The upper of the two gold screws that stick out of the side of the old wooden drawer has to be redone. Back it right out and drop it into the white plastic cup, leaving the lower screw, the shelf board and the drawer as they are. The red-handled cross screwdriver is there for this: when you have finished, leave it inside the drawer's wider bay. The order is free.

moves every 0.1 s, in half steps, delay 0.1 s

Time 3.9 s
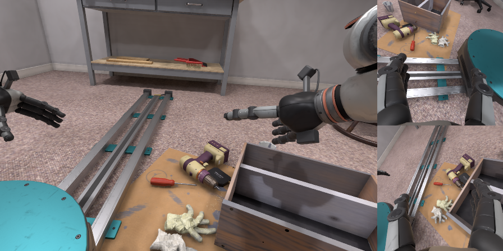C526 R543545350457558569590535526126t500425645i523574647m500574647r477574647e516479250 L398565371580555477481487403126t500576645i523426647m500426647r477426647e332496309

hold
B500500499
B501500496
B502500492
B503500488
B504500484
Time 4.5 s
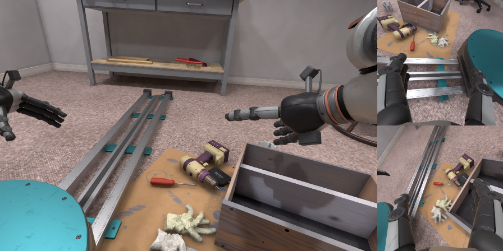C526 R545545349458558570590535525126t500425645i523574647m500574647r477574647e515479248 L399565371580555476480487403126t500576645i523426647m500426647r477426647e333496311

B505500480
B507500476
B508501473
B510501469
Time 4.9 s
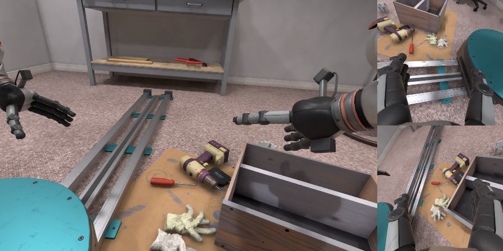C526 R549545342463558572592535519126t500425645i523574647m500574647r477574647e513479244 L406565375578555471473487404126t500576645i523426647m500426647r477426647e335496320

B512501465
B514502462
B516502459
B519503455
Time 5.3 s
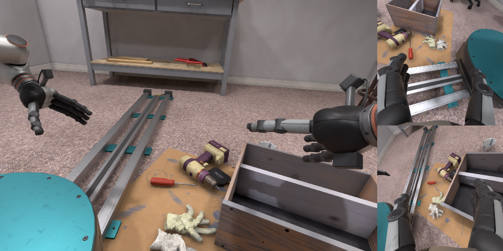C526 R555545333471558576593535509126t500425645i523574647m500574647r477574647e508479239 L416565380575555462463487408126t500576645i523426647m500426647r477426647e340496334

B521505451
B524506448
B527507445
B529510443
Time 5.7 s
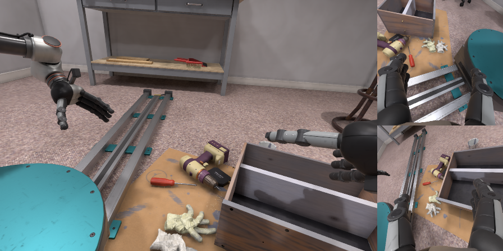C526 R560545322481558579593535496126t500425645i523574647m500574647r477574647e502479236 L428565388569555453451487414126t500576645i523426647m500426647r477426647e346496350

B532513440
B535516437
B538519434
B540522432
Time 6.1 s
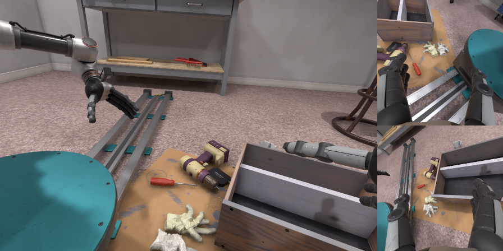C526 R563545309498558581591535477126t500425645i523574647m500574647r477574647e487479237 L448565400558555440434487426126t500576645i523426647m500426647r477426647e362496385

B542526430
B544530428
B544535426
B544540425
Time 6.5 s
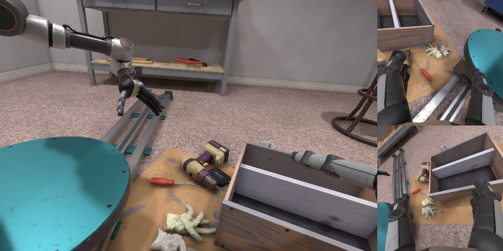C526 R560545300515558580584536458126t500425645i523574647m500574647r477574647e469479247 L467565414543555429420487442126t500576645i523426647m500426647r477426647e379496418

B545545424
B545550422
B543554420
B540558419
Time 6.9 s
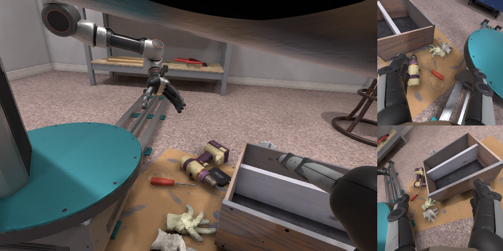C526 R551545296532558575573536442126t500425645i523574647m500574647r477574647e453479260 L483565426528555421410487459126t500576645i523426647m500426647r477426647e395496445

B538562419
B535565419
B531568418
B526570418
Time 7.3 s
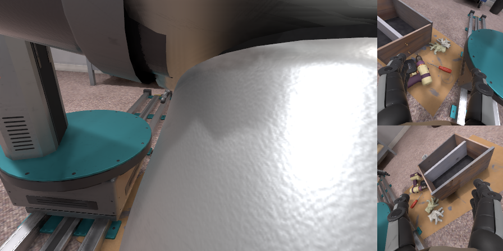C526 R529545298551558563554535424126t500425645i523574647m500574647r477574647e422479295 L501565442505555417402487486126t500576645i523426647m500426647r477426647e424496488

B522572418
B518573418
B512573418
B507572419
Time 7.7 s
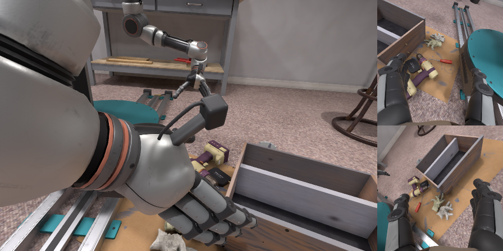C526 R507545305564558551536535414126t500425645i523574647m500574647r477574647e404479321 L511565452486555418401487508126t500576645i523426647m500426647r477426647e442496511

B504571420
B499569421
B494566422
B491562424
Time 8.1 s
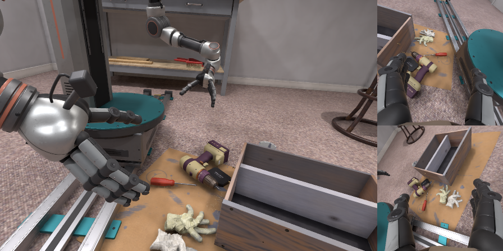C526 R472545322575558531511535407126t500425645i523574647m500574647r477574647e375479370 L516565462464555424407487535126t500576645i523426647m500426647r477426647e469496540

B489559425
B486555426
B483550428
B482546431
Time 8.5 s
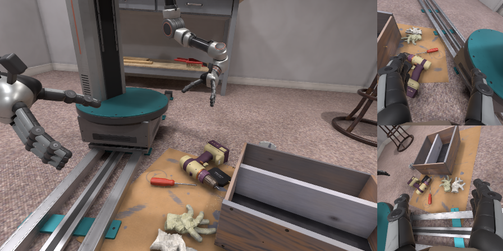C526 R441545341580558513490535407126t500425645i523574647m500574647r477574647e357479409 L515565467448555435417487555126t500576645i523426647m500426647r477426647e486496553

B481542433
B481537435
B481533438
B481529440
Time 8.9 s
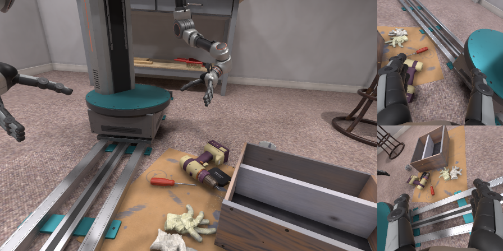C526 R412545360581558497471535411126t500425645i523574647m500574647r477574647e343479443 L511565469436555446430487570126t500576645i523426647m500426647r477426647e498496558

B481525443
B482522446
B484519449
B485516452
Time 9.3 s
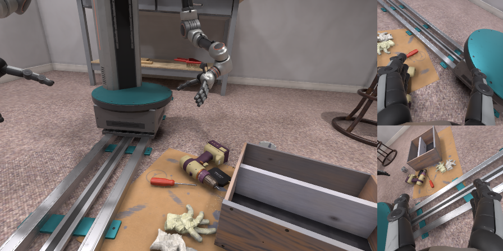C526 R388545379580558483456535417126t500425645i523574647m500574647r477574647e334479471 L504565468428555458443487581126t500576645i523426647m500426647r477426647e506496559

B487513456
B488511459
B489509462
B490508466
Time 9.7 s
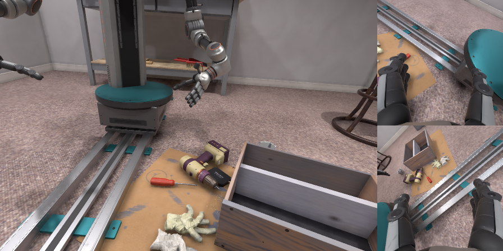C526 R370545393577558472446535424126t500425645i523574647m500574647r477574647e329479491 L497565467423555468455487588126t500576645i523426647m500426647r477426647e511496556

B492506470
B493505474
B495504477
B496503481
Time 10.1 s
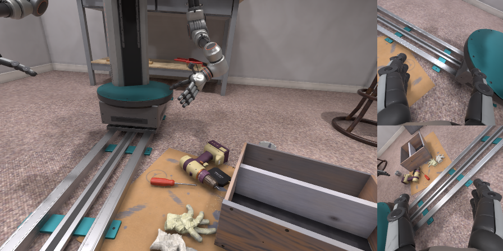C526 R358545403574558466439535429126t500425645i523574647m500574647r477574647e326479503 L491565465420555475463487592126t500576645i523426647m500426647r477426647e513496553

B496502485
B497501489
B499501493
hold
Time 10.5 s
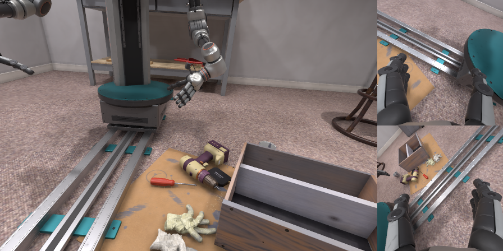C526 R353545408572558462436535432126t500425645i523574647m500574647r477574647e325479508 L488565464419555479467487593126t500576645i523426647m500426647r477426647e514496551

hold
hold
R488546474512524514500t500501500i500499500m500499500r500499500 L500494487480512489500t500498500i500502500m500502500r500502500
R476590444521548527500t500507500i500493500m500493500r500493500 L499490474461526476500t500493500i500507500m500507500r500507500
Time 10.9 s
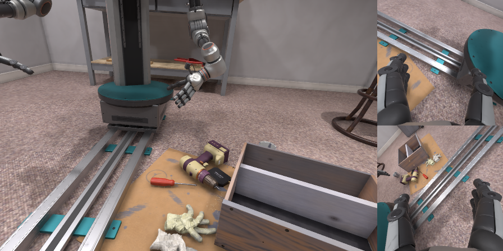C526 R352546407570560461434535434126t500425645i523574647m500574647r477574647e327480507 L488565464420555479468489594126t500576645i523426647m500426647r477426647e514496551

R475596422513560531500t500512500i500488500m500488500r500488500e575552470 L501488470455532473500t500488500i500512500m500512500r500512500
R484580408502562533500t500511500i500489500m500489500r500489500e612564464 L501488470455532473500t500489500i500511500m500511500r500511500
R509548397488558526500t500509499i500490499m500490499r500490499 L502488469455532473500t500490500i500511500m500511500r500511500
R534516392474550519500t500507500i500489500m500489500r500489500 L501488470458534473500t500493500i500511500m500511500r500511500
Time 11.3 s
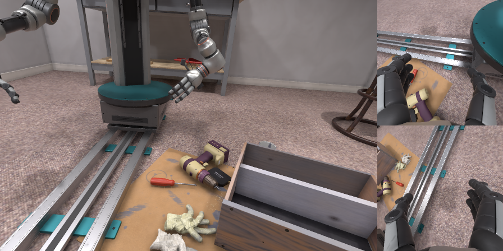C526 R347565389536574443407523471109t500436646i523562647m500562647r477562647e347492499 L488563457427564477493527596108t500564645i523438647m500438647r477438647e517496550

R557488401467536510500t500506500i500489500m500489500r500489500 L498488470460536471500t500494500i500511500m500511500r500511500
R573468416464522502500t500506500i500488500m500488500r500488500 L499488469460536471500t500494500i500511500m500511500r500511500
R584458433465510496500t500507500i500489500m500489500r500489500 L501488470461538470500t500493500i500511500m500511500r500511500
R592452447467502492500t500508499i500489500m500489500r500489500 L501488470464538470500t500492499i500511500m500511500r500511500
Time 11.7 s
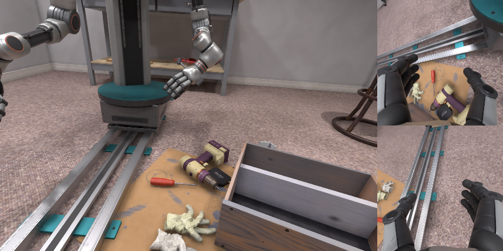C526 R360561368519559421402515488089t500442646i523549647m500549647r477549647e369498492 L489560450435572475527553581089t500558646i523451647m500451647r477451647e520495547

R596450462470496489500t500508499i500488500m500488500r500488500 L499486469464540470500t500491499i500511500m500511500r500511500
R600448472473490487500t500509500i500488500m500488500r500488500 L498488470465540472500t500491500i500512500m500512500r500512500
R599448483476484484500t500510500i500489500m500489500r500489500 L499488472467542471500t500490500i500512500m500512500r500512500
R600450493477482483500t500511500i500495500m500495500r500495500 L501488470468542469500t500490500i500505500m500505500r500505500
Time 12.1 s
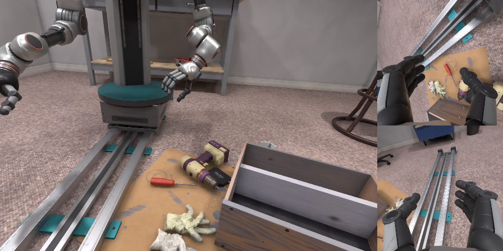C526 R381550360527539412404520480067t500451645i523536647m500536647r477536647e371498492 L489558444444578473560561551067t500549645i523464647m500464647r477464647e524493542

R602452505482478482500t500510500i500496500m500496500r500496500 L499488469470542471500t500490500i500505500m500505500r500505500
R603454512484474482500t500511500 L499488469471544469500t500490500i500503500m500503500r500503500
R602456520484472482500t500501500 L501488470473546468500t500489500e512492471
R601460529487470482500t500506499i500495499m500495499r500495499 L499488472474546470500t500495499i500504499m500504499r500504499
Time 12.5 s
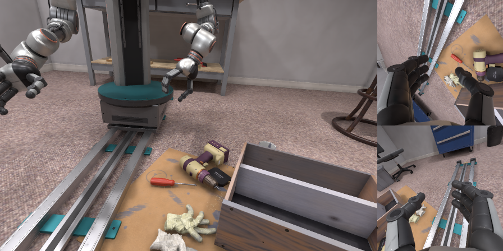C526 R404539361545522413412528461052t500462645i523531647m500531647r477531647e358496489 L489555437454584472585551513051t500538645i523470647m500470647r477470647e528491536

R599464539490468482500t500502500i500499500m500499500r500499500 L498488470477546470500t500498500i500501500m500501500r500501500
R599466547494466484500t500505500e404458416 L499488469477546470500t500499500i500501500m500501500r500501500
R594470554495464485500t500502500i500501500m500501500r500501500e431460417 L499488469478548469500t500491498i500504499m500504499r500504499
R593468559495464485500t500508498i500496499m500496499r500496499e448460412 L501488470480548467500t500498500i500499500m500499500r500499500
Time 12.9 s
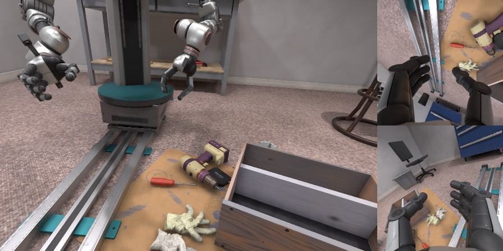C526 R427531370565509425427535441047t500465645i523529647m500529647r477529647e341489474 L489553430464589471592529473045t500534645i523471647m500471647r477471647e531489528

R587474567500462487500t500502500i500501500m500501500r500501500e461460415 L501488470481550469500t500496500i500501500m500501500r500501500
R584476573501460489500t500504500i500499500m500499500r500499500e478464419 L498488470484550469500t500501501i500498501m500498501r500498501
R581480578502458490500t500500501i500502501m500502501r500502501e490466424 L498488470487550469500i500499500m500499500r500499500
R577484584503458492500 L498488470487550469500
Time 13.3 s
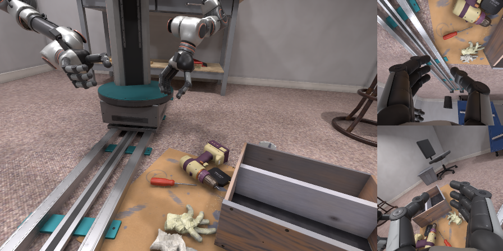C526 R446524385583502445449540424042t500469645i523529646m500529646r477529646e336482459 L489550424475592471578501437041t500531645i523472647m500472647r477472647e534484518

R573488588505456493500i500501500m500501500r500501500 L501488470488550468500
R561500590507456496500 L501488470490550469500
R523540578509458498500 L499488469491552468500
R484572561507462499500 L499488469494552468500
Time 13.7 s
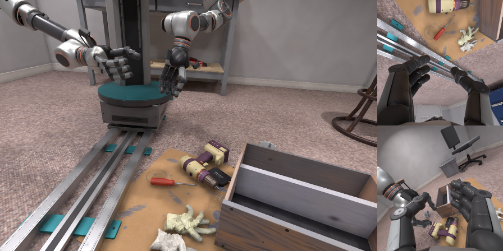C526 R461524405596499472476545414043t500468645i523529647m500529647r477529647e339477446 L489548417486594470546480413042t500531645i523471646m500471646r477471646e536479508

R476556534504474502500 L498488467497552469500
R489522512 L500488466498550470500
L501482455496538477500
R499502498500498500500 L501480446498526486500
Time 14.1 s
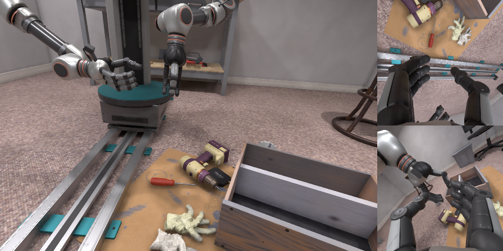C526 R458533411599500487488548413043t500468645i523530647m500530647r477530647e341475441 L489545409497596471504471404042t500531645i523471646m500471646r477471646e535472496

R499502498 L500486463501514492500
hold
hold
hold
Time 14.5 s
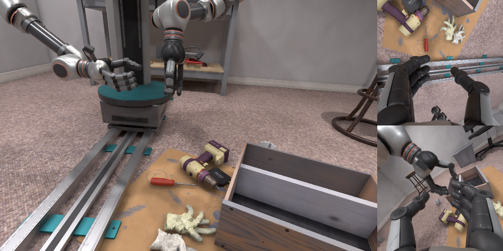C526 R458533411599500487489548413043t500468645i523530647m500530647r477530647e341475440 L490543403499596471494471405042t500531645i523471646m500471646r477471646e533469492

hold
R500504500 L500504500e498510504
R500512500e497512500 L500512500e498518504
R500522500e499520498 L500522500e498524501
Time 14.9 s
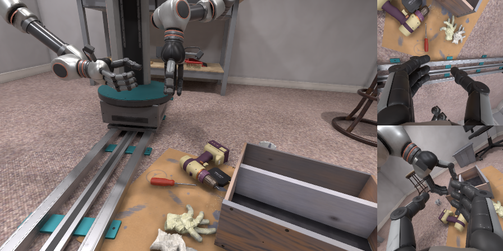C526 R458534411599500487489548413043t500468645i523530647m500530647r477530647e341476440 L490544403499596471494471405042t500531645i523471646m500471646r477471646e533471492

R500528500e500528500 L500528500e500528500
R500536500e498536501 L500536500e500536500
R500544500e501542502 L500542500e500542500
R500550500e506546500 L500550500e497544500
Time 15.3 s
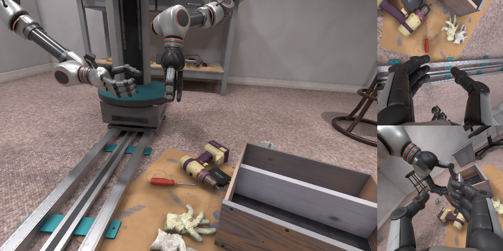C526 R458541411599500487489548413043t500468645i523530647m500530647r477530647e342484440 L490551403499596471494471405042t500531645i523471646m500471646r477471646e532479492

R500550500e506544500 L500550500e497544500
R500546500e503544500 L500548500e498544501
R500542500e500542500 L500542500e500542500
R500542500e498540501 L500540500e500540500
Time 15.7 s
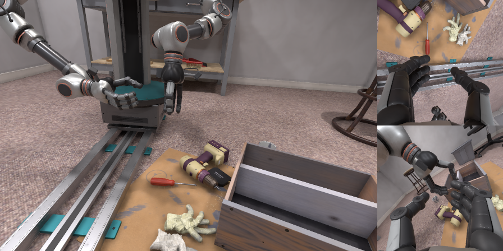C526 R458552411599500487489548413043t500468645i523530647m500530647r477530647e342494440 L490562403499596471494471405042t500531645i523471646m500471646r477471646e532488492

R500538500e497538500 L500538500e500540500
R500540500e497540500 L500540500e500540500
R500542500e500542500 L500542500e500542500
R500540500e498540501 L502540499e500542500
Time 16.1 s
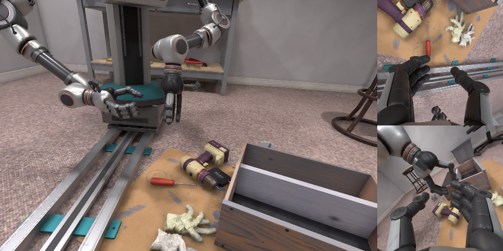C526 R458561411599500487489548413043t500468645i523530647m500530647r477530647e342503440 L490571403499596471494471405042t500531645i523471646m500471646r477471646e532497492

R500542500e500540500 L500540500e500540500
R500540500e500540500 L499540498e500540500
R500538500e497540500 L500540500e500540500
R500542500e498540501 L500540500e501540502
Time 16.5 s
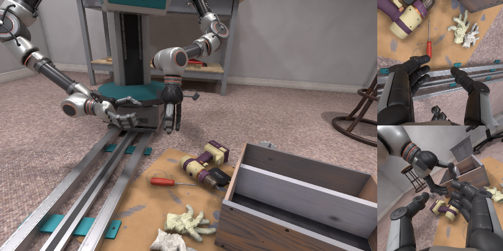C526 R458569411599500487489548413043t500468645i523530647m500530647r477530647e342512440 L490580403499596471494471405042t500531645i523471646m500471646r477471646e532506492

R500540500e500540500 L500540500e501540502
R500540500e500540500 L500542500e500540500
R499540498e499540498 L500540500e500540500
R500540500e500540500 L500540500e501542502
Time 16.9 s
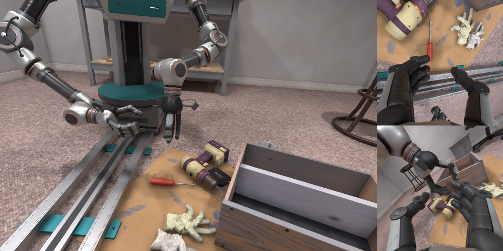C526 R458578411599500487489548413043t500468645i523530647m500530647r477530647e342521440 L490589403499596471494471405042t500531645i523471646m500471646r477471646e532515492

R500540500e500540500 L500540500e501540502
R500540500e500540500 L500540500e500540500
R500540500e498540501 L500538500e500540500
R500540500e500540500 L500540500e500540500
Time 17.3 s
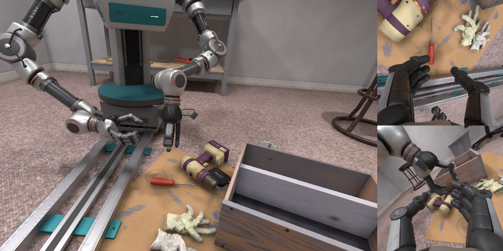C526 R458587411599500487489548413043t500468645i523530647m500530647r477530647e342530440 L490597403499596471494471405042t500531645i523471646m500471646r477471646e532524492

R500540500e500540500 L500540500e500540500
R500538500e497540500 L500538500e501540502
R500540500e497540500 L500540500e501540502
R500540500e500540500 L500540500e500540500
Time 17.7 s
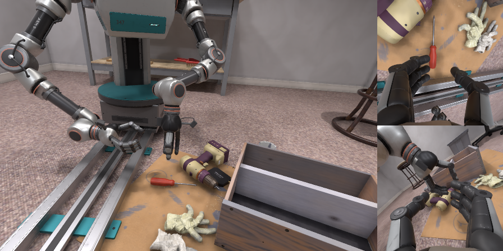C526 R458596411599500487489548413043t500468645i523530647m500530647r477530647e342538440 L490606403499596471494471405042t500531645i523471646m500471646r477471646e532533492

R500536500e497538500 L500536500e503538500
R500528500e492536499 L500528500e506538500
R500520500e494526500 L500522500e503528500
R500512500e497514500 L500512500e500514500
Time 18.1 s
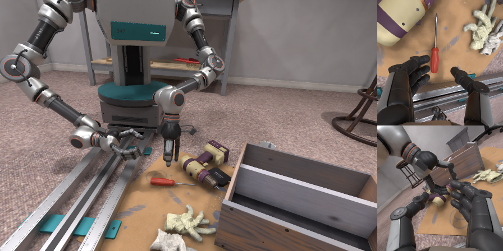C526 R458603411599500487489548413043t500468645i523530647m500530647r477530647e341546440 L490613403499596471494471405042t500531645i523471646m500471646r477471646e533541492

hold
hold
L500502500
hold
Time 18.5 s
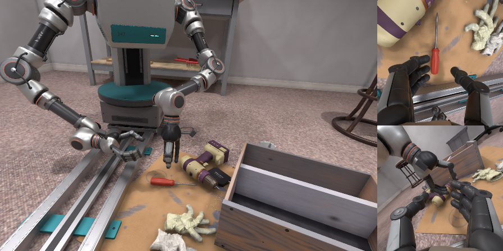C526 R458604411599500487489548413043t500468645i523530647m500530647r477530647e341546440 L490614403499596471494471405042t500531645i523471646m500471646r477471646e533541492

hold
L500528500
L500556500
L500562500
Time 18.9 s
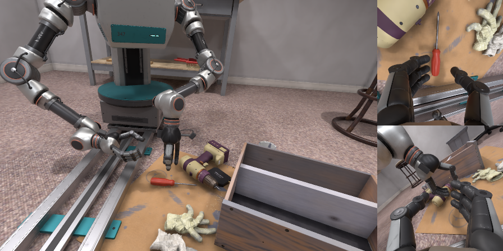C526 R458604411599500487489548413043t500468645i523530647m500530647r477530647e341546440 L490620403499596471494471404042t500531645i523471646m500471646r477471646e530543492

L500554497498500501500
L502546496
L499538493
L501530492
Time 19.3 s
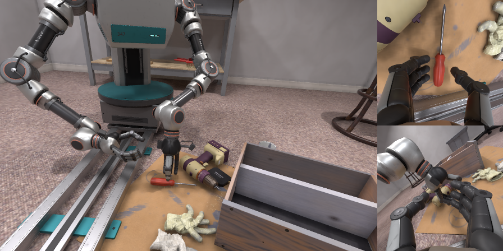C526 R458604411599500487489548413043t500468645i523530647m500530647r477530647e341546440 L490631402499596471494471405042t500531645i523471646m500471646r477471646e524545492

L499524493
L500522494
L500522494
L500514497
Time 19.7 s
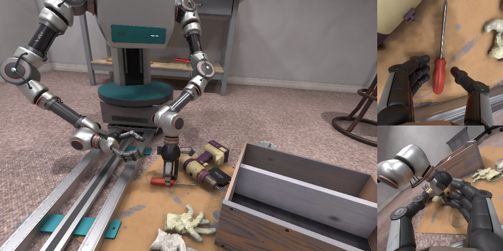C526 R458604411599500487489548413043t500468645i523530647m500530647r477530647e341546440 L490636400498595470494470405042t500531645i523471646m500471646r477472646e520545490

hold
hold
L500506500t500494500i500505501m500505501r500505501
Lt500488500i500510501m500510501r500510501
L500508500t500487500i500511501m500511501r500511501
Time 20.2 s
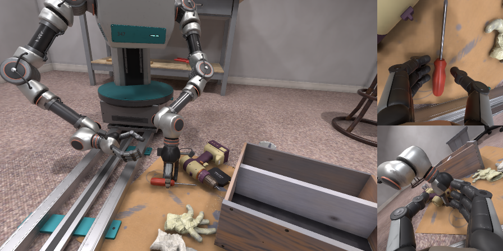C526 R458604411599500487489548413043t500468645i523530647m500530647r477530647e341546440 L490636400499596471495471405034t500527645i523475647m500475647r477475647e519545490

Lt500491500
L499506498t500493498i500504499m500504499r500504499
L500506500t500487494i500506497m500506497r500507497
Lt500479490i500510496m500509496r500511496
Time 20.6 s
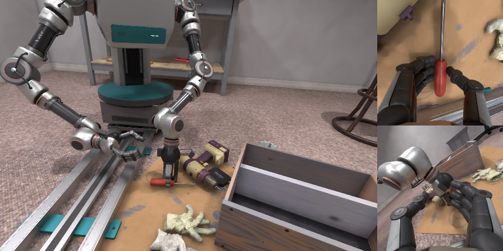C526 R458604411599500487489548413043t500468645i523530647m500530647r477530647e341546440 L490637400498596470495470405019t500520645i523482646m500483646r477482646e519545490

Lt500479490i500510496m500509496r500511496
Lt500479491i500511497m500510497r500511497
hold
hold
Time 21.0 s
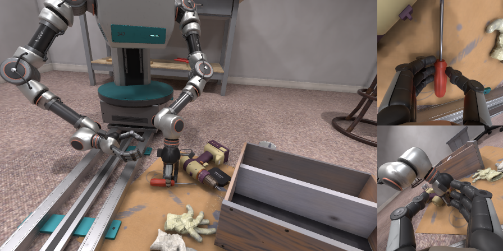C526 R458604411599500487489548413043t500468645i523530647m500530647r477530647e341546440 L490637400499595470495470405018t500519644i523483646m500483646r477482646e519545490

L498470501i500511496r500512496
L498438501
L500420500
L502420499
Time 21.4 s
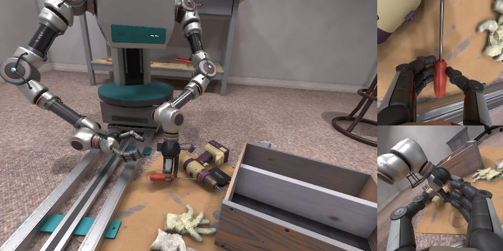C526 R458604411599500487489548413043t500468645i523530647m500530647r477530647e341546440 L489626401499595470495470405018t500518644i523483646m500483646r477482646e526544491

L507422502500502500500
R504500502503500500500 L513426510498506501500
R524502506514504498500 L527438519496510501500
R545502512527508495500 L539452527493514501500
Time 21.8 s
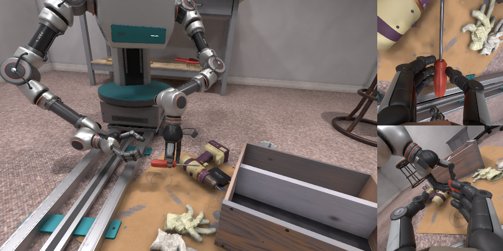C526 R460604412599500486488552415043t500468645i523530647m500530647r477530647e342547441 L493611403497595468491468406018t500518644i523483646m500483646r477482646e537540493

R554504514534510494500 L542466530491516502500
R557502514534510494500 L538476528491514502500
R556502515534510494500 L532484525494512502500
R551502514533510495500 L528486521496510501500
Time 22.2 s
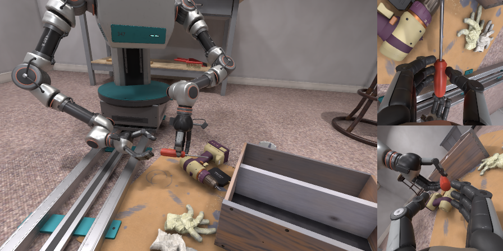C526 R472605415598499479486573433043t500468645i523530647m500530647r477530647e350553445 L501605409493593463481462409018t500518644i523483646m500483646r477482646e549537502

R531502508520506499500 L518490511497506500500
R510502502
L500500500
R500500500500500500500
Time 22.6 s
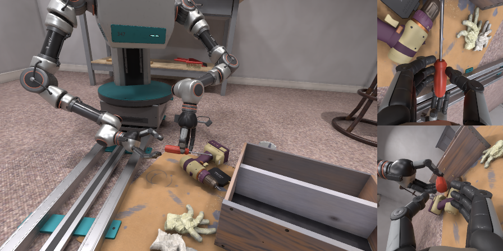C526 R476605416597500477485578440043t500468645i523530647m500530647r477530647e352555447 L503604410492592462479461410018t500518644i523483646m500483646r477482646e552536504

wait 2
R516502488499494498500
R534502481499490498500
R538500483499490498500
R536500490 Lt500481492r500513495
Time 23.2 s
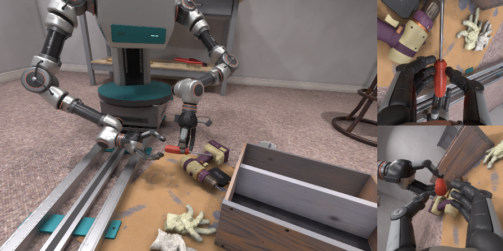C526 R481606413598499481489578439043t500468645i523530647m500530647r477530647e359554441 L503604410492592462479461410018t500518644i523483646m500483646r477482646e552536504

R533500493
R530500495
R527500495
R527498495
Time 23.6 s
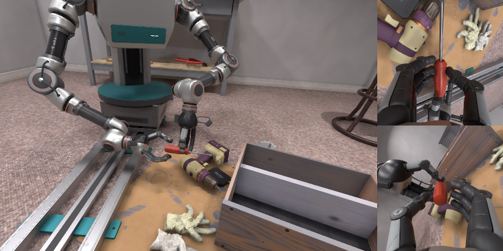C526 R488606412598499483490578438043t500468645i523530647m500530647r477530647e365555441 L503604410492592462479461410018t500519644i523483646m500483646r477482646e552536504

R516500497
R506500500
hold
hold
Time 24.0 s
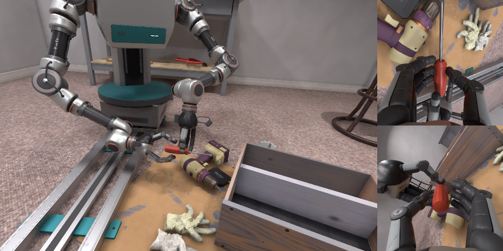C526 R491605411598499483490578438043t500468645i523530647m500530647r477530647e367555441 L503604410492592462479461410018t500519644i523483646m500483646r477482646e552536504

Rt500505500i500495500m500495500r500495500
hold
Rt500505500i500495500m500495500r500495500
Rt500505500i500495500m500495500r500495500
Rt500505500i500495500m500495500r500495500
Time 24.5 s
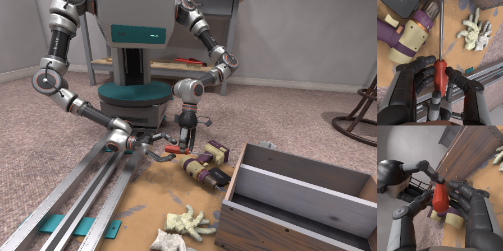C526 R491605411598499483490578438033t500473645i523524647m500524647r477524647e367555441 L503604410492592462479461410018t500519644i523483646m500483646r477482646e552536504

Rt500505500i500495500m500495500r500495500
Rt500505500i500495500m500500499r500495500
Rt500503500i500495500m500501500r500495500
Rt500500499i500495500r500495500
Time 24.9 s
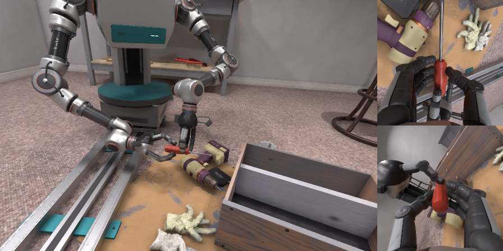C526 R491605411598499483490578438029t500477645i523519647m500524647r477519647e367555441 L503604410492592462479461410018t500519644i523483646m500483646r477482646e552536504

Rt500499500i500495500r500495500
Ri500495500r500495500
Ri500495500r500495500
Ri500495500r500495500
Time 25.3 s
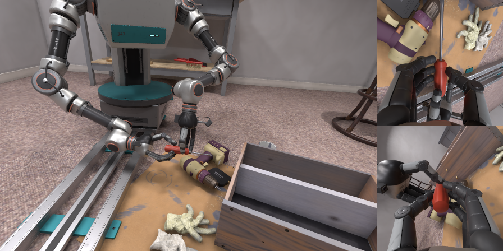C526 R491605411598499483490578438030t500476645i523513647m500524647r477513647e367555441 L503604410492592462479461410018t500519644i523483646m500483646r477482646e552536504

Ri500495500r500495500
Ri500495500r500495500
Ri500495500r500495500
Rt500501500i500497500r500497500
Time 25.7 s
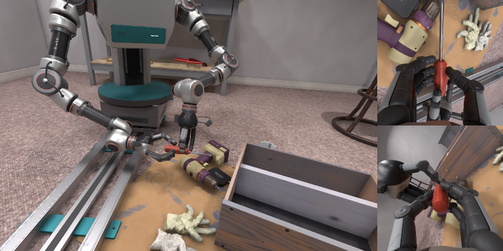C526 R491605411598499483490578438030t500476645i523508647m500524647r477508647e367555441 L503604410492592462479461410018t500519644i523483646m500483646r477482646e552536504

Rt500510497i500496498m500494499r500496498
Rt500518493i500493496m500490497r500493496
Rt500524490i500490495m500486496r500490495
Rt500521491
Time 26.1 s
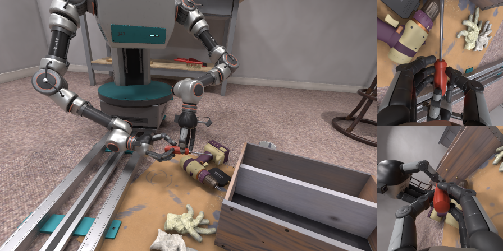C526 R491605411598499483490578438025t500482644i523501644m500525647r477501644e367555441 L503604410492592462479461410018t500519644i523483646m500483646r477482646e552536504

Rt500518492m500483495
Rt500517493m500480494r500498500
Rm500479494r500499500 L501498502500502503500
hold
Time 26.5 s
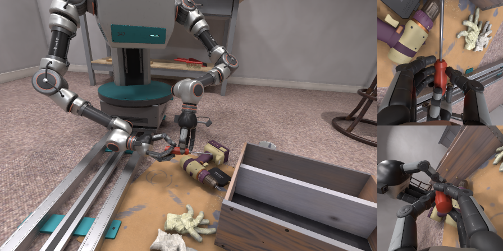C526 R491605411598499483490578438024t500483644i523496642m500525647r477498643e367555441 L503604410492592462479461410018t500519644i523483646m500483646r477482646e552536504

Ri500499500
L500498500500500500500t500490497i500505498m500505498r500507498
Lt500499500i500501500m500501500r500500501
Lt500501500i500499500m500499500r500499500
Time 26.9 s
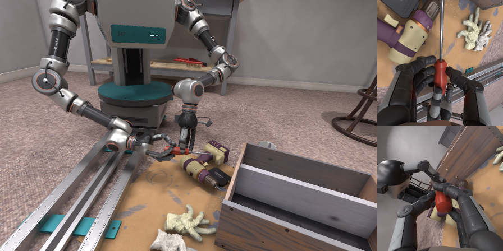C526 R491605411598499482490578438024t500484644i523496642m500525647r477498643e367555441 L503604410492592462479461410019t500520645i523483646m500483646r477482647e552536504

Lt500501499i500498500m500498500r500498499
Rt500517493m500478493 Lt500502499i500498500m500498500r500498499
Li500497500m500497500r500497500
Lt500507500i500493500m500492500r500493500
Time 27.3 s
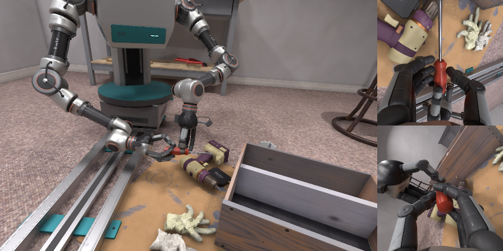C526 R491605411598499482490578438024t500485643i523496642m500526648r477498643e367555441 L503604410491592462479461410023t500522644i523480646m500480647r477479646e552536504

Ri500499500m500476492r500498499 Lr500494500
hold
hold
hold
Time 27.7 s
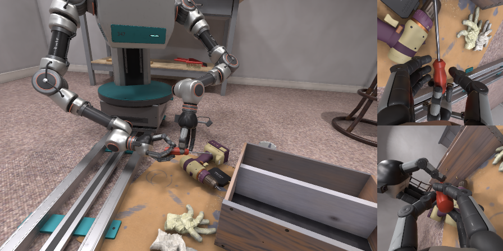C526 R491605411598499483490578438024t500485643i523495642m500527648r477497643e367555441 L503604410491592462479461410037t500528644i523474646m500473647r477473646e552536504

hold
L502484506
L504458517i500499500
L517450520496498495500
L533464511490492488500
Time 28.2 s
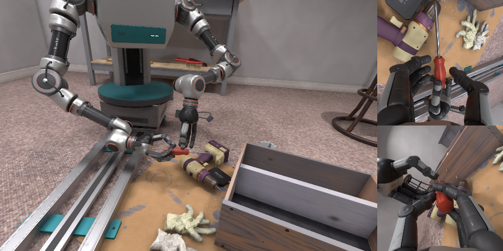C526 R491605411598499483490578438024t500485643i523495642m500527648r477497643e367555441 L505597413493592461479460411037t500528644i523473646m500473647r477473646e556534507

Rm500475491r500499500 L545484501484488482500
L552500492479488479500
R506502500507502496500 L555508487478486477500e495522525
R517506501520504493500 L555510487478486477500e491524523
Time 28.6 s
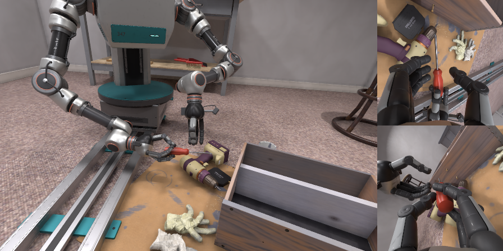C526 R491606411598499482490580440024t500485644i523495642m500526648r477497643e368556441 L516595412511585448480451415037t500528644i523473646m500473647r477473646e557536512

R525508502528508492500 L555510487478486477500
R528506502530508492500 L558510487476486476500
R527508503530508492500 L558510487476484476500
R528506502532510491500 L555512487478484477500
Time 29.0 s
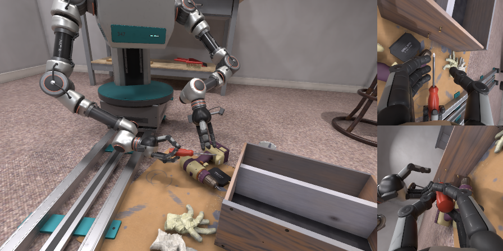C526 R497607412597497476493591460024t500485644i523495642m500526648r477497643e374558443 L529597408531572438480441422037t500528644i523473646m500473647r477473646e555540515

R527508503532510491500 L555514484480486477500
R527508503529508491500 L557520483482490479500
R527508503529508491500 L558526482485492486500
R527508501530508492500t500515494m500474490r500499500 L557534480
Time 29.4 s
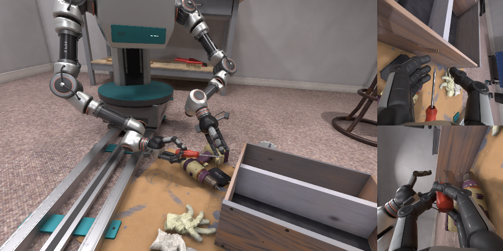C526 R503609412595496469498598482024t500485644i523495642m500526648r477497643e381560447 L542601405545558432477434428037t500528644i523473646m500473647r477473646e552543516

R528506502530508492500 L542530482
R527506503530510492500 L519514491
R527508503532510491500
R528508502532508491500
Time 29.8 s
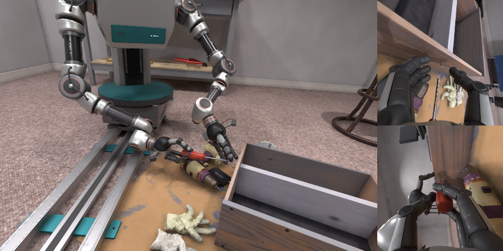C526 R509611413593498462504600506024t500484644i523495642m500526647r477497643e387561451 L547605402546557432477434429037t500528644i523473646m500473647r477473646e552543515

R523504502523506493500
R508502501
hold
R499500498501500502500
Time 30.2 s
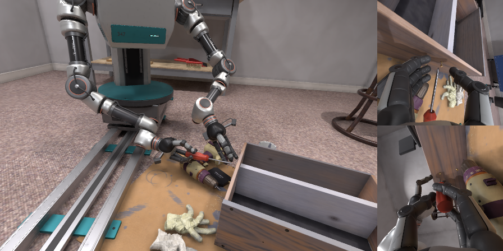C526 R512611413592500460508598516024t500484644i523495642m500526647r477497643e391561452 L547605402546557432477434429037t500528644i523473646m500473647r477473646e552543515

hold
R500500500
Lt500503502i500496502m500497501r500496501
Lt500513504i500481503m500486503r500481503
Lt500527505i500454500m500470504r500453500
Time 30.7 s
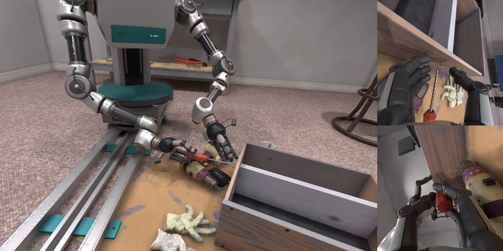C526 R512611413592500460507598517024t500484644i523495642m500526647r477497643e390561452 L547605402546557432477434429040t500529645i523471647m500472647r477472647e552543515

Lt500539501i500440490m500461500r500440490
Lt500536498i500448484m500465497r500447484
Lt500524497r500470485
Lt500514496i500486491r500487491
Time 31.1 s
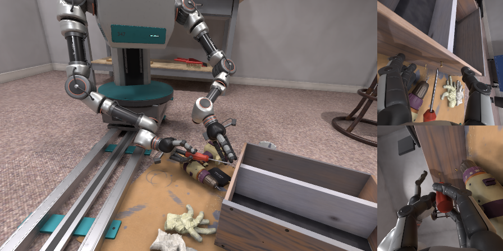C526 R512611413592500460507598517024t500484644i523495642m500526647r477497643e390561452 L547605402546557432477434429115t500565648i523412640m500432649r477411639e552543515

Lt500509497i500490492r500490492
Lt500505498i500492494r500493494
R499500496 Lt500497499m500505500r500494495
R498502486 Lt500489500m500511500
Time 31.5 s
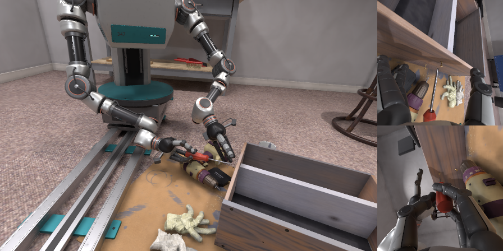C526 R512611413592500460507598517024t500484644i523495642m500526647r477497643e390561452 L547605402546557432477434429126t500575645i523399630m500427647r477399631e552543515

R497504481 Lm500511499
R498502486i500499500m500473490r500501501 Lt500490499m500510499
R498502491 Lt500493499m500510499
Lt500493499m500512500
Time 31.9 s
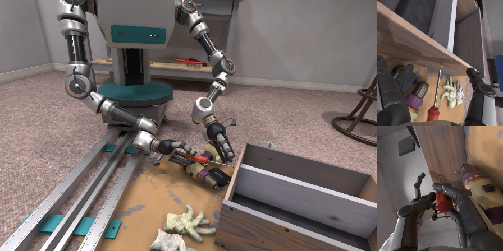C526 R511612409592500460507598517024t500484644i523494642m500526647r477497643e391560450 L547605402546557432477434429105t500563646i523397629m500440647r477398629e552543515

Rr500499500 Lt500494499m500512500
Lt500493499m500513500
Lt500493500m500512500
Lt500492500m500512500
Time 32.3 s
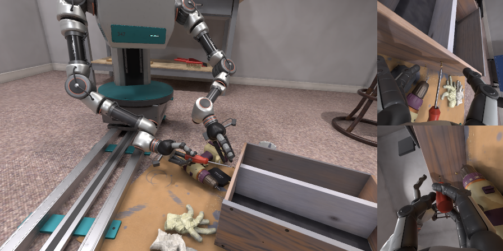C526 R511612409592500460507598517024t500484644i523494642m500526647r477497644e391560450 L547605402546557432477434429084t500556645i523397629m500454646r477398629e552543515

Lt500491500m500512500
Lt500491500m500512500
Lt500491500m500512500
Lt500491500m500512500
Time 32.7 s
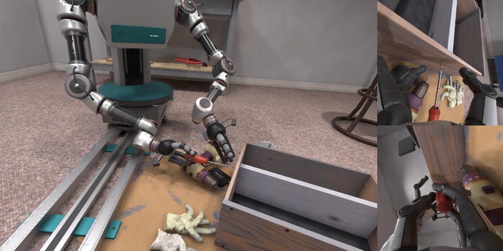C526 R511612409592500460507598517024t500484644i523494642m500526647r477497644e391560450 L547605402546557432477434429065t500549645i523397629m500466646r477398629e552543515

Lt500491500m500506500
Lt500489500m500505500
Lt500488500m500504500
Lt500488500
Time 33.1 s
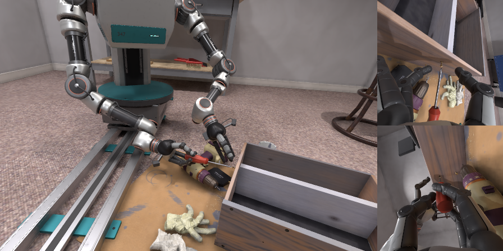C526 R511612409592500460507598517024t500484644i523494642m500526647r477497644e391560450 L547605402546557432477434429043t500538645i523397629m500476646r477398629e552543515

Lt500488500m500502500
Lt500497499m500505499r500500501
Lt500491497i500503502m500515495r500502502
Rt500515494m500473489r500499499 Lt500497500i500501500m500499500r500500501
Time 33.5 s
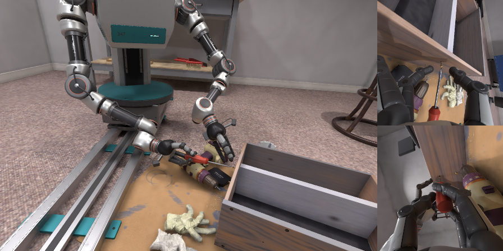C526 R511612409592500460507598517024t500484644i523494642m500526647r477497644e391560450 L547605402546557432477434429029t500527645i523397629m500480646r477397629e552543515

R503500500 Lt500496499i500501500m500503499
Lt500490498i500504503m500508497r500504504
R506500498 Lt500499501i500499499m500495502r500499499
R510500497 Li500499500r500499499
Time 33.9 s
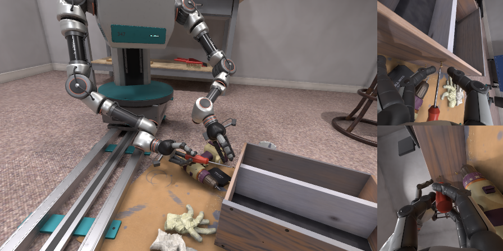C526 R512612409592500460507598517024t500484644i523494642m500525647r477496643e392560450 L547605402546557432477434429015t500521643i523400631m500488644r477399631e552543515

R510500497 Lm500490503
Rr500501501 Li500498499
hold
hold
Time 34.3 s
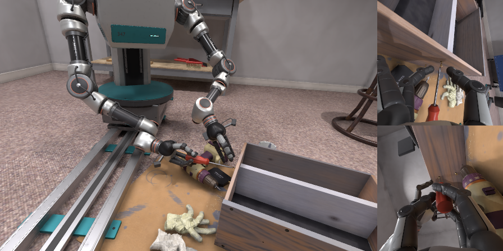C526 R512613409592500460507598517024t500484644i523494642m500526647r477497644e393560450 L547605402546557432477434429025t500523645i523397629m500479647r477397629e552543515

hold
R500496503
R494496505
R494500502
hold
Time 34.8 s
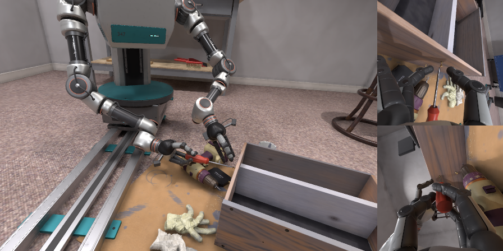C526 R511612409592500460507598517024t500484644i523494642m500526647r477497644e392560451 L547605402546557432477434429026t500523645i523397629m500479647r477397629e552543515

hold
hold
Rt500515495r500499500
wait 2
R500494500
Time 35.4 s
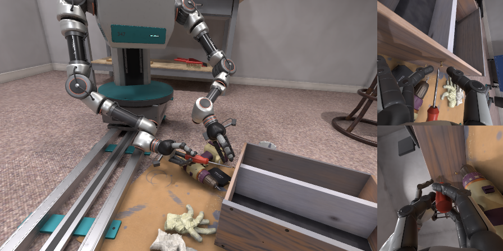C526 R511612409592500460507598517024t500484645i523494642m500525647r477496644e392560451 L547605402546557432477434429026t500523645i523397629m500479647r477397629e552543515

R502490496t500516494i500499500m500473490
R506492495
R509498495t500514494i500500501m500474490r500501500
R507500496t500511495i500502501m500477492r500503501
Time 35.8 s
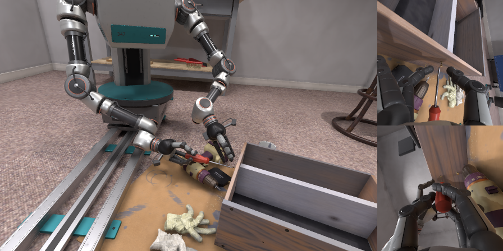C526 R512611409592500460507598517024t500484645i523493642m500525647r477496644e391560450 L547605402546557432477434429026t500523645i523397629m500479647r477397629e552543515

Rt500511496
hold
Rm500477493r500500501
Rt500510497i500502501m500479494r500501501
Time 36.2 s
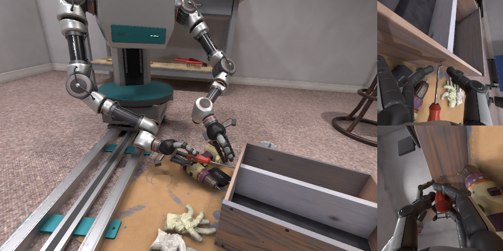C526 R513611408592500460507598517024t500483645i523495643m500525647r477498644e393560450 L547605402546557432477434429026t500523645i523397629m500479647r477397629e552543515

Rt500507497i500503502m500482495r500502501
Re502496493
Rt500508497e503490485
Re505488478
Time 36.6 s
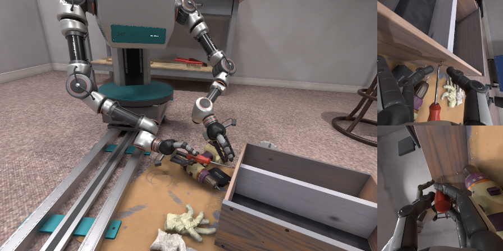C526 R513611408592500460507598517025t500482646i523497644m500524647r477499645e393559449 L547605402546557432477434429026t500523645i523397629m500479647r477397629e551543515

R501500502t500510496r500499499e506488479
R507498508t500512495i500499499m500482495r500498499e506494489
R510498512491500502500t500515494i500498498m500480494r500497498e505502506
R508498509458500518500e503510519
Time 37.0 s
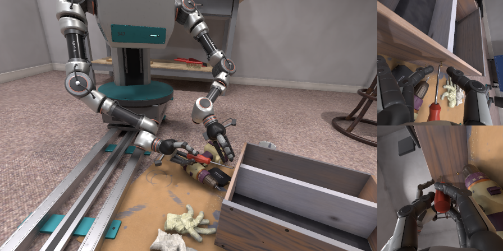C526 R514611409592500460507598516024t500482645i523497644m500525647r477499645e394558447 L547605402546557432477434429026t500523645i523397629m500479647r477397629e551543515

R504498502419500535500t500516494i500498499m500479494r500497499e500510518
R503498500402500542500t500518493i500497499m500477493r500496499
R503500500399500545500t500520491m500476492r500496498
R503498500399500545500i500497499
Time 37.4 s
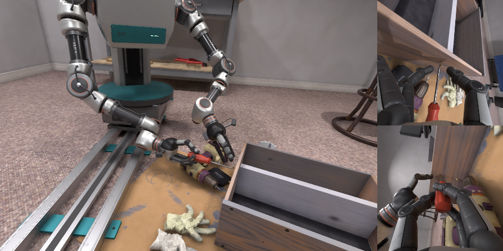C526 R514611410591500460486593467024t500483645i523495643m500525647r477498644e394560450 L547605402546557432477434429026t500523645i523397629m500479647r477397629e552543515

R500500500400500544500m500474491
R498500501400500544500t500518492r500499500
R498500501400500544500e501506520
R500500500400500544500
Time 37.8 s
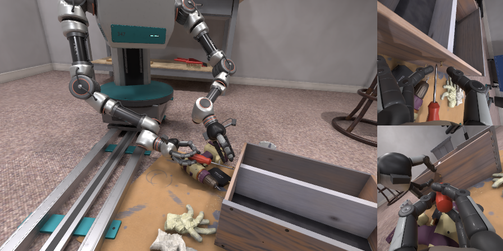C526 R514611410592500460461526412023t500485645i523492642m500526648r477495643e394562456 L547605402546557432477434429026t500523645i523397629m500479647r477397629e552543515

R500500500399500545500
R500500500399500545500
R498500501400500544500
R500498500399500542500
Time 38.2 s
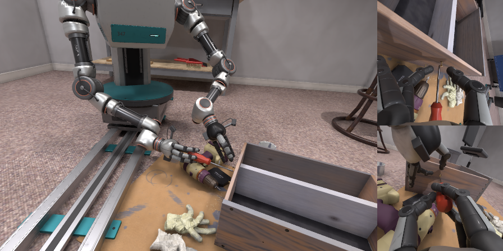C526 R514611410592501460466446423023t500485645i523492642m500526648r477496644e395564462 L547605402546557432477434429026t500523645i523397629m500479647r477397629e551543515

R500500500400500544500
R500500500400500544500
R498500501400500544500
R500500500400500544500
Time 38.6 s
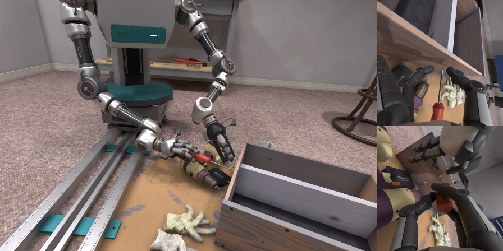C526 R514611410592500460494401485023t500485645i523492642m500526648r477496644e397565468 L547605402546557432477434429026t500523645i523397629m500479647r477397629e551543515

R498500501408500540500e510504521
R490498503441500524500
R482500507487502503500
R487500506540502482500
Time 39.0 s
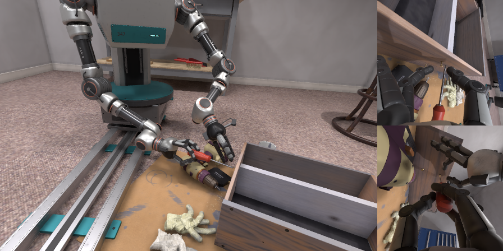C526 R513611411592500460517409537023t500485645i523492642m500526648r477496644e397566472 L547605402546557432477434429026t500523645i523397629m500479647r477397629e552543515

R496498501581500465500
R500500500597500456500m500473490
R500500500601500455500
R500500500601500455500
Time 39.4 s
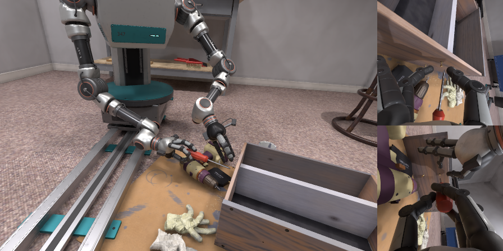C526 R512611411591500459491403479023t500485645i523492642m500526648r477496644e394566468 L547605402546557432477434429026t500523645i523397629m500479647r477397629e552543515

R500500500600500456500e486492462
R500498500598498455500
R500500500600498456500
R500500500600500456500
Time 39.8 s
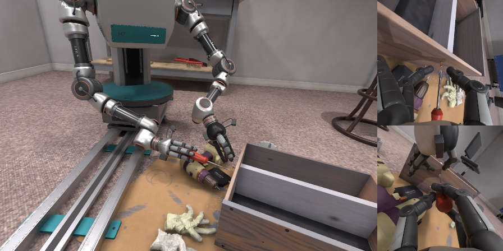C526 R511611411591500460464452420023t500485645i523492642m500526648r477496644e391564460 L547605402546557432477434429026t500523645i523397629m500479647r477397629e551543515

R500498500600500456500
R500500500600498456500
R502500499598500455500
R500500500600500456500
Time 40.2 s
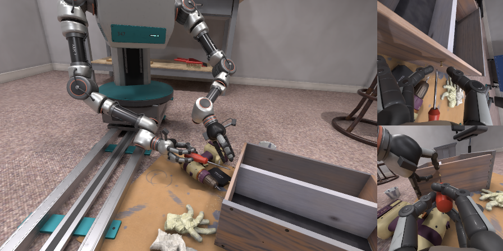C526 R512611411592500460462532413023t500485645i523492642m500526648r477496644e391562454 L547605402546557432477434429026t500523645i523397629m500479647r477397629e551543515

R500500500600500456500
R500500500600500456500
R502500499600500456500
R500500500601500455500
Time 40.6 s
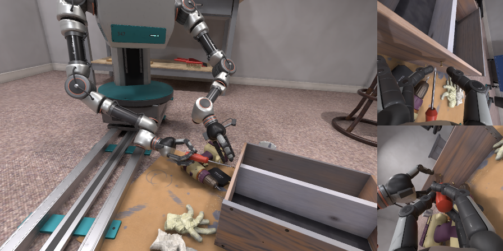C526 R511611411591500459483592463023t500485645i523492642m500526648r477496644e391560450 L547605402546557432477434429026t500523645i523397629m500479647r477397629e551543515

R500500500593500457500
R500498500557500474500
hold
R500500500
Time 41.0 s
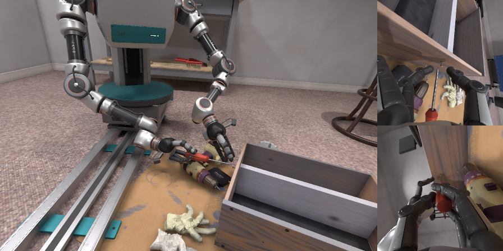C526 R512611411591500459507598516023t500485645i523492642m500526648r477496644e391559449 L547605402546557432477434429026t500523645i523397629m500479647r477397629e551543515

R500500500500500500500
hold
Rt500517493m500472489r500501500
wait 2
R499502490
R497504481
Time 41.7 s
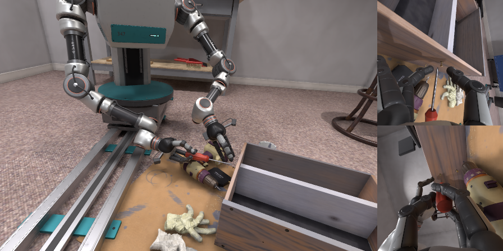C526 R512611411591500459507598517023t500485645i523492642m500526648r477496643e391559448 L547605402546557432477434429026t500523645i523397629m500479647r477397629e551543515

R496502483
R498500489
hold
hold
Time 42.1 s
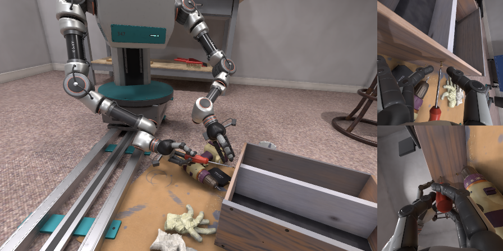C526 R511612408591500459507598517023t500485645i523492642m500526648r477496643e392558447 L547605402546557432477434429026t500523645i523397629m500479647r477397629e551543515

hold
R500500500
hold
hold
R500500500
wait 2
R506500498
R510500497
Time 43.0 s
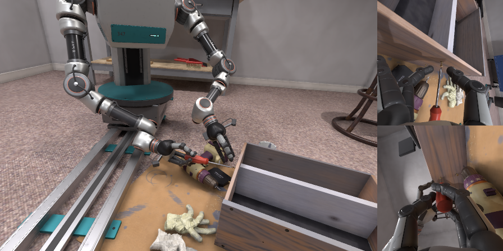C526 R511612408591500459507598517023t500485645i523492642m500526648r477496643e392558447 L547605402546557432477434429026t500523645i523397629m500479647r477397629e551543515

hold
R502500499
hold
hold
R504498505e503496495
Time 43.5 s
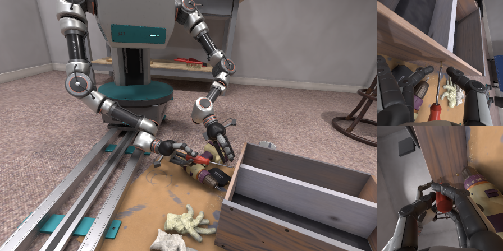C526 R512612408591500459507598517023t500485645i523492642m500526648r477496643e393558447 L547605402546557432477434429026t500523645i523397629m500479647r477397629e551543515

R508496509e503498497
R509496511
R509496511493500501500
R507496508458500518500
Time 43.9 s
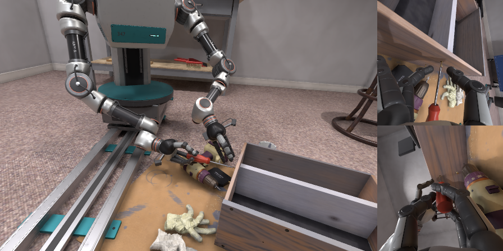C526 R513611410591500459507599515023t500485645i523492642m500526647r477496643e394558448 L547605402546557432477434429026t500523645i523397629m500479647r477397629e551543515

R504496502419500535500
R504498499403498544500
R504498499399498545500
R503498500397500543500t500515494r500501501e502506511
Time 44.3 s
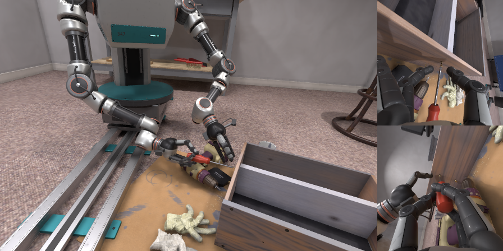C526 R513611410592500460478585451023t500485645i523492642m500526647r477496643e393560451 L547605402546557432477434429026t500523645i523397629m500479647r477397629e551543515

R503498500396500545500
R504498499397500546500
R504498499399500545500
R503498497399500545500
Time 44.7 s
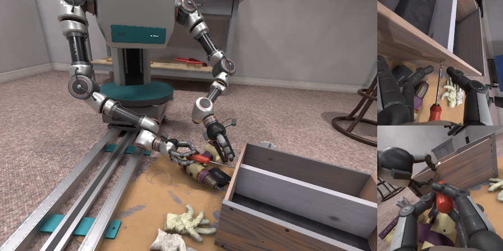C526 R513611410591500459460517410023t500485645i523492642m500526647r477496644e393562455 L547605402546557432477434429026t500523645i523397629m500479647r477397629e552543515

R504498499397500546500
R504498499397500546500
R504500499397500546500
R503500497397500546500
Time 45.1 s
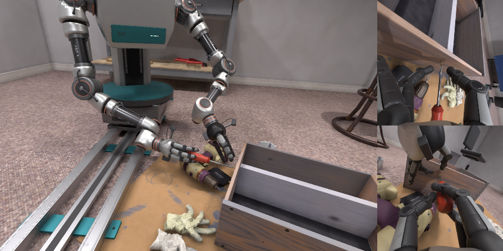C526 R513611410592500460468438428023t500485645i523492642m500526647r477496644e394564462 L547605402546557432477434429026t500523645i523397629m500479647r477397629e552543515

R503498497399500545500
R503500497399500545500
R503500497396500545500
R503498497396502545500
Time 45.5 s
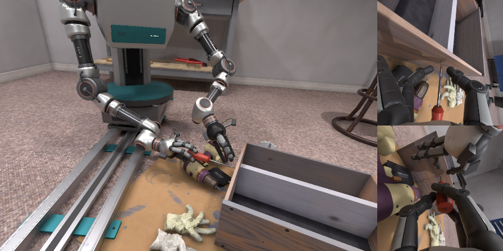C526 R513611410592500460497400493023t500485645i523492642m500526647r477496644e396565467 L547605402546557432477434429026t500523645i523397629m500479647r477397629e552543515

R502498499405502543500e514500522
R494498502440502525500
R488498505484502506500
R490500503537500484500t500513495i500501501m500473490r500501501
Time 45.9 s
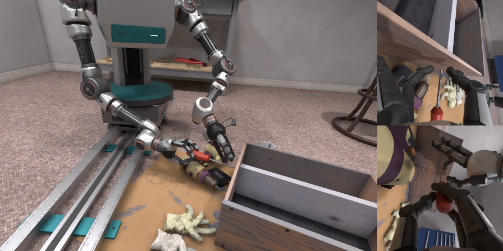C526 R512611411591500460516408536023t500485645i523492642m500526647r477496644e396566471 L547605402546557432477434429026t500523645i523397629m500479647r477397629e551543515

R494500500581500465500r500502501
R497500497597500456500t500514494i500501500r500501500
R499500498598500455500t500517493i500499499m500472489r500500499
R500500497600500456500
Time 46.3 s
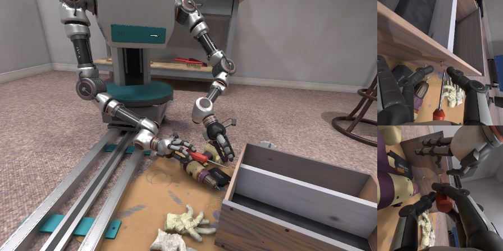C526 R511611411591500459486406470024t500484645i523493642m500526647r477496644e393565466 L547605402546557432477434429026t500523645i523397629m500479647r477397629e551543515

R500500497600500456500
R499500498600500456500r500501501
R499498498600498456500
R499500498600498456500
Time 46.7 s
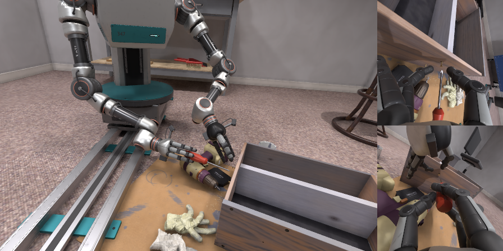C526 R511611410591500460463461416023t500484645i523492641m500526647r477496644e391564460 L547605402546557432477434429026t500523645i523397629m500479647r477397629e551543515

R502500499598500455500
R499502498600500456500
R500500497600500456500
R500498497600500456500
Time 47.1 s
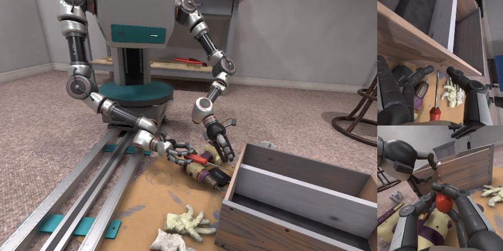C526 R511611410591500459463542417023t500484645i523492641m500526647r477496644e391562454 L547605402546557432477434429026t500523645i523397629m500479647r477397629e551543515

R499500498600500456500
R499500498600500456500e501488473
R500500497601500455500
R500500497601500455500
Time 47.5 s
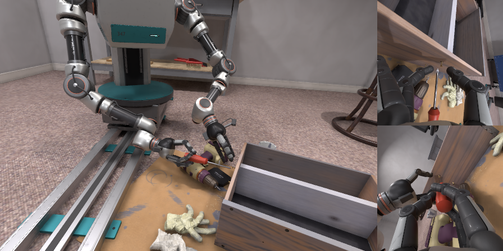C526 R511611410591500459488595473023t500485645i523492641m500526647r477496644e391559448 L547605402546557432477434429026t500523645i523397629m500479647r477397629e551543515

R499500498591500459500
R499500498557500474500
hold
hold
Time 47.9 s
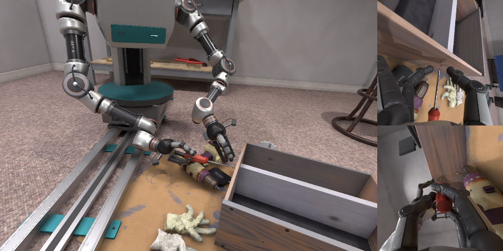C526 R510611409591500459507598517023t500485645i523492641m500526647r477496644e391558447 L547605402546557432477434429026t500523645i523397629m500479647r477397629e551543515

hold
hold
R502498496
R505496493
R509496492
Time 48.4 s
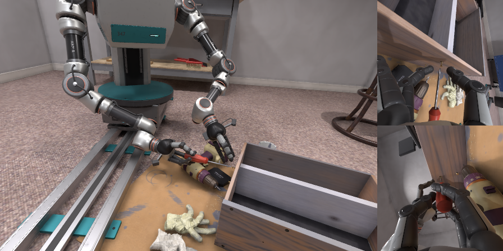C526 R511611409591500459507598516023t500485645i523492641m500526647r477496644e391558447 L547605402546557432477434429026t500523645i523397629m500479647r477397629e551543515

R510500494
hold
R503498500
hold
hold
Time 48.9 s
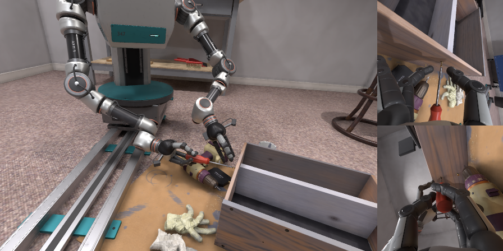C526 R512611408591500459507598516023t500485645i523492641m500526647r477496644e393558447 L547605402546557432477434429026t500523645i523397629m500479647r477397629e551543515

R505498503
R508498509
R510498512
R510498512494500502500
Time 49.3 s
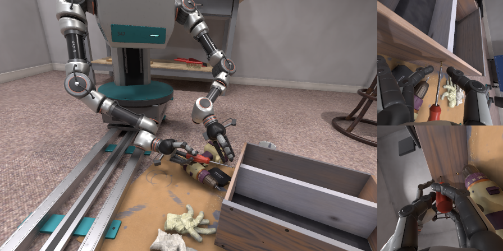C526 R513611409591500459507598516023t500485645i523492641m500526647r477496644e393558448 L547605402546557432477434429026t500523645i523397629m500479647r477397629e551543515

R508498506459498517500
R507498502419498535500e504502505
R504498499402500542500
R504498499399500545500
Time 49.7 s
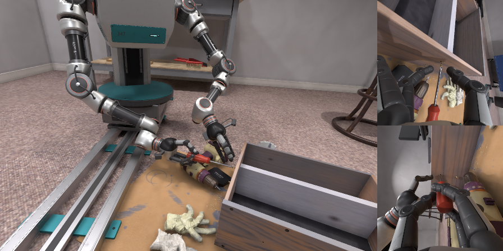C526 R513611410591500459486594468023t500485645i523492641m500526647r477496644e393559449 L547605402546557432477434429026t500523645i523397629m500479647r477397629e551543515

R504498499397500546500
R506498500397500546500
R504498499399500545500e505506515
R504498499399498545500
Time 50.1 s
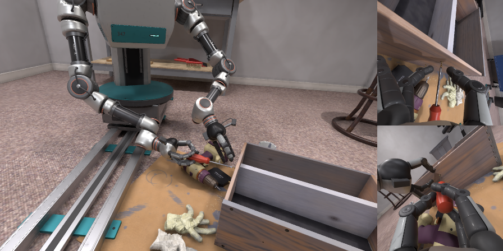C526 R513611411591500459462537415023t500485645i523492641m500526647r477496644e393561454 L547605402546557432477434429026t500523645i523397629m500479647r477397629e551543515

R504498499397498546500
R504500499396500545500
R504500499397500543500
R504498499399500545500
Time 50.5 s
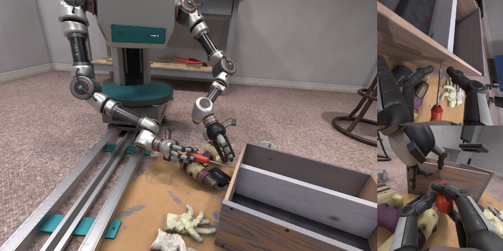C526 R513611411592500460462466414023t500485645i523492641m500526647r477496644e393563457 L547605402546557432477434429026t500523645i523397629m500479647r477397629e551543515

R504498499397502546500
R504498499397502546500
R503498497397500546500
R503500497397500546500
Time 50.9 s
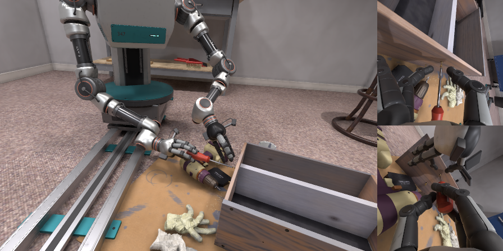C526 R513611411592500460489404474023t500485645i523492641m500526647r477496644e395565466 L547605402546557432477434429026t500523645i523397629m500479647r477397629e551543515

R504498499397500543500
R504498499405502540500
R496498501440502525500e500504516
R488498505485502507500
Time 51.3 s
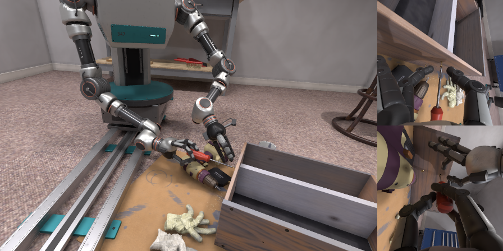C526 R513611411592500460516408536023t500485645i523492641m500526647r477496644e397566470 L547605402546557432477434429026t500523645i523397629m500479647r477397629e551543515

R490500503537500484500t500514495i500501501m500473490r500501501
R496500501578500465500t500511496i500503502m500476492r500503502
R499498498597500456500t500512495i500502501m500475491
R499500498600500456500t500515494i500501500m500474491r500501500
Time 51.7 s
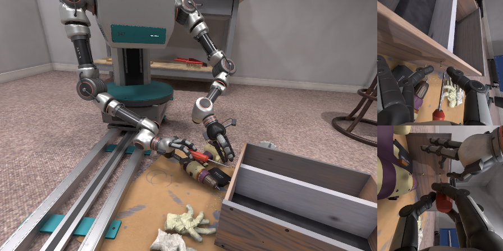C526 R511611411592500460495401488024t500484645i523494643m500525647r477497645e393566467 L547605402546557432477434429026t500523645i523397629m500479647r477397629e552543515

R499500498600500456500t500517493i500498499m500473491r500498499
R499498498600500456500t500518492m500473490r500497498
R499500498600500456500r500498499
R500500497598500455500
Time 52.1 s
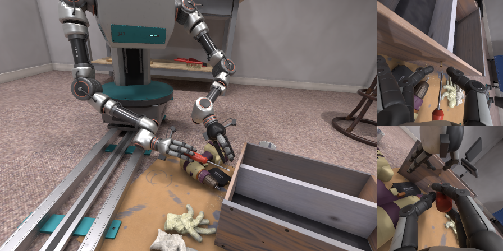C526 R511611411591500459467443425023t500484645i523492642m500525647r477496644e391564461 L547605402546557432477434429026t500523645i523397629m500479647r477397629e552543515

R500500497598500455500
R499498496600498456500
R499500498600498456500
R500500500600500456500
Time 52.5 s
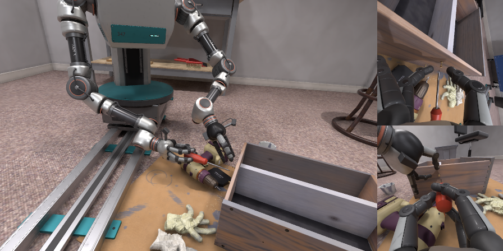C526 R511611411592500460461522411023t500484645i523492642m500525647r477496644e390562454 L547605402546557432477434429026t500523645i523397629m500479647r477397629e552543515

R500498497600500456500e501486470
R500498497600500456500
R500500497600500456500
R499500498601500455500
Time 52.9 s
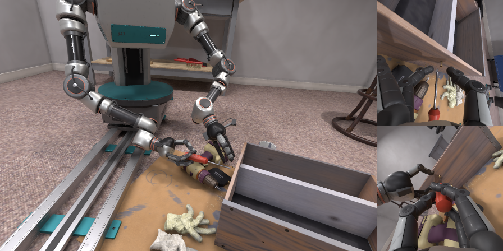C526 R511611410591500460480587455023t500484645i523492642m500525647r477496644e390560449 L547605402546557432477434429026t500523645i523397629m500479647r477397629e551543515

R499500498601500455500
R500500500594500459500
R500500497557500474500
hold
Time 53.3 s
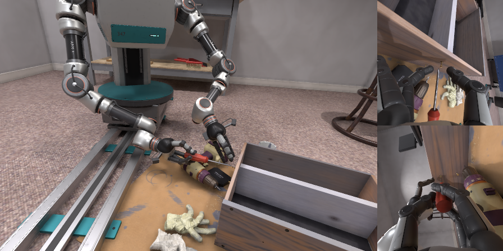C526 R511611410591500459507599516023t500484645i523492642m500525647r477496644e390559447 L547605402546557432477434429026t500523645i523397629m500479647r477397629e551543515

R500500500
R500500500500500500500
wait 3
R499498493
R498498489
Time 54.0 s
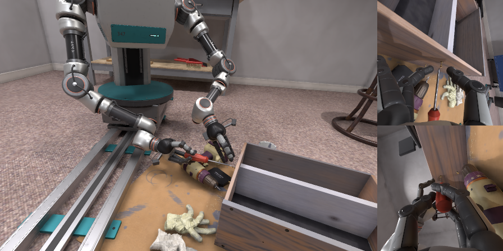C526 R511611410591500459507598517023t500484645i523492642m500525647r477496644e391559447 L547605402546557432477434429026t500523645i523397629m500479647r477397629e551543515

R504500489
R508500493
R506500498
hold
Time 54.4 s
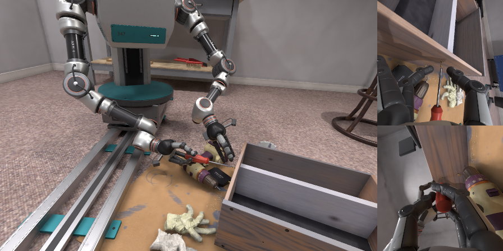C526 R511611408591500460507598516023t500484645i523492642m500525647r477496644e392558446 L547605402546557432477434429026t500523645i523397629m500479647r477397629e551543515

hold
hold
R505498506
R508500512
R509500513
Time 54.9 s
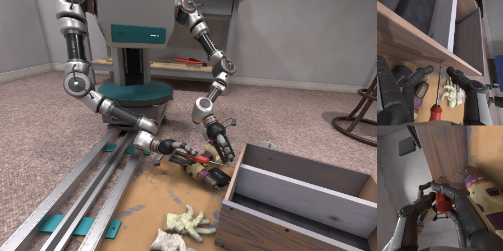C526 R512611409591500459507598517023t500484645i523492642m500525647r477496644e392558447 L547605402546557432477434429026t500523645i523397629m500479647r477397629e551543515

R509500513493500504500e506500500
R508498509458500518500
R504498502419500535500
R503498500403498544500t500517493m500472489
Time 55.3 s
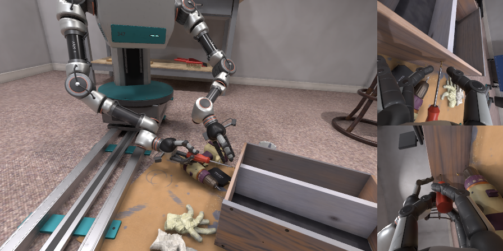C526 R513611411591500459498600495023t500485645i523492642m500526647r477496644e393559448 L547605402546557432477434429026t500523645i523397629m500479647r477397629e551543515

R503500500399498545500
R503500500399500545500
R503500500397500546500e502506514
R502498499397498546500
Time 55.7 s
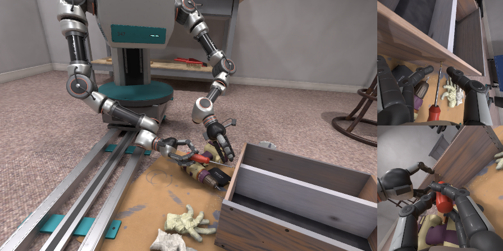C526 R513611411591500459466555424023t500485645i523492642m500526647r477496644e392561452 L547605402546557432477434429026t500523645i523397629m500479647r477397629e552543515

R502500499397498546500
R504500499399500545500
R503500500399500545500
R503500500397500546500
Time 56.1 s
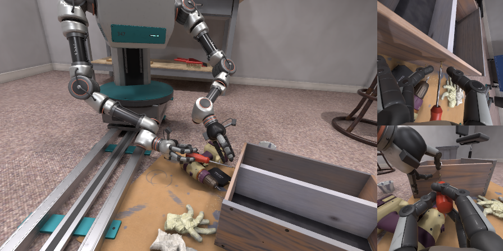C526 R513611411592500460461476411023t500485645i523492642m500526647r477496644e392563457 L547605402546557432477434429026t500523645i523397629m500479647r477397629e551543515

R503500497397500546500
R503500497399500545500
R503500497397500543500
R503498497397502543500
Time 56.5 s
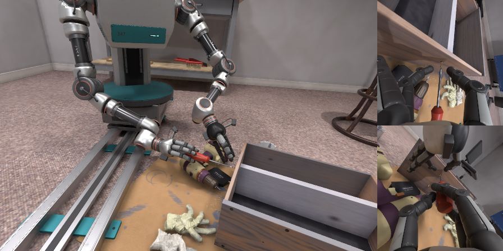C526 R513611411592500460481412457023t500485645i523492642m500525647r477496644e394565463 L547605402546557432477434429026t500523645i523397629m500479647r477397629e551543515

R502498499399502545500e512506526
R503498497397502546500
R502498499405502543500
R494498502440500525500
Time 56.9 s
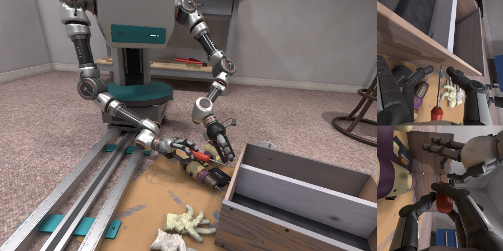C526 R513611411592501460513405529023t500485645i523492642m500525647r477496644e396566469 L547605402546557432477434429026t500523645i523397629m500479647r477397629e551543515

R487498506484500506500
R488500505538502483500t500512495i500502501m500475491r500502501
R496502501579502463500t500511496i500503501m500476492r500503501
R499500498597500456500t500513495i500502501m500475491r500502501
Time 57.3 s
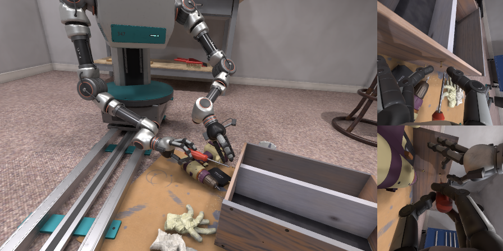C526 R511611412591500460508402517024t500484645i523493642m500525647r477496644e394566470 L547605402546557432477434429026t500523645i523397629m500479647r477397629e551543515

R497500497600500456500t500515494i500499500m500474491r500499500
R499498498600500456500t500518492i500498499m500474490r500498499
R500500497600500456500t500519492i500497499m500473490r500497499
R500500497600500456500r500498499
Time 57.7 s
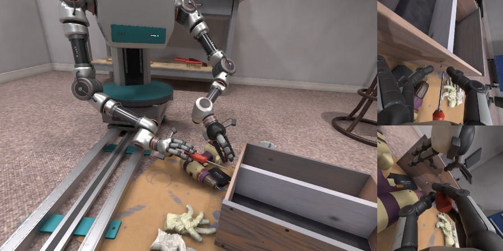C526 R511611411591500459472427438023t500484645i523492642m500525647r477496644e391565462 L547605402546557432477434429026t500523645i523397629m500479647r477397629e551543515

R500500497598500455500
R499500498598500455500e494488460
R497500497600498456500
R499498498601498455500
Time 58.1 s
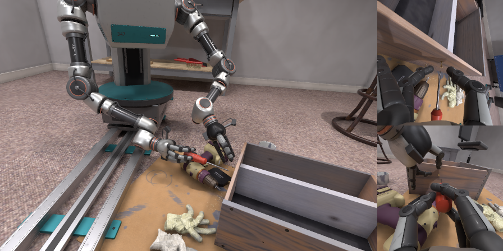C526 R510611411591500460460501409023t500484645i523491642m500525647r477496644e389562454 L547605402546557432477434429026t500523645i523397629m500479647r477397629e552543515

R500500497600500456500
R500500497600500456500
R499500498600500456500
R499498498600500456500
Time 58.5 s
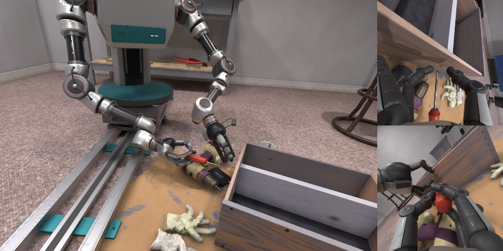C526 R510611410591500459473575439023t500484645i523491642m500525647r477496644e389560450 L547605402546557432477434429026t500523645i523397629m500479647r477397629e552543515

R500500497600500456500
R500500497601500455500
R499500498593500457500e504490480
R499500498557500474500
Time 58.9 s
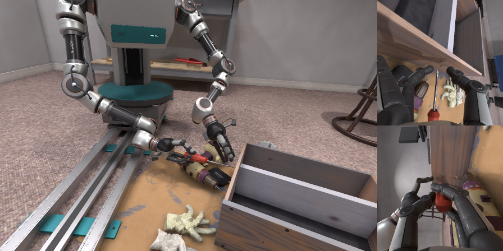C526 R510611410591500459504600508023t500484645i523491642m500525647r477496644e390559446 L547605402546557432477434429026t500523645i523397629m500479647r477397629e552543515

hold
hold
R500498500500500500500
hold
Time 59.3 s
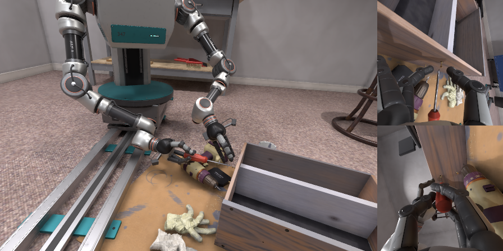C526 R510611410591500460507598517023t500484645i523491642m500525647r477496644e390558446 L547605402546557432477434429026t500523645i523397629m500479647r477397629e552543515

hold
R501500502
hold
R500500500
R500500494
R504500489
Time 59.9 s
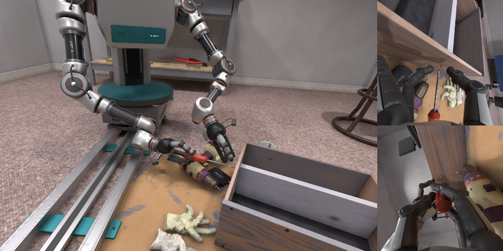C526 R510611409591500460507598517023t500484645i523491642m500525647r477496644e390558446 L547605402546557432477434429026t500523645i523397629m500479647r477397629e552543515

R506500489
R509500492
R507498496
hold
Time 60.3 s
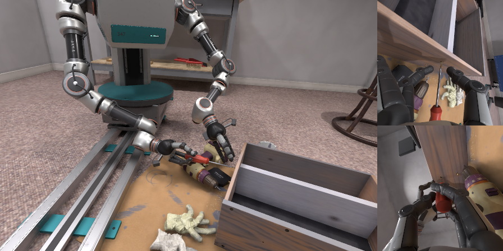C526 R511611408591500460507598517023t500484645i523491642m500525647r477496644e392558445 L547605402546557432477434429026t500523645i523397629m500479647r477397629e552543515

hold
R504500505
R508500509
R510498512
R510498512494500502500
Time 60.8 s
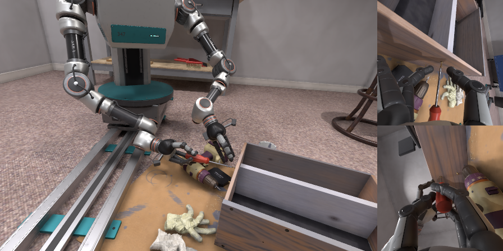C526 R512611409591500459507598517023t500484645i523491642m500525647r477496644e392558446 L547605402546557432477434429026t500523645i523397629m500479647r477397629e552543515

R508498506458500518500
R505498503419500535500
R506498500403498544500
R506498500399498545500e503502510
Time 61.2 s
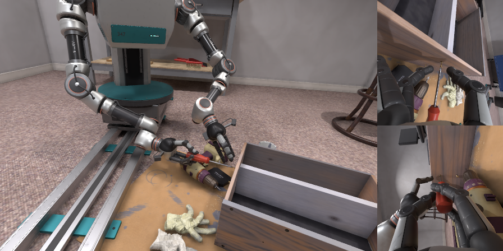C526 R513611411591500459490597477023t500484645i523491642m500525647r477496644e392560449 L547605402546557432477434429026t500523645i523397629m500479647r477397629e552543515

R504498499397500543500
R504500499399500545500
R504500499397500546500
R504498499397500546500
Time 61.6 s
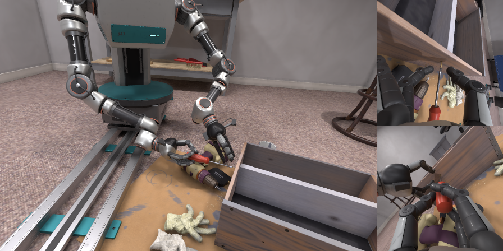C526 R513611411591500459464547419023t500485645i523491642m500525647r477496644e392561453 L547605402546557432477434429026t500523645i523397629m500479647r477397629e551543515

R504498499399500545500e503506516
R504498499399500545500
R504500499397500546500
R503500497397500546500
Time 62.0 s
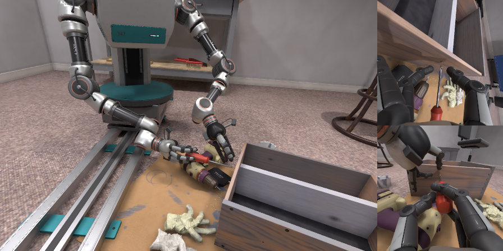C526 R513611411592500460462466414023t500485645i523491642m500525647r477496644e392563458 L547605402546557432477434429026t500523645i523397629m500479647r477397629e551543515

R503498497399500545500t500517493r500497499
R505498496399502545500
R503500497399502545500
R504498499397502546500
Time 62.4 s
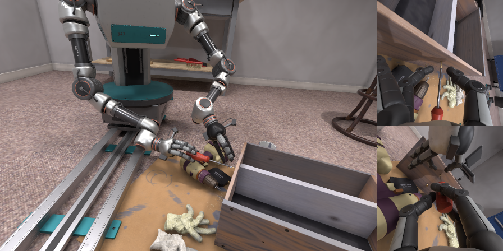C526 R513611411592500460485408465023t500484645i523491642m500525647r477496645e394565464 L547605402546557432477434429026t500523645i523397629m500479647r477397629e551543515

R506498498396502545500
R503498497403500541500
R494498500440500525500
R488498505485502505500
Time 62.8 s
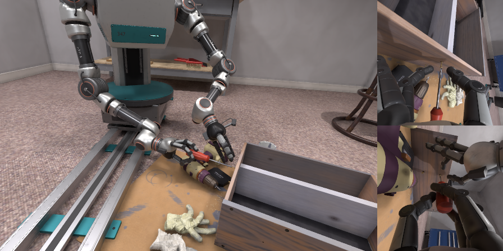C526 R512611411592500460515407534023t500484645i523491642m500525647r477496645e396566469 L547605402546557432477434429026t500523645i523397629m500479647r477397629e551543515

R488500505538502483500t500515494i500502500m500474490r500498498
R494500502579500466500t500512495i500504501m500476492r500502500e480498477
R499498498595500457500t500513494i500503501m500475491r500502500
R499500498600500456500t500516493i500501500r500501500
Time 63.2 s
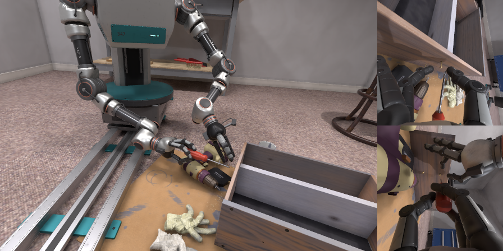C526 R511611411592500460499400498024t500484645i523493642m500525647r477496644e392566466 L547605402546557432477434429026t500523645i523397629m500479647r477397629e551543515

R499500496600500456500t500518492i500498499m500474490r500499499
R500500497600500456500t500519492m500473490r500498499
R499500498600500456500
R499500498601500455500r500499500
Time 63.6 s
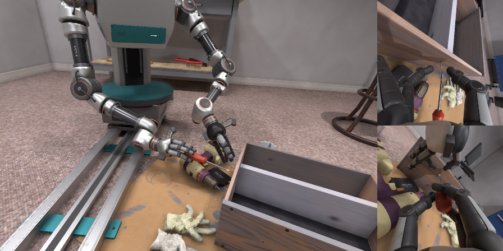C526 R511611411591500459470434431023t500484645i523492641m500525647r477495643e390564460 L547605402546557432477434429026t500523645i523397629m500479647r477397629e551543515

R499498496598500455500
R499498498598500455500
R500498500600500456500e497488466
R499500498600498456500
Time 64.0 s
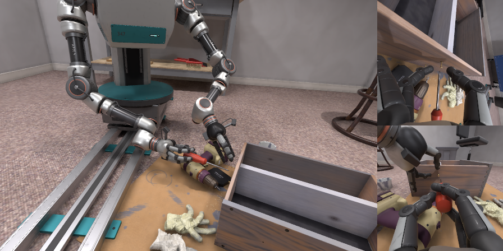C526 R510611411591500459459512409023t500484645i523492641m500525647r477496644e389562453 L547605402546557432477434429026t500523645i523397629m500479647r477397629e551543515

R499500496600498456500
R500500497600500456500
R500500497600500456500
R500500497601500455500
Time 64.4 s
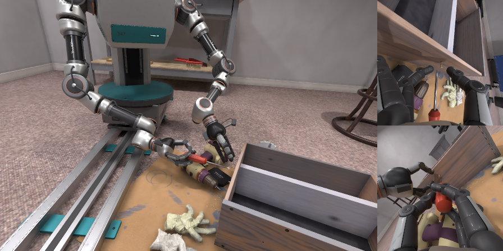C526 R510611410591500460476581447023t500484645i523492641m500525647r477496644e389559448 L547605402546557432477434429026t500523645i523397629m500479647r477397629e551543515

R499500498601500455500
R499500498594500459500
R500500500557500474500
R500500500519500491500
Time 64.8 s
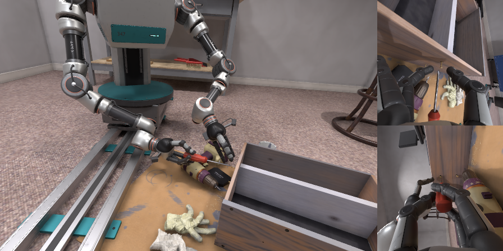C526 R510611410591500460504600508023t500484645i523492641m500525647r477496644e390559447 L547605402546557432477434429026t500523645i523397629m500479647r477397629e551543515

hold
hold
hold
R502500493
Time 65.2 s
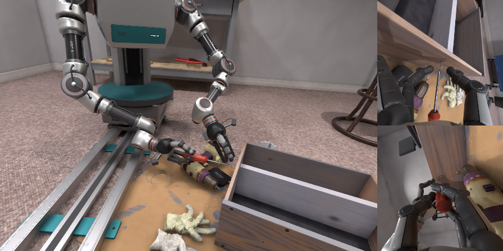C526 R510611410591500460507598517023t500484645i523492641m500525647r477496644e390558446 L547605402546557432477434429026t500523645i523397629m500479647r477397629e551543515

R504500486
R506500489
R508500493
R507500496
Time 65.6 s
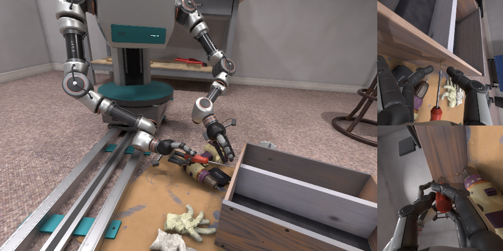C526 R511611408592500460507598517023t500484645i523492641m500525647r477496644e392558446 L547605402546557432477434429026t500523645i523397629m500479647r477397629e551543515

hold
R503498500
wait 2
R505498506
R510496512m500472489r500500501
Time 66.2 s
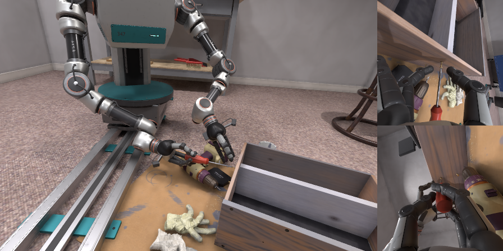C526 R511611408591500460507598516023t500484645i523492641m500525647r477496644e392558446 L547605402546557432477434429026t500523645i523397629m500479647r477397629e551543515

R512496516e506500500
R512496514494500502500
R509498508458500518500
R507498502419500535500r500498498
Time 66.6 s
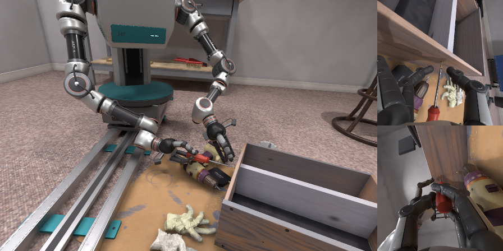C526 R512611411591500459501600503023t500485645i523492641m500525647r477496645e393558447 L547605402546557432477434429026t500523645i523397629m500479647r477397629e552543515

R506498500402498542500
R506496500399498545500
R506498500399500545500t500517493r500499500e502504511
R506498500399500545500
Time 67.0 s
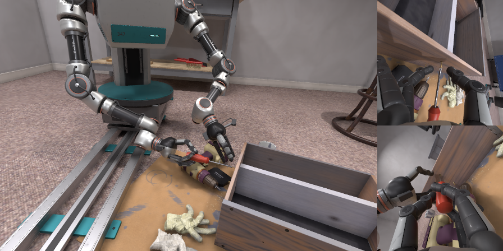C526 R513611411591500459472572436023t500485645i523492641m500525647r477496644e392560450 L547605402546557432477434429026t500523645i523397629m500479647r477397629e552543515

R504498499397500546500
R504498499397500546500
R504500499399498545500
R504500499399498545500
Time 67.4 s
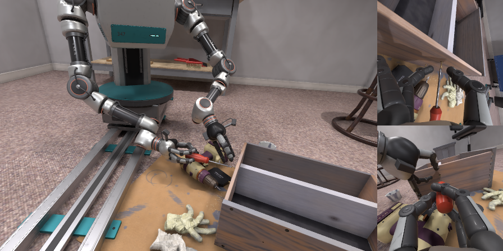C526 R513611411592500460460496409023t500485645i523492641m500525647r477496644e392562455 L547605402546557432477434429026t500523645i523397629m500479647r477397629e552543515

R504498499397500546500e505508522
R506498498397502546500
R506498498399500545500
R504498499399500545500
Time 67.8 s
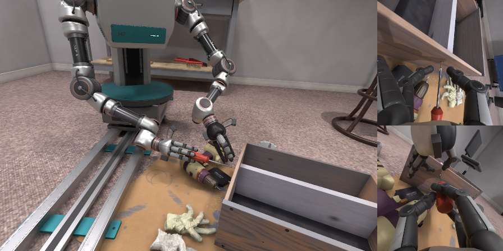C526 R513611411592500460474424441023t500485645i523492641m500525647r477496644e392564460 L547605402546557432477434429026t500523645i523397629m500479647r477397629e551543515

R503498497397502546500
R505500496397502546500
R506500498399500545500
R503498497405500540500
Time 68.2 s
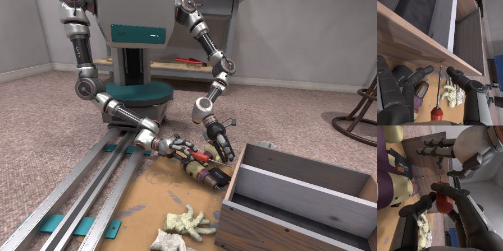C526 R512611411592501460502400503023t500485645i523492641m500525647r477496644e394565466 L547605402546557432477434429026t500523645i523397629m500479647r477397629e551543515

R497496503440502525500
R488498505484502506500
R489498502537502484500t500515494i500501501m500473490r500500499
R494500500578500465500t500512496i500503502m500476492r500502501
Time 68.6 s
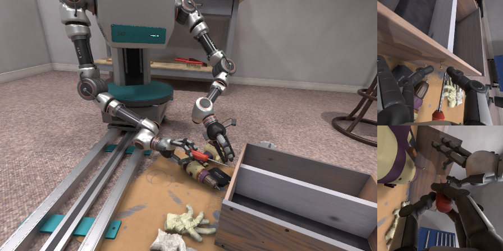C526 R511611412592500460511404525023t500484645i523492641m500525647r477496644e393566469 L547605402546557432477434429026t500523645i523397629m500479647r477397629e552543515

R499500498597500456500t500513495i500502502r500502501e484494463
R499500498601500455500t500516494i500501500m500474491r500501501
R499500498600500456500t500518492i500498499m500474490r500499499
R499500498600500456500t500519491i500497498m500473490r500498498
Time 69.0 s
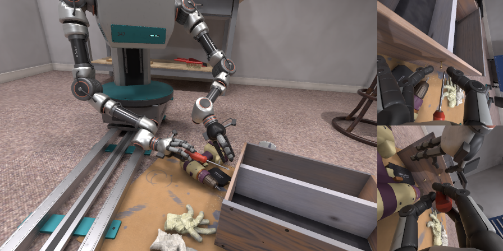C526 R510611411591500459479414453023t500484646i523493642m500525647r477496644e390565462 L547605402546557432477434429026t500523645i523397629m500479647r477397629e552543515

R500500497600500456500r500498499
R500500497600498456500r500499500
R500498497598498455500
R499500498598500455500
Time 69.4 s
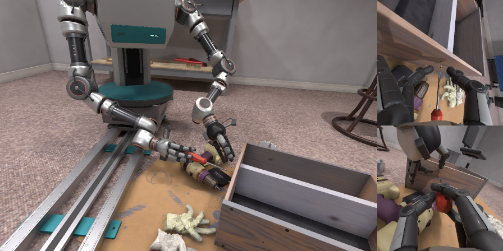C526 R510611411592500460461481410023t500484645i523491641m500525647r477496644e389563455 L547605402546557432477434429026t500523645i523397629m500479647r477397629e552543515

R499500498600500456500
R500498497600500456500
R499500498600500456500e501488473
R500500497600500456500
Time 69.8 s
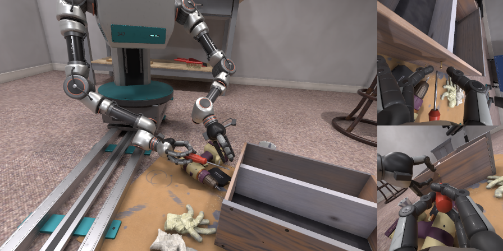C526 R510611410591500459467559427023t500484645i523491641m500525647r477496644e389560450 L547605402546557432477434429026t500523645i523397629m500479647r477397629e552543515

R500500497600498456500
R500500497600500456500
R499502498601500455500
R499500498594500459500
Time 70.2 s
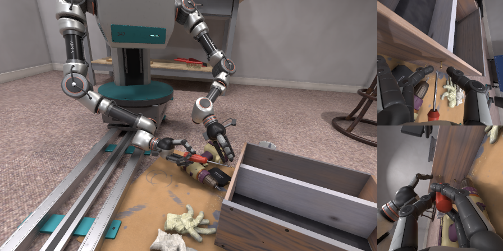C526 R510611410591500460496600491023t500484645i523491641m500525647r477496644e390559447 L547605402546557432477434429026t500523645i523397629m500479647r477397629e552543515

R499500498557500474500
R500500500519500491500
hold
R500498500500500500500
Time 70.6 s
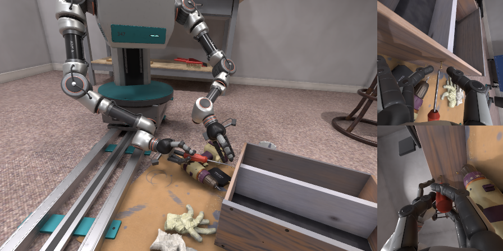C526 R510611410591500460507598517023t500484645i523491641m500525647r477496644e390558446 L547605402546557432477434429026t500523645i523397629m500479647r477397629e552543515

hold
R500500500
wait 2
R500500494
R501502489
R505502488
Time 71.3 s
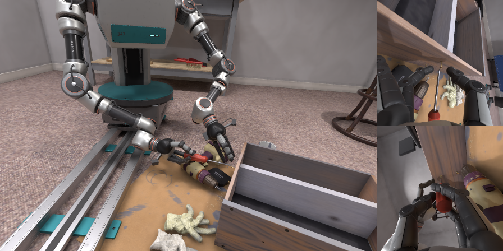C526 R510611409591500460507598517023t500484645i523491641m500525647r477496644e391558446 L547605402546557432477434429026t500523645i523397629m500479647r477397629e552543515

R509500492
hold
hold
hold
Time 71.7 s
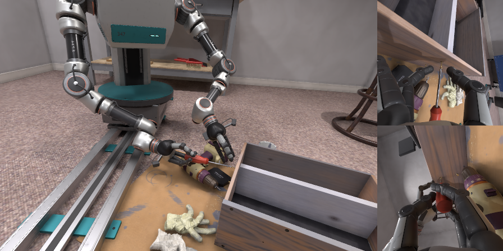C526 R511611408591500460507598517023t500484645i523491641m500525647r477496644e392558446 L547605402546557432477434429026t500523645i523397629m500479647r477397629e552543515

R505498506
R508498512
R509496513e506498500
R510496512493500504500t500517493m500472489e506498500
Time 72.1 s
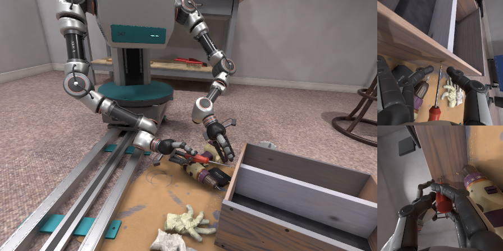C526 R512611410591500459507598517023t500485645i523491641m500525647r477496644e392558446 L547605402546557432477434429026t500523645i523397629m500479647r477397629e551543515

R508498509458500518500e504502505
R505498503421500534500
R504498502402498542500
R504498502399498545500
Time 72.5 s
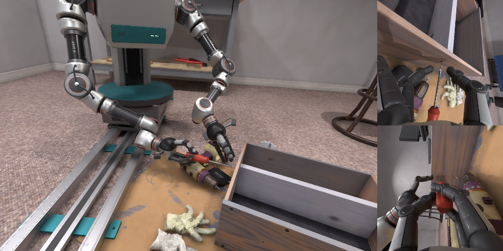C526 R512611411591500459486594468023t500485645i523491641m500525647r477496644e392559448 L547605402546557432477434429026t500523645i523397629m500479647r477397629e552543515

R506498500399500545500
R504498499399500545500
R504498499397498546500e502506511
R504500499397498546500
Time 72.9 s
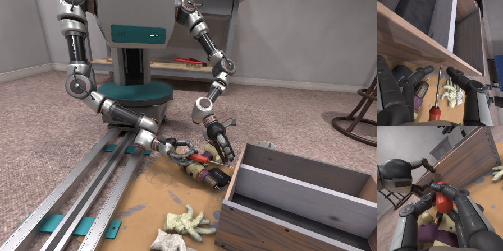C526 R512611411591500460462537415023t500485645i523491641m500525647r477496644e391561452 L547605402546557432477434429026t500523645i523397629m500479647r477397629e552543515

R504500499399500545500
R504500499399500545500
R504500499399500545500
R504500499397500546500e507508523
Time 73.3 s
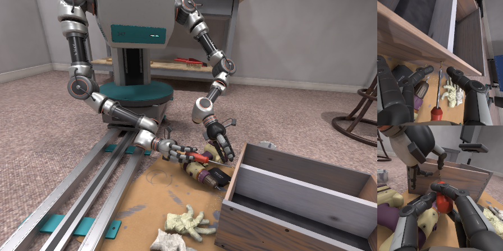C526 R512611411592500460464456418023t500485645i523491641m500525647r477496644e392563457 L547605402546557432477434429026t500523645i523397629m500479647r477397629e552543515

R504498499397500546500
R504498499399502545500
R504500499399502545500
R503500497397502546500
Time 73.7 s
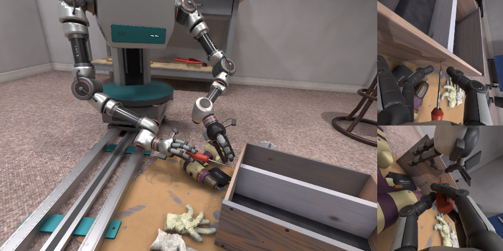C526 R512611411592500460489404474023t500485645i523491641m500525647r477496644e393565463 L547605402546557432477434429026t500523645i523397629m500479647r477397629e552543515

R503500497399500545500
R502498499406500541500
R496498501440502525500
R488498505484502506500
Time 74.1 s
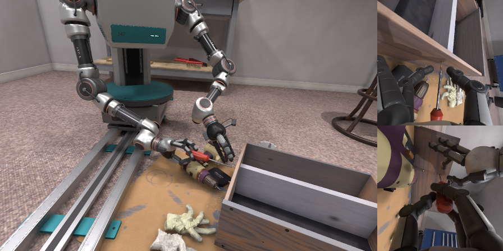C526 R512611411592500460516408536023t500484645i523491641m500525647r477496644e394566468 L547605402546557432477434429026t500523645i523397629m500479647r477397629e552543515

R488500505538502483500t500512496i500503502m500475492r500501500e481500493
R496502501579502466500m500476492
R499500498595500457500t500513495m500475491
R499500498598500455500t500516493i500500499m500475491r500501500
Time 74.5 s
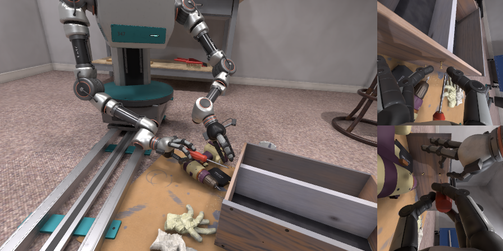C526 R510611412591500460495401489023t500483646i523494643m500525647r477495644e391565465 L547605402546557432477434429026t500523645i523397629m500479647r477397629e551543515

R500498497601500455500t500519492i500498499m500474491r500499500
R500500497601500455500t500520491m500473490r500499499
R499500498600500456500i500498499
R497500497600498456500
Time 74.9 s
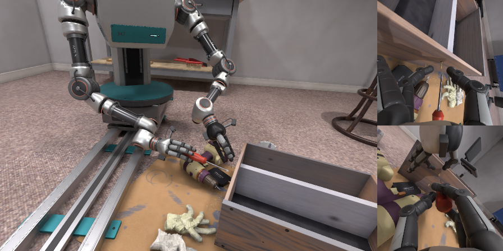C526 R510611411591500459467443425023t500484645i523492642m500525647r477495643e389564458 L547605402546557432477434429026t500523645i523397629m500479647r477397629e551543515

R499500498598498455500
R500500497598500455500
R500500497600500456500
R500500497600500456500
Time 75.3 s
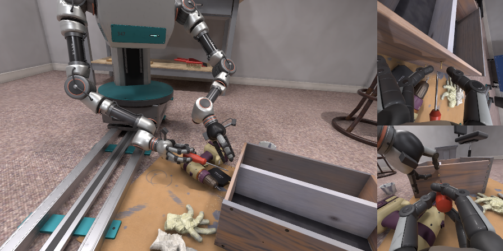C526 R510611411591500459461522411023t500484645i523491641m500525647r477495643e389561452 L547605402546557432477434429026t500523645i523397629m500479647r477397629e551543515

R499500498600500456500e501488473
R499500498600500456500t500519492r500500501
R499500498600498456500
R500500497601498455500
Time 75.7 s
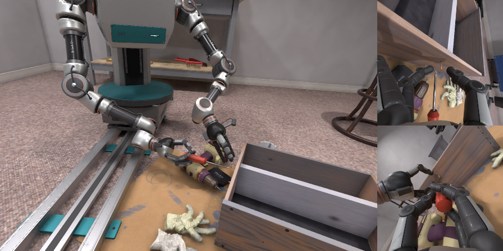C526 R510611410591500459476581447023t500484645i523491641m500525647r477495644e389559448 L547605402546557432477434429026t500523645i523397629m500479647r477397629e551543515

R500500497601500455500
R500498497592500460500
R499500498557500474500
hold
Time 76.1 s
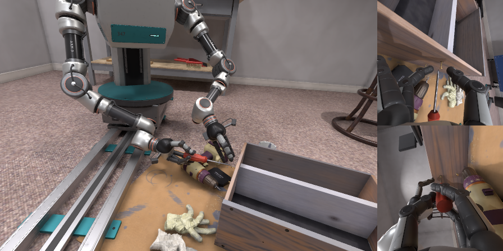C526 R510611410592500460507599515023t500484645i523491641m500525647r477496644e390558446 L547605402546557432477434429026t500523645i523397629m500479647r477397629e551543515

R501500502
R501500502500500500500
R500500500
hold
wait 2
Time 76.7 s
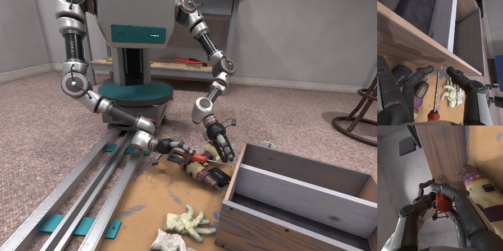C526 R510611410592500460508598516023t500484645i523491641m500525647r477496644e390558446 L547605402546557432477434429026t500523645i523397629m500479647r477397629e551543515

R499502490
R498504483
R504502486
R509500492
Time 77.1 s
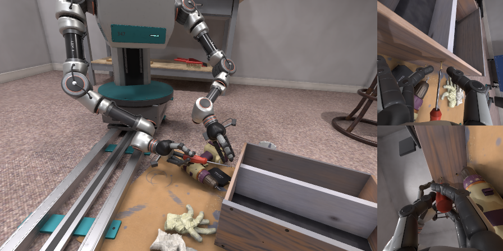C526 R510612407592500460508598516023t500484645i523491641m500525647r477496644e392557445 L547605402546557432477434429026t500523645i523397629m500479647r477397629e551543515

hold
hold
hold
L502508490t500495500m500505500
L504514483
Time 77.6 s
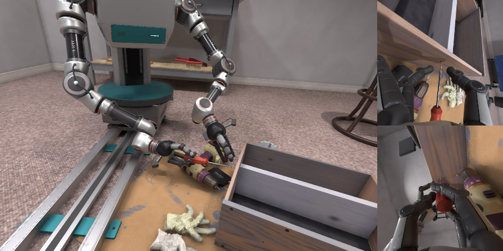C526 R510612407592500460507598516023t500484645i523491641m500525647r477496644e392557445 L547605402546557432477434429026t500523645i523397629m500479647r477397629e551543514

L504516480t500495500
L506516482t500495498i500501501m500508497r500501501
L504516480t500498500i500501500m500501500r500501500
L506514482t500495498i500501501m500508497r500502502
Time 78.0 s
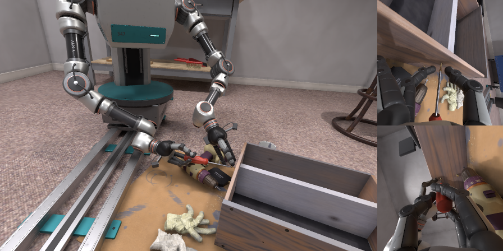C526 R510612407592500460507598516023t500484645i523491641m500525647r477496644e392557445 L548608398546557432477434429015t500518645i523397629m500484646r477397629e548544511

L502508490t500500501i500499499m500498502r500499500
Lt500501501i500497497m500498501
Lt500502501i500498498
Li500498498
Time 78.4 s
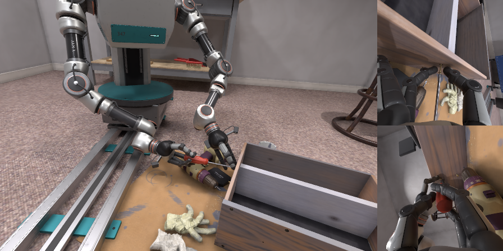C526 R510612407592500460507598516023t500484645i523491641m500525647r477496644e392557445 L549610396546557432477434429012t500516645i523399631m500486646r477398630e546544509

Li500497497
hold
Lt500498500i500498498m500502500
Lt500496500m500505500
hold
Lt500495500m500505500
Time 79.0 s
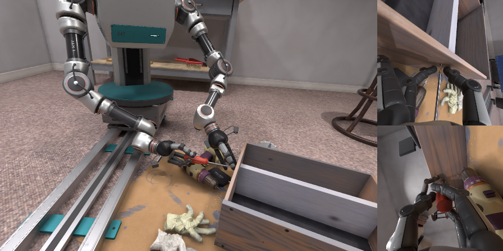C526 R510612407592500460507598516023t500485645i523491641m500525647r477496644e392557445 L549610396546557432477434429008t500514645i523400632m500488647r477398630e546544509

Lt500496500m500505500
Lt500496500m500505500
Lt500498500m500505500
Lm500502499
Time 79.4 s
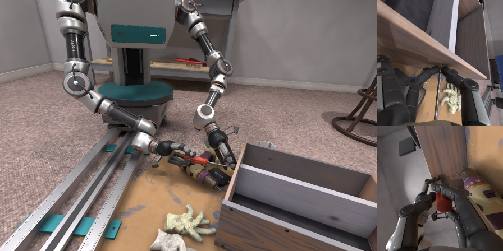C526 R510612407592500460507598516023t500485645i523491641m500525647r477496644e392557445 L549610396546557432477434429001t500511645i523400632m500492647r477398630e546544509

Lt500497498i500500499m500505497r500502501
Li500502501r500504503
Lt500495498i500502502m500506498r500504503
Li500501501m500504499r500501501
Lr500499499
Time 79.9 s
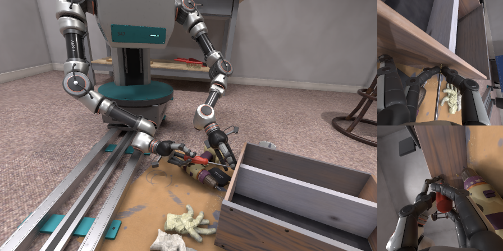C526 R510612407592500460507598516023t500485645i523491641m500525647r477496644e392557445 L549610396546557432477434429000t500511645i523405636m500493646r477406636e546544509

R503498500 Lt500496499m500505498
R507498508
R509496513 L500502500r500501501
R512496516 Lr500503502
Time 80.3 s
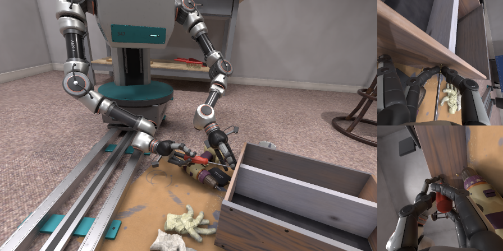C526 R511612408592500460507598516023t500485645i523491641m500525647r477496644e392558446 L549610396546557432477434429000t500511645i523404635m500493647r477405635e546544509

R512496516494500502500e504500502
R509496511459500520500t500517492m500471489r500498499e504502502 Lr500501500
R505498503419500535500e501504507 Lr500501500
R506498500402498542500 Lr500502501
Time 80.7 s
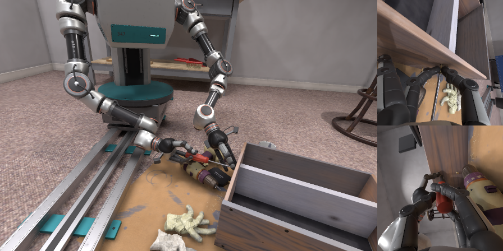C526 R512611411591500459498600495023t500485645i523491641m500525647r477496644e392559447 L549610396546557432477434429000t500511645i523404635m500493646r477407637e546544509

R506498500399498545500
R504496499399500545500
R506498500399500545500e502504511
R506500500399500545500 Lt500495498i500501500m500506498r500502501
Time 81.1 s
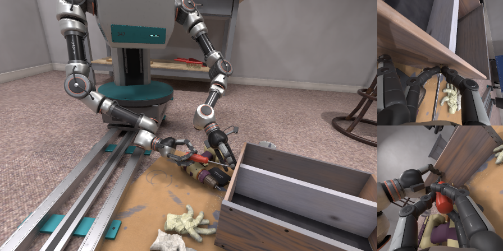C526 R512611411591500459469564430023t500485645i523491641m500525647r477495644e391560450 L549610396546557432477434429000t500511645i523404635m500493646r477409638e546544509

R504498499399498545500 Li500501501r500502502
R504498499397498546500 Li500501501r500503502
R503500500397500546500 Li500504503
R502500499399500545500 Lt500494498i500502501m500506497
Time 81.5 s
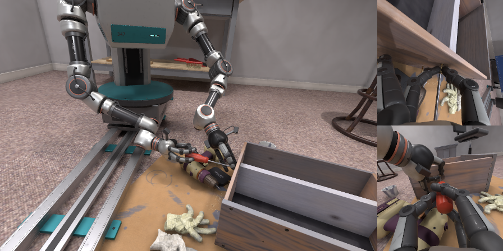C526 R512611411592500460460485409023t500485645i523491641m500525647r477495644e391562455 L549610396546557432477434429000t500511645i523405636m500493647r477411640e546544509

R502500499399500545500 Lt500495498m500505497
R502500499399500545500e504506523 Lt500496499i500499499m500505498r500499499
R500502500400500544500 Li500502501r500498499
R500500500400500544500 Lr500497498
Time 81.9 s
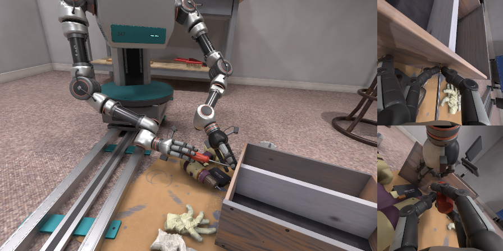C526 R512611411592500460478417450023t500485645i523491641m500525647r477494644e392564460 L549610396546557432477434429000t500510645i523407637m500493647r477412640e546544509

R500500500400502544500t500517493r500501500 Lm500506497
R499500498400502544500
R500500500406502541500
R500500500443502526500
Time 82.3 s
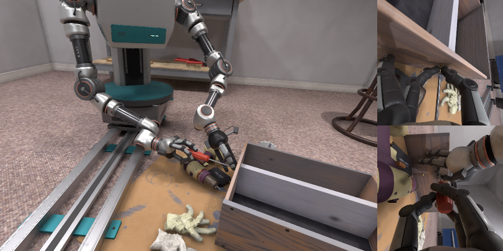C526 R512611411592500460509403522023t500485645i523491641m500525647r477494643e394566467 L549610396546557432477434429000t500510645i523409638m500493647r477410638e546544509

R498500501481500509500
R490500503
R482500507
R482500507
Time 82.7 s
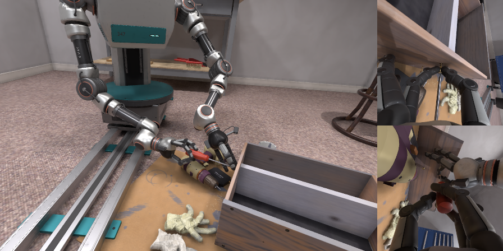C526 R511611412592500460517409538023t500485645i523491641m500525647r477495643e392566469 L549610396546557432477434429000t500510645i523409638m500493646r477410638e546544509

R485500507
L498500501
L496500501
Lt500497499
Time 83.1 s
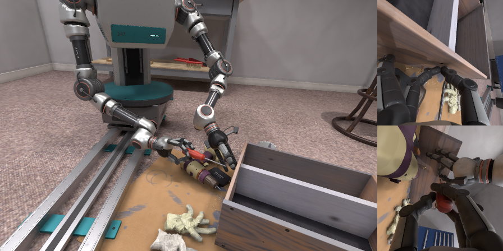C526 R508611413592500460517409538023t500484645i523491641m500525647r477494643e390567470 L549610396546557432477434429000t500509645i523409638m500495646r477410638e546544509

Lm500505498r500501501
Lt500496498i500502501r500502501
Re504502507 Lt500498499m500504499
Re509502516 Li500501500r500501500
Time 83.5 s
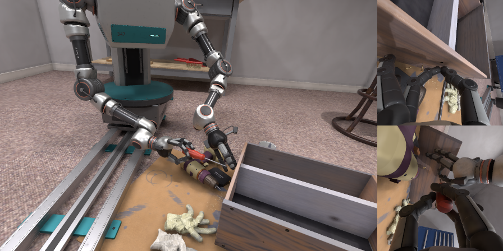C526 R509611413592500460516409538023t500484645i523491641m500525647r477494643e390567470 L548610396546557432477434429000t500509645i523411639m500495646r477412639e546544509

Re513502521 Lt500498499i500499500r500499499
Re514502522 Lt500497499i500498499r500498499
R473494502503498503500r500502501 L490488513
R431488506504496507500 L476470537
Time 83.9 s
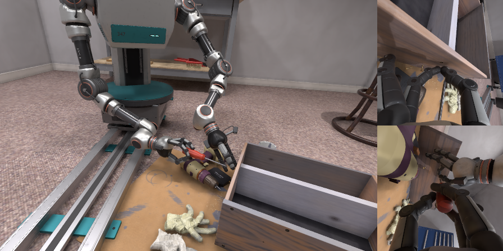C526 R506611413592502461517409537023t500484645i523491641m500525647r477494643e390568475 L548609397546557432477434429000t500509645i523410638m500495646r477410638e547544510

R420464495506490519500 L476462549498496507500
R433434481510482531500 L485466550497492515500
R451410471513478539500 L493472543495486528500
R466402466512476545500 L497480537494478539500t500498499
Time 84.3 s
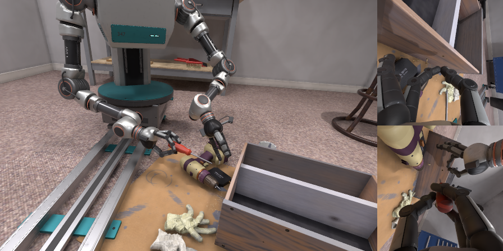C526 R492601411593520470530411533023t500484645i523491641m500525647r477495643e371568473 L544603407544560433486431429000t500509645i523409638m500495646r477410638e552544517

R476400463512476548500 L499482533495474546500
R481402463513480549500 L499482530496472548500
R486414472520494541500 L499482530498470547500m500503498
R493434482529514531500 L498482531499468545500
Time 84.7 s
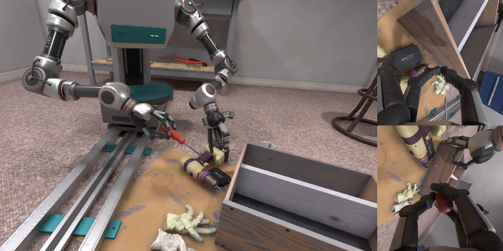C526 R487579403581556486558424529023t500484645i523491641m500525647r477495643e358552438 L543598415532573439530432433000t500509645i523409638m500495646r477410638e557543527

R499454493537528518500e533492477 L499480530501468544500
R501466502536538508500e534512505 L499482530502468543500
R504476507533544501500e533526529 L499482530504466541500
R502484509531546497500e534532542 L496482530506464540500
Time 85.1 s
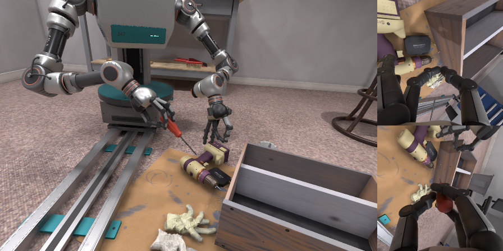C526 R486571403572567482566426492023t500484645i523491641m500525647r477495643e365553438 L542594422521582447566448445000t500509645i523409638m500494646r477410638e559543533

R501486510529546494500 L496484530507462539500
R501490510528546492500 L494490529507462539500
R502490511528546489500 L489494530509462538500
R502492511526546488500 L488496532511462538500
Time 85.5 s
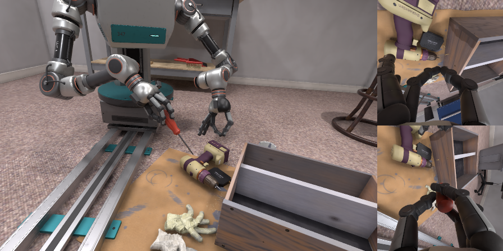C526 R486568405568567472552428454023t500484645i523491641m500525647r477495643e372561450 L541592429509589456590474466000t500509645i523409638m500494646r477410638e559544536

R502492511525548486500 L486498530513460536500
R503494513524548485500 L486498530516460534500
R503494513524548485500 L486496530517460532500
R502492511524548485500r500503501 L488496529516458531500
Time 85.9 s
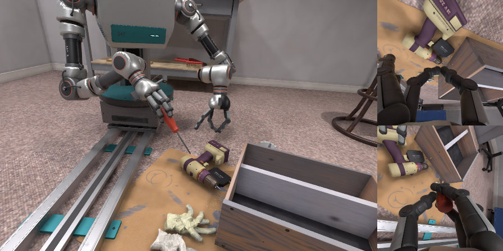C526 R485567407564567462523436427023t500484645i523491641m500525647r477495643e382566465 L537591436497594467600502495000t500509645i523409638m500494646r477410638e557545538

R503492510521548485500 L491498523514470522500
R505494512520548483500e540506553 L496498511508488509500
R505494512518548482500e523502527
R505492512518548482500e517500514 L499500498500500500500
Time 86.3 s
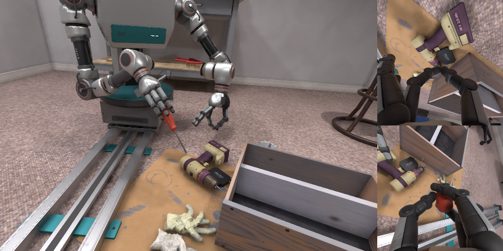C526 R485565409556566450486448416023t500485645i523491641m500525647r477496643e390568476 L536591439491596472599512509000t500509645i523409638m500494646r477410638e556546539

R505492509512536487500e513498510
R503496503505516493500e507498505
hold
hold
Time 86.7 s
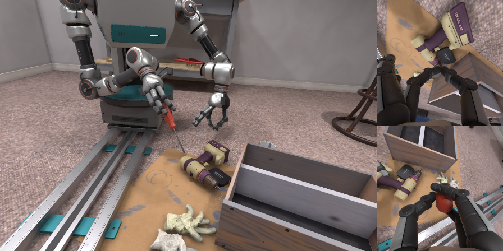C526 R486564410552566445469455416023t500485645i523491641m500525647r477496644e392568478 L536591439491595472599512509000t500509645i523409638m500494646r477410638e556546539

hold
Re494500490
Re473496450
R501498502e456488412
Re450478396
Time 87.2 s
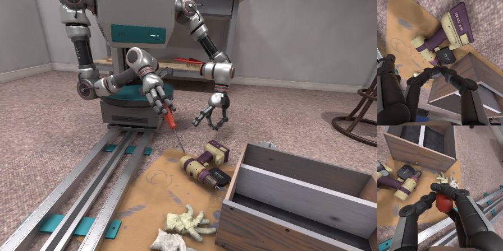C526 R486564410552565445469454417023t500485645i523491641m500525647r477496644e387567468 L536591439491595472599512509000t500509645i523409638m500494646r477410638e556546539

Re454468394
Re460460395
Re467454397
Re473446402
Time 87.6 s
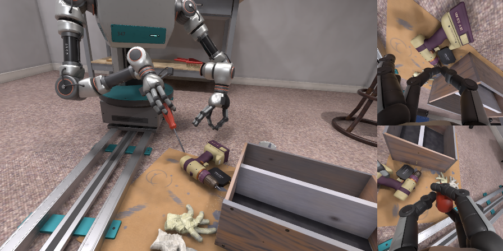C526 R486564410552565445469454417023t500485645i523491641m500525647r477496644e378559445 L536591439491595472599512509000t500509645i523409638m500494646r477410638e556546539

Re480440406
R499500498e488454434
Re495480473
hold
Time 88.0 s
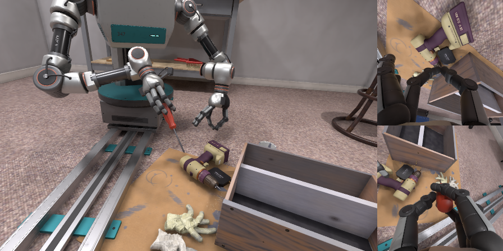C526 R486564410552565445469454417023t500485645i523491641m500525647r477496644e375550432 L536591439491595472599512509000t500509645i523409638m500494646r477410638e556546539

hold
hold
B502499503
B507496510
B514491521
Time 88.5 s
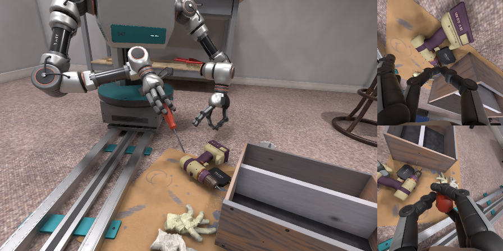C526 R487564410552565446470454416023t500485645i523491641m500525647r477496644e376550430 L537591439492595471599512510000t500509645i523409638m500494646r477410638e556546539

B522486532
B530482542
B536477552
B540471560
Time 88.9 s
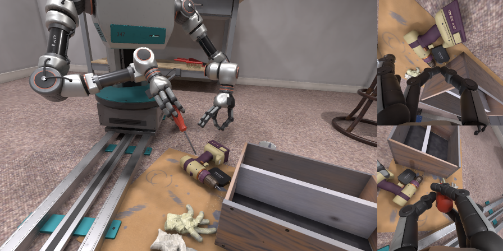C526 R499564404558566452479454413023t500485645i523491641m500525647r477496644e389550410 L545591439495595471597512520000t500509645i523409638m500494646r477410638e553546540

R500500500 B544465566
B546460571
B547455576
B546452578
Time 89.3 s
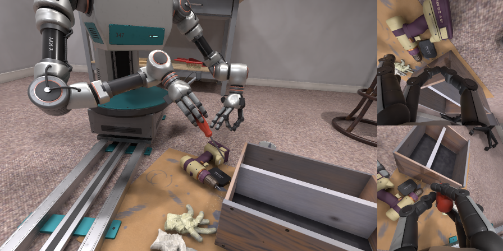C526 R520564396567566465498454411023t500485645i523491641m500525647r477496644e411550377 L558591439501595470591512540000t500509645i523409638m500494646r477410638e544546541

B543449578
B538447576
B533447574
B529449570
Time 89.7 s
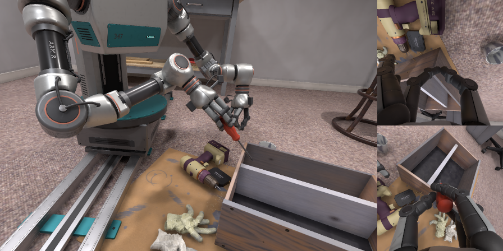C526 R539564392573566481519454413023t500485645i523491641m500525647r477496644e437550348 L566591443508595471579512560000t500509645i523409638m500494646r477410638e528546538

Rm500472489r500502502 B524452563
B518457556
B513464548
B509471538
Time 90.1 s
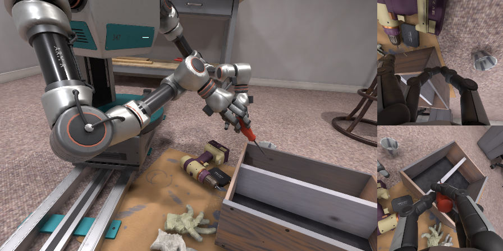C526 R550564392575566495535454418023t500485645i523491641m500525647r477496645e455550331 L567591447513595473567512574000t500509645i523409638m500494646r477410638e512546534

B506479528
B504487517
hold
hold
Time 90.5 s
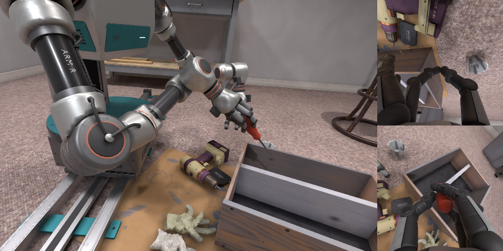C526 R553565393575566501541455421023t500485645i523491641m500525647r477496645e461550326 L566591449515595474561512579000t500509645i523409638m500494646r477410638e506546532

hold
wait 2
Lt500499499m500502499r500499500
Lt500509504i500498498m500491504r500497498
Lt500529508i500494495m500470507r500494496
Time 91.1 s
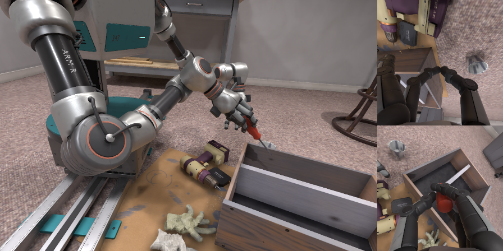C526 R553564393576566501540454421023t500485645i523491641m500525647r477496645e461550327 L566591449515595474561512578000t500510645i523409638m500493646r477408638e506546532

Rr500501500 Lt500554504i500490493m500445504r500491493
Lt500557499i500492494m500441498r500490492
Lt500539497i500494495
Lt500525494i500497497m500477494
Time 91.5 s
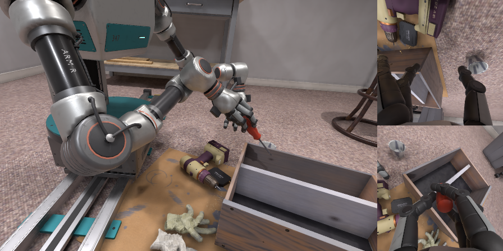C526 R553564393576566501540454421023t500485645i523491641m500525647r477496644e461550327 L566591449515595474561512578109t500562650i523400632m500435650r477399630e506546532

Lt500514495
Lt500510495
R491496505501502502500 Lt500502497m500502499
R463486524504508507500 Lt500494499m500508500
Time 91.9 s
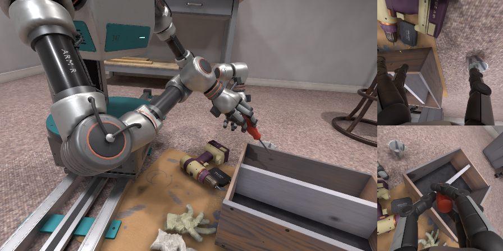C526 R552564393575566501540455420023t500485645i523491641m500525647r477496644e461550327 L566591449515595474561512578126t500574646i523398629m500427647r477398629e506546532

R433476542507516515500e505522549 Lt500489499m500512500
R421472549510520518500e508526564 Lt500489500m500511500
R422480551509520519500e501530575 Lt500491499m500511499
R431508549507522520500e491532579 Lt500493500m500511500
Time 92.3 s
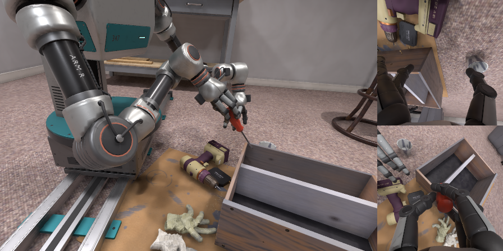C526 R536560403567574496534465413023t500485645i523491641m500525647r477496644e461556340 L566591449515595474561512578103t500562645i523398629m500441647r477398629e506546532

R444540543507524520500e481530569 Lt500494500m500511500
R474570528506522516500e474524541 Lt500494499m500512499
R499588511503516510500e473516515 Lt500493500m500512496
R510596499e469510495 Lt500492500m500512491
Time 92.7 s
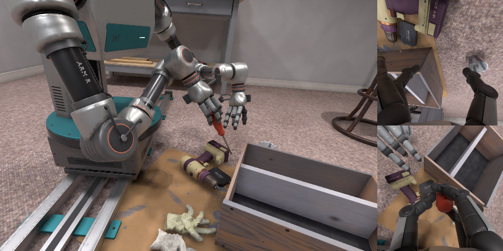C526 R529574409557582490524472407023t500485645i523491641m500525647r477496644e456561349 L566591449515595474561512578082t500555645i523398629m500455646r477398629e506546532

R509594495501502502500e471508485 Lt500492500m500513485
R510584494e478504484 Lt500491499m500511488
R513572494 Lt500491495m500510492
R512554492 Lt500490492m500510497
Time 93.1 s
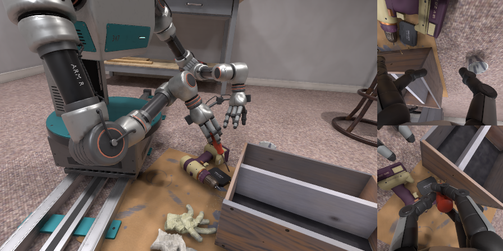C526 R532592408556583490523473407023t500485645i523491641m500525647r477496644e452562347 L566591449515595474561512578059t500547644i523398629m500470632r477398629e506546532

R510540494 Lt500491489m500510499
R509532495 Lt500489487m500512500
R507528496 Lt500489490m500505500
R503516497 Lt500491494m500505500
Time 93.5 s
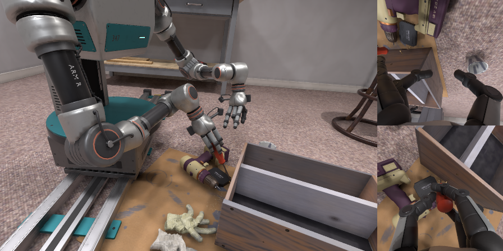C526 R534600406556582490523473407023t500485645i523491641m500525647r477496644e450563347 L566591449515595474561512578034t500533631i523398629m500481631r477398629e506546532

Lt500493498
Lt500494500
Lt500492501
Lt500494500
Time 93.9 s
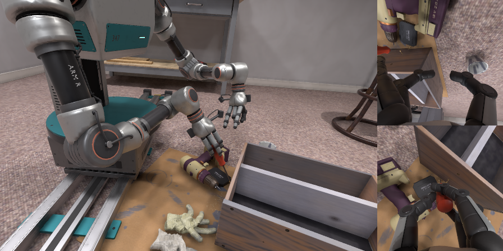C526 R534601406556582490523473407023t500485645i523491641m500525647r477496644e450563346 L566591449515595474561512578024t500525629i523398629m500483631r477398629e506546532

Lt500495500
Lt500496500
Lt500496500
Lt500499499i500501501m500503499r500501501
Lt500499498i500503503m500505498r500506505
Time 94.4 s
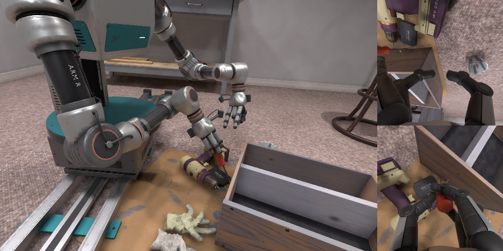C526 R534601406556582490523473407023t500485645i523491641m500525647r477496644e450563346 L566591449515595474561512578018t500520629i523398629m500484631r477398629e506546532

R500502500 Lt500500499i500499500m500501499r500500501
R503510497e506496495 Lt500497499i500502502m500503499r500502502
R506518498 Lt500498501i500498498m500497501r500497497
R507520496 Li500499499
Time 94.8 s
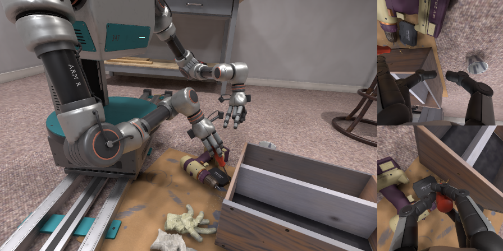C526 R535603406556582490523473407023t500485645i523491641m500525647r477496644e450562346 L566591449515595474561512578014t500518628i523399631m500487629r477399631e506546532

R506518495 Lr500498498
R505514496
R503510497
hold
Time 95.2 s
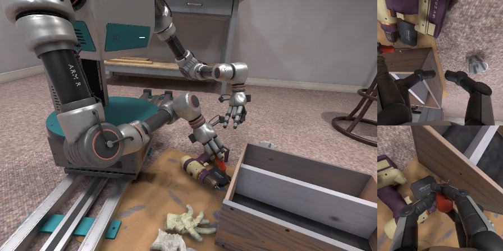C526 R536606405556582490523473407023t500485645i523491641m500525647r477496644e450562346 L566591449515595474561512578016t500518629i523398629m500484630r477397629e506546532

R499502498
R494500500
R492500499
R493500498
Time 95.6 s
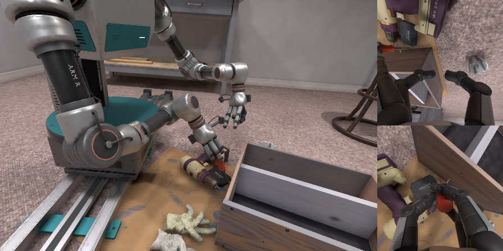C526 R535606405556582490523473407023t500485645i523491641m500525647r477496644e449562345 L566591449515595474561512578016t500518629i523398629m500484630r477397629e506546532

R493500498
R493498498
R490498498
R492500497
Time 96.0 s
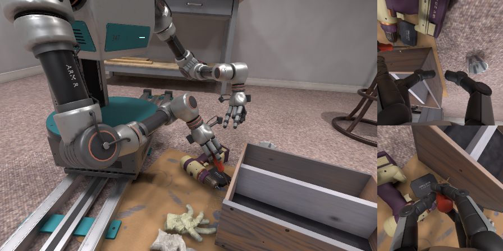C526 R533606405556582490523473407023t500485645i523491641m500525647r477496644e448563345 L566591449515595474561512578016t500518629i523398629m500484630r477397629e506546532

R493500498
hold
hold
R501494502t500516493r500501500
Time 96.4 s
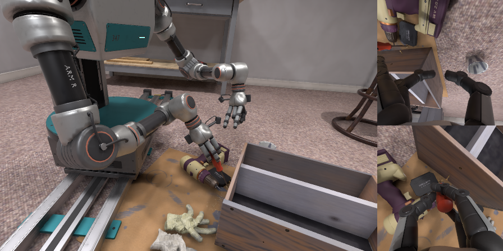C526 R532606404556582490523473407023t500485645i523491641m500525647r477496644e447563344 L566591449515595474561512578016t500518629i523398629m500484630r477397629e506546532

R502488506
R502480511
R500474513e514498507
R499472514
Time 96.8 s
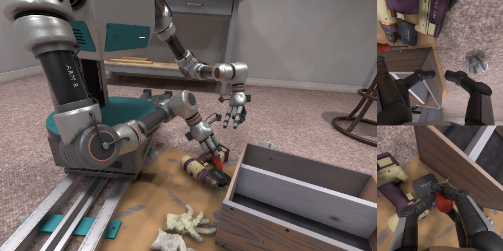C526 R532602406556582490523473407023t500485645i523491641m500525647r477496644e449563346 L566591449515595474561512578016t500518629i523398629m500484630r477397629e506546532

R499476514
R499486508
hold
hold
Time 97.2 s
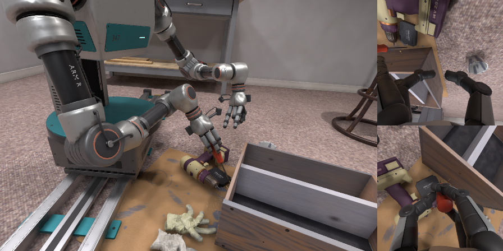C526 R532599408556582490523473407023t500485645i523491641m500525647r477496644e450563347 L566591449515595474561512578016t500518629i523398629m500484630r477397629e506546532

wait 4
R487456500
R474412501e509496498
R474398494e515494495
R478398484500502500500e516494500
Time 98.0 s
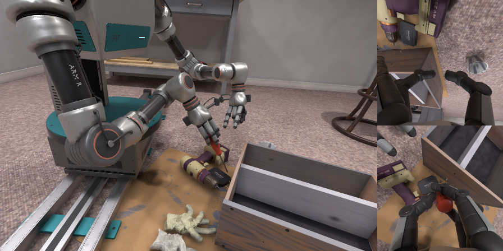C526 R528584408556582491524473407023t500485645i523491641m500525647r477496644e451562346 L566591449515595474561512578016t500518629i523398629m500484630r477397629e506546532

R483398475502504499500e517494501
R485400468503508497500e518494500 L496502495
R492406457506510498500e519492497 L477512473503500500500
R501414446507512496500e519490489 L457522447506502498500
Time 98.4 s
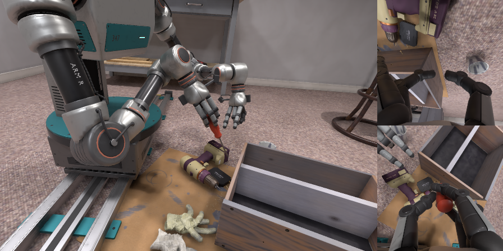C526 R525565402557582491520476405023t500485645i523491641m500525647r477496644e453561346 L565592448515596474561512579016t500518629i523398629m500484630r477397629e506547532

R520436428506512495500 L448528434506502498500
R535458415505512496500 L450532432506500498500
R545476408506512498500 L457536432
R552488410506510495500e494480444 L463540429
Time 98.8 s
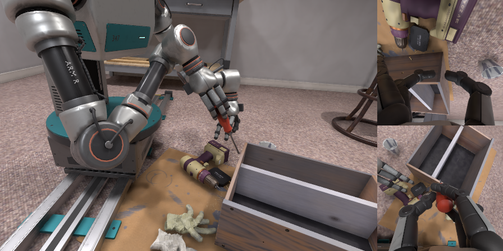C526 R532553383558581490510481402023t500485645i523491641m500525647r477496644e455558338 L553599432516596479562507578016t500518629i523397629m500484630r477397629e503554519

R559498412506510495500e494478444 L469544427
R564502415506510495500e495480454 L473546428
R566506417508510493500e496482461 L477548430
R560506422506510495500e498484467 L481548429
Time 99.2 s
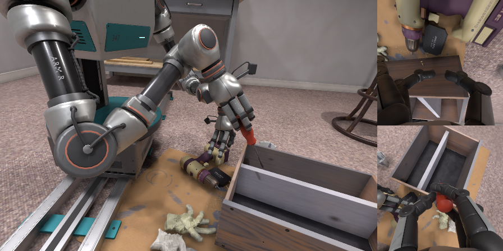C526 R546553365560579490502486401023t500485645i523491641m500525647r477496644e454554327 L547609416516596479561507579016t500518629i523397629m500484630r477397629e501558505

R538504452505506496500e500490482 L492550436
L501548446
L506540458
L508534467
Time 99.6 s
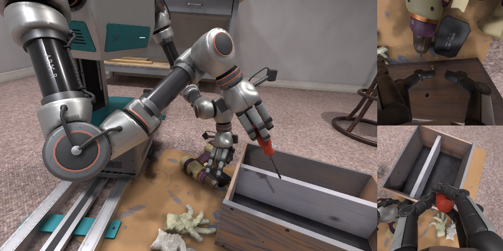C526 R550554358561579490499488401023t500485645i523491641m500525647r477496644e454552325 L546620404516596479561507579016t500518629i523397629m500484630r477397629e500560493

R500500500 L508530472
L506524479
L505512488
hold
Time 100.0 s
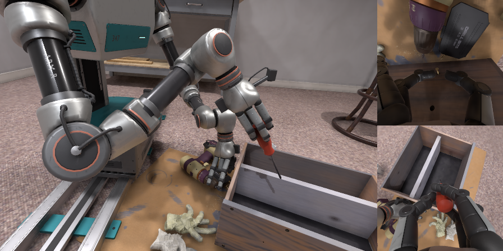C526 R551554358561578490499488401023t500485645i523491641m500525647r477496644e454552325 L548625399516596479562507579016t500518629i523397629m500484630r477397629e500559487

L500500500
hold
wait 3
L503510497500504500500
L507522496498506501500
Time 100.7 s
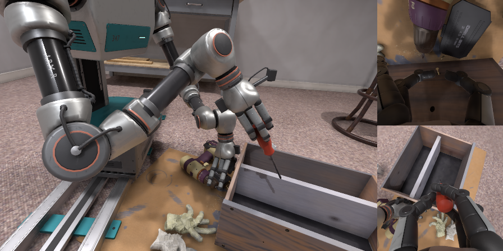C526 R550554358561578490499488401023t500485645i523491641m500525647r477496644e454552325 L548625399516596478562507578016t500518629i523397629m500484630r477397629e500559487

L506528495498506501500
L503528497
L503526500
L503526500
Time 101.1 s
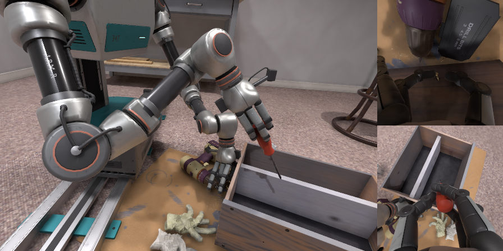C526 R550554358561578490499488401023t500485645i523491641m500525647r477496644e454552325 L549631398515596477564508576016t500518629i523397629m500484630r477397629e501559485

L504524499
L506520500
L504516499
L503514497
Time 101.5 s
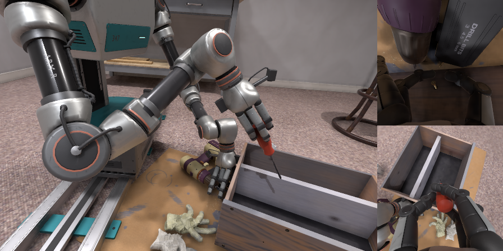C526 R551554358561578490499488401023t500485645i523491641m500525647r477496644e454552325 L550636398515596477564508576016t500518629i523397629m500484630r477397629e501559483

L504514499
L504512502
L503506500
hold
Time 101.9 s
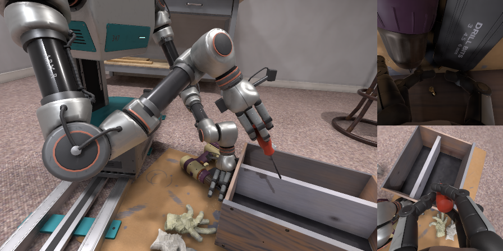C526 R551554358561578490499488401023t500485645i523491641m500525647r477496644e454552325 L551639398515596477564508576015t500517629i523397629m500484630r477397629e500559481

hold
Lt500501500
Rt500517493r500502501
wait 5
L500502500
L500506500t500501501
L500508500500500503500
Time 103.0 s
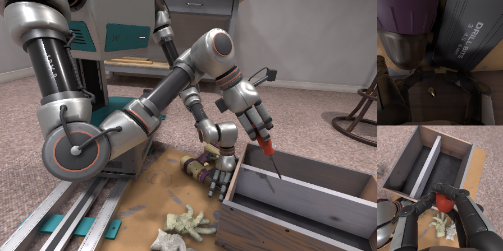C526 R550554358561578490499488401023t500485645i523491641m500525647r477496644e454552325 L551639398515596477564508576016t500518629i523397629m500484630r477397629e500559481

L500508500
L500508500
L500508500
L499506498
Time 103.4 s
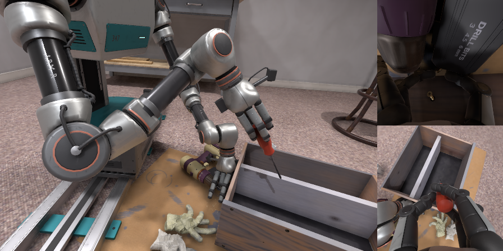C526 R550554358561578490499488401023t500485645i523491641m500525647r477496644e454552325 L551641398514596477564509576016t500518629i523397629m500484630r477397629e500558480

L499506498
hold
Lm500499501
hold
Lt500499500
Lt500499500
hold
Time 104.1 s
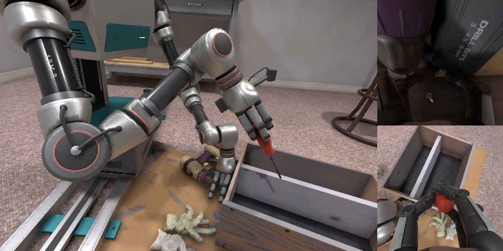C526 R550554358561578490499488401023t500485645i523491641m500525647r477496644e454552325 L551641398514596477564509576015t500517629i523397629m500484631r477397629e500558480

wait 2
Lt500500501
hold
Lt500496500m500505500
hold
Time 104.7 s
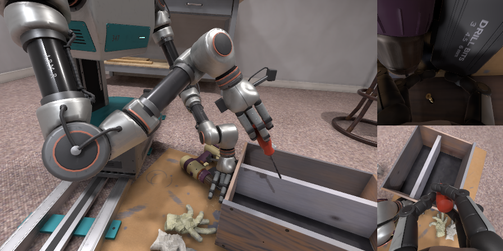C526 R550554358561578490499488401023t500485645i523491641m500525647r477496644e454552325 L551641398514596477564508576015t500517629i523397629m500484631r477397629e500558480

Lm500505500
L497504500t500497501m500505500
L497502500m500505500
Lt500497501m500505500
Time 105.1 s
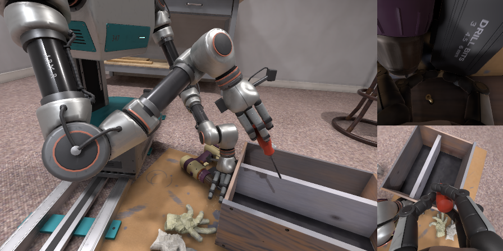C526 R550554358561578490499488401023t500485645i523491641m500525647r477496644e454552325 L551641398514596477564508576005t500513628i523397629m500490631r477397629e500558480

Lt500497501m500505500
Lt500496501
hold
Lt500501500m500502499
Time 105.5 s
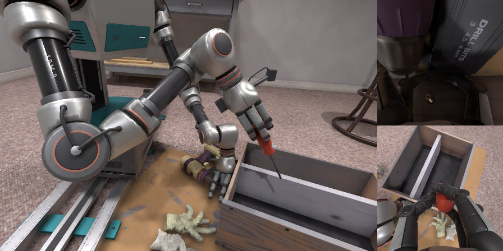C526 R550554358561578490499488401023t500485645i523491641m500525647r477496644e454552325 L551641398514596477564508576000t500511629i523397629m500494631r477397629e501558480

Lt500500499i500502502m500505497r500503502
Lt500499499i500506505m500506496r500506505
Lt500498499r500506505
Li500506505r500506505
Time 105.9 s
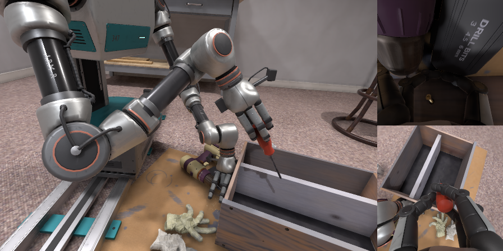C526 R550554358561578490499488401023t500485645i523491641m500525647r477496644e454552325 L551641398514596477564508576000t500511628i523400632m500495630r477401632e500558480

Li500506505r500506505
L497504500i500506505r500507505
Li500507505r500507504
Li500504503r500507504
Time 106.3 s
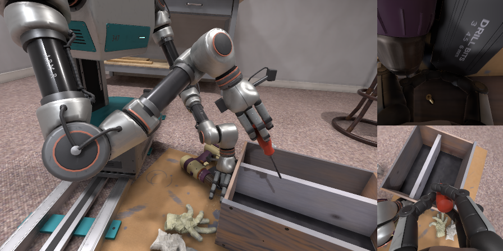C526 R550554358561578490499488401023t500485645i523491641m500525647r477496644e454552325 L551640398514596477564509576000t500511628i523405635m500495630r477408637e500558480

Lr500507504
Li500504503m500505498
Li500504503r500505503
L500504503
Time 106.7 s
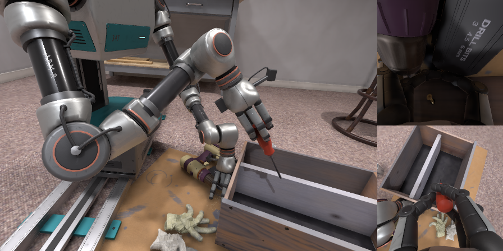C526 R550554358561578490499488401023t500485645i523491641m500525647r477496644e454552325 L551640398514596477564509576000t500511628i523406636m500495630r477415642e501558480

hold
hold
hold
hold
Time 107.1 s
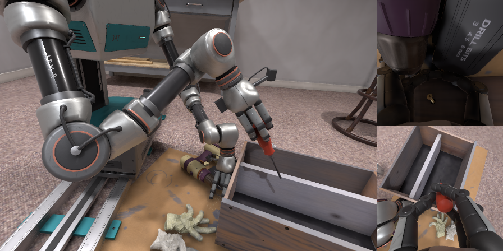C526 R550554358561578490499488401023t500485645i523491641m500525647r477496644e454552325 L551640398514596477564509576000t500511628i523406637m500496631r477418643e501558480

hold
hold
hold
hold
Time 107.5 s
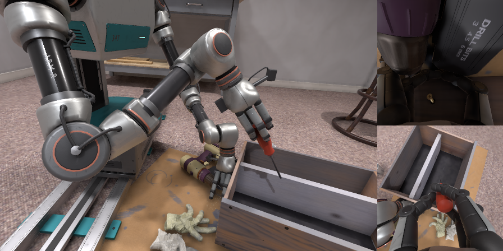C526 R550554358561578490499488401023t500485645i523491641m500525647r477496644e454552325 L551640398514596477564509576000t500511628i523406637m500496631r477418643e501558480

hold
hold
L500502503
L500498503
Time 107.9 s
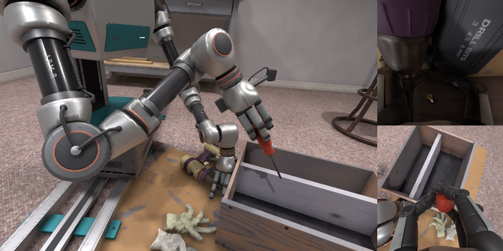C526 R550554358561578490499488401023t500485645i523491641m500525647r477496644e454552325 L551640398514596477564509576000t500511628i523406637m500496631r477418643e501558481

L500492503
L500488503t500496498i500502501
L498486501
L496486501
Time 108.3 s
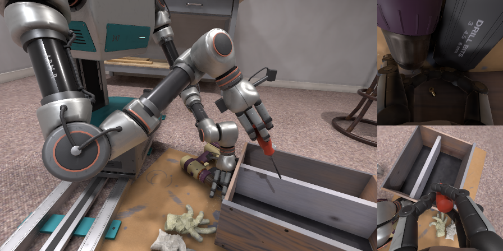C526 R551554358561578490499488401023t500485645i523491641m500525647r477496644e454552325 L550638398514596477564509576000t500511629i523410640m500496631r477418643e501559482

Li500497498m500504498
L500498500t500498499i500494496m500503498r500497498
Li500493495r500495497
Li500494495r500494497
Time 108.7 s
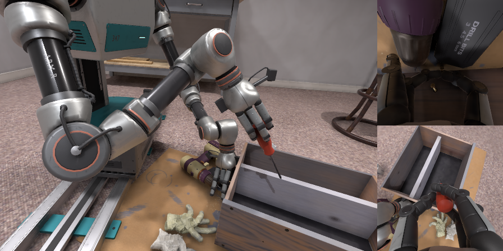C526 R551554358561578490499488401023t500485645i523491641m500525647r477496644e454552325 L550636398514596477564509576000t500511629i523410640m500496631r477417642e501559483

Li500495496r500495497
Lr500496498
hold
hold
L497492503
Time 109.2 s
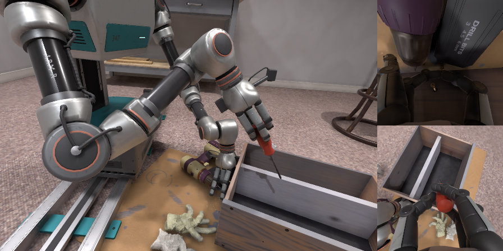C526 R551554358561578490499488401023t500485645i523491641m500525647r477496644e454552325 L550636398514596477564509576000t500511629i523409638m500496631r477410639e501559483

L494484505
L494482505
Rr500503502 L495482507
L495484507
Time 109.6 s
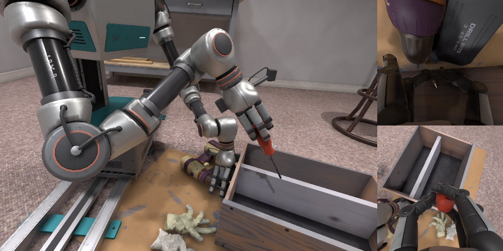C526 R551554358561578490499488401023t500485645i523491641m500525647r477496644e454552325 L549633399514596477564509576000t500511629i523408638m500496631r477410639e501559486

L494480508
L497460527
Rr500501500 L501440547
L511442565m500504498
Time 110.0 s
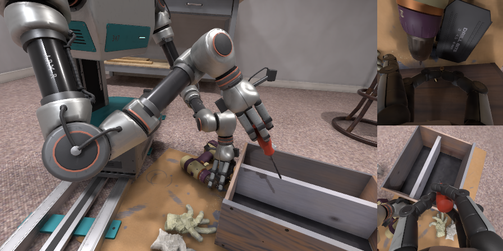C526 R551554358561578490499488401023t500485645i523491641m500525647r477497645e454552325 L548626404514596477564509576000t500511629i523408638m500496631r477410639e501559494

L518454577500500500500
L525466581502500499500
L529472583503498497500t500497499m500505497r500502501
L535482583506498495500i500498498
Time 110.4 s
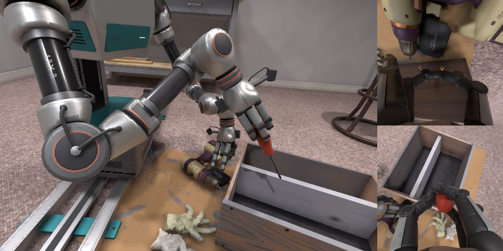C526 R550554358561578490499488401023t500485645i523491641m500525647r477497644e454552325 L552616420516596477564507576000t500511629i523408638m500496631r477410639e503557510

L539492582508498491500i500499499m500506496r500504502
L541498581509496489500m500505497r500504502
L542498583509496489500t500498499i500496497m500504498r500502501
L541498581509496489500r500499499
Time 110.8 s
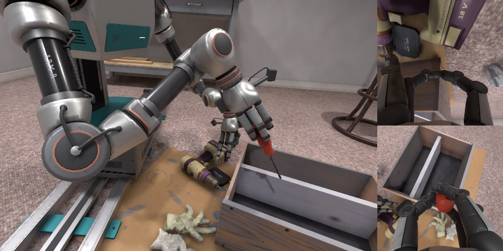C526 R550554358561578490499488401023t500485645i523491641m500525647r477497644e454552325 L561614439523596484563499578000t500511629i523411640m500496631r477414641e503553522

L541500581509494489500i500494495r500497498
L544502578511494488500r500496498
L551502575509496489500
L565502557506498492500i500495496
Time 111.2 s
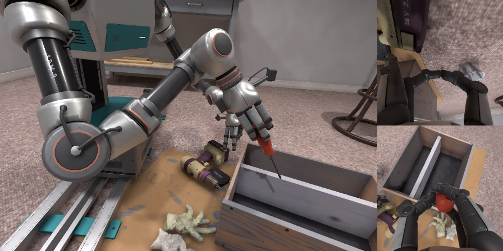C526 R550554358561578490499488401023t500485645i523491641m500525647r477497644e454552325 L571614456531595492559488580000t500511629i523410639m500496631r477411639e504549531

L579506537503498495500
L586508521
L590508512
L592508508
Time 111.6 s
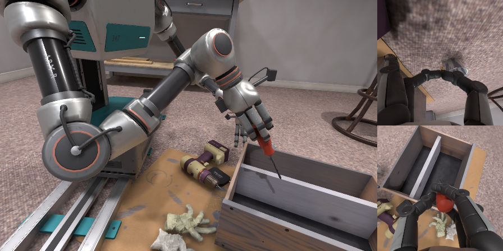C526 R550554358561578490499488401023t500485645i523491641m500525647r477497644e454552325 L589616464534594494558485580000t500511629i523409639m500496631r477410639e511545526

L587510507t500497498i500496497m500505497r500501501
L575516504r500503502
L561520500t500496498i500498498m500506496
L541522496i500499499
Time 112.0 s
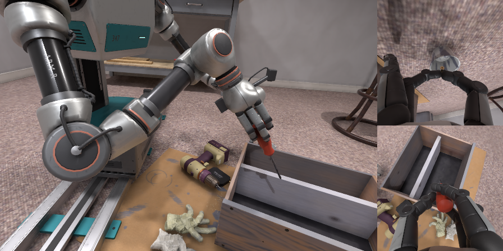C526 R550554358561578490499488401023t500485645i523491641m500525647r477497644e454552325 L606619465533594494558485580000t500511629i523409639m500496631r477411640e520543515

L527522495r500503501
L518524493r500503501
L515522493i500497498r500503502
L508514493r500503502
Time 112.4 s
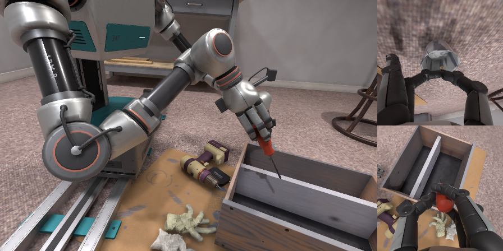C526 R551554358561578490499488401023t500485645i523491641m500525647r477497644e454552325 L612624464534594493558485580000t500511629i523412641m500496631r477415641e523542508

Lt500497498i500496497m500505497r500501501
L500500500t500498499i500495496m500504498r500498499
Rr500500501 Li500495496r500495497
Li500494496
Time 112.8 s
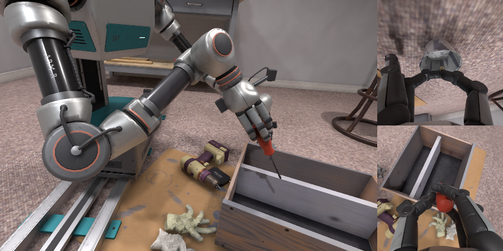C526 R551554358561578490499488401023t500485645i523491641m500525647r477497644e454552325 L613625464534594494558485580000t500511629i523411640m500496631r477415642e523542507

Lr500496497
Li500494496r500497498
hold
Li500496497m500500498r500495497
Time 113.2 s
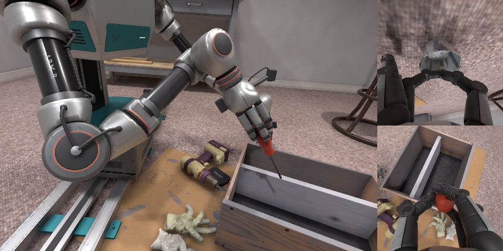C526 R550554358561578490499488401023t500484645i523491641m500525647r477497645e454552325 L613625464534594494558485580000t500511629i523406636m500496631r477411639e523542507

Rr500499499 Lt500499500i500495496m500499499r500492494
Lt500503500i500495495m500495500r500491493
Lt500509501i500495496m500490500r500492494
Lt500510501i500496496m500489500r500494495
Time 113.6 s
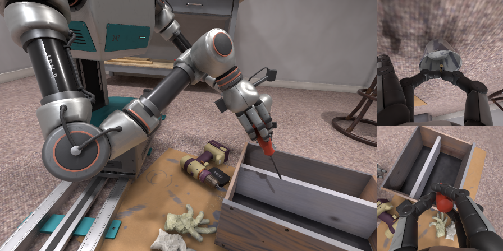C526 R550554358561578490499488401023t500484645i523491641m500525647r477496645e454552325 L613625464534594494558485580001t500512629i523402633m500493631r477403633e523542507

Lt500506500i500496496
Li500496496r500499499
Lr500496497
Li500496496r500496496
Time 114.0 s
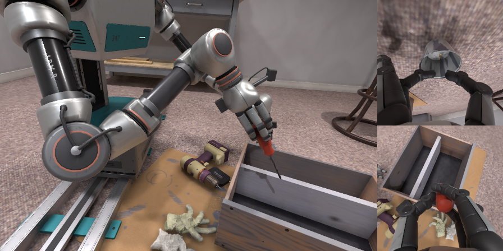C526 R550554358561578490499488401023t500484645i523491641m500525647r477496644e454552325 L613625464534594494558485580017t500519629i523402633m500483631r477401632e523542507

Lr500497497
Lr500499499
hold
hold
R538506489505512506500 L494468502i500496496
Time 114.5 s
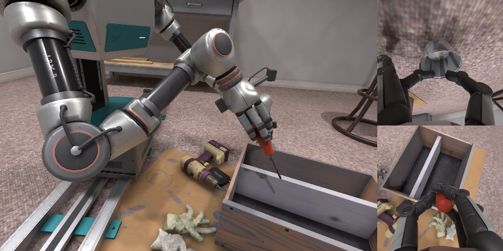C526 R550554358561578490499488401023t500484645i523491641m500525647r477496644e454552325 L613625464534594494558485580018t500519629i523402633m500483631r477397629e523542507

R577514479510526512500 L488438505
R590514475512530514500e581476539 L484428509
R590516473512530514500e580468534 L481430511
R590520473512528514500e575466535 L475432517i500496496
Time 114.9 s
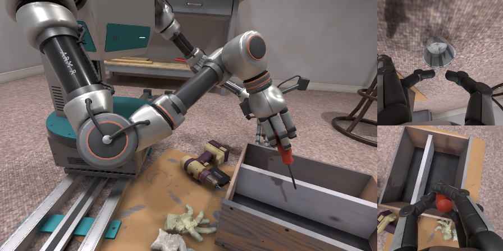C526 R568558353550585485479495402023t500484645i523491641m500525647r477496644e470548333 L610610465534594494558484580018t500519629i523402633m500483631r477397629e522540518

R588528474510526512500e571464536 L469436522501500502500
R581542475508520509500e557466533 L464440526
R573558474505514506500e543472526 L461444528501500502500
R561574476503508500500e528482521 L460444530i500496496
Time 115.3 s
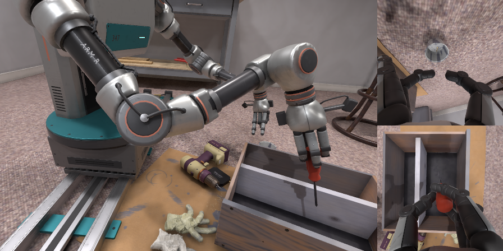C526 R586567347540590484465499406023t500484645i523491641m500525647r477496644e483540340 L602597471535594494558483580018t500519629i523403634m500483631r477397629e518537530

R550582481e521490519 L458444531501500502500
R542586485e517492520 L460444530503498500500
R535584486499500498500e520490523 L460446530
R525570489 L460444530i500496497
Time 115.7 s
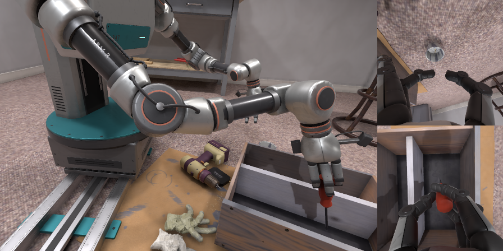C526 R596586343540590484463499407023t500484645i523491641m500525647r477496644e488537345 L593585477535594496557482580018t500519629i523403634m500483631r477397629e515533542

R515552493 L461448528501500502500
R510538497 L476468518
R507528496 Li500496496
R506524498 Li500496497
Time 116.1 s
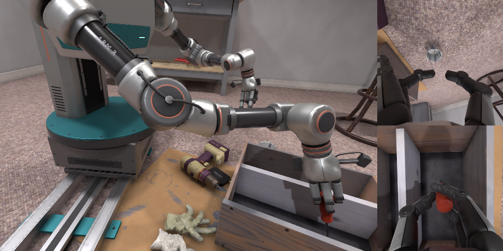C526 R599595342540590484463499407023t500484645i523491641m500525647r477496644e491536348 L588578481535594496557482580018t500519629i523400632m500483631r477397629e512529548

R504522499 L500500500
R503514500
hold
hold
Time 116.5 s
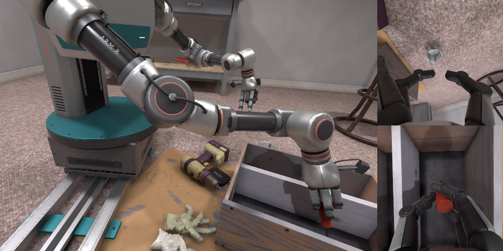C526 R599598342541590484464499407023t500484645i523491641m500525647r477496644e491536350 L588578481534594496557482580018t500519629i523397629m500483631r477397629e513529548

Ri500507502m500471489r500511505
Ri500506500r500510503
Rr500511504
Ri500507501r500510503
Ri500508502r500512504
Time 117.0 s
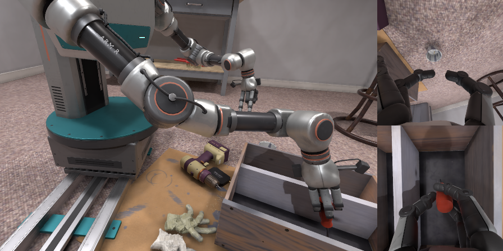C526 R599598342541590484464499407023t500485645i523497641m500525647r477503647e491536350 L588578481534594496557482580018t500519629i523397629m500483631r477397629e513529548

Ri500509503r500513504
Ri500509503r500513504
Ri500509502r500513503
hold
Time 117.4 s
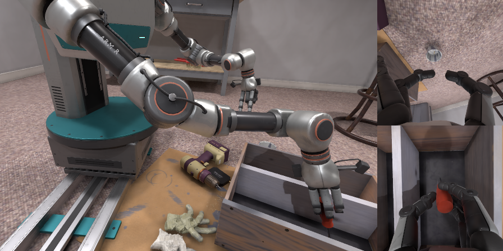C526 R599598342541590484464499407023t500485645i523508645m500525648r477512650e491536350 L588578481534594496557482580018t500519629i523397629m500483631r477397629e513529548

hold
hold
Ri500509502r500507500
R497502503i500510502r500507500
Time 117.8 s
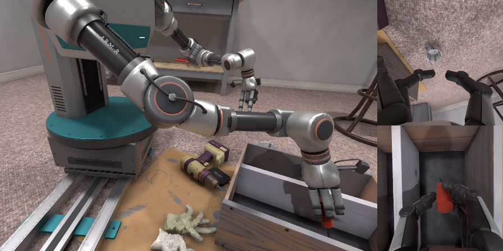C526 R599598342541590484464499407023t500485645i523512645m500525647r477520652e491536350 L588578481534594497557482580018t500519629i523397629m500483631r477397629e513529548

R479512515r500507500
R461526528503500500500i500509501r500508500
R453534528i500509501r500508500
R449540523500500500500i500509500r500508499e454542489
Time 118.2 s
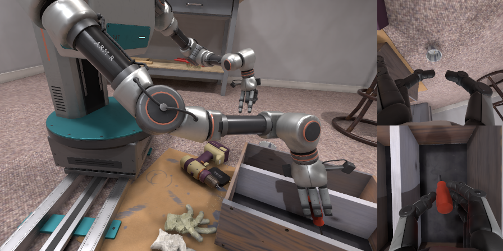C526 R592603347541590485463500407023t500485645i523524647m500525647r477529652e484543349 L588578481534594496557482580018t500519629i523397629m500483631r477397629e513529548

R452548521e457536493
R456552517e462532499
R462554517i500509500r500506499e467526505
R466556513i500509500r500505498
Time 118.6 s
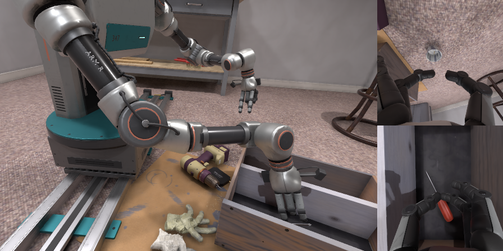C526 R582614351540590484463500407000t500494642i523531647m500507642r477535651e475550348 L588578481534594496557482580018t500519629i523397629m500483631r477397629e513529548

R478542508i500509500r500505498
R490520503i500507499r500505498
Rr500503498
hold
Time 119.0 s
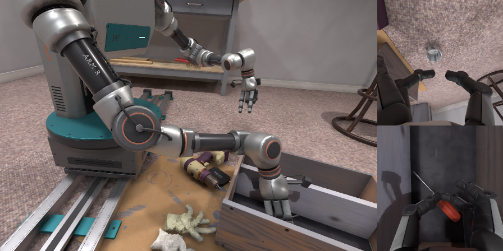C526 R579619352541590484463500407000t500494642i523539647m500507642r477540649e473552350 L588578481534594496557482580018t500519629i523397629m500483631r477397629e513529548

R500488500t500484503i500485500m500515505r500485498
R500454500t500475503i500490500m500523505r500490499
R498422501i500494500r500494499
R493410504t500479501m500518502e492498475
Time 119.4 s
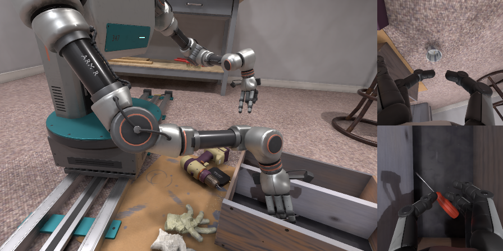C526 R579610352541590484464500407029t500477645i523531647m500524646r477531647e472552347 L588578481534594496557482580018t500519629i523397629m500483631r477397629e513529548

R487410506t500488500e493498477
R482410507m500505500e494498481
R481412509t500497500e498496486
R481412509e502494487
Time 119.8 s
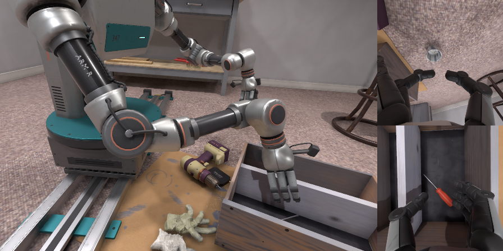C526 R575590354541590484464500407049t500466645i523533647m500533647r477533646e470552343 L588578481534594496557482580018t500519629i523397629m500483631r477397629e513529548

R480410507e506492492
R481410509e510490494
R484422509e513490497
R491456505
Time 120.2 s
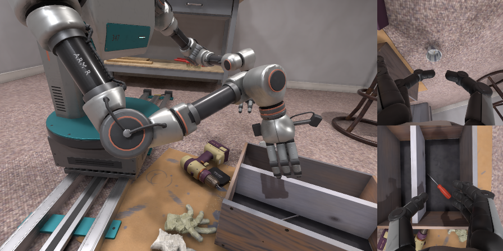C526 R571572355541590484464500407050t500466645i523533647m500533647r477533646e472550341 L588578481534594496557482580018t500519629i523397629m500483631r477397629e512529548

hold
R500500500
hold
hold
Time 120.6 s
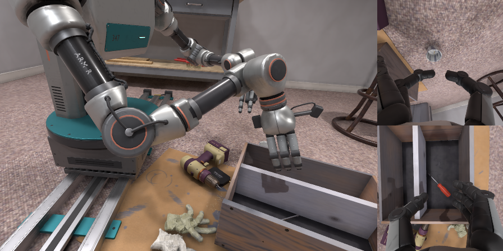C526 R571570355541590484464500407050t500466645i523533647m500533647r477533646e472550341 L588578481534594496557482580018t500519629i523397629m500483631r477397629e513529548

hold
hold
hold
hold
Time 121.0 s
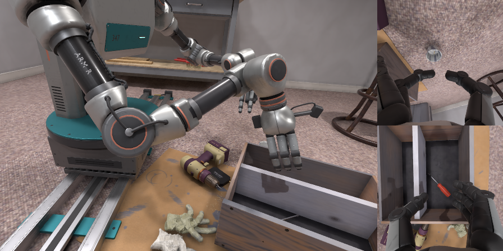C526 R571570355541590484464500407050t500466645i523533647m500533647r477533646e472550341 L588578481534594496557482580018t500519629i523397629m500483631r477397629e513529548

hold
hold
hold
hold
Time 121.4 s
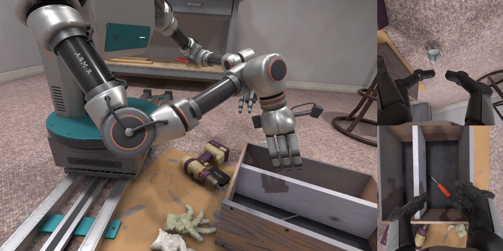C526 R571570355541590484464500407050t500466645i523533647m500533647r477533646e472550341 L588578481534594496557482580018t500519629i523397629m500483631r477397629e513529548

done
